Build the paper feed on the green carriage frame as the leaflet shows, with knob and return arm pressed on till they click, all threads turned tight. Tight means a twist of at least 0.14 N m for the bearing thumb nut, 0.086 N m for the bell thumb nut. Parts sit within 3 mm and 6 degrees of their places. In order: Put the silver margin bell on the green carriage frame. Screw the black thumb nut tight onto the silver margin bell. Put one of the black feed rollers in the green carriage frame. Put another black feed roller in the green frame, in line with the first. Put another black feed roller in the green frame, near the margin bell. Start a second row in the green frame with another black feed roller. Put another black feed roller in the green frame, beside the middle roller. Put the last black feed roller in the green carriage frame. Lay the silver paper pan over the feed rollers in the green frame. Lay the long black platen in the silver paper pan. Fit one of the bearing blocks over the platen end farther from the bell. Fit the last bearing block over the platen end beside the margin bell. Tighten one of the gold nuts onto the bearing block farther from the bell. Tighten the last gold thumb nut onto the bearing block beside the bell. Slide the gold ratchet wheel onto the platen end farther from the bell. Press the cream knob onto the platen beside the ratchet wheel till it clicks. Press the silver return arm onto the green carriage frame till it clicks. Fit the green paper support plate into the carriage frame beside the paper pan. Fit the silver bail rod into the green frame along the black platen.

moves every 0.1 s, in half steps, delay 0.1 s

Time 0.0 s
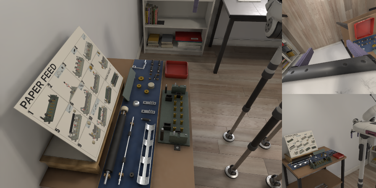C546 R572605512501600500473500404110e658568525

hold
B501503501
B503509505
B507518510
B510527516
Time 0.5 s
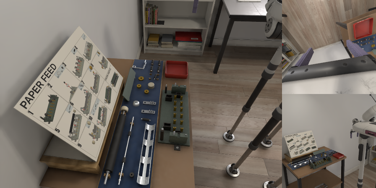C546 R570605509501600500473500404110e657568524

B513534519
B514539521
B515540522
B514539522
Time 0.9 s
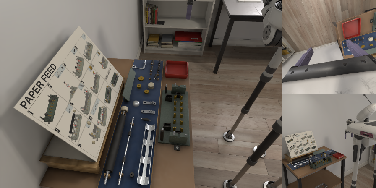C546 R557605490501600500478500402110e645568511

B512535520
B510529516
B508520511
B504511506
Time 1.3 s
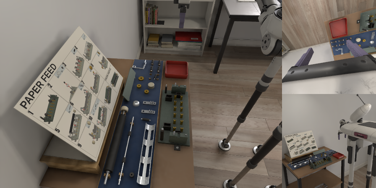C546 R546604470501600500484500401110e631568495

hold
hold
hold
hold
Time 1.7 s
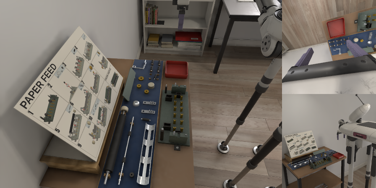C546 R545604468501600500484500401110e629568491

hold
hold
hold
hold
R488502484500502500460
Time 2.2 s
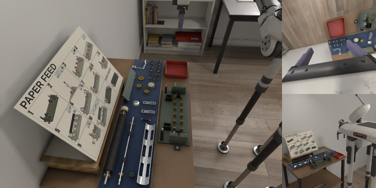C546 R545605468501600500484500401110e629568491

R474508465500506500460
R454522439500508500460
R441538422500508500460
R432552409500508500460
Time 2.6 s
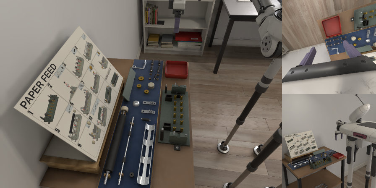C546 R538607459501600500480500402083e623567491

R427560401499510502470
R425564397499510502500
R425566397499508502500
R425568397499508502500
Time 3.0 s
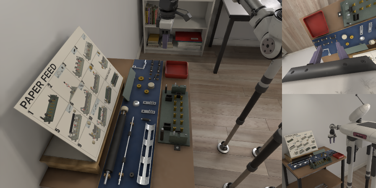C546 R524619440501600500474501403046e603568488

R424570399499508502500
R426570400499508502500
R426570400499508502500
R426572403499508502500
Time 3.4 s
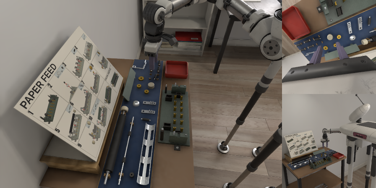C546 R509633420501600500469501405046e581572479

R428574404499508502500
R431574410499510502500
R438572419499510502500
R454564439499508502500
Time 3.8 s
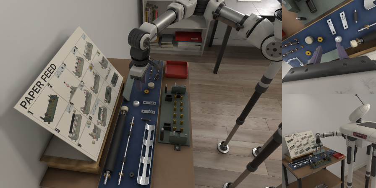C546 R495648402501600500463501407046e562580465

R470550460499506502500
R484528484
hold
R500502500
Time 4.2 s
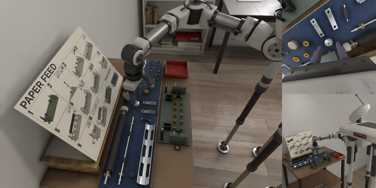C546 R490657395500600500460500408046e555586456

hold
hold
R499512502
R498526503
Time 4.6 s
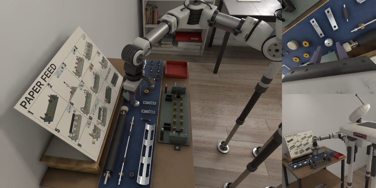C546 R490657394500600500460500408046e555586457

R498536503501502498500
R497536501
R500532500
R500524500
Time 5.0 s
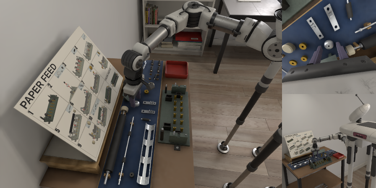C546 R490663395501600501459501409046e554589456

R500512500
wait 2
R500500500500500500460
R500500500500500500460
R500500500500500500460
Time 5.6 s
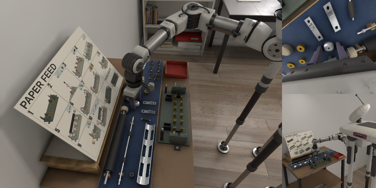C546 R490666395500600501459501409046e554590456

hold
R500500500500500500461
hold
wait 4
R500482500
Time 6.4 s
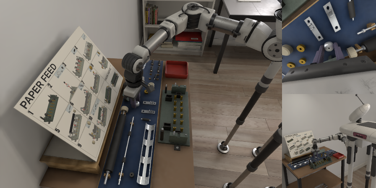C546 R490666395500600501459501409032e554590456

R503464502500498500500
R524450511500494500500
R550448522500488500500
R577448535500484500500
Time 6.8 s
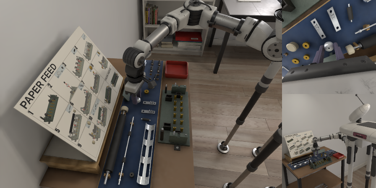C546 R492659396500600501461501408032e555587458

R593450544501482498500
R601458549501480498500e576460569
R604466548499480497500e579464563
R597478544499482497500e577476558
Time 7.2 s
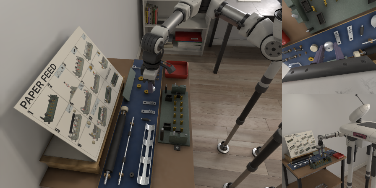C546 R511649404500600501474501404032e568579470

R582490538501484498500
R555510524501488498500
R530522512500492500500
R511522504
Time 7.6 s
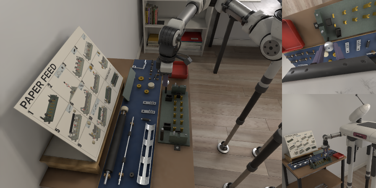C546 R525648411500600501483501401032e581576480

hold
hold
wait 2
R500504500
R500506500
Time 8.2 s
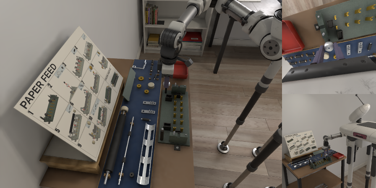C546 R526650411500600501484501401032e582577481

R500508500
R498508499
R500508500
R500510500
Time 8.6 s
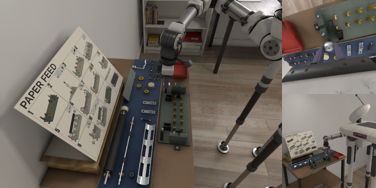C546 R526652411500600501484501401032e581578481

R500510500
R500510500
R500510500
R500510500
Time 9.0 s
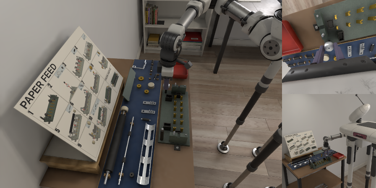C546 R526654411500600501484501401032e581579481

R500510500
R500510500
R500512500
hold
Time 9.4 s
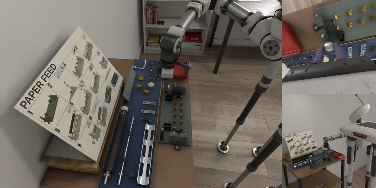C546 R526656411500600501484501401032e581580481

R500504500
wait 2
R500500500501500498510
R500500500501500498509
hold
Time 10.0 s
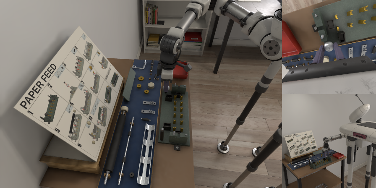C546 R526657411501600501484501401032e580581481

hold
hold
hold
R500488500
R498468499499500502500
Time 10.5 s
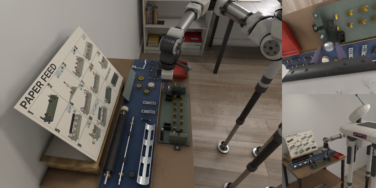C546 R526657411501600501484501401041e580581480

R493450480
R482444451
R470450416500500500486
R458462391
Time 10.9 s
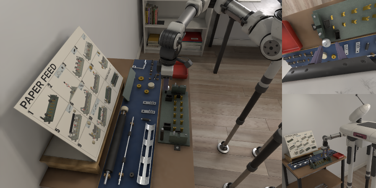C546 R524649407500600501484501401041e578577478

R453476377
R453488372498498499500
R453496372
R451502371
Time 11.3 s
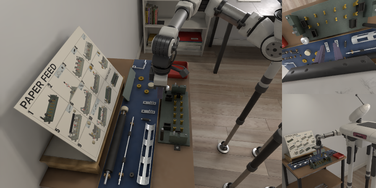C546 R515643384501600501484501401027e561575461

R451506371
R451508371
R450512373
R450514373
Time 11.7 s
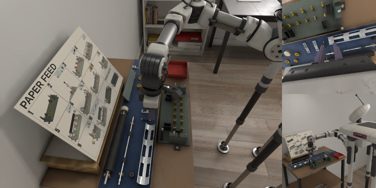C546 R506644358501600501485501401027e547577438

R450518373
R450522373
R452526378
R456528387
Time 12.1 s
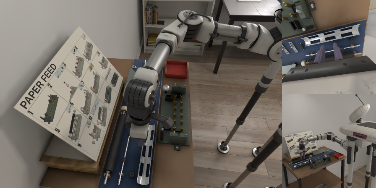C546 R496647333501600501485501401027e540582411

R464530410
R474534437
R483528465
hold
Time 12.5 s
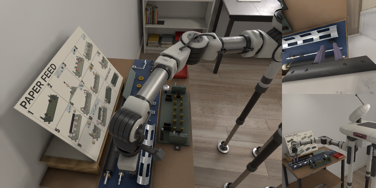C546 R489652314501600501485501401027e541589387

R497504498
R497502501500500500500
hold
R499500502
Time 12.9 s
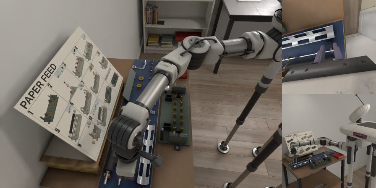C546 R488654312500600501485501401027e541590385

R499502502
R499512502
R497526501
R496538502
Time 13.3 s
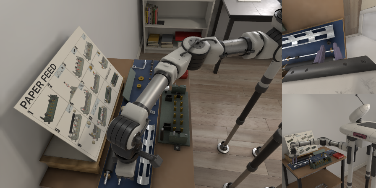C546 R488655312500600501485501401027e541591385

R495540501
R497534501
R501524498
R501512498
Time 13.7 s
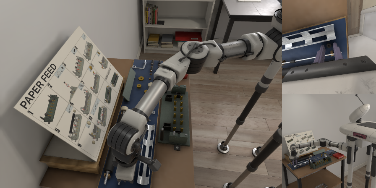C546 R487662313500600501485501401027e541595384

R500504500
hold
R500500500500500500473
hold
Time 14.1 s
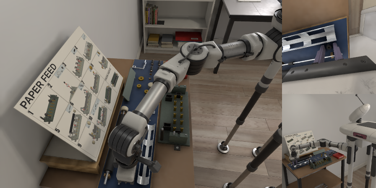C546 R487664313500600501485501401027e541596384

hold
hold
hold
hold
hold
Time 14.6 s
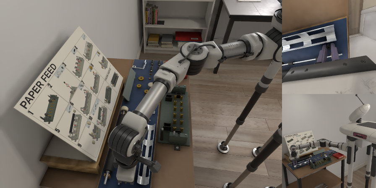C546 R487664313500600501485501401014e541596384

hold
R501480503500498500500
R504458509500496500500
R513444537500492500500
R526446572500486500500
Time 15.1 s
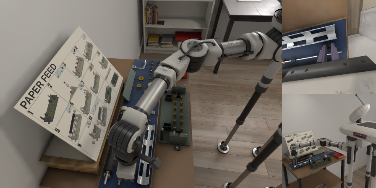C546 R488659314500600501487501401014e541593385

R537454604500482500500
R545462620501482498500
R550470627501482498500
R550474630501482498500
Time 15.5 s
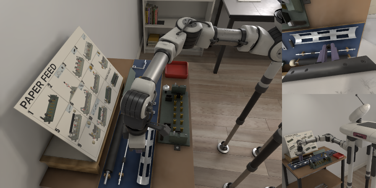C546 R495650334500600501498501400014e539585409

R550480630499484497500
R550482630499484497500e542472628
R550484630501484498500e551476624
R550486630503482499500e561480620
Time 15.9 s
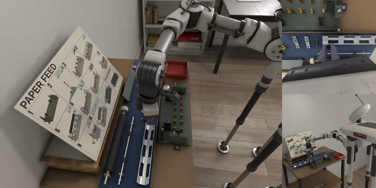C546 R505646359500600500510500401014e545580436

R550490630501484498500e571488619
R549492632501484498500
R549492632501482498500
R549496629501482498500
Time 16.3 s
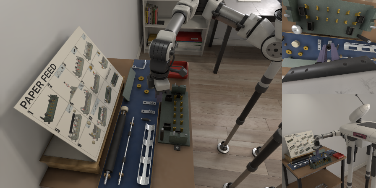C546 R515644385500600500521500402014e559577460

R546502621501482498500
R541508606501484498500
R529518574501486498500
R516526544500490500500
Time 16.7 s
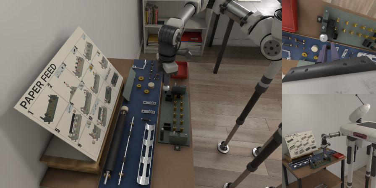C546 R524644408501600500533500406014e577577477

R506522517500494500500
hold
R500500500
hold
hold
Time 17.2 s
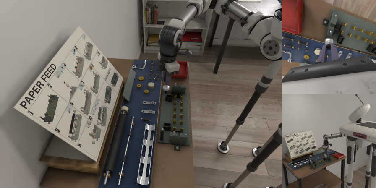C546 R526648411501600500536500407014e582579481

hold
R500504500
R500506500
R500508500
R500506500
R500508500
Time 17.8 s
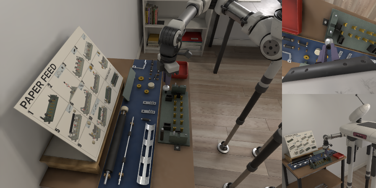C546 R526649411501600500536500407014e582580481

R500508500
R500510500
R500510500
R500510500
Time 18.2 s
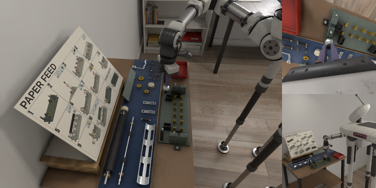C546 R526650411501600500536500407014e581581481

R500508500
hold
hold
hold
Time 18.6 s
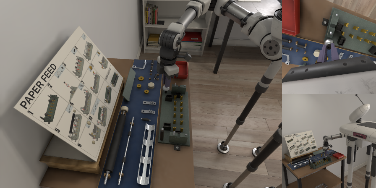C546 R526652411501600500536500407014e581582481

R500500500500544500500
R500500500501590498500
R500500500501616498500
R500500500502616501500
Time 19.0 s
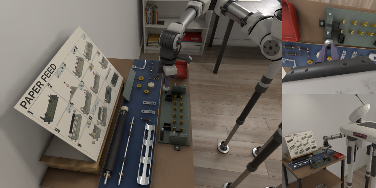C546 R526652411501600500508500400014e581580481

R500500500502616501500
R500500500500616500500
R500500500500616500500
R500500500500618500500
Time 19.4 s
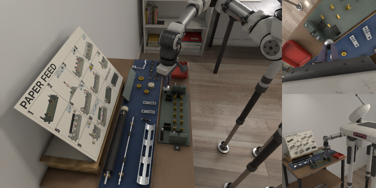C546 R526652411501600501434501425014e581576480

R499500497500618500500
R499500497500618500500
R498500499500616500500
R498500499500616500500e500500500
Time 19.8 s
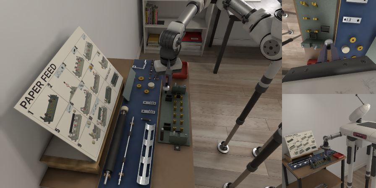C546 R526652411501600501400501496013e581571479

R498500499500618500500e499506502
R498500499500618500500
R498500499502618501500e499488495
R498500499502618501500e497510501
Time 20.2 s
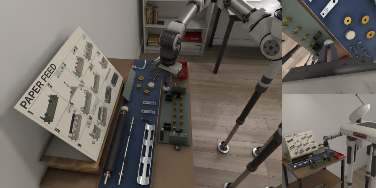C546 R526652411501600500428501569013e581570478

R498500499500616500500
R498498499500616500500
R498498499500618500500e500500500
R498498499502618501500e499516506
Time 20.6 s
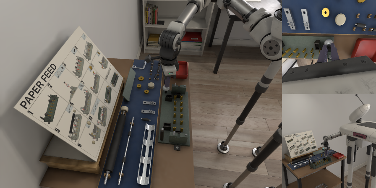C546 R526652411502600501500499600013e581570478

R498498499502618501500
R498498499502616501500
R498498499502618501500e499494497
R497498501500618500500e499510502
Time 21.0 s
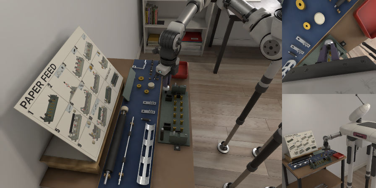C546 R526652411501600501572499569013e581570478

R497498501500618500500
R498498499500612500500e502486497
R498498499502590501500
R498498499502562501510
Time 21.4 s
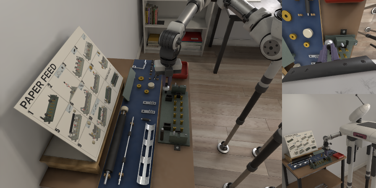C546 R526652411501600500600499496013e581569478

R498500499500532500508
R498500499500512500500
hold
hold
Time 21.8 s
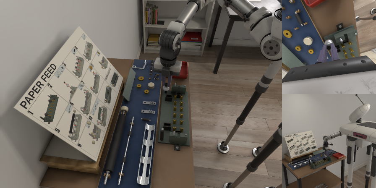C546 R526652411501600501594499467014e581567477

hold
R502500501500492500500
R502500501500456500500
R500500500500414500500
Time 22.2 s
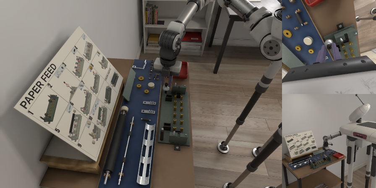C546 R526652411501600501595499469021e581567477

R499500502500390500500
R499500502498384499500
R500500500498384499500
R500500500500382500500
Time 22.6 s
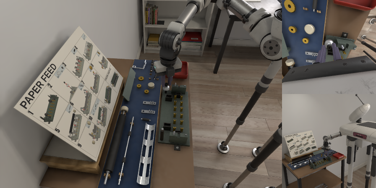C546 R526652411501600501594499534021e581571478

R500500500499382502500e501528510
R500500500500382500500
R500500500500384500500
R500500500500384500500
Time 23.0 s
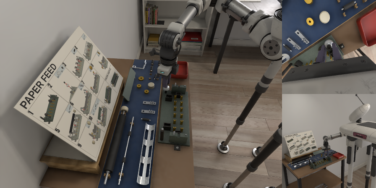C546 R526652411501600500540499592021e581577480

R500500500500384500500
R500500500500384500500
R500500500498382499500
R500500500498382499500
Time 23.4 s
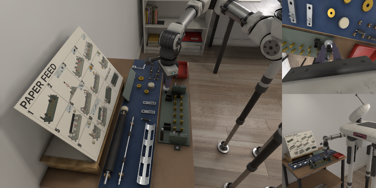C546 R526652411501600501462499592021e581580481

R500500500500384500500
R500500500499384502500
R500500500500384500500
R500500500500382500500
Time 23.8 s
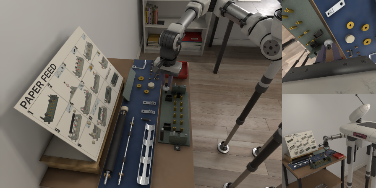C546 R526652411501600501407501536021e581583481

R500500500500382500500e497520501
R500500500498384499500
R500500500500384500500
R500500500500384500500
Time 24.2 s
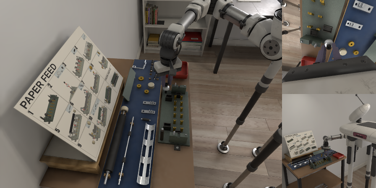C546 R526652411501600500409501458021e581587482

R500500500500382500500
R499500502500384500500
R500500500500384500500
R500500500500384500500
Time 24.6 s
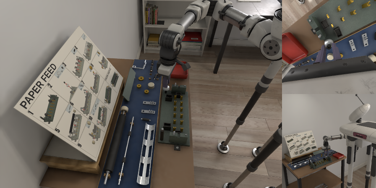C546 R526652411501600501468501405021e581589482

R500500500500382500500
R500500500500386500500
R500500500500410500500
R500500500500438500500
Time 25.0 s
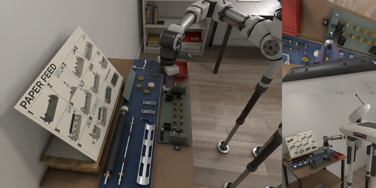C546 R526652411501600500545500411021e581591482

R500500500500468500500
hold
hold
hold
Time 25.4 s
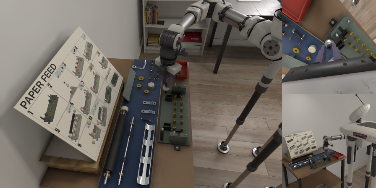C546 R526652411501600500569500428021e581591482

R500500500500500500479
hold
hold
hold
hold
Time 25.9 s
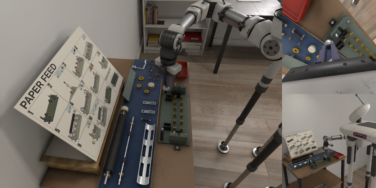C546 R526652411501600500569500428014e581591482

hold
R499500502500524500500
R499500502500568500500e500504500
R499500502500602500500
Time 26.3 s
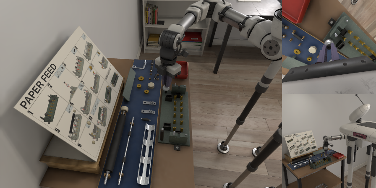C546 R526652411501600500561500421014e581591482

R499500502500616500500
R499500502500618500500
R499500502501618498500
R499500502501616498500
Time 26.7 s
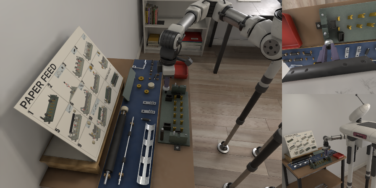C546 R526652411501600500487500401014e581590482

R499500502500616500500
R499500502502618501500
R499500502502618501500
R499500502502618501500
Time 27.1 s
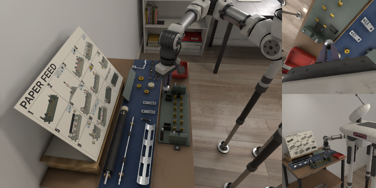C546 R526652411501600500420501440014e581588482

R498500499500618500500e499490497
R498500499500618500500
R498500499501616498500
R497500501501616498500
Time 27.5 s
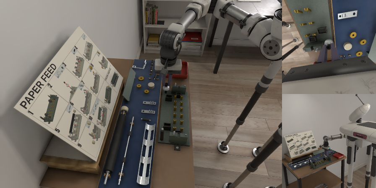C546 R526652411501600500401501517014e581585482

R497500501500618500500
R497500501502618501500e499488497
R498500499502618501500
R498500499502616501500
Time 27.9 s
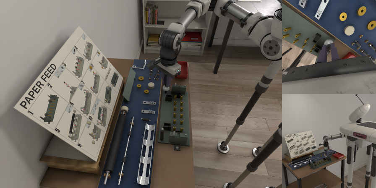C546 R526652411501600500444500583014e581582481

R498500499502616501500
R497500501502616501500
R497500501500618500500
R497500501500618500500
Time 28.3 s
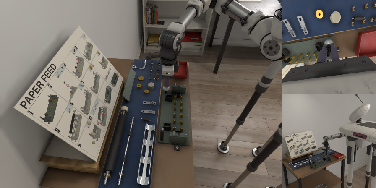C546 R526652411501600500520499598014e581579481

R497500501502618501500
R498500499502616501500e498480492
R498500499502616501500
R498500499500618500500
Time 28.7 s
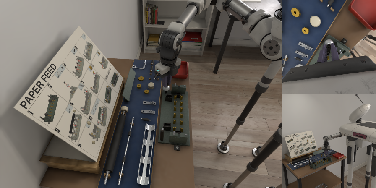C546 R526652411501600500584499554014e581574479

R497500501500618500500
R497500501501602498500
R498500499501576498500
R498500499500546500510
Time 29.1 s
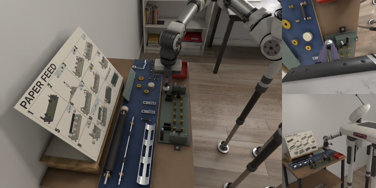C546 R526652411501600500598499482014e581570478

R498500499500522500507
hold
hold
hold
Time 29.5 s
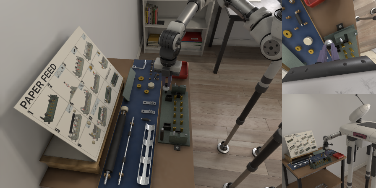C546 R526652411501600500595499467018e581568477

R500502500
R502502501500474500500
R502500501500432500500
R500500500500398500500
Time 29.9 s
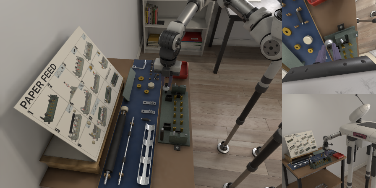C546 R526652411501600501598499478021e581568477

R500500500500386500500e499532511
R500500500500384500500
R500500500500384500500
R500500500500382500500
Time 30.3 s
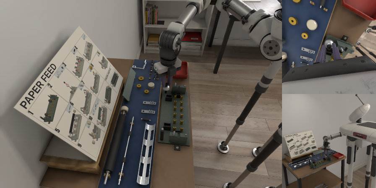C546 R526652411501600501585499553021e581574479

R500500500498382499500
R500500500498384499500
R500500500499384502500
R500500500499384502500
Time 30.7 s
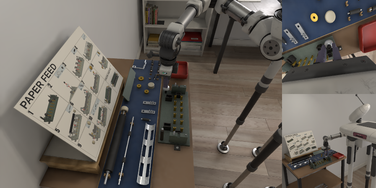C546 R526652411502600500520499598021e581578480

R500500500500382500500
R500500500500384500500
R500500500500384500500
R500500500500384500500
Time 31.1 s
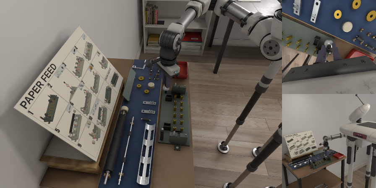C546 R526652411501600501444500583021e581581481

R500500500500382500500
R500500500500382500500
R500500500498384499500
R500500500498384499500
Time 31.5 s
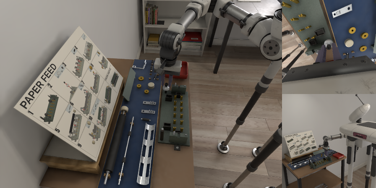C546 R526652411501600501401501516021e581584481

R499500502500384500500
R500500500500382500500
R500500500500382500500
R500500500500382500500
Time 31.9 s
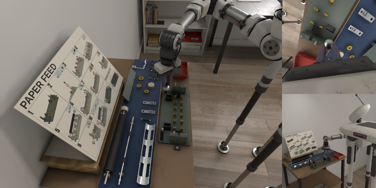C546 R526652411501600501420501440021e581586482

R500500500500384500500
R500500500500384500500e499518502
R500500500500384500500
R500502500500384500500
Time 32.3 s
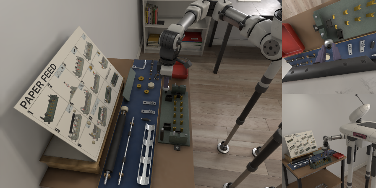C546 R526652411501600501488501401021e581589482

R500500500500384500500
R500500500500398500500
R500500500500422500500
R500500500500452500500
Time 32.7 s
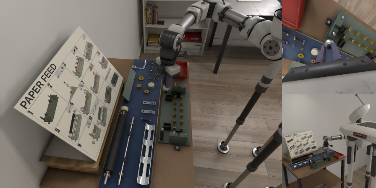C546 R526652411501600501558500419021e581591482

R500500500
hold
hold
R500500500500500500479
hold
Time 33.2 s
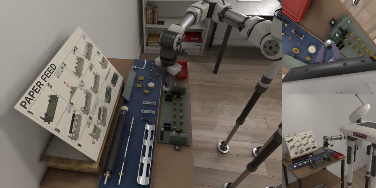C546 R526652411501600501569500428021e581592482

hold
hold
hold
hold
R499500502500524500500
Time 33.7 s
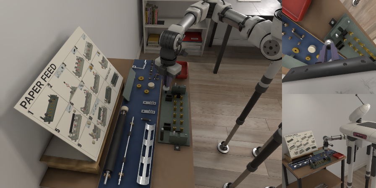C546 R526652411501600501569500428014e581592482

R499500502500568500500
R499500502500602500500
R499500502500616500500
R499500502500618500500e502496501
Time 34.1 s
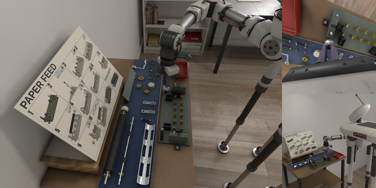C546 R526652411501600501528500404014e581591482

R499500502500618500500
R499500502500618500500
R499500502500616500500
R499500502500616500500
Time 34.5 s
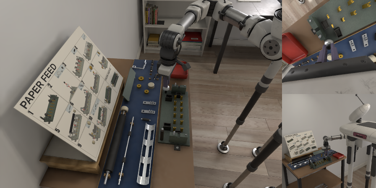C546 R526652411501600500450501413013e581589482

R499500502500618500500
R500500500500618500500
R500500500501618498500
R498500499501616498500e496490495
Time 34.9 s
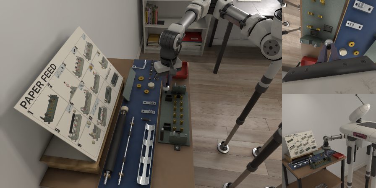C546 R526652411501600500403501476013e581586482

R497500501501616498500
R497500501502616501500
R497500501502618501500
R498500499502618501500
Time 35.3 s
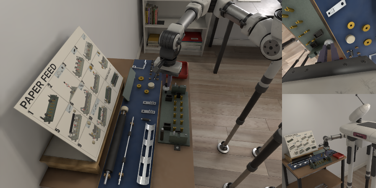C546 R526652411501600501415501553013e581584482

R498500499500616500500
R498500499502616501500e499488497
R497500501502616501500
R497500501500618500500
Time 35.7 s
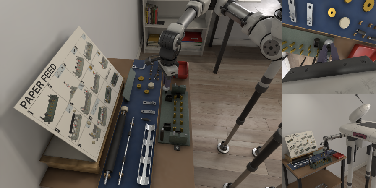C546 R526652411501600501480499598013e581581481

R498500499500618500500
R498500499502616501500
R498500499502616501500
R498500499502616501500
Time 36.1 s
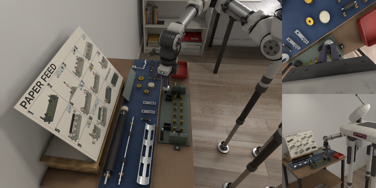C546 R526652411501600501557499582013e581577480

R498500499500616500500
R498500499500616500500e501480494
R498500499500618500500
R498500499500604500500
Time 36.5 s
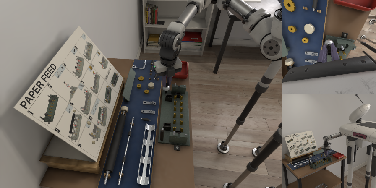C546 R526652411501600500599499516013e581572479

R498500499500576500500
R498500499500546500510
R498500499500520500507
hold
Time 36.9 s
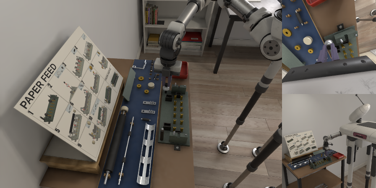C546 R526652411501600500595499469013e582569478

hold
hold
hold
R500500500500476500500
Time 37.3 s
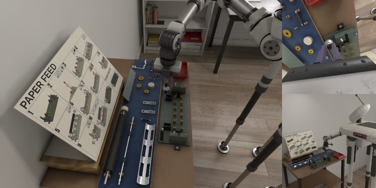C546 R526652411501600500595499469020e581569477

R500500500500434500500
R500500500500398500500e499528511
R502500501500386500500
R500502500500384500500
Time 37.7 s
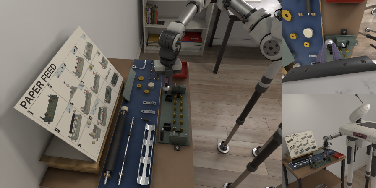C546 R526652411501600500599499516020e581571478

R500500500500384500500
R500500500500382500500
R500500500500382500500
R500500500499382502500
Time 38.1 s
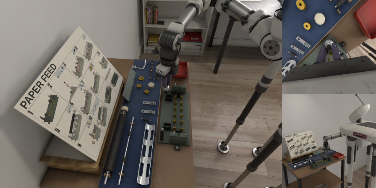C546 R526652411501600501557499582020e581576480

R500500500499384502500
R500500500500384500500
R500500500500384500500
R500500500500384500500
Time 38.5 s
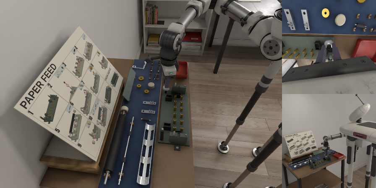C546 R526652411501600501480499598020e581579481

R500500500500384500500e498524503
R500500500500382500500
R500500500500382500500
R500500500500384500500
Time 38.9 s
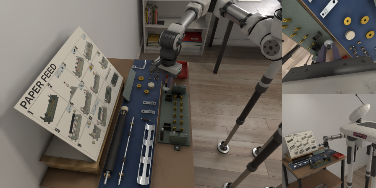C546 R526652411501600501415500553020e581584481

R500500500500384500500
R499500502500384500500
R499500502500382500500
R500500500500382500500
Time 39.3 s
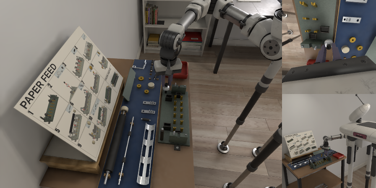C546 R526652411501600501403501476020e581586482

R500500500500384500500
R500500500500384500500
R500500500501384498500
R500502500501382498500
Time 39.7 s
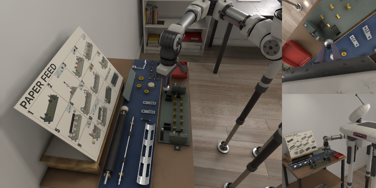C546 R526652411500600500450501413020e581588482

R500502500500382500500e501518503
R500500500498384499500
R500500500500384500500
R500498500500398500500
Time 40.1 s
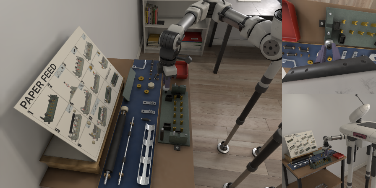C546 R526652411501600500528500404020e581591482

R500500500500422500500
R500500500500454500500
R500500500500480500500
hold
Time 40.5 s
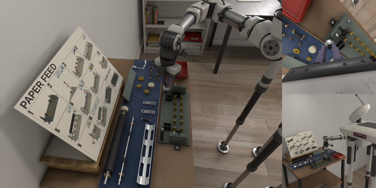C546 R525652411501600501569500427020e581592482

R500500500500500500500
hold
R500502500500500500480
hold
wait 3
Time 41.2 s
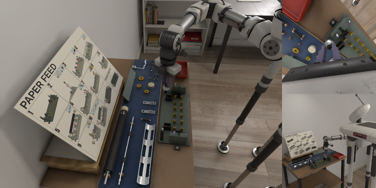C546 R526652411501600500570499428015e581592482

hold
R499498502500508500500
R499498502500546500500
R499498502500586500500
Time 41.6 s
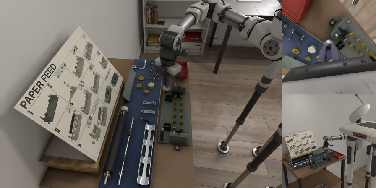C546 R526652411501600500567499425014e581592482

R499498502502612501500
R499498502502618501500
R499498502500618500500e502496501
R499498502500616500500
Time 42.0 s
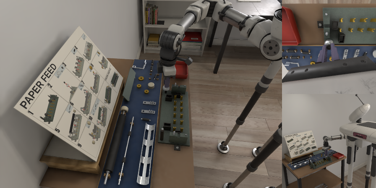C546 R526652411501600500498500400014e581590482

R499498502500616500500
R499498502500618500500
R499498502500618500500
R499498502500618500500
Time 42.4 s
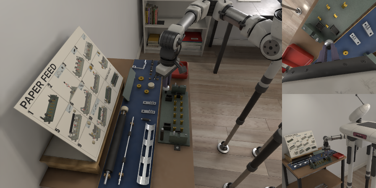C546 R526652411501600500426501432014e581589482

R499498502501616498500
R497498501501616498500e496490495
R497498501503616499500
R497498501502618501500
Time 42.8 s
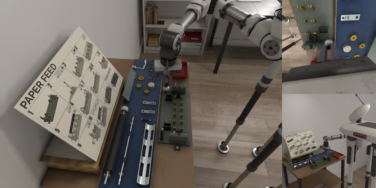C546 R526652411502600500400502506014e581586482

R497498501502618501500
R497498501502618501500
R497498501502616501500
R497498501502616501500
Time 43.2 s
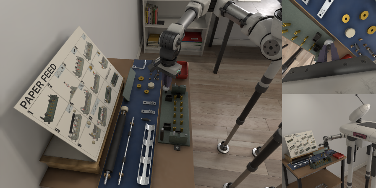C546 R526652411502600500435501576014e581583481

R497498501502616501500e501486498
R497498501502618501500
R497498501502618501500
R497498501502616501500
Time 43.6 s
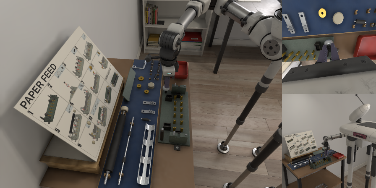C546 R526652411502600500510499599014e581580481

R497498501502616501500
R497498501502618501500
R498498499502618501500
R498498499502616501500e499480493
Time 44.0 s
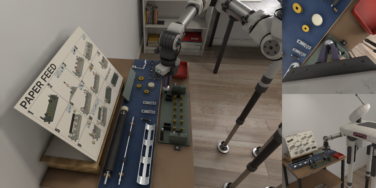C546 R526652411501600500579499561014e581576480

R498498499502616501500
R498498499500612500500
R498498499500590500500
R498498499500562500510
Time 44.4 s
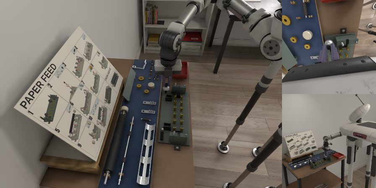C546 R526652411501600501599499488014e581571478

R498498499500532500507
R498500499500512500500
hold
R500500500500492500500
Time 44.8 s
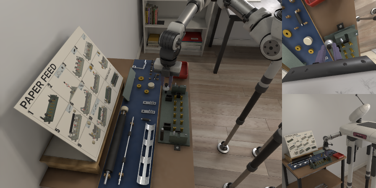C546 R526652411501600501595499468024e581569478

R502500501500456500500
R502500501500416500500
R500500500500390500500
R500500500500386500500
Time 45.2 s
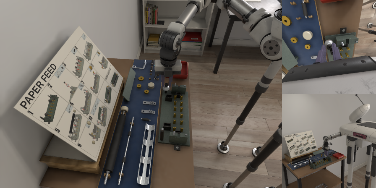C546 R526652411501600501600499505021e581571478

R499500502500384500500e498530508
R500500500500384500500
R500500500500386500500
R500500500500386500500
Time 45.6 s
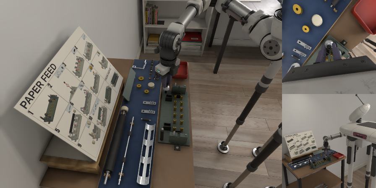C546 R526652411501600501566499575021e581576480

R500500500500386500500
R500500500498384499500
R500500500498384499500
R500500500500386500500
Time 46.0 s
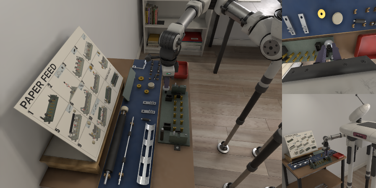C546 R526652411501600500493500600021e581580481

R500500500499386502500
R500500500500384500500
R500500500500384500500
R500500500500386500500
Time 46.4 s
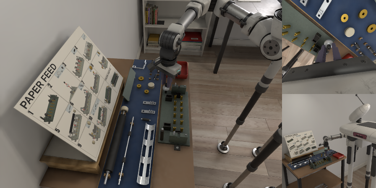C546 R526652411501600501424500565021e581583481

R500500500500386500500
R500500500500390500500
R500500500500412500500
R500500500500438500500e499516502
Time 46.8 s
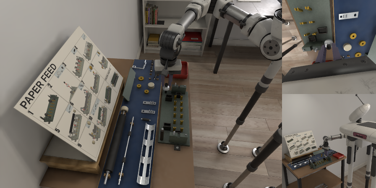C546 R526652411501600501400501494021e581585482

R500500500500468500500
hold
hold
hold
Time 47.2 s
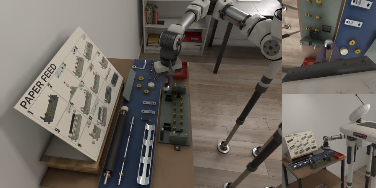C546 R526652411501600501403501474021e581587482

R500500500500500500480
hold
hold
hold
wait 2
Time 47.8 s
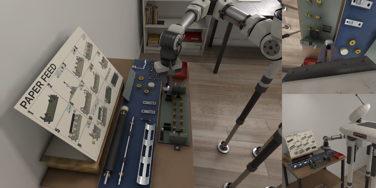C546 R526652411501600501403501474013e581587482

R498500499500524500500
R498500499500564500500
R498500499500596500500
R498500499500608500500
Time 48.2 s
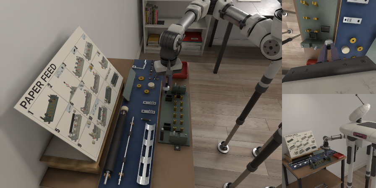C546 R526652411501600501400501492013e581587482

R498500499500610500500
R498500499500610500500
R498500499500610500500
R497500501500612500500
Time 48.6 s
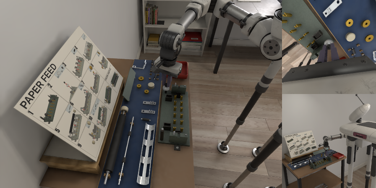C546 R526652411501600501421501561013e581584482

R497500501500612500500
R497500501500612500500
R498500499500610500500e501490498
R498500499502610501500
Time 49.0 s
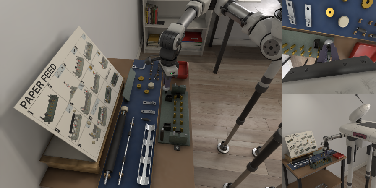C546 R526652411501600500485500599013e581580481

R497500501502598501500
R497500501500574500500
R497500501500554500500
R497500501500546500500
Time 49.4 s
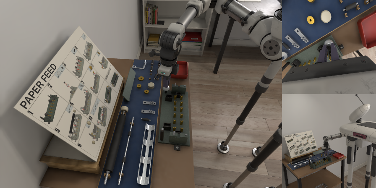C546 R526652411501600500548499588013e581578480

R497500501500538500500
R497500501500528500500
R497500501500518500500
R497500501500516500500
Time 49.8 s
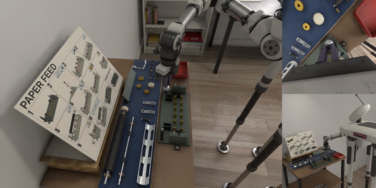C546 R526652411501600500569499572013e581576480

R497500501502516501500
R497500501502516501500
R497500501500514500500
R500500500500498500500
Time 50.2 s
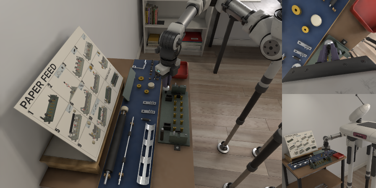C546 R526652411501600501576499565013e581576480

hold
hold
hold
hold
R500500500500518500500
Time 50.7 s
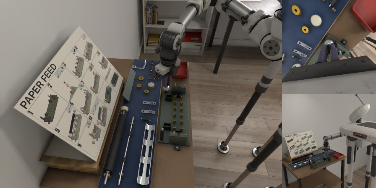C546 R526652411501600501576499566013e581576480

R500500500500532500500
R500500500500528500500
hold
hold
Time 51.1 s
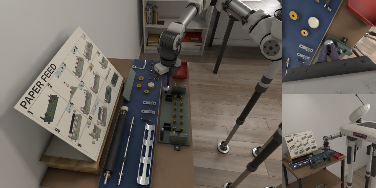C546 R526652411501600500584499554013e581575479

hold
R500500500500502500510
R500500500500502500508
hold
R500500500500500500500
hold
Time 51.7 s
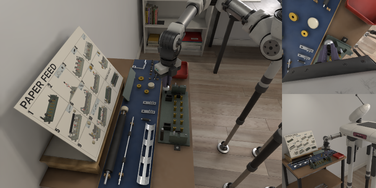C546 R526652411501600500585499553013e581575479

hold
R500492500500498500500
R499474497500496500500
R489466480500486500500
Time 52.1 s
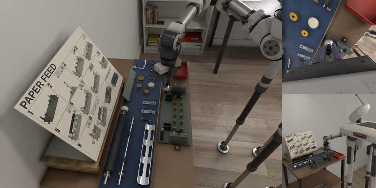C546 R526652411501600500584499554021e581574479

R470470451500468500500
R452486422500454500503
R440498404500450500500
R436508394500450500500
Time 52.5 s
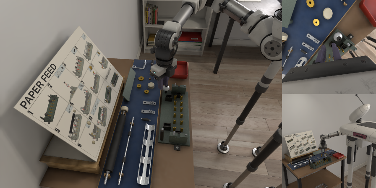C546 R519647400501600501570499571021e574573474

R435514392499450502500
R438520398499450502500
R443526406499452502500
R455530426499460502500
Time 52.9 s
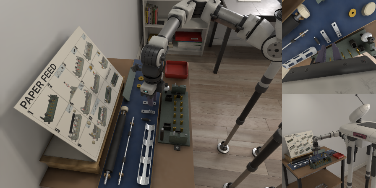C546 R507650380501600501542499591022e556578457

R469534450499468502500
R482528476499480502500
R493516492499490502500
hold
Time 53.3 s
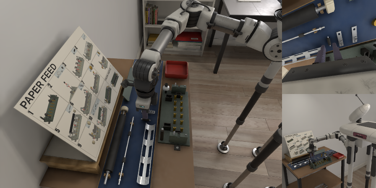C546 R501656371501600501523499597024e549583446

hold
R500500500
R500502500
R499514502
R499526502502502501500
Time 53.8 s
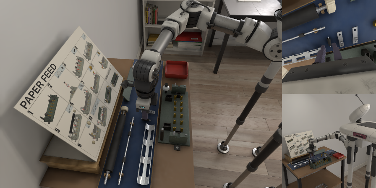C546 R501656371500600500522499597024e549584446

R499536502
R499538502
R499532502
R500524500
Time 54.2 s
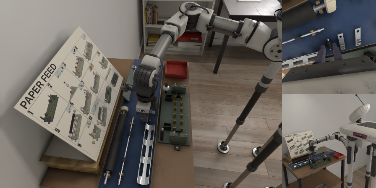C546 R501662371500600501523499597024e548586446

R500512500
hold
hold
R500500500500500500476
hold
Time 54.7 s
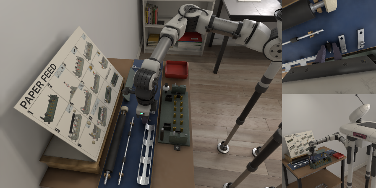C546 R501665371500600501523499597024e548588445

hold
hold
hold
hold
hold
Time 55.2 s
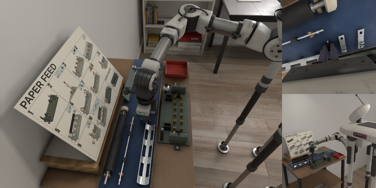C546 R501665371500600501523499597011e548588445

hold
R500482500500498500500
R503466499501490503500
R511458497502470508500e507482508
R523464492504448514500
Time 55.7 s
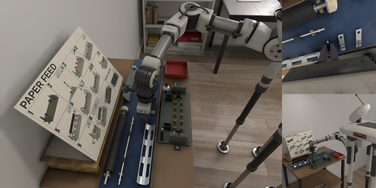C546 R501661371499600501519499598011e548586446

R537470487507432516500
R547474483511424518500
R555478481513420517500
R559482481515420518500
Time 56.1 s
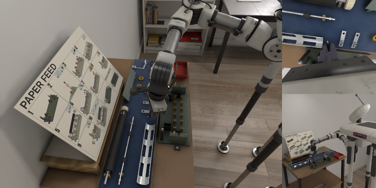C546 R509655368486599504472493596011e550581448

R560484479518422517500
R559488481522422517500
R558492480525422517500
R554496482526424515500
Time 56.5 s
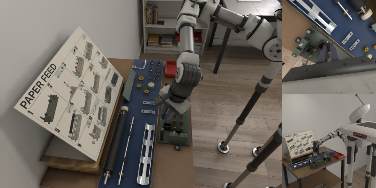C546 R520652364472596505428476565011e552575448

R546504485527432513500
R535510488525440512500e488510484
R520518493518458508500e486530492
R509524496511474504500
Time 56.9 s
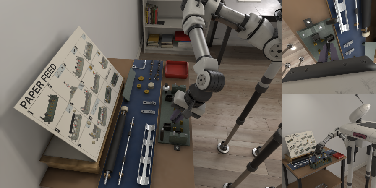C546 R529653361461592506411460521011e551571444

R502518501
R503508499502496501500
R500500500
hold
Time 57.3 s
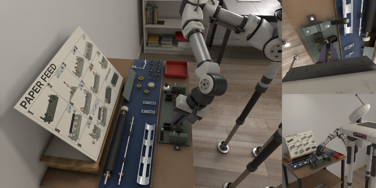C546 R529656361459591507410459513011e550574443

hold
R500502500
R500504500
R500506500
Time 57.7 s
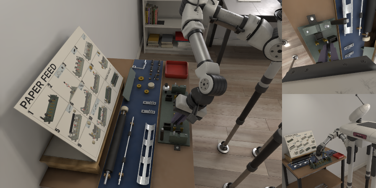C546 R529656361459591507410459513011e550574443

R500506500
R500506500
R500508500
R500508500
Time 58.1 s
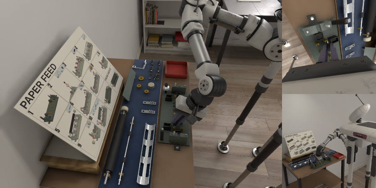C546 R529657361459591507410459513011e549575443

R500508500
R498508499
R500510500
R500508500
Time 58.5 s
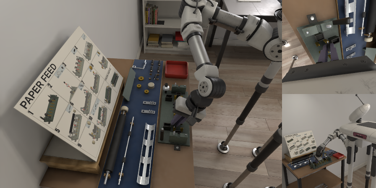C546 R529659361459591507410459513011e549576443

hold
hold
R498500499500500500510
R498500499500500500508
hold
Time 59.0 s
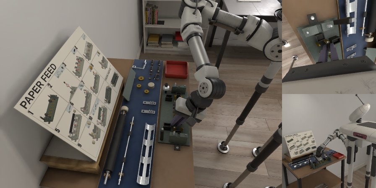C546 R529659361459591507410459514011e549576443

hold
R500498500
R506484501
R511464504499502497500
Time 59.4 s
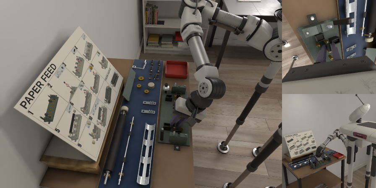C546 R529659361459591507410459514019e549576442

R508446526497504494500
R500440553495508488505
R489448588495512485500
R482460609493514484500
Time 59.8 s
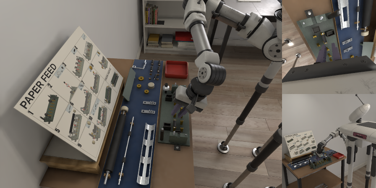C546 R530649368464593506409464518019e554571449

R476474622493514484500
R473484625494512483500
R473494625496512484500
R473500625496512484500
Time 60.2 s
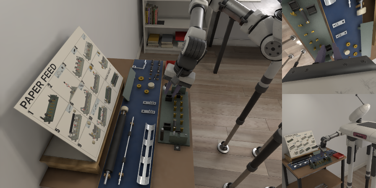C546 R526644392476597504407476528024e571571470

R473504625496514486500
R470508626497514485500
R471514624497512485500
R472520622496512484500
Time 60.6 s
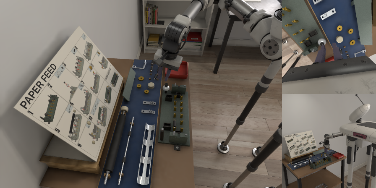C546 R520645417487599503408487537024e586574482

R475530612497514485500
R477536597499514486500
R486542566498510487500
R492540539499506490500
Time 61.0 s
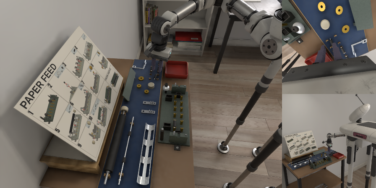C546 R516651438497600501411497545024e592579487

R496526516500504496500
R498510503
hold
hold
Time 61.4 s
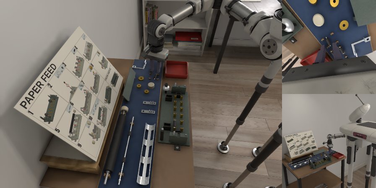C546 R515655441501600500412500547024e591582487

R500500500
R500508500500492500500
R499520497500480500500
R499532495500474500500
R499538495500476500500
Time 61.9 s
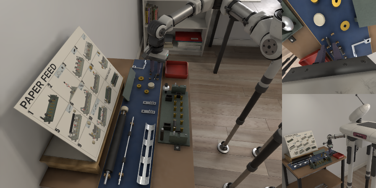C546 R515657441501600501409500542024e591583487

R499536497500484500500
R501528498500492500500
R500518500
hold
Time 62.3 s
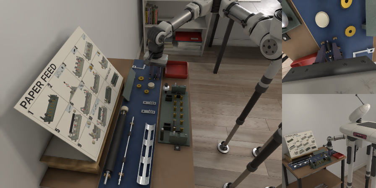C546 R515664440501600500405501530024e590587487

hold
R500500500
R500500500500500500476
hold
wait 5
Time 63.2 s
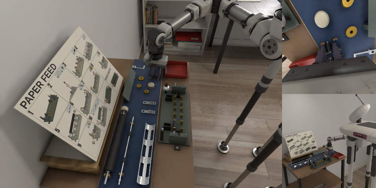C546 R515665440501600501405500530024e590588487

hold
hold
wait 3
R500482500
R500460496e504486500
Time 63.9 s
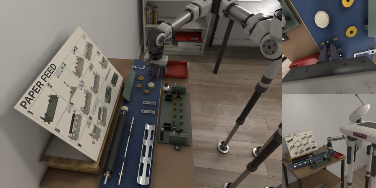C546 R515665440501600501405500530011e590588487

R505438480500498500500
R513430457500496500500
R522434425500494500500
R529446401500492500500
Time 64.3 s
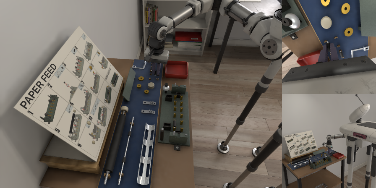C546 R516655436500600501404500529011e590583486

R533462385501492498500
R536474380501492498500
R538488377498492499500
R536496376498492499500
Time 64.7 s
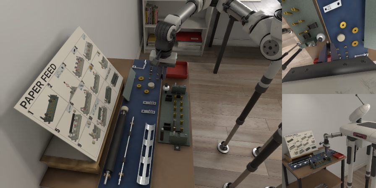C546 R522646415500600502403500524011e582577481

R535506377498492499500
R533516381500492500500
R530528395500492500500
R524536413500494500500
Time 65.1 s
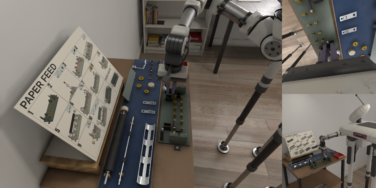C546 R529647391500600501402500519011e569575470

R515542446498496499500
R508542474
R501528494497498501500
hold
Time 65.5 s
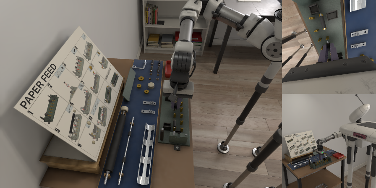C546 R532654378501600501401501516011e560578462

hold
hold
R500502500
R502504501
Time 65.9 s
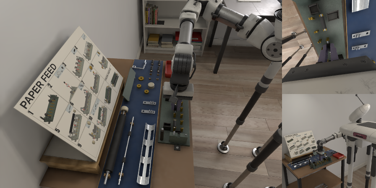C546 R532656378500600501401500515011e560579462

R502506501
R500506500
R500506500
R500508500
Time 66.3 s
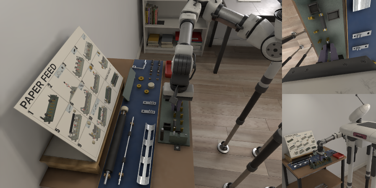C546 R532657378500600501401500515011e560580462

R500508500
R500508500
R500508500
R500508500
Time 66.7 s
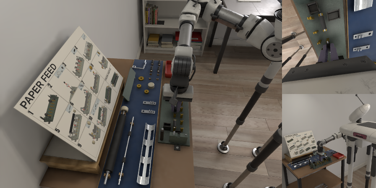C546 R532659378500600500401500515011e560580462

R500506500
R499504502
hold
hold
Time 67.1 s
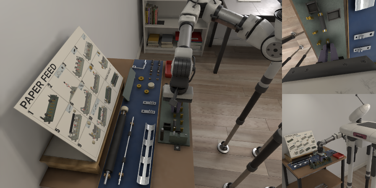C546 R532660378500600500401500515011e560581462

R500500500500500500510
R500500500500500500508
hold
hold
R500496500
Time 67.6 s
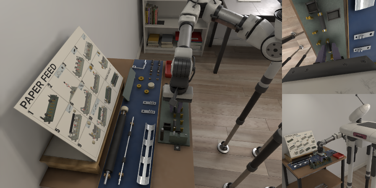C546 R532660378500600500401500515019e560581462

R499480502
R498462508
R494452538
R489456572500500500505
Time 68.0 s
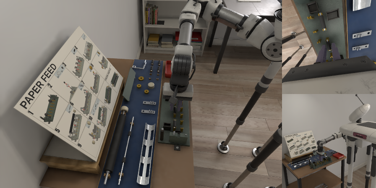C546 R532656379500600501401500515019e561579463

R481466606e572494571
R478478623
R478488632
R478494632
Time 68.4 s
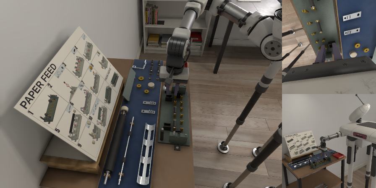C546 R529649397500600500401500515024e574577475

R478498632
R478502632
R478506632
R477510630
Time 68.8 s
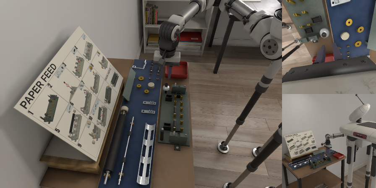C546 R525648424500600500401501515024e590579486

R478514623
R481520611
R486526582
R491528552
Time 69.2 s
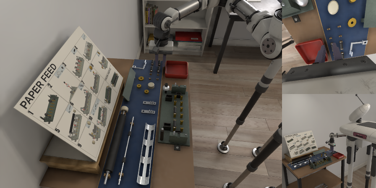C546 R521651448501600500401501515024e600582490

R496520523
hold
R500500500
hold
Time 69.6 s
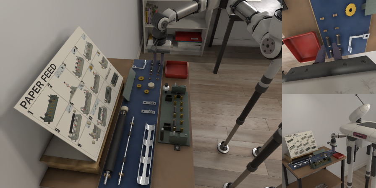C546 R520655455501600500401501515024e602584491

hold
R501512498
R504526498
R504538498
R503540499
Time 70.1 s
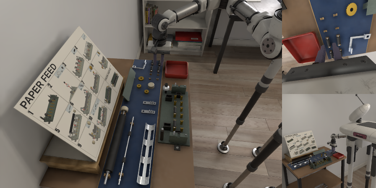C546 R520657455501600500401501515024e602585491

R500532500
R500524500
R500512500
hold
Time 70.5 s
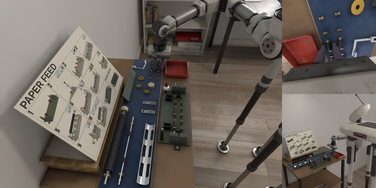C546 R520664455501600500401501515024e601588492

hold
R500500500500500500476
hold
hold
hold
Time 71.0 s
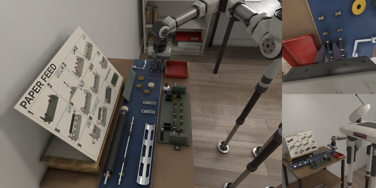C546 R520664455501600500401501515024e601589492

hold
hold
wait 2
R499480497501500503500
R501458489501500505500
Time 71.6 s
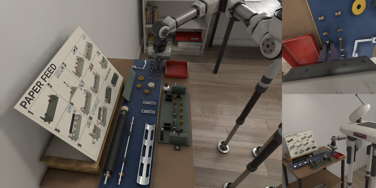C546 R520664455501600500401501515011e601589492

R510444458503500511500
R520444424502500517500
R526448393502500522500
R530454379502500522500
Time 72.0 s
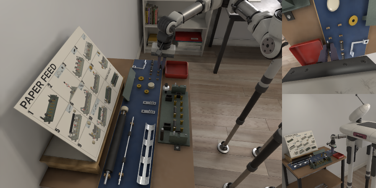C546 R523653445491600502402491515011e603583492

R533464369503500523500e473476487
R534470367503500523500
R534480367503500523500
R533492369502500522500
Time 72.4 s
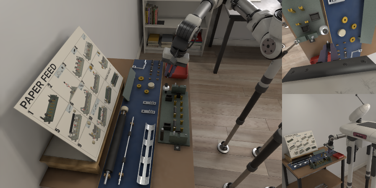C546 R529646419475597505404475515011e599577489

R531516382502500522500
R525538404503500520500
R515550442501500514500
R506548473500500509500
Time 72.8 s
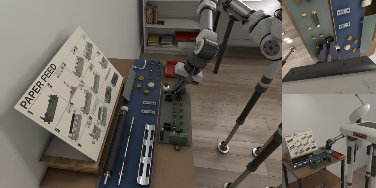C546 R534650397462592507409461514011e581574480

R501532494
hold
hold
hold
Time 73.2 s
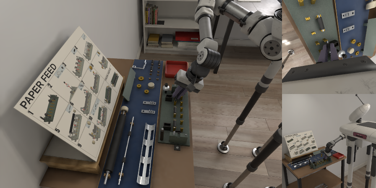C546 R535656395459591506410459514011e576578477

R499502502
R499504502
R500506500
R500506500
R500506500
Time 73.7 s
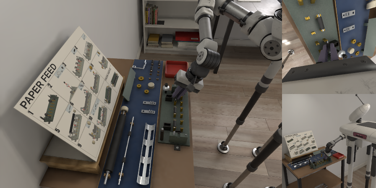C546 R535656396459591506410459514011e576578477

R500506500
R500508500
R500510500
R500510500
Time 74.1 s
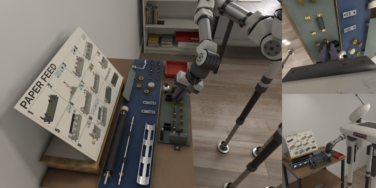C546 R535658396459591506410459514011e576579477

R500508500
R500506500
hold
hold
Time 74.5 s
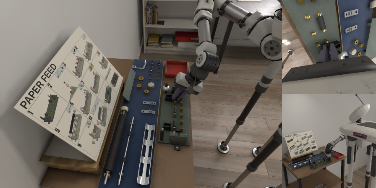C546 R535659396459591506410459514011e576580477

hold
R500500500500500500510
R500500500500500500508
hold
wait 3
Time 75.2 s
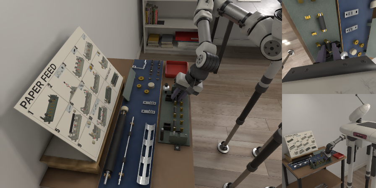C546 R535659396459591506410459514019e575580477

R503490499
R510474499
R507454511500500496500
R497440533499500490500e551470527
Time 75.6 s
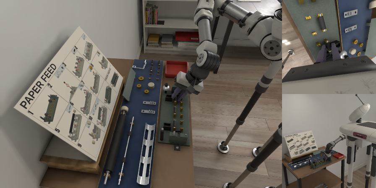C546 R535657395459591506410459514019e576579477

R480438563497500485505e575476538
R467450590497500480500e585488544
R456466606497500480500
R450478612497500480500
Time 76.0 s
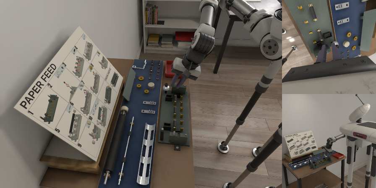C546 R533646406468595505406468514019e589574484

R449490614497500480500
R448498615497500480500
R448508615499500481500
R448516615499500481500
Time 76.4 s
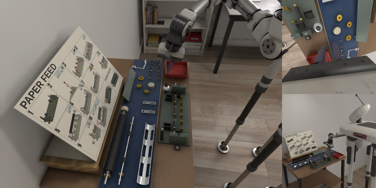C546 R523643429482598503403482515024e599576489

R450526607498500483500
R456534597498500483500
R467540573499500486500
R479544545500500488500
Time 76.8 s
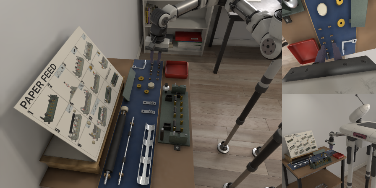C546 R513648451495600501401495515024e598581489

R491536520499500493500
R496520507
hold
hold
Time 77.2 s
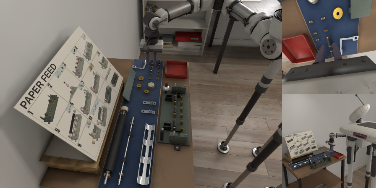C546 R511655457501600500401501515024e594585489

hold
R501512498
R501526498500498500500
R499538497
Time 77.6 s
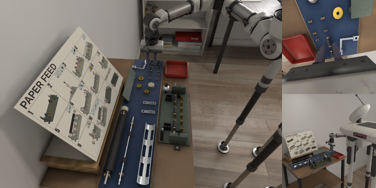C546 R511656457501600500401501515024e594585489

R498538499500498500500
R500532500
R500524500
R500514500
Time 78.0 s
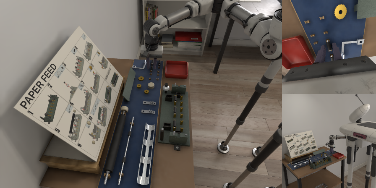C546 R511663457501600500401501514024e593589489

hold
R500500500
R500498500500500500476
hold
R500500500
hold
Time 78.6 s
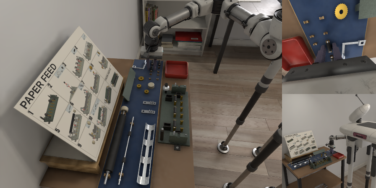C546 R511664457501600500401501514024e593590489

hold
hold
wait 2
R500480500
R501458494
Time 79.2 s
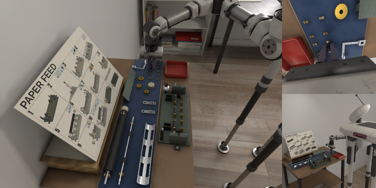C546 R511664457501600500401501514011e593590489

R508438470
R518436441
R525446408
R532462387
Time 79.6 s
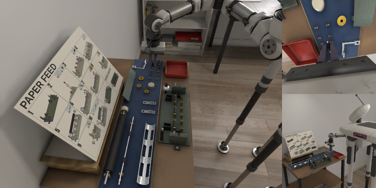C546 R513653449500600501401500514011e594584488

R536474373
R537484371
R535490370
R537496371e444494466
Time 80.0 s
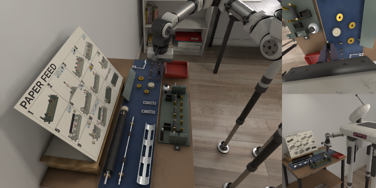C546 R519648424500600501401500514011e588578484

R538498369e435496456
R538502369e430496449
R535504370e426494440
R537508371500502500500e423496429
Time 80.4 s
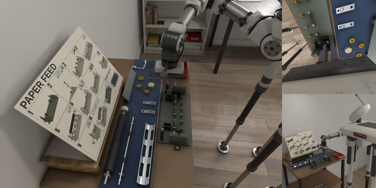C546 R526647398500600501401500514011e575577476

R537510371
R536514373
R532518383
R528522399
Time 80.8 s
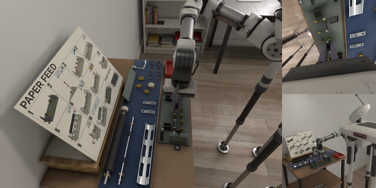C546 R533650373500600502401500515011e560576460

R519528430
R510532462
R503522486
hold
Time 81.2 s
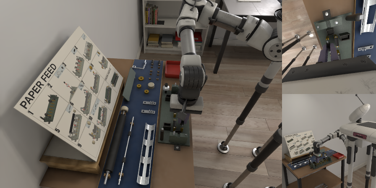C546 R537655360500600502401500515011e551578447

hold
hold
R500502500
R500504500
R500506500
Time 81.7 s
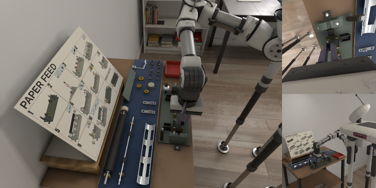C546 R537656360500600501401500515011e550579447

R500506500
R500506500
R500508500
R500508500
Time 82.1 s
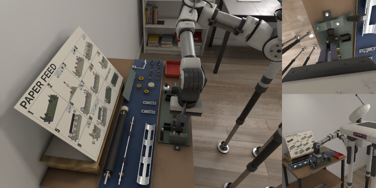C546 R537657360500600501401500515011e550579447

R500508500
R500508500
R500510500
hold
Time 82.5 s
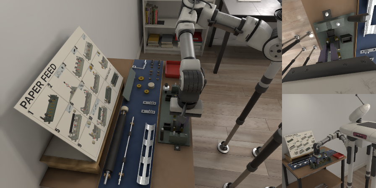C546 R537659360500600501401500515011e550580447

R499504502
hold
hold
R500500500500500500510
R500500500500500500508
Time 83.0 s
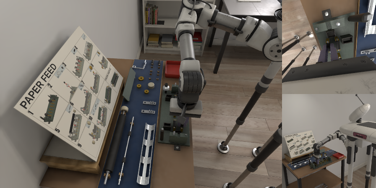C546 R537660360500600501401500515011e550581447

hold
hold
R500496500
R501478503
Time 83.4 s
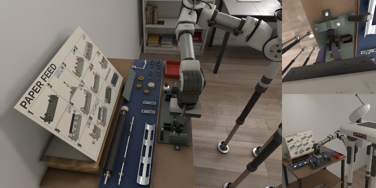C546 R537660360500600501401500515019e550581447

R498460512
R494452547
R488456585500500500505
R484464617
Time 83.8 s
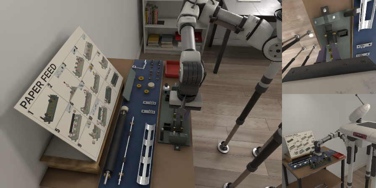C546 R536652366500600501401500515019e553577450

R480474631
R481482639
R480486640
R480488640
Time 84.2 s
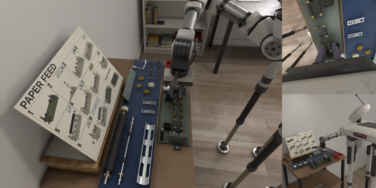C546 R532647392500600501401500515024e569575470

R480492640
R480496640
R480498640
R480502640
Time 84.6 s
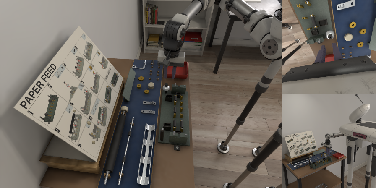C546 R529645420500600500401500515024e588576484

R480504640
R480508640
R481512639
R480520631
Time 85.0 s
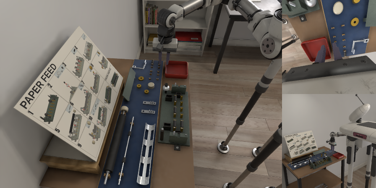C546 R525647448501600500401501515024e603579491

R484526617
R488536585
R494538552
R494526522
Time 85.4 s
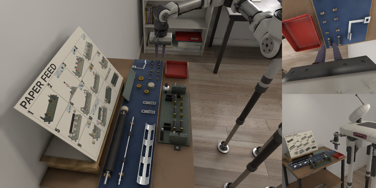C546 R522652469501600500401501515024e608583493

hold
hold
R501500498
hold
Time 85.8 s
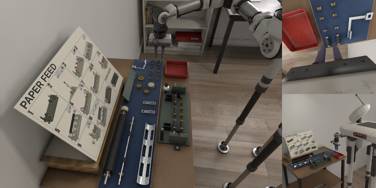C546 R522655471501600501401501515024e608585493

R502508501
R503520499
R504532498
R504538498
R501536498
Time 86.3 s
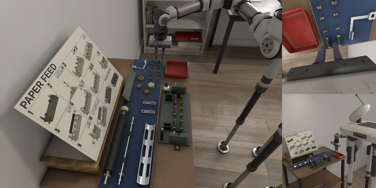C546 R522658471501600501401501515024e609587494

R500530500
R500518500
R500508500
hold
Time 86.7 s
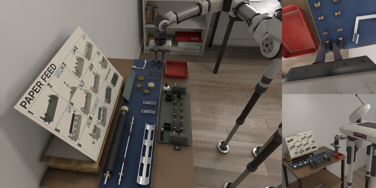C546 R523664470501600501401501515024e608590494

hold
R500500500500500500476
hold
hold
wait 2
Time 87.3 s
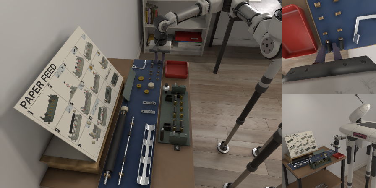C546 R523664470501600501401501515020e608590494

hold
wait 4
R501482498
R502464492
R506452465
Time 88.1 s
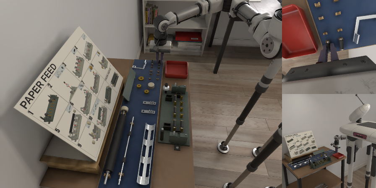C546 R523664470501600501401501515011e608589494

R513458429e493480496
R518462400e483480493
R521466386e474480490
R524468378
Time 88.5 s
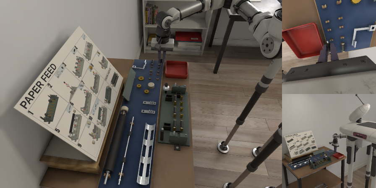C546 R525655458500600501401500515011e607585493

R524472373
R524476373
R523480375
R523482375
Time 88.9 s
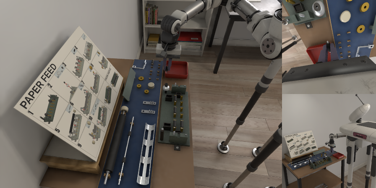C546 R529649434500600501401500515011e599580490

R524484373
R524488373
R524492373
R524502373
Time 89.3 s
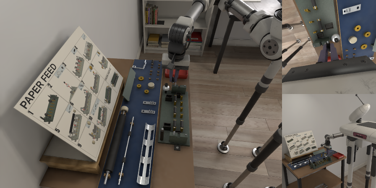C546 R534646408500600501401500515011e584576482

R525512376
R520526392
R516538412
R509546448
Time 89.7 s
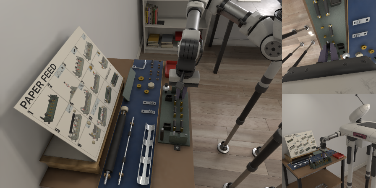C546 R538648384500600502401500515011e567574468

R504544477
R502528497
hold
R500500500
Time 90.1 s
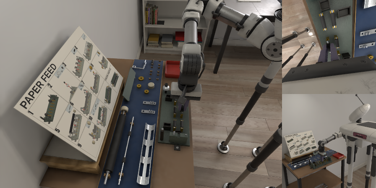C546 R539656377500600501401500515011e561578463

hold
hold
R500502500
R500504500
R500506500
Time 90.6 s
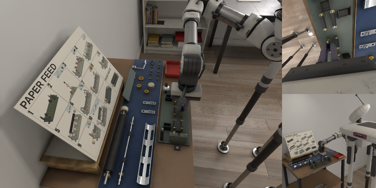C546 R539656377500600501401500515011e561578463

R500506500
R500506500
R500508500
R500508500
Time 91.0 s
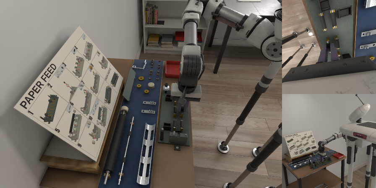C546 R539657377500600501401500515011e561579463

R500508500
R500508500
R500508500
R500508500
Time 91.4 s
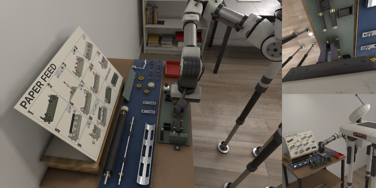C546 R539659377500600501401500515011e560580462

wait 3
R500500500500500500510
R500500500500500500508
hold
hold
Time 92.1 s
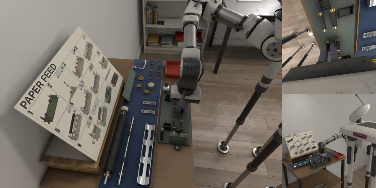C546 R539660377500600501401500515011e560580462

hold
hold
R499490502
R499472502
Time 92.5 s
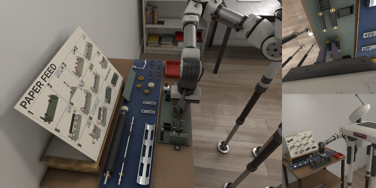C546 R539660377500600501401500515019e560580462

R495458520
R487452550
R476458583500500500505
R467466606e574496568
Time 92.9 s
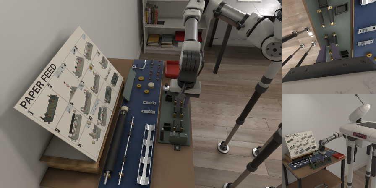C546 R538653382500600501401500515019e564576466

R465476618
R465482623
R466486624
R465490623
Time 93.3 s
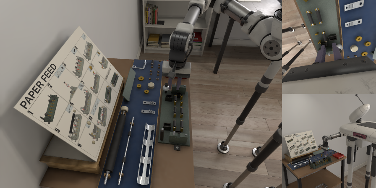C546 R532647404500600501401500514024e580576479

R464494624
R464498624
R464500624
R464502624
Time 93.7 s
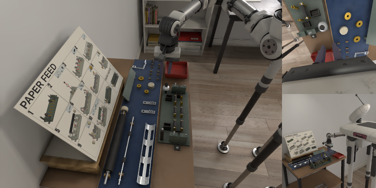C546 R525646429501600500401500514024e593578487

R464506624
R465512623
R466516616
R469524607
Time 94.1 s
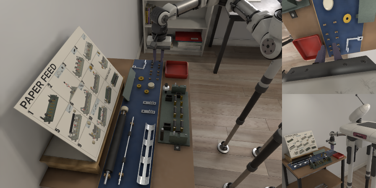C546 R518647453501600500401501514024e600581490

R475530585
R484538553
R492532526
R497518510500500500500
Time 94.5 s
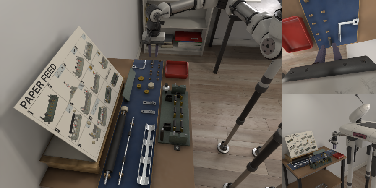C546 R513653471501600500401501514024e601585491

hold
hold
hold
hold
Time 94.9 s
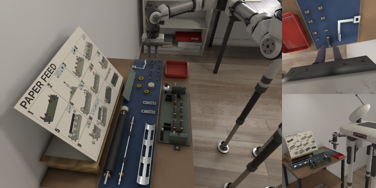C546 R513655472501600500401501514024e600587491

R500512500
R498526499
R498538499
R498540499
R500532500
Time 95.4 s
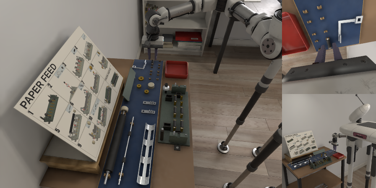C546 R513659472501600500401501514024e600589491

R500524500
R500512500
hold
hold
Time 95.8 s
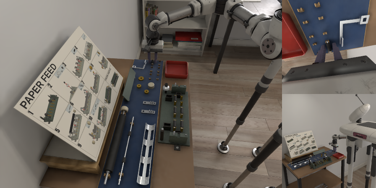C546 R513664472501600500401501514024e599591491

R502500501500500500476
hold
R500500500
hold
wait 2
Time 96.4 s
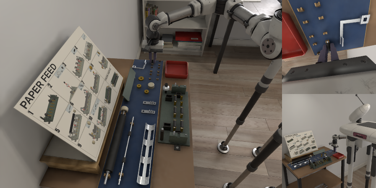C546 R513664472501600500401501514011e599591491

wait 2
R501480498
R502462492
R514452467
R527456432
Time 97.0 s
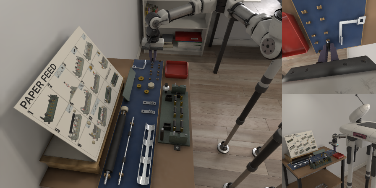C546 R513660471501600500401501514011e600589491

R538458404
R543460389
R546466383
R545470381
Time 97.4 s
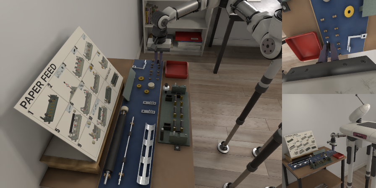C546 R520651452500600501401500514011e601583491

R546476379
R547478377e466484483
R547484377
R547488377
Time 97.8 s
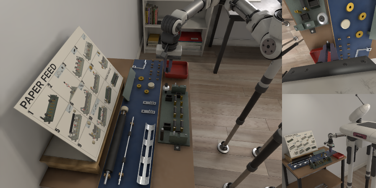C546 R529646428500600501401500514011e597578488

R547496377
R547506382
R542526395
R532542415
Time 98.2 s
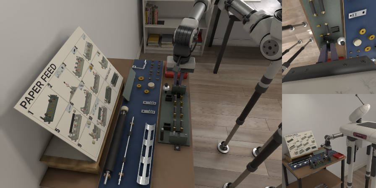C546 R539646404500600501401500514011e585575482

R520548449
R508544477
R502528497
hold
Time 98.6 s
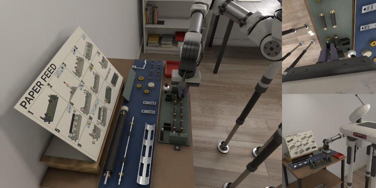C546 R542655395501600501401501514011e576578477

hold
hold
R500502500
R500504500
R500506500
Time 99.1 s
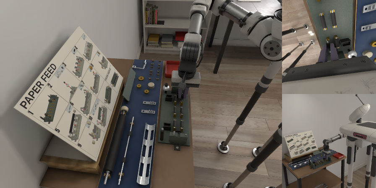C546 R542656395501600500401500514011e576578477

R498506499
R498506499
R500506500
R500508500
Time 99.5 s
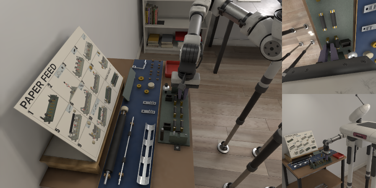C546 R542657395501600500401500514011e575579476

R500510500
R500510500
R502508501
R500506500
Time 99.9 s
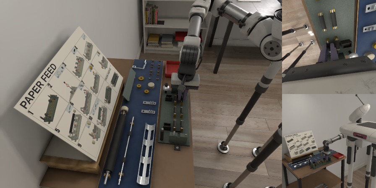C546 R542659395501600500401501514011e575580476

hold
hold
hold
R500500500500502500510
R500500500500502500508
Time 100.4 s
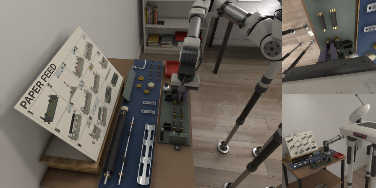C546 R542660395501600500401501514011e575580476

R500500500500500500500
hold
R500490500
R498472499
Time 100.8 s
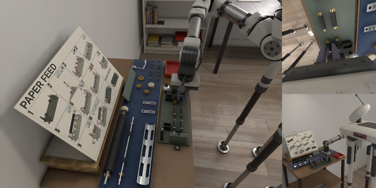C546 R542660395501600500401501515019e575580476

R488454484
R473446459
R453450429500500500533
R440458408
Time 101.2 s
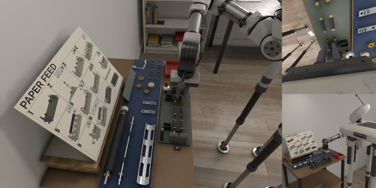C546 R540652391500600500401500515019e573577474

R432468397
R431476391
R429484390
R427488389
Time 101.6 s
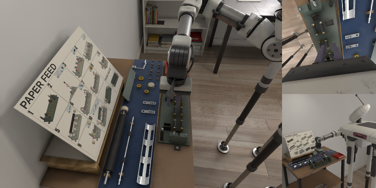C546 R527645372501600501401501515031e557575456

R426496391
R426502391
R430512396
R436522406
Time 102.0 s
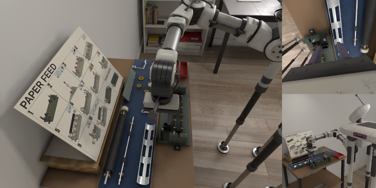C546 R512644350501600501401501515052e545577433

R449532427
R465540452
R481536477
hold
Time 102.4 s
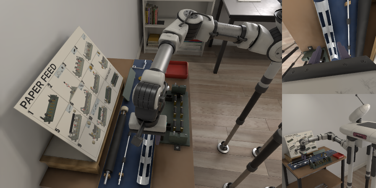C546 R502649335501600501401501515052e540582416

hold
hold
R500500500
R500504500
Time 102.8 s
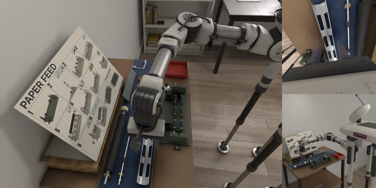C546 R501651334500600501401500515052e540583415

R500514500
R500526500
R500536500
R500538500
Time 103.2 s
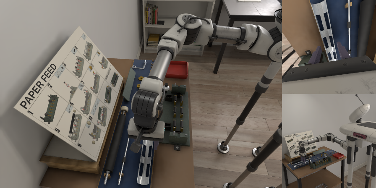C546 R501655334500600501401500515052e540585415

R500534500
R500524500
R500512500
hold
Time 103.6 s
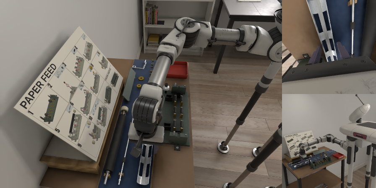C546 R501661334500600501401500515052e539588414

hold
R500500500501500498460
R500500500501500498460
R501500498500500500460
hold
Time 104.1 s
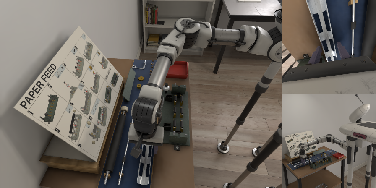C546 R501661334501600501401501515051e539588414

R500500500500500500460
R499500502500500500490
R500500500500500500490
R500500500500500500490
hold
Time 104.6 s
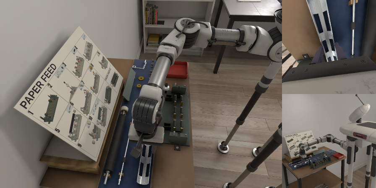C546 R501661334500600501401500515037e539588414

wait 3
R500482500
R501460503
R511436513
R524424530
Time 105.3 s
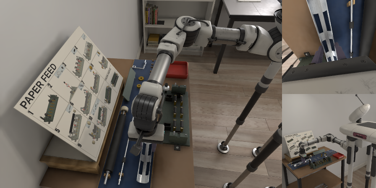C546 R501656334500600501401500515037e539586414

R543424554
R559432575
R570446591
R576460596e541472606
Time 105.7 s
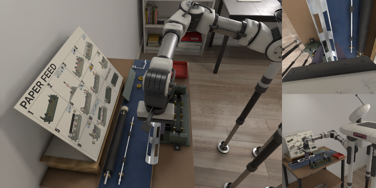C546 R510642346500600501401500515037e543577426

R577474599
R579486600
R578502602
R575518595
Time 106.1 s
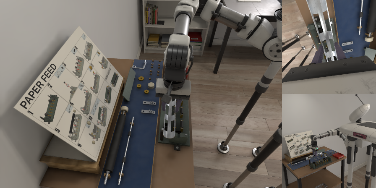C546 R526637365500600501401500515037e553572448

R556546571
R535566543
R515566518
R503550506
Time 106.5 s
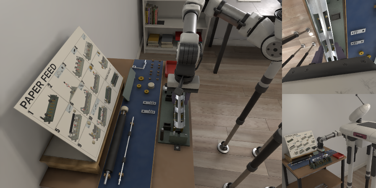C546 R536647378501600501401501515037e562574462

R500528500
hold
hold
hold
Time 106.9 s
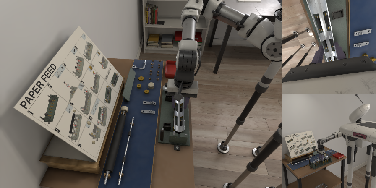C546 R536652378501600501401501515037e561578463

R500500500
R500504500
R500506500
R500506500
R500506500
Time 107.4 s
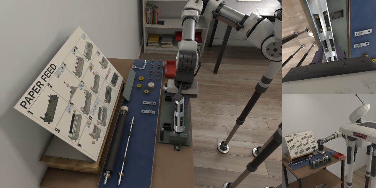C546 R536653378501600501401501515037e561578463

R500510500
R500512500
R500512500
R500510500
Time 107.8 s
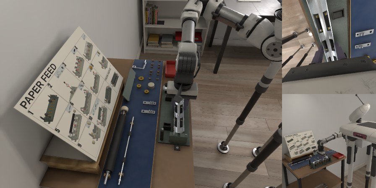C546 R536655378501600501401501515037e561579463

R500512500
R500510500
R500506500
hold
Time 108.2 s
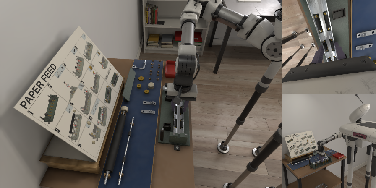C546 R536657378501600501401501515037e560580463

hold
R500500500500500500510
R500500500500500500508
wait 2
R500494500
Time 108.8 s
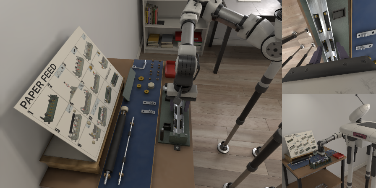C546 R536657378501600501401501515046e560580462

R497478498501500503500
R485464489
R460462470502500508500
R431468447502500513500
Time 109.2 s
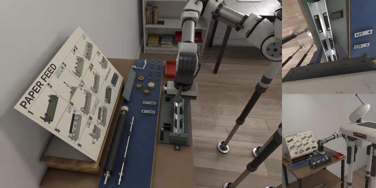C546 R535653377500600501401499515045e560578462

R409474430503500515500
R398478421502500517500
R394484419502500517500
R394488419502500517500
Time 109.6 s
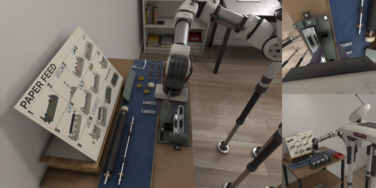C546 R518648365490599503402490515045e552575448

R392492418501500514500
R392496418501500514500
R392502420502500517500
R393508421502500517500
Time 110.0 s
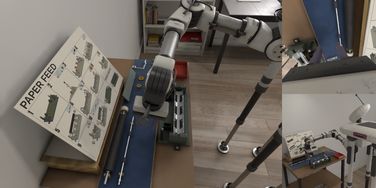C546 R497646349481598504403480515045e544577429

R401516427502500517500
R415524440503500515500
R438534463501500514500
R461536480501500510500
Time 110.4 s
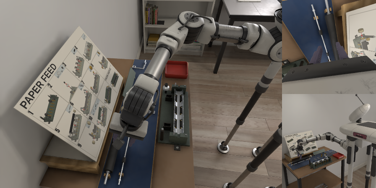C546 R478648334471595506406470514045e540582409

R481524494
hold
R499500502499498502500
hold
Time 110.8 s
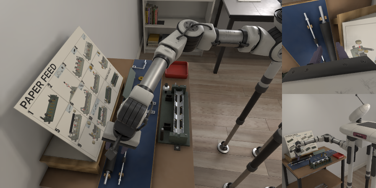C546 R472653332467594507407466514045e539585404

hold
R495514501
R490526501
R486536504
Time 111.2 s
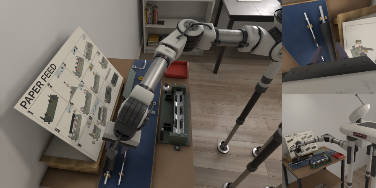C546 R472653332466594506407466513045e539585404

R487536502
R490530501
R493522501
R495512501
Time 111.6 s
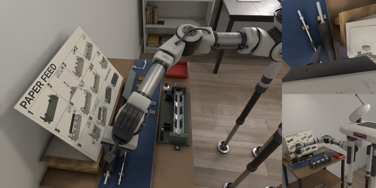C546 R470660332467594506407466513045e539589403

hold
hold
R500500500500500500460
R500500500500500500460
R500500500500500500460
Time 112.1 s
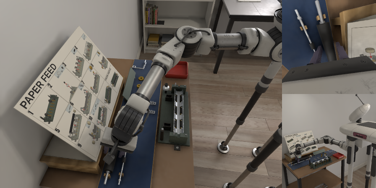C546 R469662332467594506407466513045e539590403

hold
R500498500500500500464
hold
hold
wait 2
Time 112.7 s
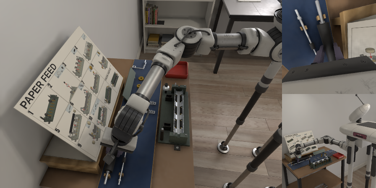C546 R469662332467594506407466513030e539590403

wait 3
R500476500
R505456503501500498500
R532440516499500493500
R566440533501500487500
R594442549500500484500
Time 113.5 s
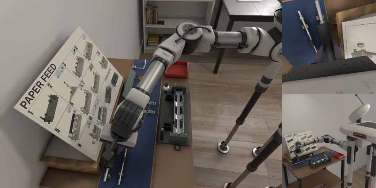C546 R471656333469595506406468514030e539587405

R610448558500500484500
R617458562498500483500
R620462564500500484500
R620468564500500484500
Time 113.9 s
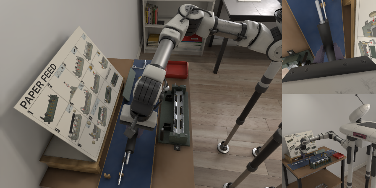C546 R491646344478598504404478514030e542578423

R622474565501500482500
R624484566499500481500
R623496563499500481500
R610518558501500482500
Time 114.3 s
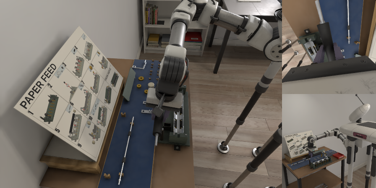C546 R515640356489599502402489515030e549572441

R589536546500500484500
R556548527500500488500e509532533
R525546512499500493500
R507528504
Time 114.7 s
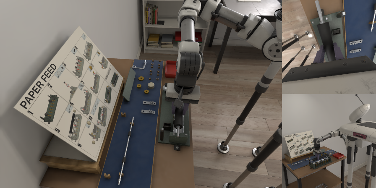C546 R533646365499600501401498515030e554575452

R502510501
R500498500503500499500
hold
hold
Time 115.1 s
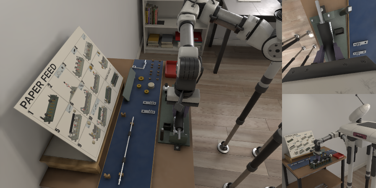C546 R534650365500600501401500515030e554578452

R502498501
R502500501
R502502501
R500504500
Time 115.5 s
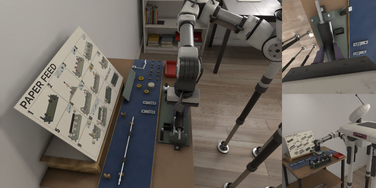C546 R534650365500600501401500515030e554578452

R500504500
R500506500
R500506500
R502508501
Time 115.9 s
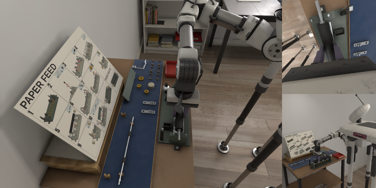C546 R534652365500600501401500515030e553579452

R502508501
R502508501
R499508502
R500508500
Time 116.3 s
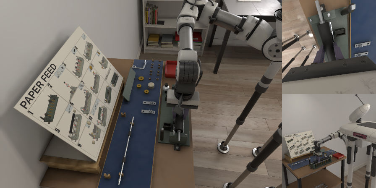C546 R534654365500600501401500515030e553580452

R500506500
hold
hold
R500502500500500500510
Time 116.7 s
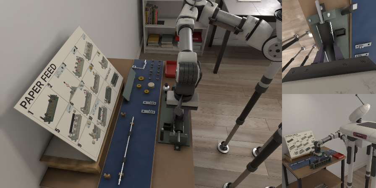C546 R534655365500600501401500515030e553580452

R500502500500500500508
hold
hold
hold
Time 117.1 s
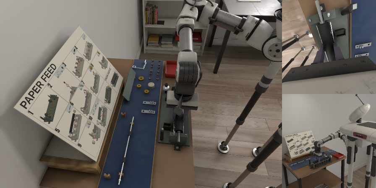C546 R534655365500600500401500515030e553580452

hold
hold
hold
R500490500
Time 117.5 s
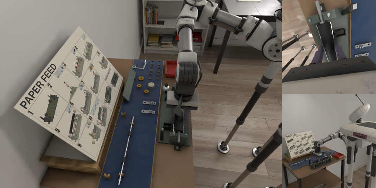C546 R534655365500600501401500515038e553580452

R500472500
R483460509
R454462524
R422478541500500500534
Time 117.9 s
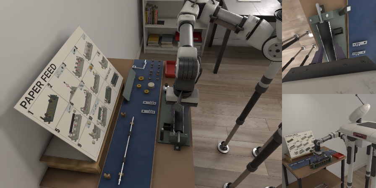C546 R532650367500600501401500515038e554578452

R399496553
R395514555
R401524552
R422532541
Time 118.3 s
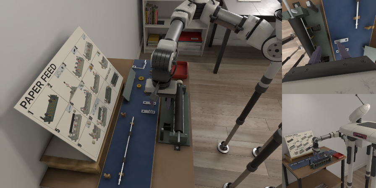C546 R513650377501600501401501515059e555579455

R446536527
R472532512
hold
R497504501
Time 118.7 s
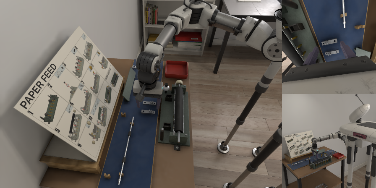C546 R504656382501600501401501514072e554584455

hold
hold
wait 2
R500512500
R500526500
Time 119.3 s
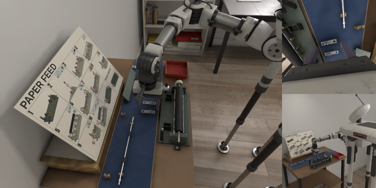C546 R503656382500600501401500514072e554584455

R500538500
R500540500
R500534500
R501524498
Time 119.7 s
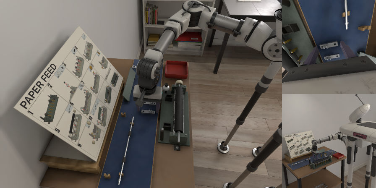C546 R503663382500600501401500514072e553587455

R500512500
R500504500
hold
R500500500500500500460
R500500500500500500460
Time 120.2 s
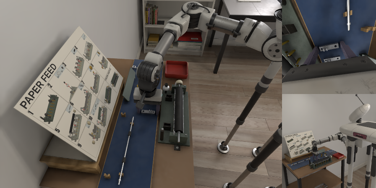C546 R503666382500600501401500514072e553589455

R500500500500500500460
R500500500500500500460
R500500500500500500490
R500500500500500500490
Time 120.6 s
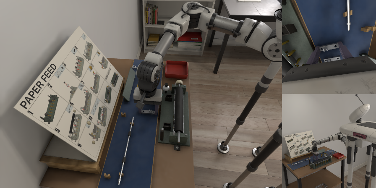C546 R503666382500600501401500514060e553589455

R500500500500500500490
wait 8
R500482500
R505462496
R522446473
R542442446
R561442422
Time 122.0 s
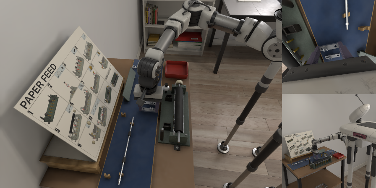C546 R505660380500600501401500515060e553586454

R572448410
R576454403
R577458401
R573468408
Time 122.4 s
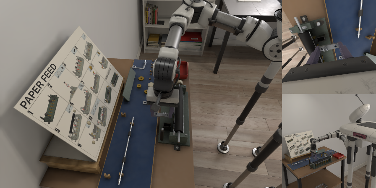C546 R518649363500600501401500515060e550579446

R564482419
R543504444
R525520468
R509520489
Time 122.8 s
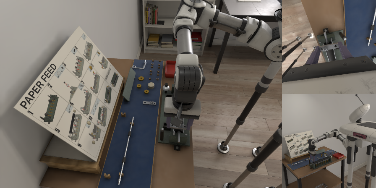C546 R530645347500600501401500515060e546576435

hold
R500500500
hold
hold
R500502500
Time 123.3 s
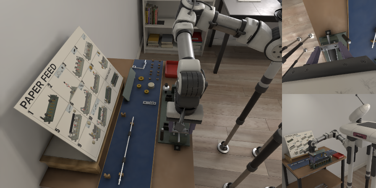C546 R532647345500600501401500515060e545577434

R500506500
R500508500
R500506500
R500506500
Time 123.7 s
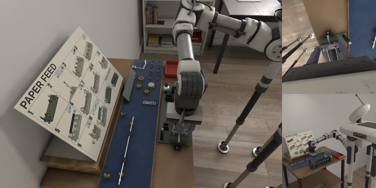C546 R532649345500600501401500515060e545577434

R500508500
R500512500
R500512500
R500512500
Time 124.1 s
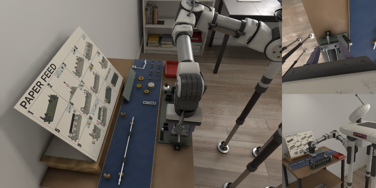C546 R532650345500600501401500515060e545578433

R500510500
R500512500
R500512500
R500510500
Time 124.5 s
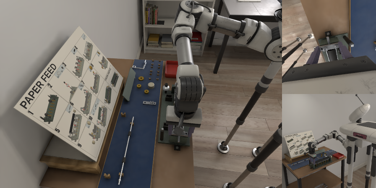C546 R532653345500600501401500515060e544579433

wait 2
R500506500498502499500
R501504498493502501500
R502502501493500501500
hold
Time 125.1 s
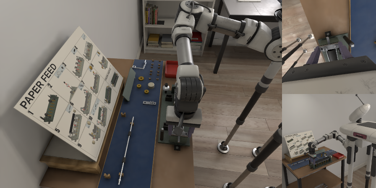C546 R532653345500600500401500515060e545580434

hold
R499504502
hold
R497504501
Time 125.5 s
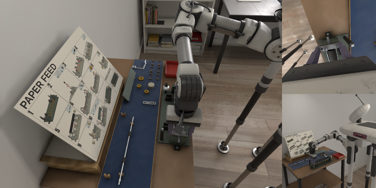C546 R532653345499600498401500515060e545580435

hold
R498504499
hold
R499504497
hold
R500506500
hold
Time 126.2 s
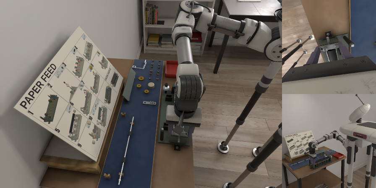C546 R532653345499600498401500515060e545580435

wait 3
R500506500498500499500
R501504498497500501500
R502504497496500500500
R503504499
R502504501498500499500
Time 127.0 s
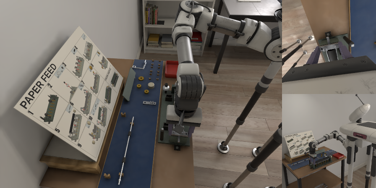C546 R532653345499600497401499515060e545580436

R501500503
R498500503
hold
R496500502
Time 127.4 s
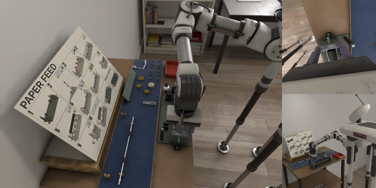C546 R532653345499600496401500515060e545581436

R496500500
R497500498
R498500496
R499500497
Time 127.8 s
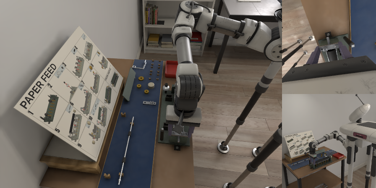C546 R532653345500600496401500515060e545581436

R500502500
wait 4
R500502500500500500510
R500502500500500500507
hold
hold
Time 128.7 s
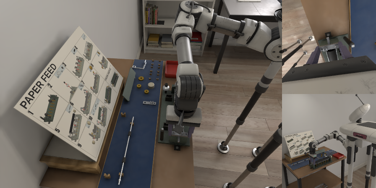C546 R532653345499600496401500515060e545581436

hold
hold
R500492500
R499474502
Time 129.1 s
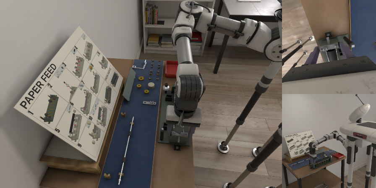C546 R532654345499600496401500515067e545581436

R490458517
R478450543503500499500
R464460571503500499505
R452474592503500499500
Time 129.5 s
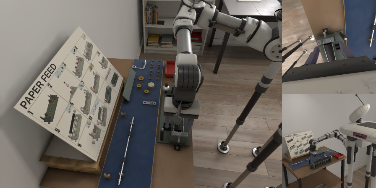C546 R529645350499600497401500515067e547578439

R442490605
R439500610503500499500
R439512610
R439522610504500500500
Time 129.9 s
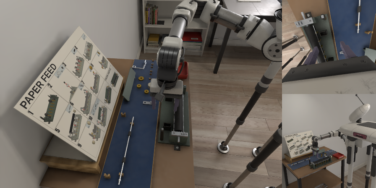C546 R518644371500600498401500515072e554577453

R444530602
R451540590504500500500
R464546567
R477548540503500499500
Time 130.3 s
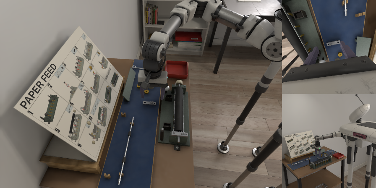C546 R507650391500600500401500515072e560581463

R490536517
R497518505
R499504502
hold
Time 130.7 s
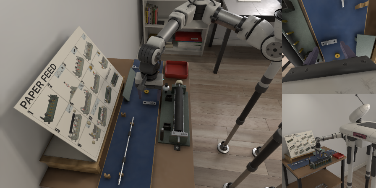C546 R505656395501600501401501515072e561584464

hold
R500514500
R500526500
R500538500
R500538500e496526500
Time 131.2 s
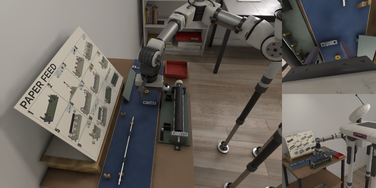C546 R505659395501600501401501515072e561585464

R500532500
R501524498
R498512499
hold
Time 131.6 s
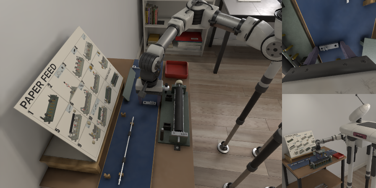C546 R505666394501600501401501515072e560590464

R500500500
R500500500500500500460
R500500500500500500460
R500500500500500500460
R500500500500500500460
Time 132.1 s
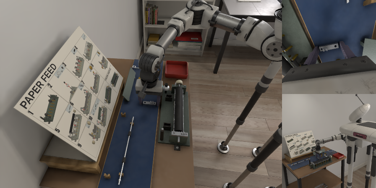C546 R505666394501600501401500515062e560590464

R500500500500500500490
R500500500500500500490
R500500500500500500490
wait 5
R500482500
R505464503
R525448512
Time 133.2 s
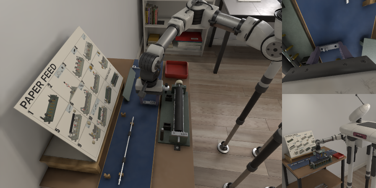C546 R505664394501600501401500515060e560589464

R549444523
R575442534
R590444540
R602450544
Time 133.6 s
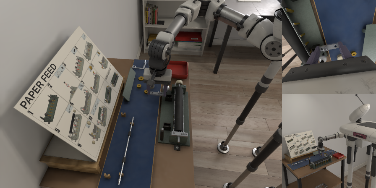C546 R516653399500600501401500515060e567583470

R603456545
R597468544
R584482539
R557504525
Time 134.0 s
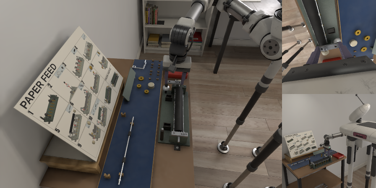C546 R536645408500600501401500515060e583576481

R530520512
R511520504
hold
hold
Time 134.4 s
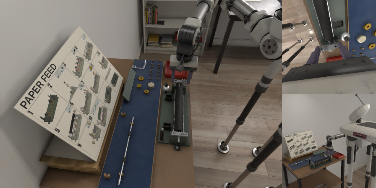C546 R542647410501600501401501515060e590577485

hold
R498502499
R498506499
R500506500
R500506500
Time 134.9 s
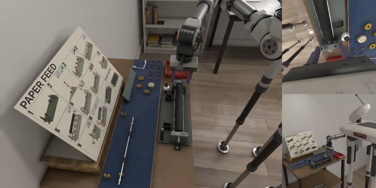C546 R541648410501600501401501515060e590577485

R500506500
R500510500
R500510500
R500512500
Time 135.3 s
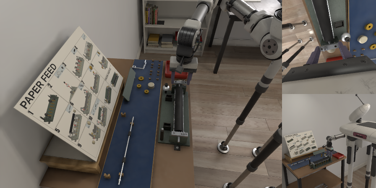C546 R542649410501600501401501515060e590578485

R500512500
R500512500500502500500
R500512500
R500512500
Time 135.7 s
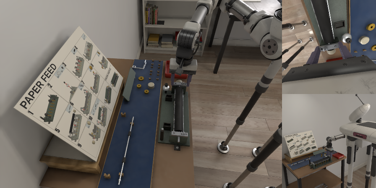C546 R542652410501600501401501515060e589579485

R500510500
hold
hold
R500502500500500500510
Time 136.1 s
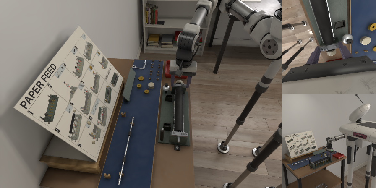C546 R542653410500600501401500516060e589580485

R500502500500500500507
hold
R500500500
R500496500
R500480500
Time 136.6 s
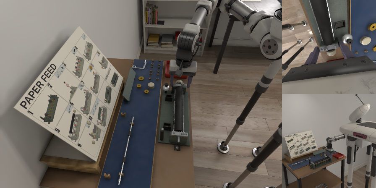C546 R541653410500600501401500516067e589580485

R491460500
R458452501
R420458503500500500467
R385480504
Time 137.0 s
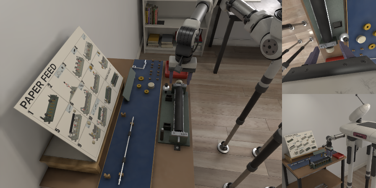C546 R539647410500600501401500516067e589577484

R371502505
R372524503
R383534503
R416542503
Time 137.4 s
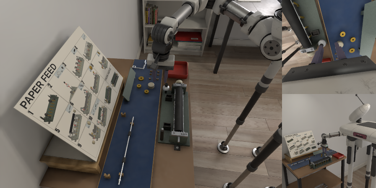C546 R515646411501600501401501516034e576579477

R448542503
R477530501
hold
hold
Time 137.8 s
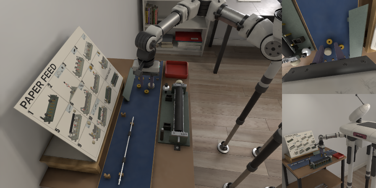C546 R503654412501600501401501515034e568584472

hold
R501514503
R499528502
R500538500
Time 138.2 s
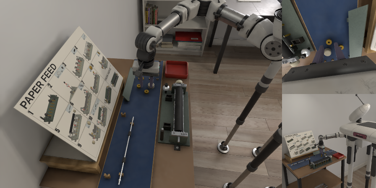C546 R502654412500600501401500515034e568584472

R501538498
R500532500
R500524500
R500512500
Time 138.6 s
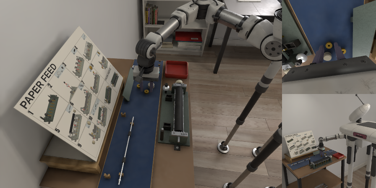C546 R503662412501600501401500515034e568588472

hold
R500500500
R500500500500500500466
hold
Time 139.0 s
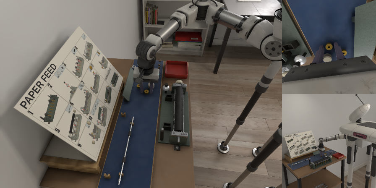C546 R503663412500600501401500515034e568588472

hold
hold
hold
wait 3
R500482500500496500500
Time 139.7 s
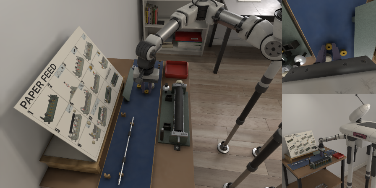C546 R503663412500600501401500515020e568589472

R502466497500490500500
R508460482500468500500
R515466462500446500500e492494491
R522468441500426500500
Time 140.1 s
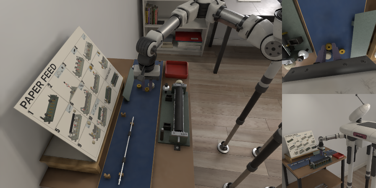C546 R504658410500600501400500501020e568586472

R527466424500418500500
R533466413500414500500
R536468405500414500500
R537472403500416500500
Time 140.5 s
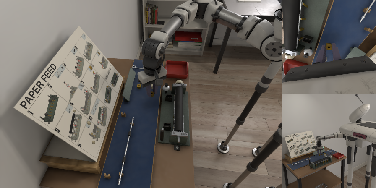C546 R509651394500600501415500447020e564584467

R536474401501416498500
R536476401501414498500
R536476401500414500500
R537478403498414499500
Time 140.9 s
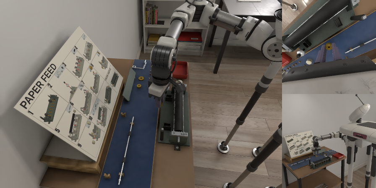C546 R516646375500600501459501409020e556583457

R536480405498416499500
R534486409500416500500
R532490412500416500500
R525496427500420500500
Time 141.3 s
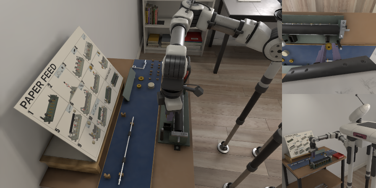C546 R523642356500600501517501401020e548583444

R520504445500430500500
R512514467500450500500
R506520485500470500500
R501516498
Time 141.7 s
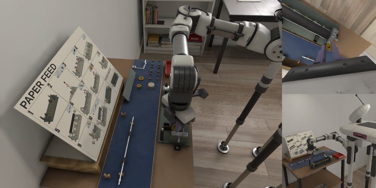C546 R526644346500600501556501417020e544585434

R500508500500496500500
hold
hold
hold
hold
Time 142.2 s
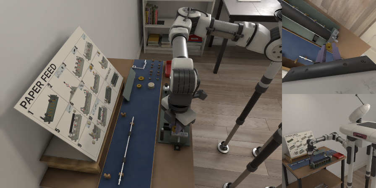C546 R526645346500600501559501419020e544586434

R500504500
R500506500
R500508500
R500508500
R500508500
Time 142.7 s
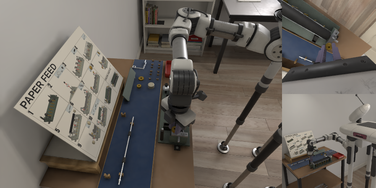C546 R526646346500600501559501419020e543586434

R500510500
R500510500
R500508500
R500504500
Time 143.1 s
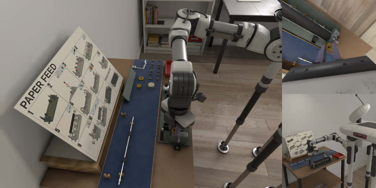C546 R526648346500600501559501419020e543587434

hold
hold
R500502500500542500500
R500502500500586500500
R500502500500612500500
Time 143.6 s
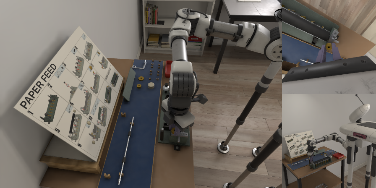C546 R526648346500600501544501410020e543587434

R500502500500612500500
R500502500500612500500
R501502498500612500500e501496503
R501502498500612500500
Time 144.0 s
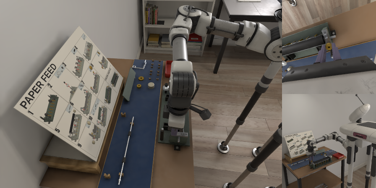C546 R526648346500600501469501405020e544584434

R501502498500612500500
R501502498499614502500
R501502498499614502500
R501502498498612499500
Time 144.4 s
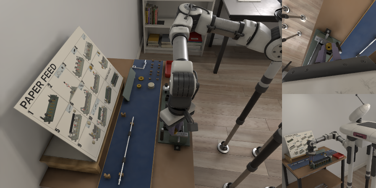C546 R526648346500600501411501454020e544582434

R499502497498612499500
R499502497500612500500
R499502497500612500500
R499502497500612500500
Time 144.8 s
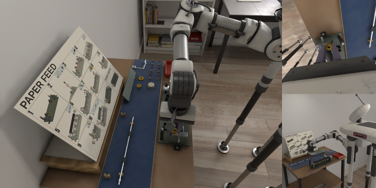C546 R526648346500600501404500529020e545579433

R499502497499612502500
R499502497499612502500
R499502497500614500500
R499502497500614500500
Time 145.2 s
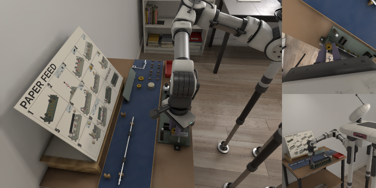C546 R527648346500600501452499588020e545575433

R499502497500612500500
R499502497500612500500
R499502497500612500500e504486498
R499500497500612500500e498510503
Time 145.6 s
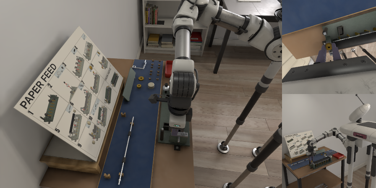C546 R527648346500600501528499596020e546570431

R498500499500612500500
R499500497500612500500
R499500497500608500500
R499500497500588500500
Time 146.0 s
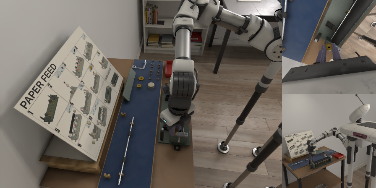C546 R526649346500600501587499550020e547569431

R500502500500560500510
R500502500500532500507
R500502500500504500500
R502502501500456500500
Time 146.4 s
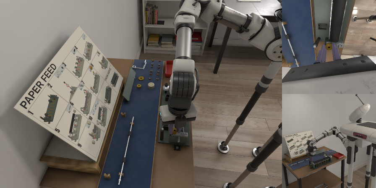C546 R526649346500600501599500515020e548566430

R502502501500412500500e491532511
R500502500500388500500
R498500499500384500500
R497500501500384500500
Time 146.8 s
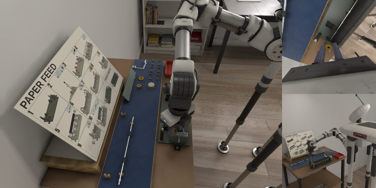C546 R527649346500600501574499567027e546570431

R500500500500384500500
R500500500500382500500
R500500500499382502500
R500500500500384500500
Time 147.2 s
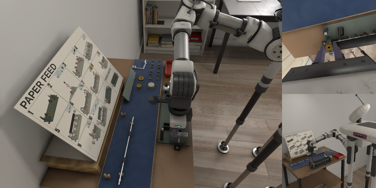C546 R526649346500600501503499600027e545575433

R500500500500384500500
R500500500500384500500
R500500500500382500500
R502500501500382500500
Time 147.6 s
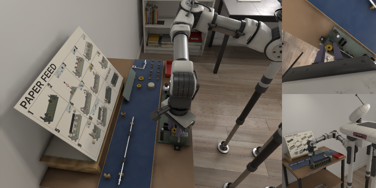C546 R527649346500600501430499572027e545579433

R500500500500384500500
R500500500500384500500
R500500500500384500500
R500500500500382500500
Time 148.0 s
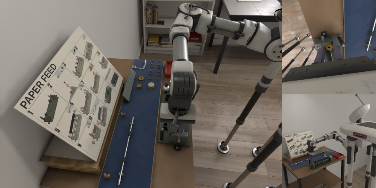C546 R527649346500600501400500499027e544582434

R499500502500384500500
R499500502500384500500
R500500500500384500500
R500500500500382500500
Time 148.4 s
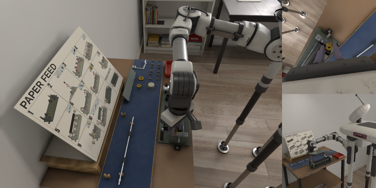C546 R527649346500600501431501428027e544585434

R500500500500382500500
R500500500500384500500
R500500500500384500500
R498500499500384500500
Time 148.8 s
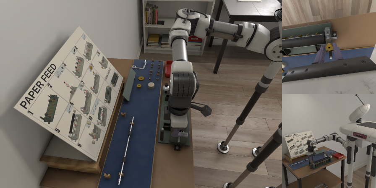C546 R527649346500600501505501400027e543588435

R498500499500382500500
R500500500500382500500
R502502501500388500500
R502502501500410500500
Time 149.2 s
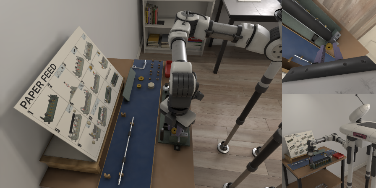C546 R526649346501600501576500434027e543590434

R500500500500438500500
R500498500499468502500
hold
R500500500
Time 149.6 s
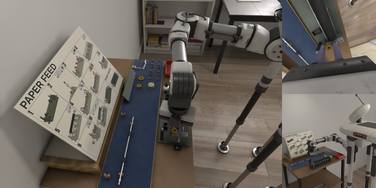C546 R527649346500600500595500467027e543591435

hold
hold
R500500500500500500474
hold
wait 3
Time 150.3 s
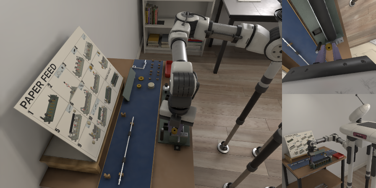C546 R527649346500600500594500467021e543591435

hold
R500500500501524498500
R500500500501566498500
R500500500500602500500e500498500
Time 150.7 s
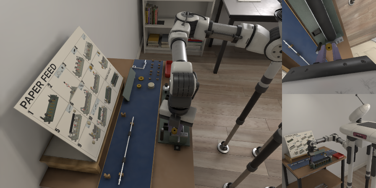C546 R527649346500600501590500457021e543591435

R500500500500616500500
R500500500500616500500
R500500500500616500500
R500500500500616500500
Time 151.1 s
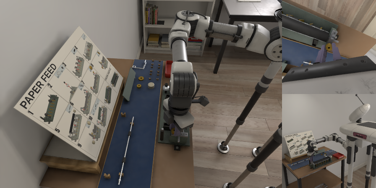C546 R527649346500600501535501406021e543589435

R500500500500618500500
R499500502500618500500
R499500502500616500500
R499500502500616500500
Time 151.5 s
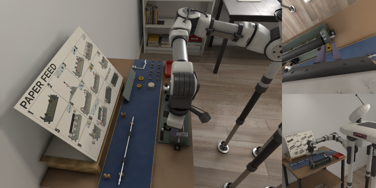C546 R527649346500600501456501410021e544587434

R499500502498616499500
R499500502498618499500e502492501
R499500502500618500500
R499500502500618500500
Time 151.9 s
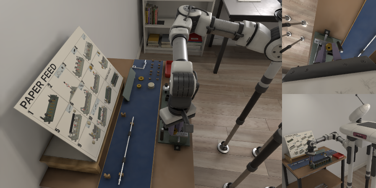C546 R527649346500600500405500469021e544584434

R499500502500616500500
R501500503501616498500
R501500503501616498500
R502500501501618498500
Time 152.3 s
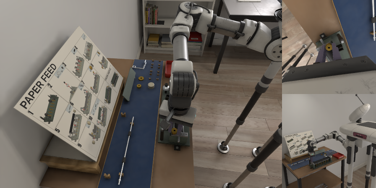C546 R526649346500600500412500547021e544581434

R502500501501618498500e502486497
R502500501501616498500
R502500501501616498500
R502500501500616500500
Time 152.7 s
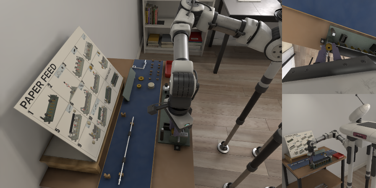C546 R526649346500600501473499596021e545578434

R502500501500616500500
R502500501500616500500
R503500499501618498500
R503500499499618497500
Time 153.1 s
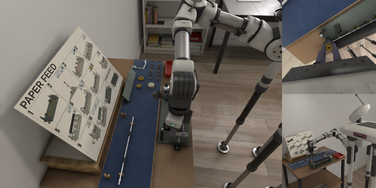C546 R526649346500600501551500586021e546573432

R503500499498616499500
R503500499500602500500e505482496
R501500498500576500500
R501500498500546500510
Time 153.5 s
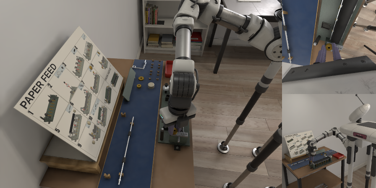C546 R526649346500600501596500529021e547568431

R501500498500520500507
hold
R501500498498500499500
hold
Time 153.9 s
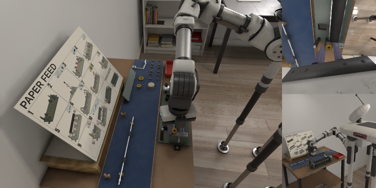C546 R527649346500600501599500515028e547567431

hold
R500500500500476500500
R500500500500434500500
R499500502500398500500
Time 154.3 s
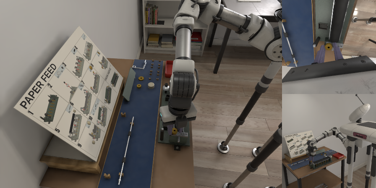C546 R527649346500600501597500525028e547568431

R499500502500384500500
R500500500502384501500
R501500498500384500500
R500502500500382500500
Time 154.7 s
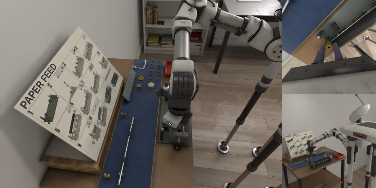C546 R527649346500600501551499586028e546572432

R499502502499382502500
R500500500499384502500
R500500500500384500500
R500500500500384500500
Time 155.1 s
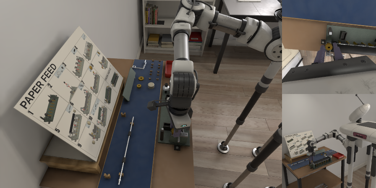C546 R527649346500600500473500596028e545577433

R500500500500382500500
R500500500500382500500
R500500500500384500500
R500500500499384502500
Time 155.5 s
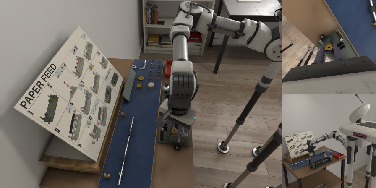C546 R527649346501600501412500547028e544581434

R500500500499384502500
R499500502500384500500
R500500500502384501500
R500500500500382500500
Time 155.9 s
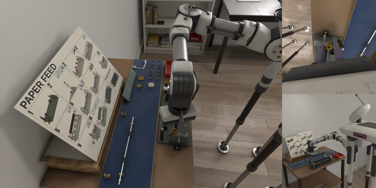C546 R526649346500600501405501469028e544584434

R500500500500382500500
R499500502500384500500
R500500500500384500500
R500500500500384500500
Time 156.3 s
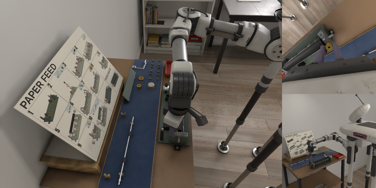C546 R527649346500600501456501410028e544586435

R500500500500382500500
R500500500500382500500
R500500500500384500500
R500500500499384502500
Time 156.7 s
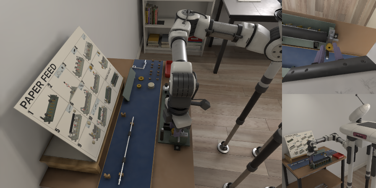C546 R527649346501600501535500406028e543588435

R500500500499384502500
R500500500502398501500
R500500500502424501500
R500500500500454500500
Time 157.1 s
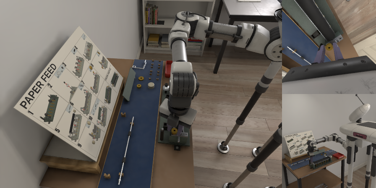C546 R527649346500600501589500454028e543590435

R500500500500478500500
hold
hold
hold
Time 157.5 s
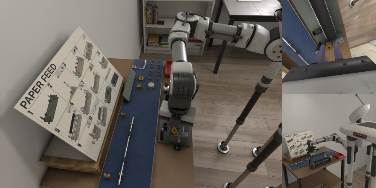C546 R527649346500600501595500468028e543590435

R500500500500500500473
hold
hold
hold
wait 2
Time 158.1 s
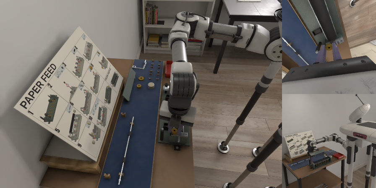C546 R527649346500600501595500468021e543590434

R500500500500526500500e499506497
R500500500500568500500
R500500500500602500500
R500500500500614500500
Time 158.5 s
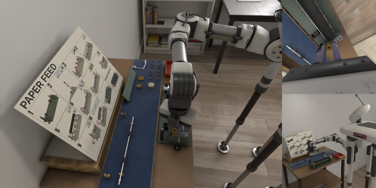C546 R527649346500600501582500442021e543591434

R500500500500616500500
R500500500500616500500
R500500500500618500500
R500500500500618500500e501496503
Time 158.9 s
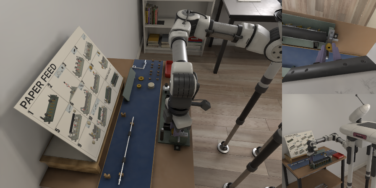C546 R527649346500600501516501401021e543589434

R500500500500618500500
R499500502500616500500
R499500502500616500500
R499500502500616500500
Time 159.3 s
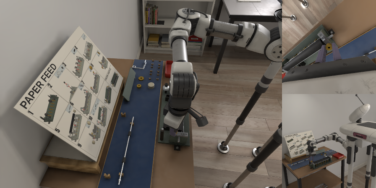C546 R527649346500600501439501420021e543587434

R500500500500618500500
R500500500500618500500
R500500500500618500500
R499500502500616500500
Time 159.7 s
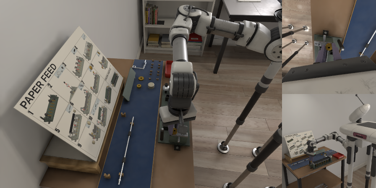C546 R526649346500600501401500489021e544584434

R501500503500616500500
R502500501500616500500e502490501
R502500501500618500500
R502500501500618500500
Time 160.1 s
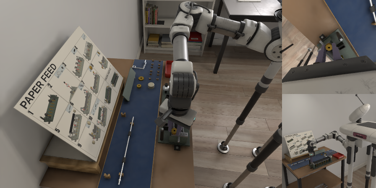C546 R526649346500600501423500564021e544581434

R502500501500616500500
R502500501500616500500
R502500501500616500500
R502500501500618500500
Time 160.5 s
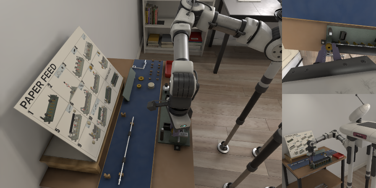C546 R526649346500600501493499600021e545577433

R502500501500618500500
R503500499498616499500
R503500499498616499500
R503500499500616500500
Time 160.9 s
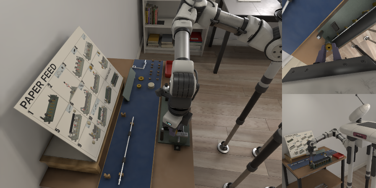C546 R526649346500600501567500574021e546572432

R503500499500602500500
R501500498500576500500
R501500498498546499510e501496498
R501500498498522499506
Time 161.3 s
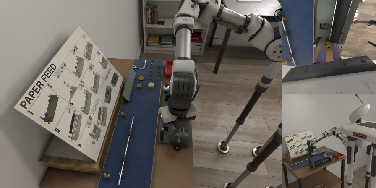C546 R526649346500600501598500520021e547568431

hold
hold
hold
hold
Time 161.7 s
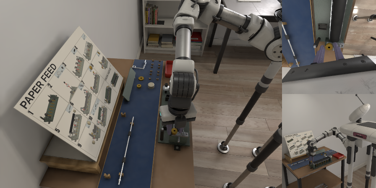C546 R526649346500600500599500515027e547568431

R500500500500476500500
R499500502500432500500
R499500502500398500500
R500500500500386500500
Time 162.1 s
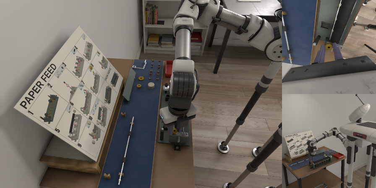C546 R526649346500600500591500542027e547569431

R500500500502384501500
R500500500502382501500
R500500500500382500500
R500500500500384500500
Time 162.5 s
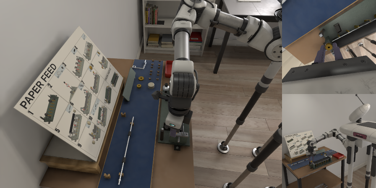C546 R526649346500600501532499595027e546574432

R500500500500384500500
R500500500500384500500
R500500500500382500500
R500500500499382502500
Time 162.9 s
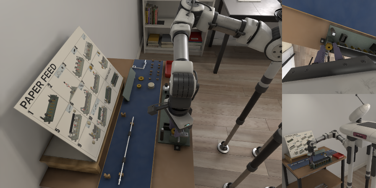C546 R526649346500600501455499589027e545578433

R500500500500384500500
R499500502500384500500
R500500500500384500500
R500500500500382500500
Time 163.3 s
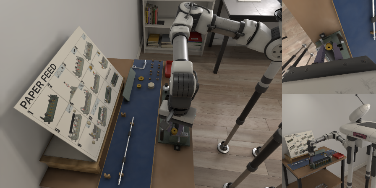C546 R526649346500600501404500529027e544581434

R500500500500384500500
R500500500500384500500
R500500500500384500500e498522503
R500500500500382500500
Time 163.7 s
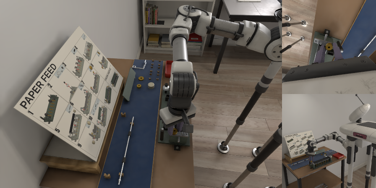C546 R527649346500600501413501451027e544584434

R500500500500382500500
R500500500500384500500
R500500500500384500500
R500500500500384500500
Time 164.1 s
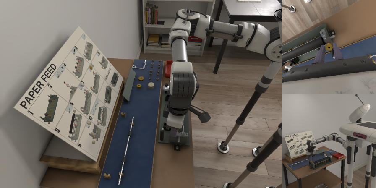C546 R527649346500600501475501403027e543588434

R500500500500382500500
R500500500500382500500
R500500500500384500500
R500500500500384500500
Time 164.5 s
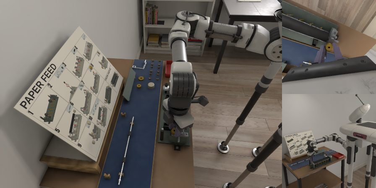C546 R527649346500600501553500415027e543590435

R500500500500398500500
R500500500499422502500
R500500500499454502500
R500500500500480500500
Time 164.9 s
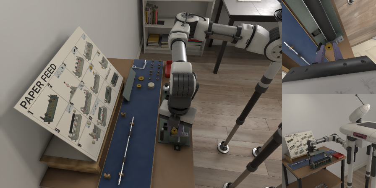C546 R527649346500600500593500463027e543591435

hold
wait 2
R500500500500500500473
hold
hold
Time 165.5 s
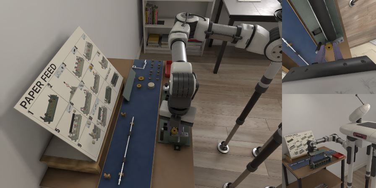C546 R527649346501600501595500467027e543591435

hold
hold
hold
R500500500500524500500
R500500500500566500500
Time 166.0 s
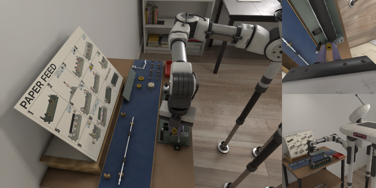C546 R527649346501600501595500467020e543591435

R500500500500602500500
R500500500500616500500
R500500500500616500500e500498500
R500500500500616500500
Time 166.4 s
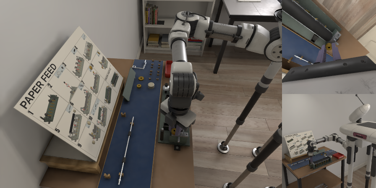C546 R527649346500600500561500421020e543590435

R500500500500616500500
R500500500500618500500
R500500500500618500500
R499500502500618500500
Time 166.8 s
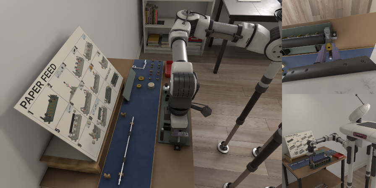C546 R527649346500600501485501401020e543588435

R499500502500616500500
R499500502500616500500
R500500500500618500500
R500500500498618499500
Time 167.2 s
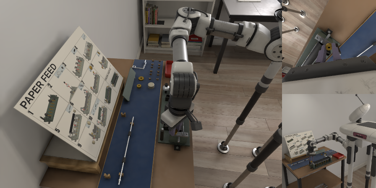C546 R527649346500600501418500442020e544586434

R500500500498616499500
R499500502500616500500
R501500503500616500500
R502500501500618500500
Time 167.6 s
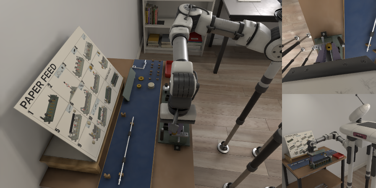C546 R526649346500600501402500519020e544583434

R502500501501618498500e501492498
R502500501501618498500
R502500501501616498500
R502500501500616500500
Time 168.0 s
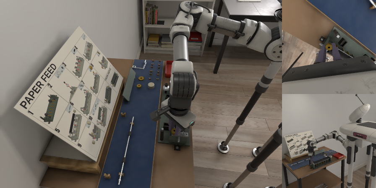C546 R526649346500600501446499584020e544580434

R502500501500616500500
R502500501500616500500
R502500501498616499500
R503500499498618499500
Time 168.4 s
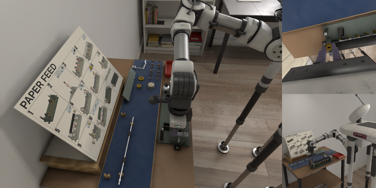C546 R526649346500600501523499597020e545576433

R503500499498618499500
R503500499500616500500
R501500498501602498500
R501500498500576500500
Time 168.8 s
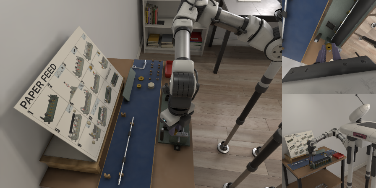C546 R526649346500600501586500551020e546570432

R501500498500546500510
R501500498500520500508
hold
hold
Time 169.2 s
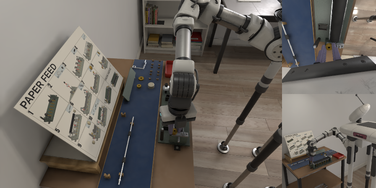C546 R526649346500600501599500515020e547568431

hold
hold
R500500500500478500500
R500498500500438500500
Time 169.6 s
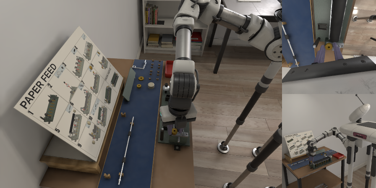C546 R527649346500600501599500515027e547568431

R499500502500406500500
R501500503500392500500e493532512
R499500502500390500500
R500500500500390500500
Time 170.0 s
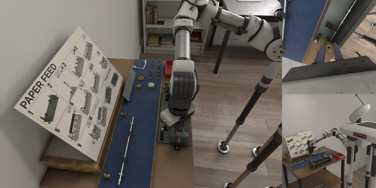C546 R526649346500600501577500564028e546572432

R498500499500390500500
R500500500500390500500
R500500500500390500500
R500500500500390500500
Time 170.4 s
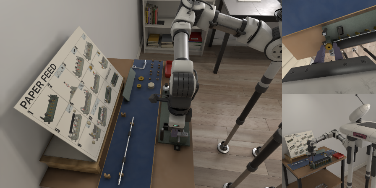C546 R526649346500600501511499599028e545576433

R500500500500390500500
R500500500500392500500
R500502500500392500500
R500500500499390502500
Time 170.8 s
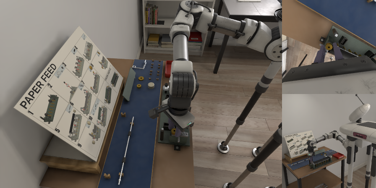C546 R526649346501600501440500580028e544580434

R500500500499390502500
R500500500500390500500
R500500500500390500500
R500500500500390500500
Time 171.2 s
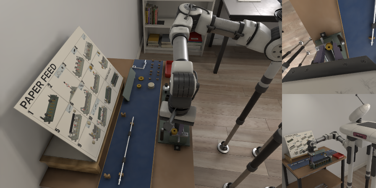C546 R527649346500600501401500517028e544583434

R500500500500392500500
R500500500500392500500
R500500500500404500500
R500500500500428500500
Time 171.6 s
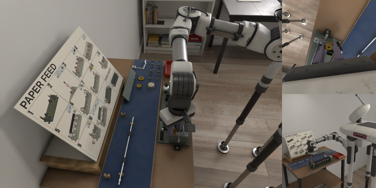C546 R526649346500600501416501445028e544586434

R500500500500456500500
R500500500500480500500
hold
hold
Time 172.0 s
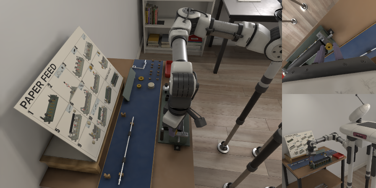C546 R526649346500600501441501419028e544587434

R500500500500502500473
hold
hold
hold
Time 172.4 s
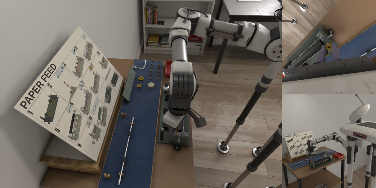C546 R526649346500600501441501419020e544587434

R500500500500506500500
R500500500500546500500
R500500500500588500500e500498500
R500500500500614500500
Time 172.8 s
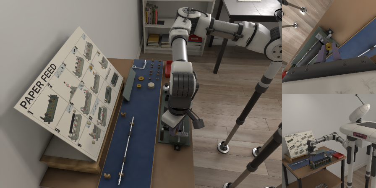C546 R526649346500600501426501432020e544586434

R500500500500618500500
R500500500500620500500
R500500500500620500500
R500500500500620500500
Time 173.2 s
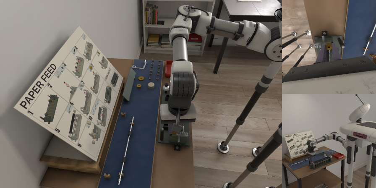C546 R526649346500600501400500507020e544584434

R500500500500620500500
R500500500500620500500
R500500500500620500500
R500500500500620500500
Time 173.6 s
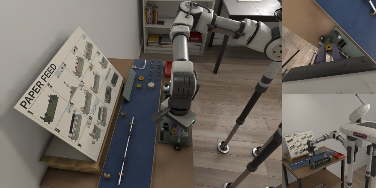C546 R526649346500600501438499578020e544581434

R500500500500616500500
R500500500500592500500
R500500500498564499500
R500500500498548499500
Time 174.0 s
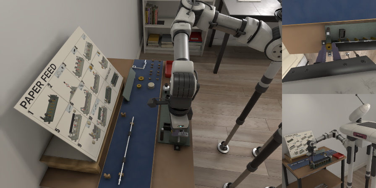C546 R526649346500600501503499600020e545577433

R500500500500542500500
R500500500500532500500
R500500500500522500500
R500500500500516500500
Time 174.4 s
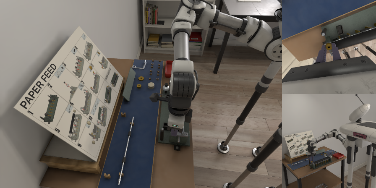C546 R526649346500600501528499596020e545575433

R500500500500496500500
hold
hold
hold
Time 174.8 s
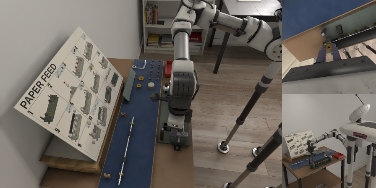C546 R526649346500600501528499596020e545575433

hold
R500500500500510500500
R500500500500518500500
R500500500500516500500
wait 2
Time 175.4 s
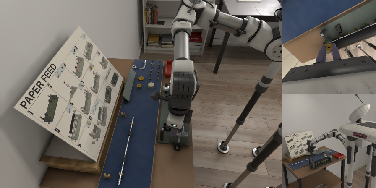C546 R526649346500600501535499594020e545574433

R500500500500502500510
R500500500500502500508
hold
hold
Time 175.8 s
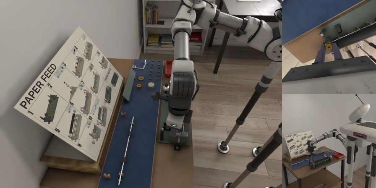C546 R526649346500600501536499593030e545574433

R500498500500500500500
R500486500500496500500
R499472502500490500500
R492470514500470500500
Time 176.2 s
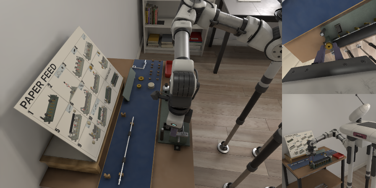C546 R526647346500600501535499594028e546574433

R486480529500448500507
R478490547499432502500
R472494562499424502500
R465496574499420502500
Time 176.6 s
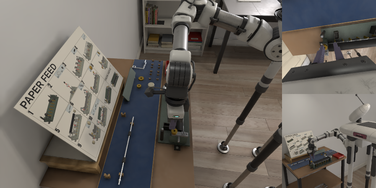C546 R523644353500600500499500600035e547574438

R463500580502418501500
R461504584502418501500
R461504584500418500500
R459504587500418500500
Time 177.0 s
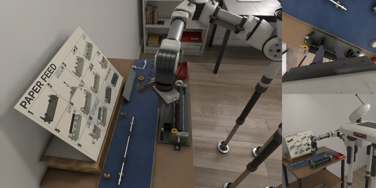C546 R516644369499600500446500584035e552577450

R460506590502418501500
R460508590502418501500
R460510590500418500500
R460512590500418500500
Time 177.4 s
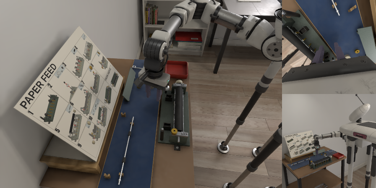C546 R508645386500600500409500542035e558582460

R459512587502418501500
R460512586502416501500
R461514584502416501500
R464516583502418501500
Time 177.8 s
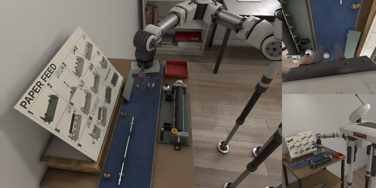C546 R500647404501600500401501486035e563586468

R466518575502420501500
R471518564502424501500
R477520552500430500500
R486520533500446500500
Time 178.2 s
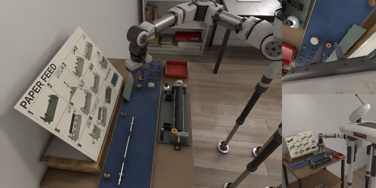C546 R494651418501600500422501437035e567590471

R491518516502464501500
R495512504502482501500
hold
hold
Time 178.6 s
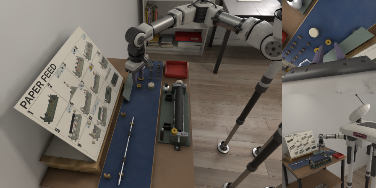C546 R493654421501600501438501422035e567592472

hold
R503512499
R503526502
R503538502
R502538504
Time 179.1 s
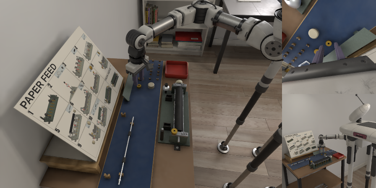C546 R493657422501600501438501422035e567593472

R502532501
R502524501
R500514500
hold
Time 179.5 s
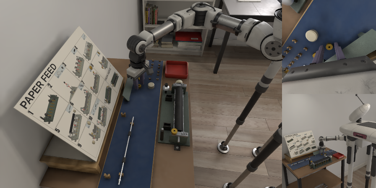C546 R494663422501600501438501422035e567596473

hold
R500498500500500500466
hold
hold
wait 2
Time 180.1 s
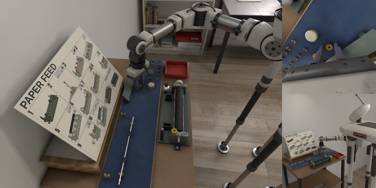C546 R493663422501600501438501422025e567596472

hold
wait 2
R501482498500498500500
R508460498500490500500
R534444492500470500500
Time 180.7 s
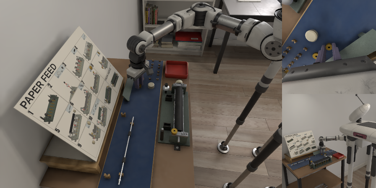C546 R494662422501600501438501421021e567596473

R566440485500450500500
R595440478500436500500e546474536
R613444472501430498500e553480540
R624452469501426498500
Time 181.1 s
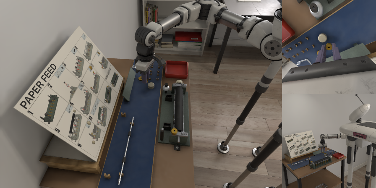C546 R505651419500600501464501407021e574590477

R624458469501426498500
R614470473499428497500
R596484477499436497500
R564506484499452497500
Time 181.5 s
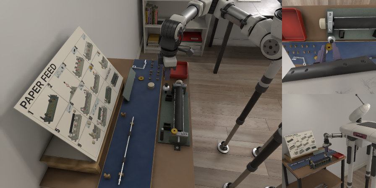C546 R528642413500600501513501401021e584587484

R533520491501470498500
R511520497501486498500
hold
hold
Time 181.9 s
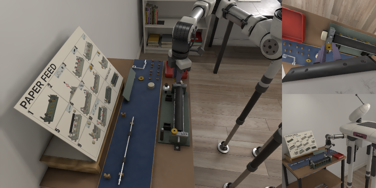C546 R537644411501600501536501407021e587589486

hold
hold
R497504501
R497506501
R499506502498500499500
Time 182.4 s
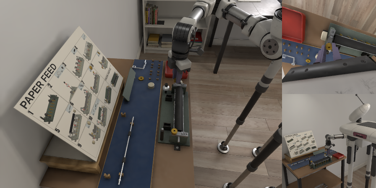C546 R537645411501600501536501407021e586589486

R500506500
R500510500
R500512500
R500512500
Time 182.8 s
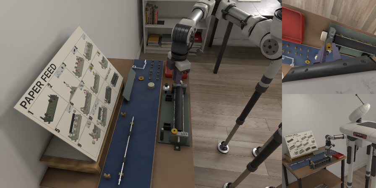C546 R537647411501600500536500407021e587590486

R500508500
R500504500
hold
hold
R500500500500544500500
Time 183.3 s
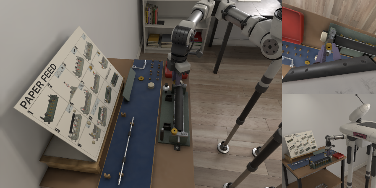C546 R537648411501600501536500407021e586591486

R500500500500588500500
R500500500500614500500
R500500500500614500500
R500500500500614500500
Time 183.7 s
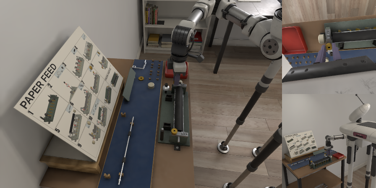C546 R537648411501600500489501401021e587589486

R502500501500616500500
R502500501500616500500e503488499
R502500501500616500500
R502500501500614500500
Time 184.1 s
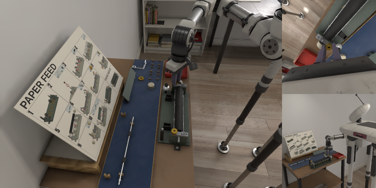C546 R536648411501600500422501438021e587585485

R502500501500616500500
R502500501501616498500
R502500501501616498500
R502500501501614498500
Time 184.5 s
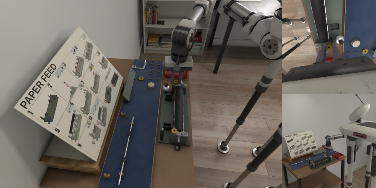C546 R536648411501600500401501513021e588582485

R502500501501616498500e500482496
R502500501501616498500
R503500499501616498500
R503500499500614500500
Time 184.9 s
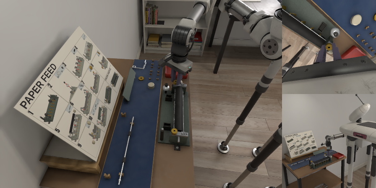C546 R536648411501600500440500580021e588578484

R503500499500614500500
R503500499500616500500
R503500499501616498500e499478493
R503500499499616497500
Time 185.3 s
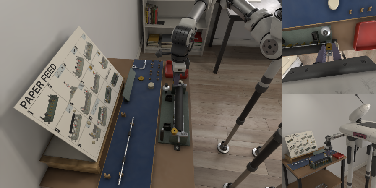C546 R536648411500600501515499599021e588572483

R503500499498614499500e501484494
R503500499500616500500e499506502
R503500499500616500500
R504500498498616499500e501496498
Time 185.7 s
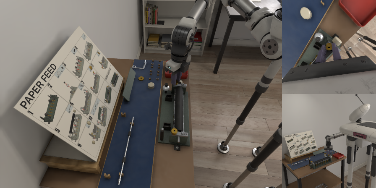C546 R536648411500600501581499559021e588570482

R504500498498610499500
R502500497500588500500
R501500498501562498510
R501500498500532500507
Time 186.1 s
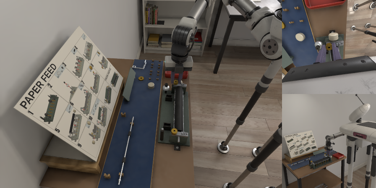C546 R536648411500600501599500489021e589567481

R501500498500504500500
R501502498498456499500
R501500498498412499500
R500500500500388500500
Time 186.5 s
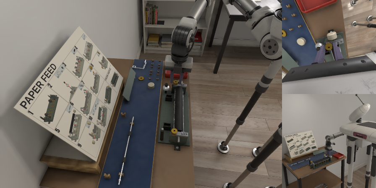C546 R537648411501600501599499485028e588567481

R500500500500384500500
R498500499500384500500
R500500500500384500500e497534510
R499500502500382500500
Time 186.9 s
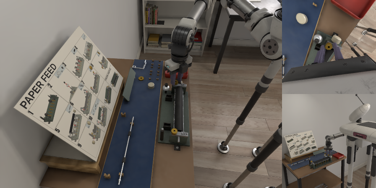C546 R537648411501600500581499559028e588572483

R500500500500382500500
R500500500500384500500
R500500500500384500500
R500500500500384500500
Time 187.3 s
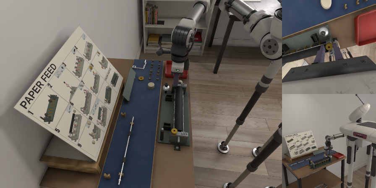C546 R536648411501600501513499599028e587578484

R500500500500382500500
R500500500500382500500
R500500500500384500500
R500500500500384500500
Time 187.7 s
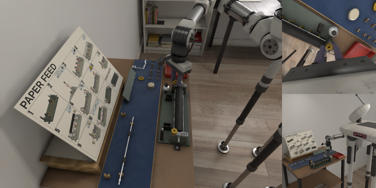C546 R536648411501600501437500578028e587581485

R500500500500384500500
R500500500500382500500e500526504
R500500500500384500500
R500500500498384499500
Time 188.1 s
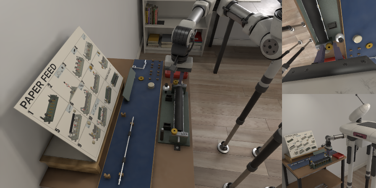C546 R536648411501600501400500509028e587585485

R499500502500384500500
R499502502500382500500
R500502500500382500500
R500500500500384500500
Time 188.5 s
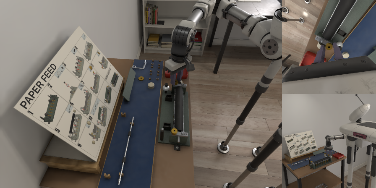C546 R536648411500600500425501434028e587589486

R500498500500384500500
R500500500500384500500
R500500500500382500500
R500500500500382500500
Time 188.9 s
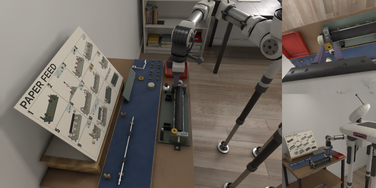C546 R536648411501600500495500400028e587591486

R500500500502388501500
R500500500502410501500
R500500500500438500500
R500500500500468500500
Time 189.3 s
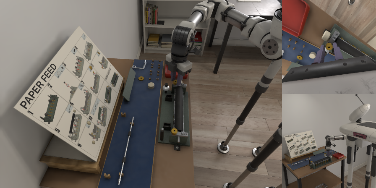C546 R536648411500600501564500423028e586593486

hold
hold
hold
R500500500500500500473
hold
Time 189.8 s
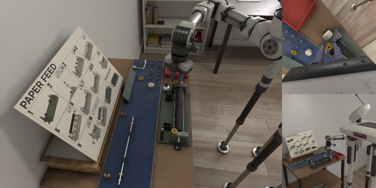C546 R536648411500600501574500433028e586593486

hold
hold
hold
hold
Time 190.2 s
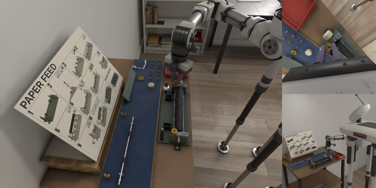C546 R536648411500600501574500433020e586593486

R500500500500524500500e498508499
R500500500500568500500
R500500500500602500500
R500500500500614500500
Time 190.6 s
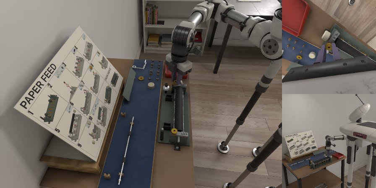C546 R536648411501600501552500415020e586594486

R500500500500616500500
R500500500500618500500
R500500500500618500500
R500500500500616500500
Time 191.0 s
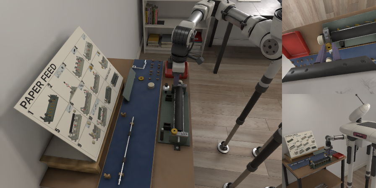C546 R536648411501600501475501403020e586591486

R500500500500616500500
R500500500500618500500
R500500500500618500500e503490502
R500500500500616500500
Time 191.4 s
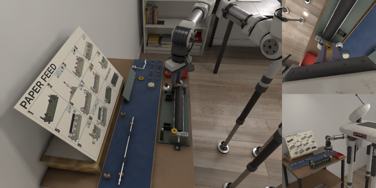C546 R536648411501600501413501451020e587588486

R500500500500616500500
R500500500500618500500
R500500500500618500500
R500500500500616500500
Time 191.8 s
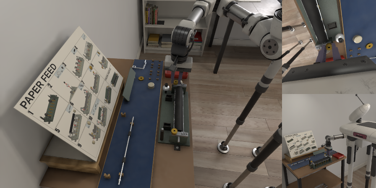C546 R536648411501600501404501529020e587585485

R500500500500616500500e503486499
R502500501500616500500
R502500501500618500500
R502500501500618500500
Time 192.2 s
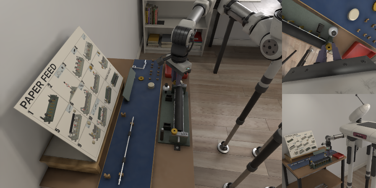C546 R536648411501600500454500589020e587582485

R500500500500618500500
R501500498500616500500e500482496
R501500498500616500500
R501500498500616500500
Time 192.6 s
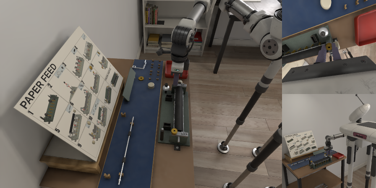C546 R536648411501600500533499595020e588577484

R501500498500616500500
R501500498500616500500
R501500498500618500500e501476494
R501500498500618500500
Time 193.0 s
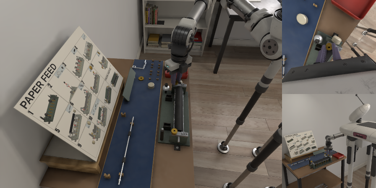C546 R536648411501600501591499542020e588572483

R501500498500602500500
R501500498500576500500
R501500498500546500510
R501500498500520500508
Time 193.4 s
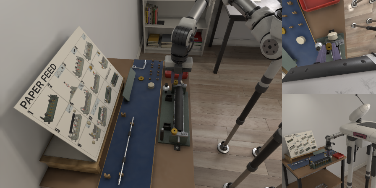C546 R536648411501600501598500480020e588567481

R501500498500506500500
hold
hold
hold
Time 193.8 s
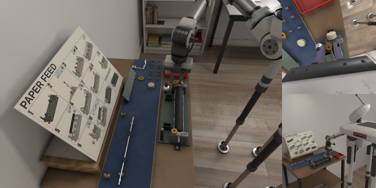C546 R537648411501600501597500474028e588566481

R499500502500474500500
R500500500500432500500
R500500500500398500500
R500502500500386500500
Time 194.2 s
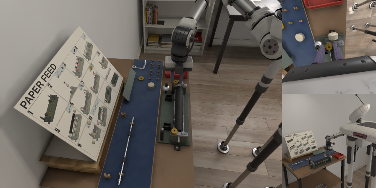C546 R537648411501600501600499503028e588568481

R499500502500384500500e499534511
R500500500500384500500
R500500500500382500500
R500500500500382500500
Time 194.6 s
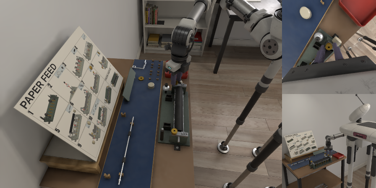C546 R537648411501600500567499574028e588574483

R500500500500382500500
R500500500500384500500
R500500500500384500500
R500500500500384500500
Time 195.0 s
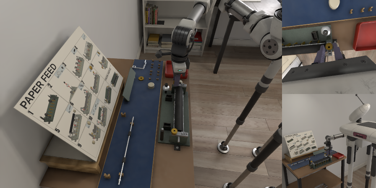C546 R537648411501600500493500600028e588578484

R500500500500384500500
R500500500500384500500
R500500500500382500500
R500500500500382500500e498526503
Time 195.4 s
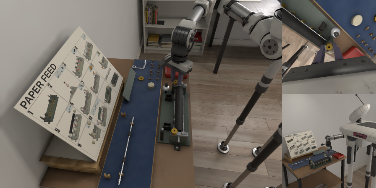C546 R537648411501600501423500564028e587582485

R500500500500384500500
R500500500500384500500
R500500500500384500500
R500502500500382500500
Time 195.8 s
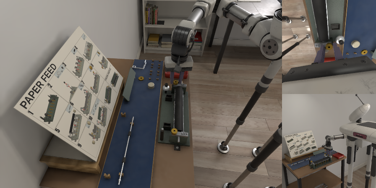C546 R536648411501600501401501489028e587586486

R500500500500382500500
R500500500500384500500
R500500500500384500500
R500500500500384500500
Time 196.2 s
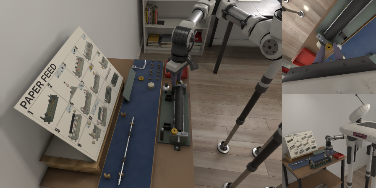C546 R537648411501600500439501421028e587589486

R499500502500382500500
R500500500500382500500
R500500500500384500500
R500500500500384500500
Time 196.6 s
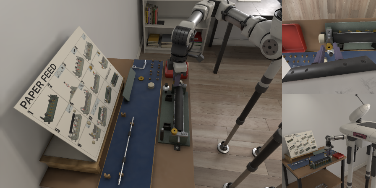C546 R536648411501600500515500401028e587592486

R500500500500398500500
R500500500502424501500
R500500500502454501500
R500500500500478500500
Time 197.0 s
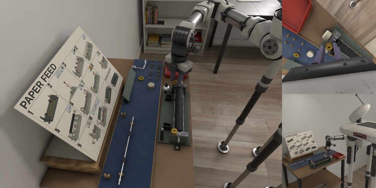C546 R536648411500600501571500429028e587593486

hold
hold
R500500500500502500473
hold
hold
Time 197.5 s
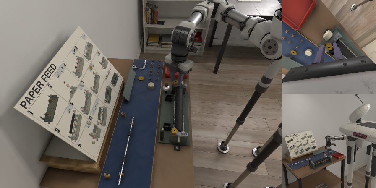C546 R536648411501600500574500433028e587594486

hold
hold
hold
R500500500500508500500
R500500500500544500500e500500500
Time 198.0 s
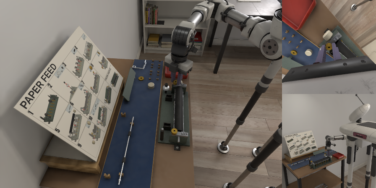C546 R536648411501600500574500433021e586594486

R500500500500586500500
R500500500500610500500
R500500500500616500500e498492496
R500500500500618500500
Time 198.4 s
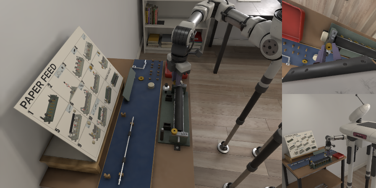C546 R536648411501600500535500406021e587593486

R500500500500618500500
R500500500500616500500
R500500500500616500500
R500500500500618500500
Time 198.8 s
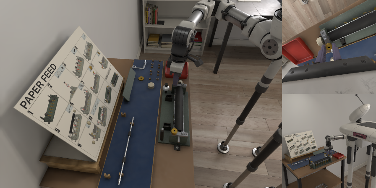C546 R536648411501600500456501410021e587590486

R500500500500618500500
R500500500500616500500e502492501
R500500500500616500500
R500500500500618500500
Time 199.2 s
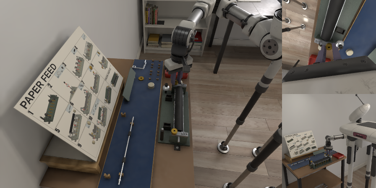C546 R536648411501600501405501469021e587587486

R500500500500618500500
R500500500500616500500
R502500501500616500500
R502500501500618500500
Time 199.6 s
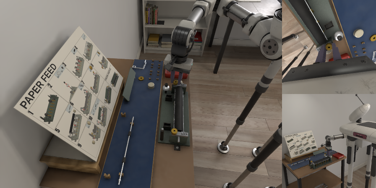C546 R536648411501600501412500548021e587584485

R502500501500618500500e503486499
R502500501500616500500
R502500501500616500500
R502500501500618500500
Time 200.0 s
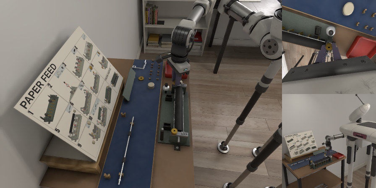C546 R536648411500600501473500596021e587581485

R501500498500618500500
R501500498500616500500
R501500498500616500500
R501500498500616500500
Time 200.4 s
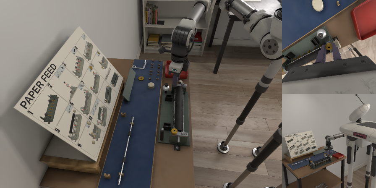C546 R536649411500600501551499586021e588576484

R501500498498618499500e501480494
R501500498498618499500
R501500498500612500500
R501500498500590500500
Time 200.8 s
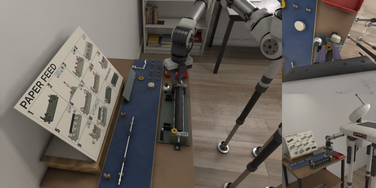C546 R536649411501600501598499522021e588571482

R501500498500562500510
R501500498498532499507
hold
hold
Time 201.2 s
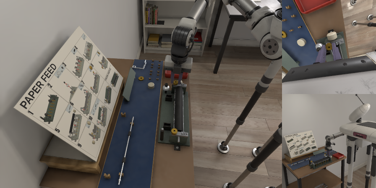C546 R536649411501600501597499475021e588567481

hold
hold
R499502502500492500500
R500502500500456500500
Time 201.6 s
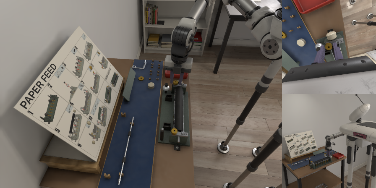C546 R537649411501600500597499475028e588567481

R500500500500414500500e498526508
R500500500500388500500
R499500502500384500500
R500500500500384500500
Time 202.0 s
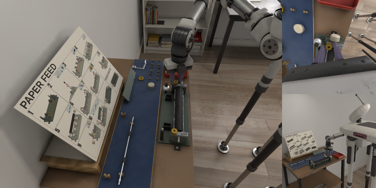C546 R537649411501600500595499532028e588571482

R500500500499384502500
R500500500500382500500
R500500500500384500500
R500500500500384500500
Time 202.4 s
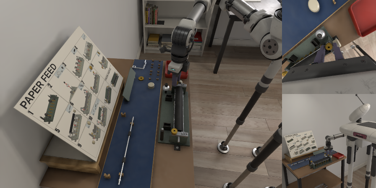C546 R536649411501600501542499591028e588576484

R500500500500384500500e497528505
R500500500500382500500
R500500500500382500500
R500500500500384500500
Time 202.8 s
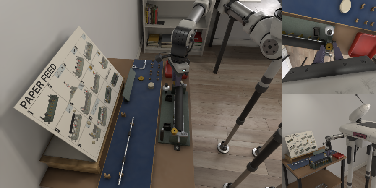C546 R536649411501600501464500593028e587581485

R500500500500384500500
R500500500500384500500
R500500500500382500500
R500500500500382500500
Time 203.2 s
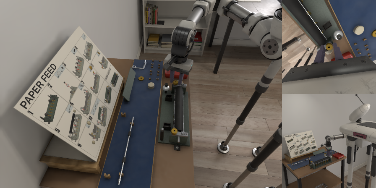C546 R536649411501600501408500539028e587584485

R500500500500384500500
R500500500500384500500
R500500500500384500500e499522502
R500500500500382500500
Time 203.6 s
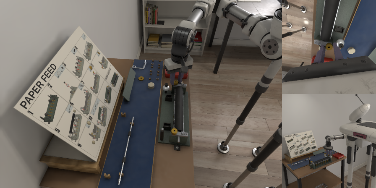C546 R536649411500600501408501460028e587587486

R500500500500382500500
R499500502501384498500
R500500500501384498500
R500500500500384500500
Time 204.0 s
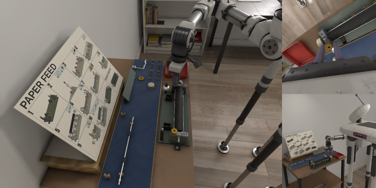C546 R536649411501600501465501406028e587591486

R500500500500382500500
R500500500500384500500
R500500500500388500500
R500500500500410500500
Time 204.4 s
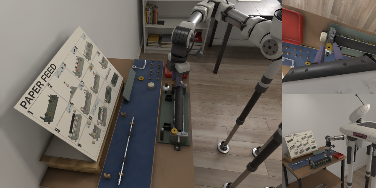C546 R536649411501600500543500410028e586593486

R500500500500438500500
R500500500500468500500
hold
hold
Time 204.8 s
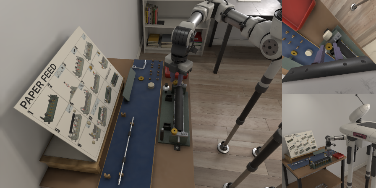C546 R536649411501600500574500433028e586594486

hold
R500500500500500500472
hold
hold
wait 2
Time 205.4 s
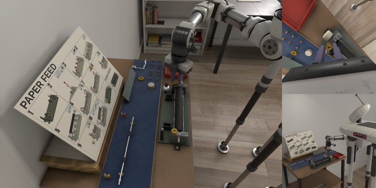C546 R536649411501600500574500433021e586594486

hold
R500500500500524500500
R500500500500566500500e500498500
R500500500500602500500
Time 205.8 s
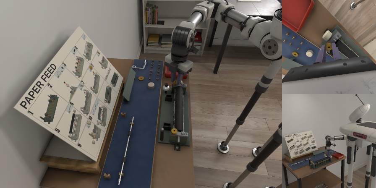C546 R536649411501600500566500425020e586594486

R500500500500616500500
R500500500500616500500
R500500500500616500500
R500500500500616500500e500494500
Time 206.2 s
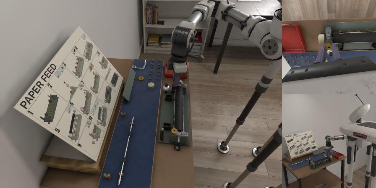C546 R537649411501600500495501400020e587592486

R500500500500618500500
R500500500500618500500
R499500502500616500500
R499500502500616500500
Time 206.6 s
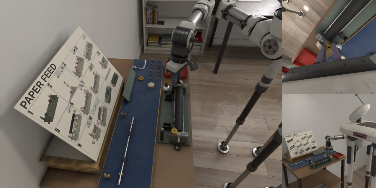C546 R536649411501600501424501435020e587590486

R499500502500618500500
R500500500500618500500
R500500500500616500500
R502500501500616500500e503488499
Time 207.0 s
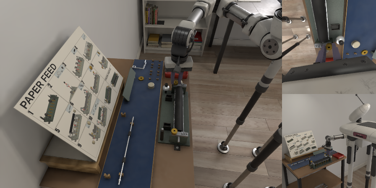C546 R536649411501600500400501510020e587586485

R502500501500616500500
R502500501500618500500
R502500501501618498500
R502500501501616498500
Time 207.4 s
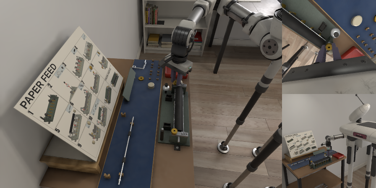C546 R536649411500600500438500578020e587583485

R502500501500616500500
R502500501500616500500e502484497
R503500499500618500500
R503500499501616498500
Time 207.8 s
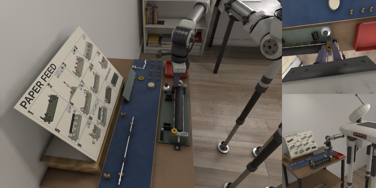C546 R536649411500600501513499599020e588579484

R503500499500616500500
R501500498500616500500
R501500498500618500500e500480496
R501500498498616499500
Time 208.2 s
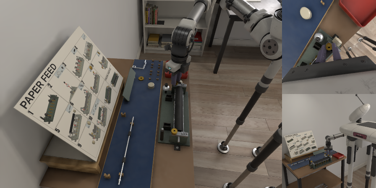C546 R536649411500600501581499559020e588574483

R501500498498616499500
R501500498500602500500
R501500498500578500500
R501500498500546500510
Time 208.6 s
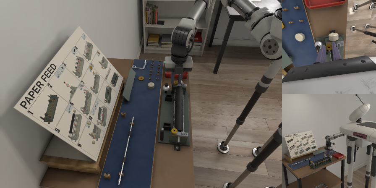C546 R536649411501600501599499489020e588570482

R501500498500520500507
hold
hold
hold
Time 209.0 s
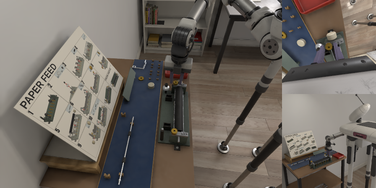C546 R537649411501600501597500475027e588568481

hold
R500500500498476499500
R500500500498434499500
R499500502500398500500
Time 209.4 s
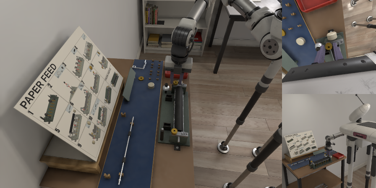C546 R537649411501600500599499485027e588568481

R499500502500384500500
R500500500500384500500
R500500500500384500500e498532508
R500500500500384500500
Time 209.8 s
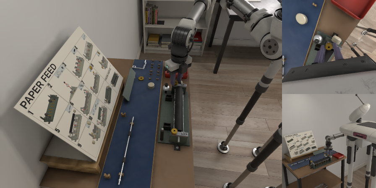C546 R536649411501600501581499559027e588573483

R500500500500382500500
R500500500500382500500
R500502500500382500500
R500502500500384500500
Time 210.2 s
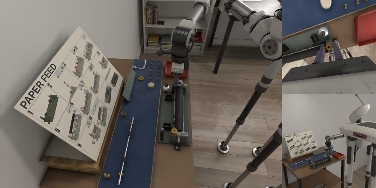C546 R537649411501600501512499599027e587578484

R500500500500384500500
R500498500500384500500
R500500500500382500500
R500500500498382499500
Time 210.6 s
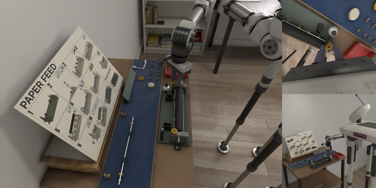C546 R536649411501600501437500578027e587582485

R500500500498384499500
R500500500500384500500
R500500500500382500500
R500500500500396500500
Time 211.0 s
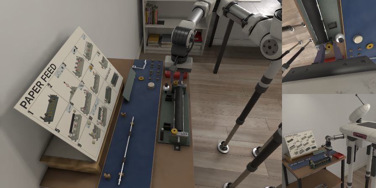C546 R536649411501600501400501509027e587586485

R500500500500424500500
R500500500500454500500
hold
hold
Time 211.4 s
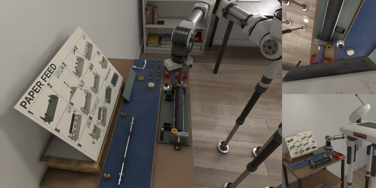C546 R537649411501600501408501461027e587588486

R500500500500500500500
hold
hold
R500500500500500500473
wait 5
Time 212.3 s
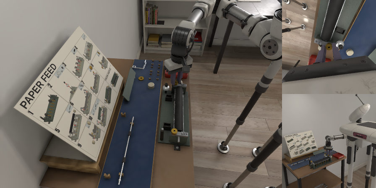C546 R536649411501600500408501461021e587588486

R500500500500508500500
R500500500500544500500e498504499
R500500500500584500500
R500500500500608500500
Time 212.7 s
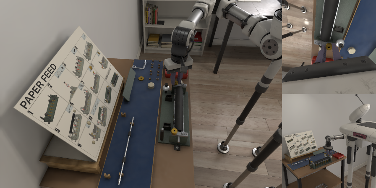C546 R536649411501600500402501479021e587588486

R500500500500612500500
R500500500500612500500
R500500500500614500500
R502500501500614500500
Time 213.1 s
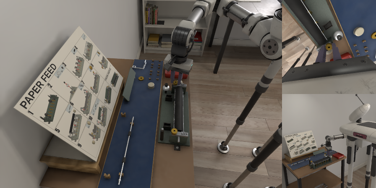C546 R536649411501600500415500553021e587585485

R502500501500614500500
R502500501500612500500e503488499
R500500500500612500500
R500500500500614500500
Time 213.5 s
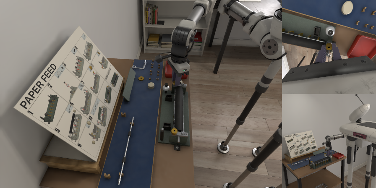C546 R536649411500600500477500597021e587581485

R500500500500610500500
R501500498500586500500
R501500498500562500500
R501500498500546500500
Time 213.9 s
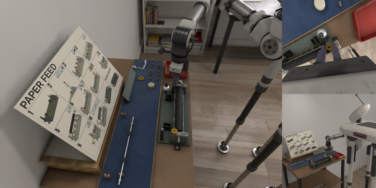C546 R536649411500600501542499591021e588578484

R501500498500544500500
R501500498500544500500
R501500498500542500500
R501500498498532499500
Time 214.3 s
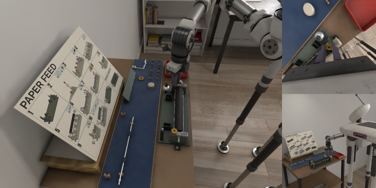C546 R536649411500600501568499574021e588575484

R501500498498522499500
R500500500500490500500
hold
hold
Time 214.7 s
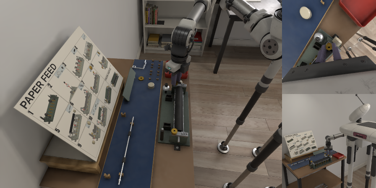C546 R536649411501600501572499570021e588574483

hold
hold
R500500500500510500500
R500500500500518500500
R500500500500516500500
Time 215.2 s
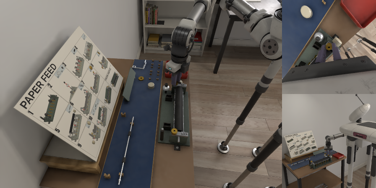C546 R536649411500600501573499568021e588575483

hold
hold
R500500500500502500510
R500500500500502500507
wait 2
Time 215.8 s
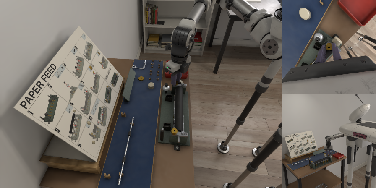C546 R536649411501600501576499565021e588574483

R500496500
R496482502504500505500
R485468510507498511500
R450472531518492524500
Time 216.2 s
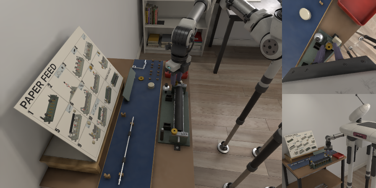C546 R536648411500600502576499565028e588573483

R413490556530486536513e492486491
R385510573540484543500e479498488
R377524579541484544500
R380532577541486542500
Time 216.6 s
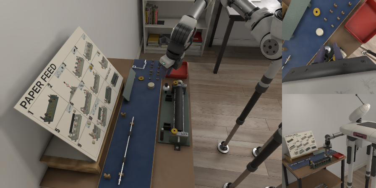C546 R521645421478596519571503570028e587570481

R391536569540488539500
R417538552532490532500
R445536536524492523500
R473524519514494512500
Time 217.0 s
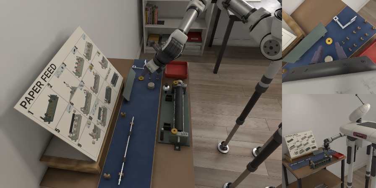C546 R500652434453579539564500577041e580572478

hold
hold
hold
R496514502499502502500
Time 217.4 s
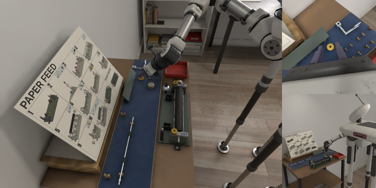C546 R497655437448574542562499579041e578574477

R493526505
R491536508
R491536508
R492532507
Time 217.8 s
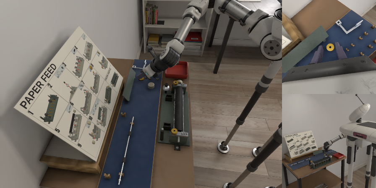C546 R496659438448574542562500578041e577577478

R493524505
hold
R499504502
hold
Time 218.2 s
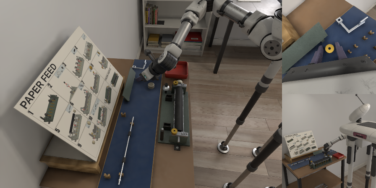C546 R494664439448574542562500578041e576581478

R500500500500500500460
R500500500
hold
hold
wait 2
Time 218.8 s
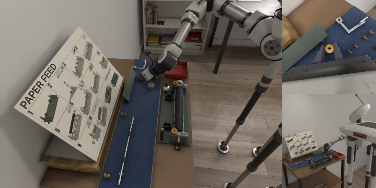C546 R494664439448574542562500578025e576581478

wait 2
R501484498501500498500
R503468495505496496500
R508460477514484483500
R516462452528474467500
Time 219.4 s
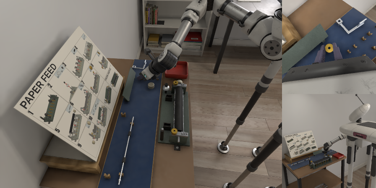C546 R495661439448574543562498579025e576578477

R524462417536464456500e441460434
R531460393537460452500e432476425
R537464383535460451500
R537464378533462450500
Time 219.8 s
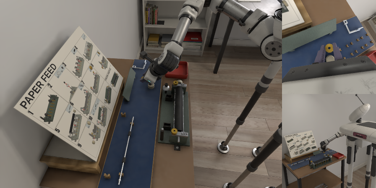C546 R499653424458577548538467586025e567571467

R538468377530462451500
R538470377528462451500
R537474378525464452500
R538476377523464451500
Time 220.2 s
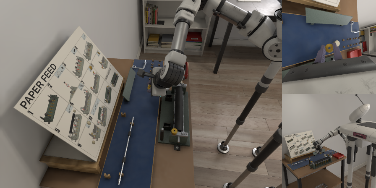C546 R506647400471578555499442581025e554567446

R538478377523464448500e460500380
R538480377521462447500e466506377
R538484377519462446500e474516377
R541492376517462445500e484514371
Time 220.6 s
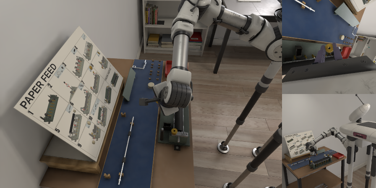C546 R514642376484577562459438566025e545567422

R540498378516462444500e497506360
R540502378513460441500e508506357
R539518379512460435500e517522358
R537534390512460435500e521540362
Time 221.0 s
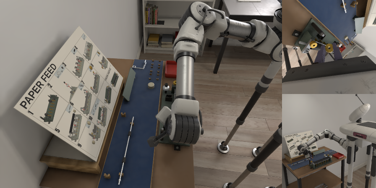C546 R521641351496574568422456544025e544569395

R531556417509464440500e521548386
R524568447505468450500e516554419
R513560482502480464500e506544465
R508540507500488479500
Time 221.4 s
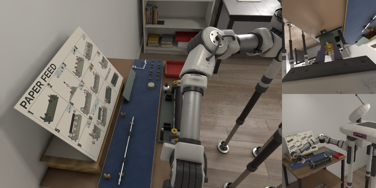C546 R528650333509568573403491520025e547578371

R501516514
R501504507
hold
R500500500
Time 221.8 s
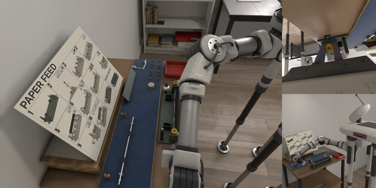C546 R529655334511567574401500515025e547582371

hold
R501500503
R501500503
R501500505
hold
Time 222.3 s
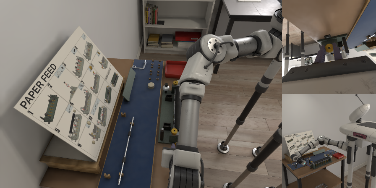C546 R529656335511567574401499515025e547582371

R501500505
R502500508
R502500513
R502498513
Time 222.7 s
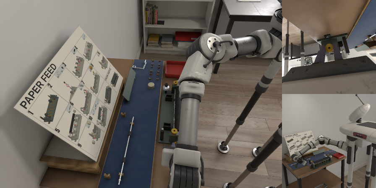C546 R529656336511567574401499515025e546581372

R502500513
R501500514
R502500513
R502500513
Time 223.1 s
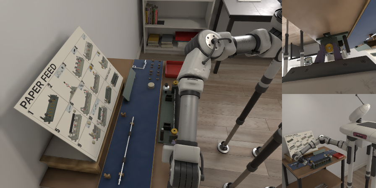C546 R530655338511567574401499515025e546580375

R502500513
R502500513
R501500510
hold
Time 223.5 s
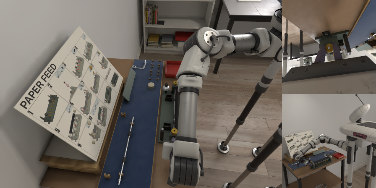C546 R530655341511567574401499515025e545579377

hold
hold
R500500500500500500510
R500500500500500500508
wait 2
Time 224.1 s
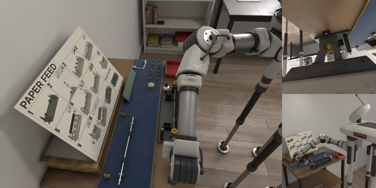C546 R530655342511567574401500515030e545579378

R499498490
R495494472
R493476468492500502500
R489452482477500503500
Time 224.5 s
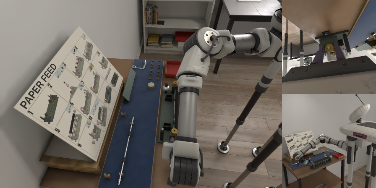C546 R530655339511567574401499516033e545579376

R484438521462500506500
R479442564452500507500
R476456595448500507511
R475470608450500506500e510456704
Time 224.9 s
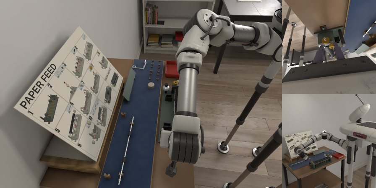C546 R527645342508582557401499515033e545568391

R476482611451500505500e513516715
R476490615453500506500e525560719
R472494618452502507500e551560706
R474496619455502506500e574550685
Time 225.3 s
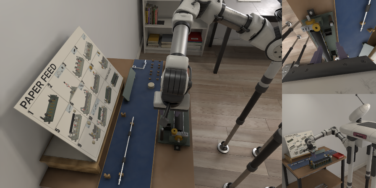C546 R522641364504596526401500515044e548567433

R475500617455500506500
R475506617455500506500
R474510619455500506500
R475512617455500506500
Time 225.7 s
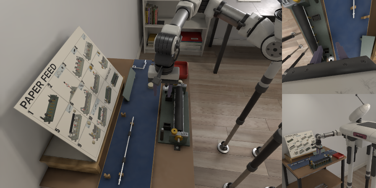C546 R517641387499600494401500515044e565578467

R476516615453500506500
R476522615452500507500
R477532609450500506500
R479540594452500507500
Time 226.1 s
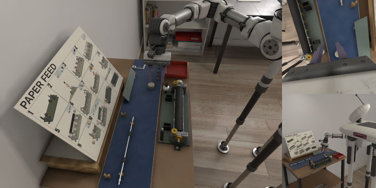C546 R512644410495593462401501515044e587596487

R483546571458500506500
R490548538468500505500
R495540513480500503500
R497522501492500502500
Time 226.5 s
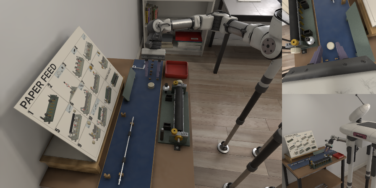C546 R509652424491577437401501515044e600616490

hold
hold
R499512495
R499526490
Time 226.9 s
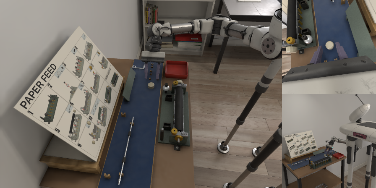C546 R509655425491574434401501515044e601620489

R498536487
R498536487
R498530487
R499522490
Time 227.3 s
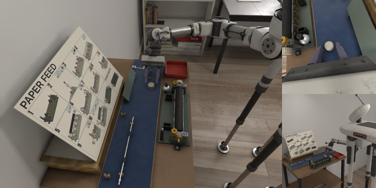C546 R509661422491575434401501515044e600623488

R499512495
hold
hold
R499500502500500500460
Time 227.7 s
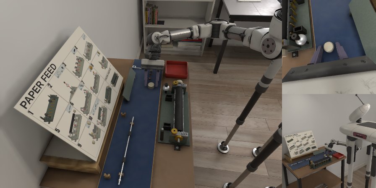C546 R508664421491575434401501515044e600624488

R499500502500500500460
R500500500500500500460
R500498500500500500466
hold
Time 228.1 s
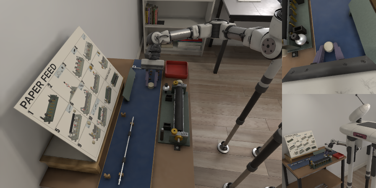C546 R508664421491575434401501515031e600624488

hold
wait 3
R500484500503500499500
R500466496507500499500
R507456472524500498500
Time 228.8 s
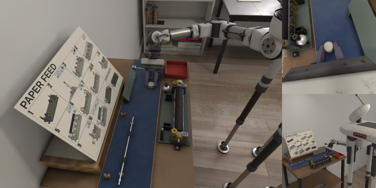C546 R508662421491575435401501515031e600623488

R514460439540500495500
R519462410551500492500
R523464396551500492500
R524464389548500493500
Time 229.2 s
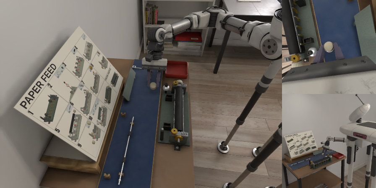C546 R511654409494591458401500515031e590607487

R525468388545500494500
R525470388545500494500
R526472386545500494500
R524472385545500494500
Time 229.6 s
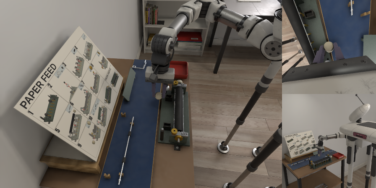C546 R516647387498599489401500515031e568586472

R527476384546500492500e402448336
R527480384548500493500
R527484384547500494500
R528488382547500494500
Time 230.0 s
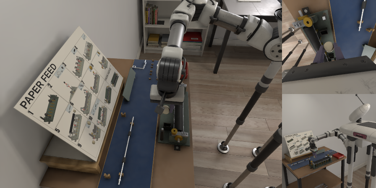C546 R521643364503598522401500515031e549574441

R528496382550500494500
R529512385553498491500e493510282
R528528394555498492500e515522283
R523550419550498494500e532530311
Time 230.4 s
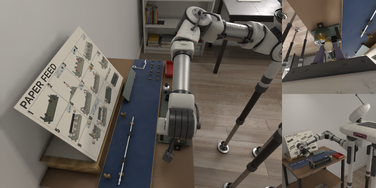C546 R526643341508584554401500515031e542573400

R518564448541498496500e537538351
R511558485527498497500e524532417
R507536508513500498500e507518472
R501516514503500499500
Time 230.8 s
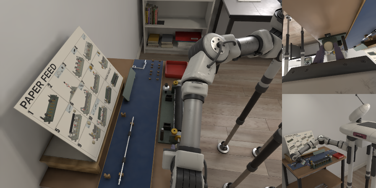C546 R529653332510567574401499514031e548580370

R501506507
R500502500
hold
hold
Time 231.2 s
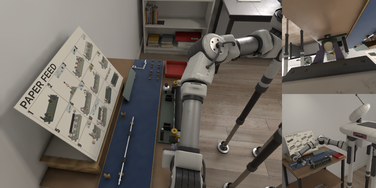C546 R529655334510566574401499514031e547580370

R499500502
R500500504
R501500507
R501498505
R501500505
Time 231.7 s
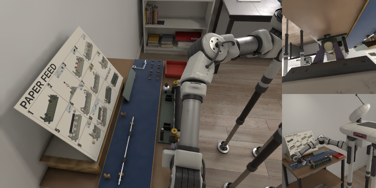C546 R529655335510566574401499514031e547580371

R502500508
R502500513
R502498513
R500500512
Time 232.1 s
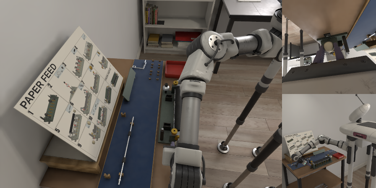C546 R529655336510566574401499514031e547579373

R500500512
R501500510
R501500505502500501500
hold
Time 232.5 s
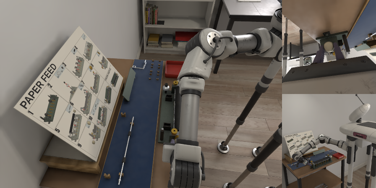C546 R530655339510567574401499514031e546578375

hold
hold
R500500504
R501500507
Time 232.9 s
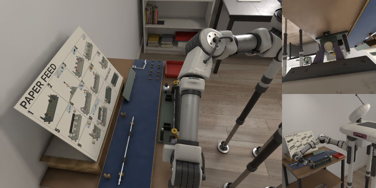C546 R530655339510566574401499514031e546578374

R501500510
R501500510
R501500510
hold
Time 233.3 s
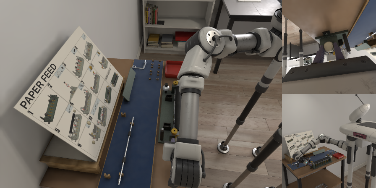C546 R530655340510566574401499515031e546578375

R500500504
R500500500
R499500497
R499500495
hold
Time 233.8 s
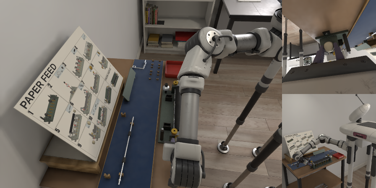C546 R530655340510566574401499515031e546578375

hold
hold
R499500497500500500510
R499500497500500500508
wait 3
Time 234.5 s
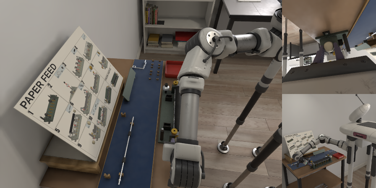C546 R530655339510566574401499515033e546578375

hold
R499498490
R497492473
R490474473494494494500
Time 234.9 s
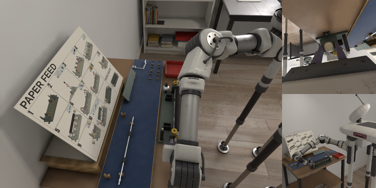C546 R529654338510566574401499515039e546579374

R483448497485486487500
R472434541477476480500
R464442583473470478500
R457458611472468477491
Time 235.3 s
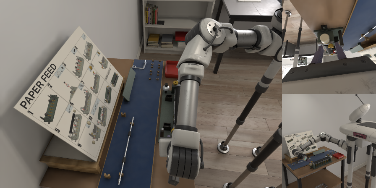C546 R526645340509573568401510503039e546573379

R456472622473470478500e499446647
R456480625477470480500
R456486625478470483500
R457490628478470483500e521494645
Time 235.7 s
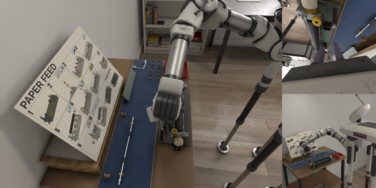C546 R517639364507583556405522478030e545562407

R456494629478472485500e526510644
R457498628478472485500e534514634
R457500628479470488500
R457502628481468489500
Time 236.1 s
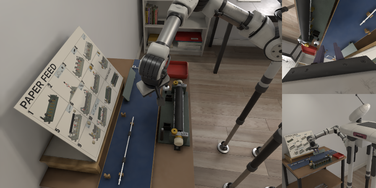C546 R509638390507590543414527456030e551562436

R459504629480468491500e548536610
R459508629480468491500e548552606
R459512629479468493500e550544590
R457514628481468494500e550534574
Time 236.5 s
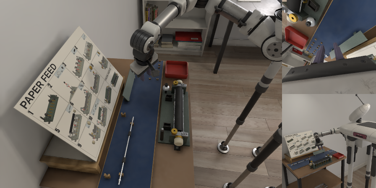C546 R501639416505595531428524435030e561568458

R458516626481466494500e547534563
R460522627480464495500e540540555
R460526627479464497500
R461534621479462500500
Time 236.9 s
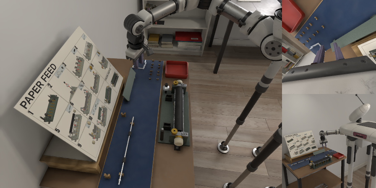C546 R493643441503598517447516417030e570575471

R465542609479462500500
R473550584481466501500
R483552550486472501500
R492540523492482502500
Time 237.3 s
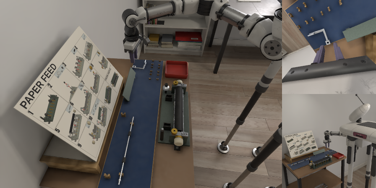C546 R487652461501600503468503405030e574585477

R496520507497490501500
R499504502
hold
hold
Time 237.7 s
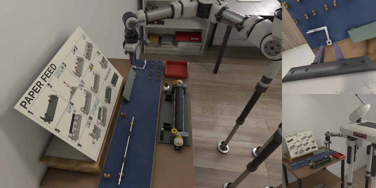C546 R486656462501600501474501403030e574590478

R498512499
R498526499
R499538497
R500540500
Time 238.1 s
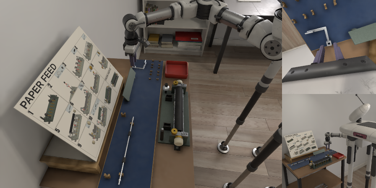C546 R486659462501600501474501403030e574591478

R500534500
R500524500
R501514498
hold
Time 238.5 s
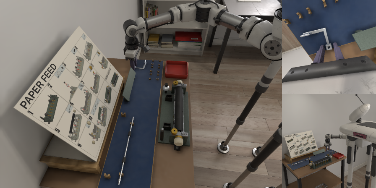C546 R486665462501600501474501403030e574594478

R500500500
R500498500500500500470
hold
R500500500
hold
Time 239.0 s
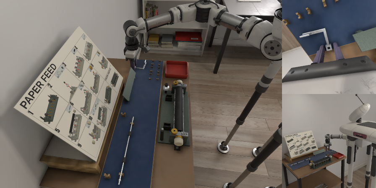C546 R486665462501600501474501403024e574594478

hold
hold
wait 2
R504480498500502500500
R509460492500508500500
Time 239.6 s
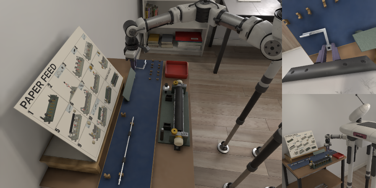C546 R486665462501600501474501403018e574594478

R525446464500520500500
R543448432500534500500
R552454401500542500500
R551460382498544499500
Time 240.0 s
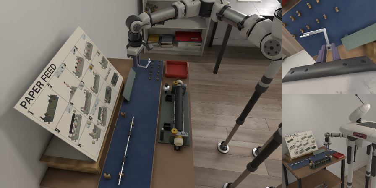C546 R492656453500600501459501409018e577589480

R548466371498544499500
R545470369498542499500
R544474366498542499500
R541476364498542499500
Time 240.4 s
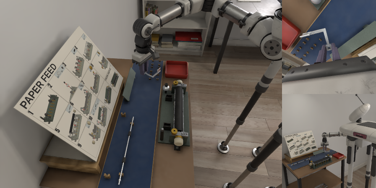C546 R501649428500600501434501425018e577582478

R538478365498540499500
R538480365498540499500
R535482366500542500500
R533482365500542500500
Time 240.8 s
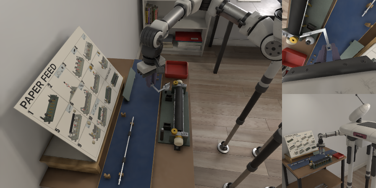C546 R509645401500600501415501447018e569576470

R532484364498542499500
R532486364498542499500
R529488365498546499500
R523492366500548500500
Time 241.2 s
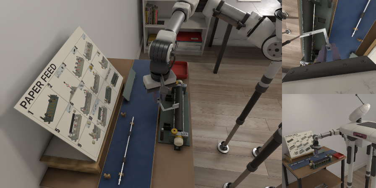C546 R515642374500600501404501474018e558572456

R515496373500548500500
R506504388500546500500
R495514424500538500500
R490522462500528500500
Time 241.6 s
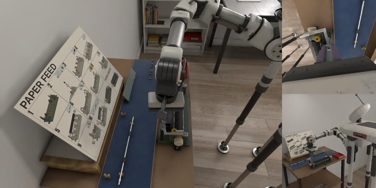C546 R517642350501600501400500506018e548569436

R490518490
hold
hold
R500498500
hold
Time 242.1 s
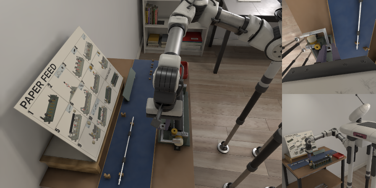C546 R516644347500600501401500515018e546570431

R500500500
R500504500497502501500
R500506500
R499506502
R500506500
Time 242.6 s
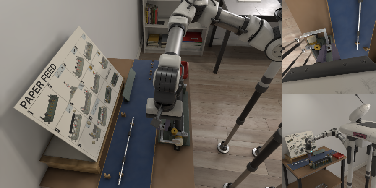C546 R515645347500600500401500515018e546571431

R500508500
R500510500
R500510500
R500508500
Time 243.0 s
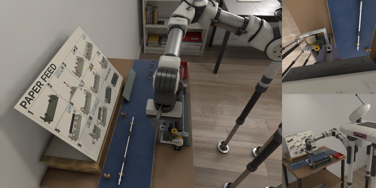C546 R515647348500600500401500515018e546572431

hold
hold
hold
R500502500
R500506500
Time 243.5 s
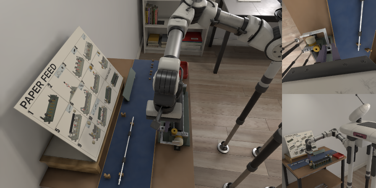C546 R515648347500600500401500515018e546572431

R500510500
R500510500
R500514500
R500518500
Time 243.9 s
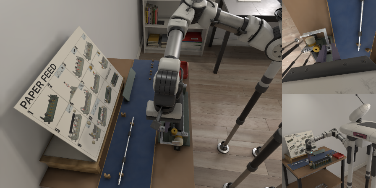C546 R515648347500600500401500515018e545572431

hold
hold
R500510500
R500504500
R500500500
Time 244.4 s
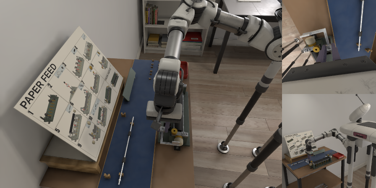C546 R516648347500600500401500515018e545573431

R500496500
hold
hold
R500496500500500500510
R500496500500500500508
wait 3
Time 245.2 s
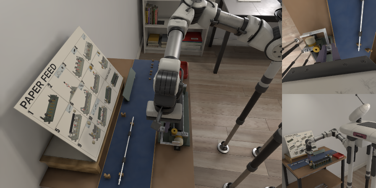C546 R515648347500600500401500515020e545572431

hold
R499492502
R497476505
R490466526499500497500
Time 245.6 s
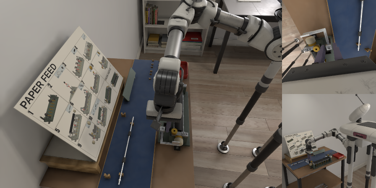C546 R515647348500600501401500515026e546572431

R475466560499500493500
R459474592500500491490
R451478610498500492500
R447484617498500492500
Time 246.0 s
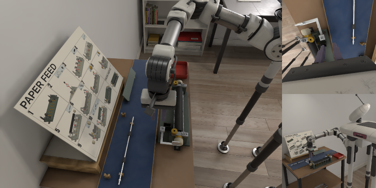C546 R511641358503600500401503515026e549570438

R447486622499500493500
R444490622500500491500
R446492623
R446496623499500493500
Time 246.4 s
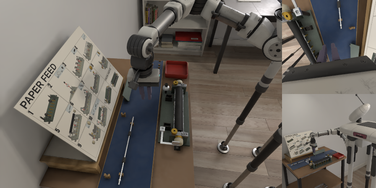C546 R500638382509600499402509515016e554572451

R447498622499498493500
R447502622500500491500
R446506623501500494500
R449512618499500493500
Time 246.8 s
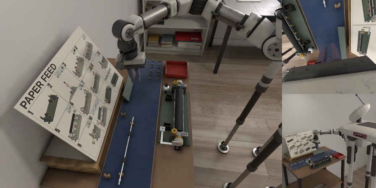C546 R490637406515599498402515515016e557575457

R454520609499500493500
R465528586501500494500
R479536557501500494500
R491532527
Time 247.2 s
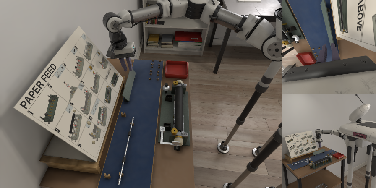C546 R481641428520598497403520515016e556580457

R497520510
hold
hold
hold
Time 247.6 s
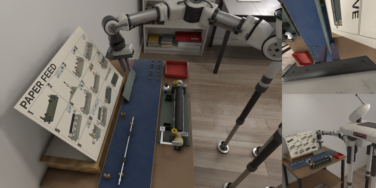C546 R480645432521598497404522515016e555583456

R503512499
R505524499
R508536498
R507536499
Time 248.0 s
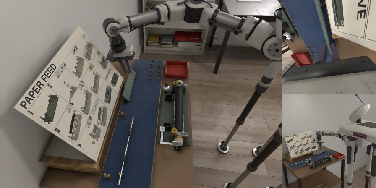C546 R481648431521598498403522515016e555584457

R507532499
R505524499
R503514499
hold
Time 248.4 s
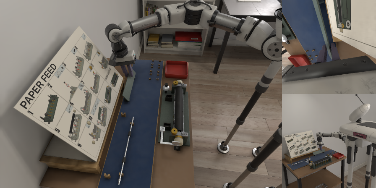C546 R482654431521598498403521515016e556587458

R500500500
R500500500500500500485
hold
R500500500
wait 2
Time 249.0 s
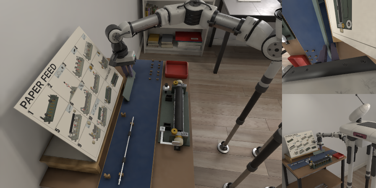C546 R482654431521598498403521515009e556587459

hold
hold
hold
R504484498500500500500
R515464495499500497500
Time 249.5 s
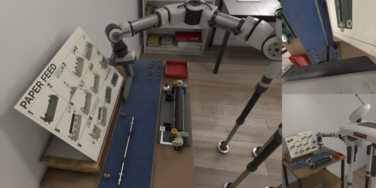C546 R482654431522598498404522515003e556587458

R542446478499500495500
R574446459497500489500e527458525
R596448437497500485500
R604452423497500482500
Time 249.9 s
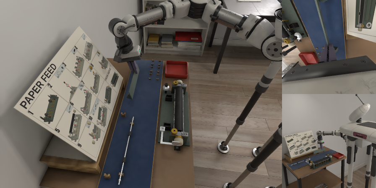C546 R492644426526596497405526515003e559581462

R605456413497500480500
R605462408496500479500
R604470403497500477500
R598482401497500477500
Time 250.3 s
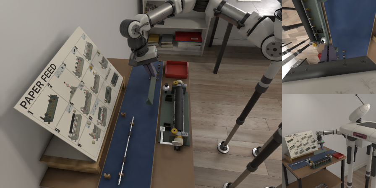C546 R513636408538592495409538514003e563575464

R577510410497500477500
R551536423494500478500
R522550453496500484500
R503548479
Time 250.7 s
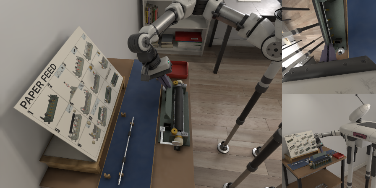C546 R526639392551586494415552513003e560577461

R495530497
hold
R498500499
hold
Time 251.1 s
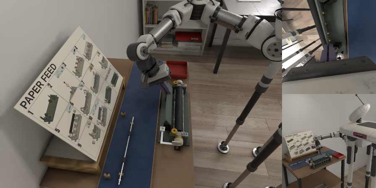C546 R526645391552585493416553513003e557582459

hold
R500500500498500499500
R500504500
R500506500
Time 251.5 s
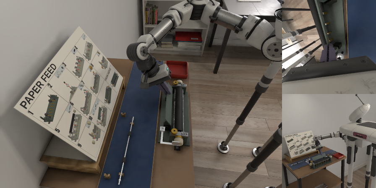C546 R526645391553585493416553513003e557582459

R500506500
R500506500
R500508500
R500508500
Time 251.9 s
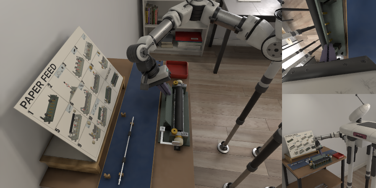C546 R526646391553585493416553513003e557583459

R500510500
R500510500
R500510500
R500510500
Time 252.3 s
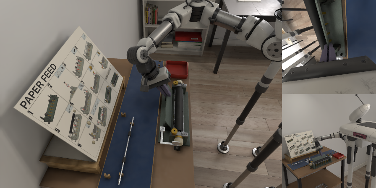C546 R526648391553585493416553513003e557584459

R500510500
R500508500
hold
hold
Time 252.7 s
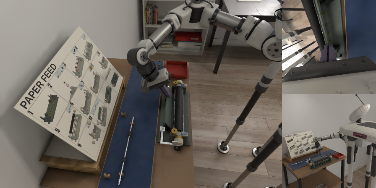C546 R526650391553585493416553513003e557585459

R500502500500502500510
hold
hold
R500502500500500500500
hold
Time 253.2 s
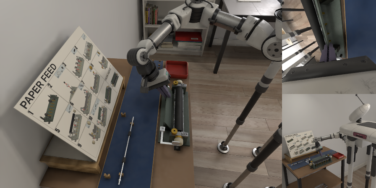C546 R526650391553585493416553513007e557585459

hold
R494490499
R484474500499498502500
R467466486500498509500
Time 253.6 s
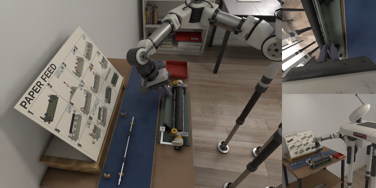C546 R525649391553585493416553513013e557585459

R446472458503500518500e478470458
R430484425506500526504
R421496404505500528500
R418504393504500530500
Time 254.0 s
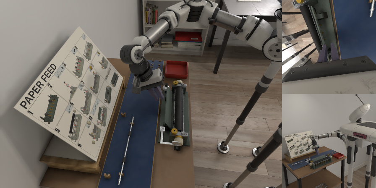C546 R514644381542591495410542514013e552580451

R417510391504500530500
R418514389504500530500
R418518389504500530500
R423520392504500530500
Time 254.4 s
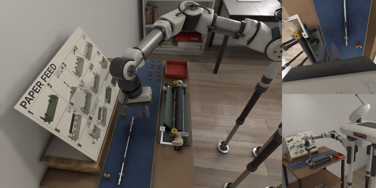C546 R497646359523597498404524514017e544580431

R430524400504500530500
R442528421503500527500
R457534446503502523500
R476528470502502517500
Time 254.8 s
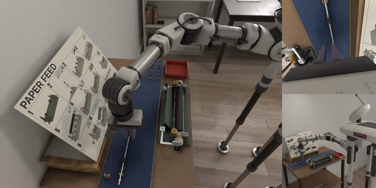C546 R484651341505600501401505514017e540582411

R489518487
R497504498
hold
hold
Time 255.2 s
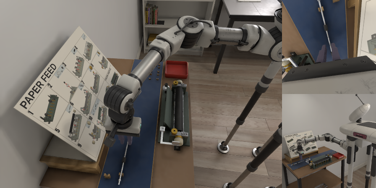C546 R482654339500600501401500515017e539584407

R499514502
R497528501
R499538502
R499538502
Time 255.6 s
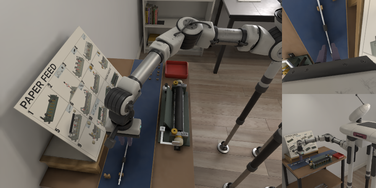C546 R482657339500600501401500515017e539585408

R500534500
R500526500
hold
R499504502
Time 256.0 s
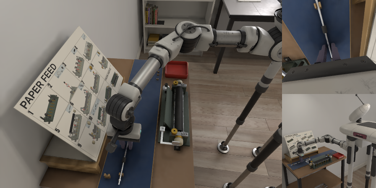C546 R482663339500600501401500515017e539588407

hold
R500500500500500500483
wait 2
R500500500
hold
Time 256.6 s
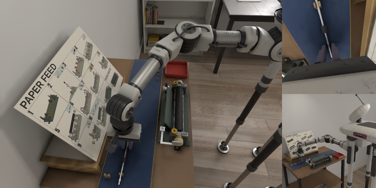C546 R482664339500600501401500515015e539589407

hold
hold
hold
R500480500
R505460503
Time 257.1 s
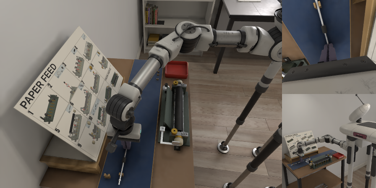C546 R482663339500600501401500515004e539588407

R523440516500500504500
R548436532501500507500
R574438552502500508500
R592446564502500508500
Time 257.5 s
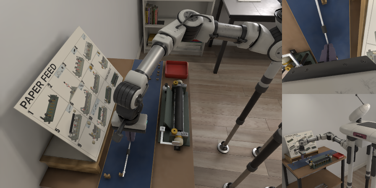C546 R488652343496600501401496515004e540581414

R603456570502500508500
R606462569501500507500e544460605
R607470570501500505500e541496606
R608476573501500505500e545504604
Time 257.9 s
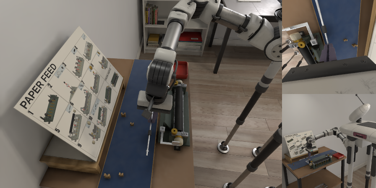C546 R508643357490599502402489515004e548569435

R608484573502500508500e549504595
R606488572502500508500e551510589
R599504565502500508500e548514578
R582518558502500508500e543508561
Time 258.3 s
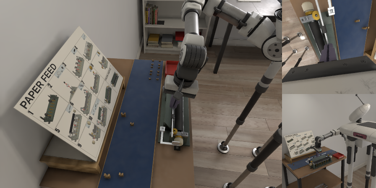C546 R529640371483599503403483515004e558570455

R554532538501500505500
R527536518501500503500
R509526505
hold
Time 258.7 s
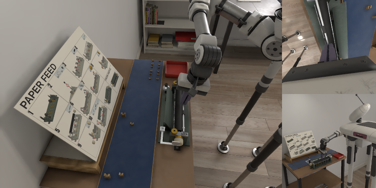C546 R539646377480598504403479514004e564572463

hold
hold
R498502499
R498504499
R501506498
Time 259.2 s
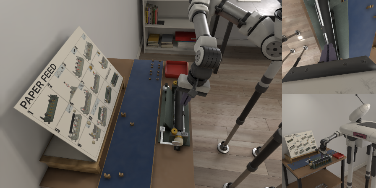C546 R539647377480598504403480514004e563572463

R501506498
R500506500
R500508500
R500508500
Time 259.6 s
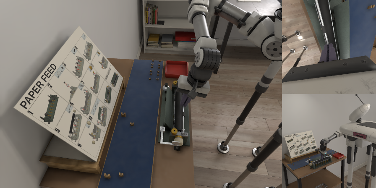C546 R539648377480598504403480514004e563573463

R500510500
R500508500
R500510500
hold
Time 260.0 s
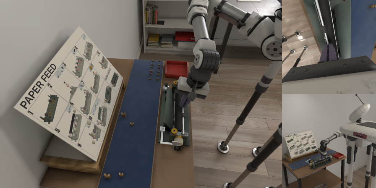C546 R539650377480598504403480514004e563574463

R500504500
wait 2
R500500500500500500510
R500500500500500500509
hold
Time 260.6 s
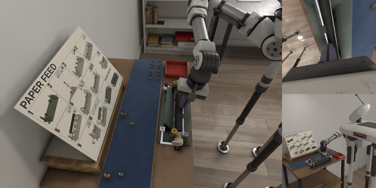C546 R539651377480598504403480514004e562574463

hold
hold
hold
R502492501500502500500
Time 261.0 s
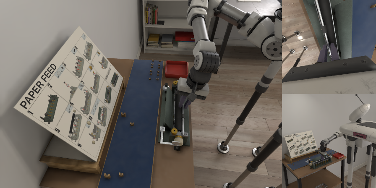C546 R539651377480598504403480514013e562574463

R503478499498504499500
R504468498497518498500
R501464498491538495500
R498462499488556493540
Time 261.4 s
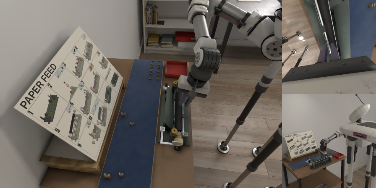C546 R540647377481598504404480519013e563573463

R495456501487570490540
R492450502488576489540
R489446503488578489540
R489446503490578490536e504494500
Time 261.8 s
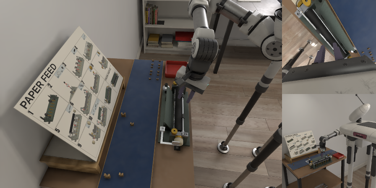C546 R539639377488599503421489560034e565569464

R489448503493578489500e497508501
R491456500494572490500e497502498
R493466501496564491500
R496478502498550492500
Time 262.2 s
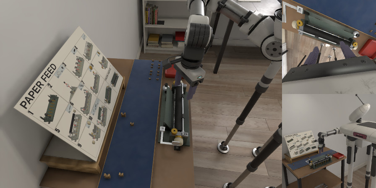C546 R537628378496600501462497593070e565569464

R496488502499538493500
R497496501500522496500
R500500500501510498500
hold
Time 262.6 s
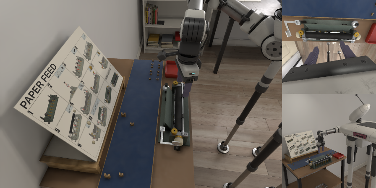C546 R536625378500600501490499599070e566565463

R500500500
hold
hold
hold
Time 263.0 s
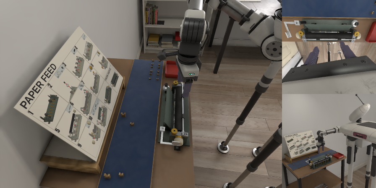C546 R536625378501600501491499600070e566565463

hold
hold
hold
hold
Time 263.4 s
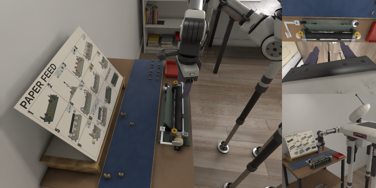C546 R536625378500600501491499600070e566565463

done
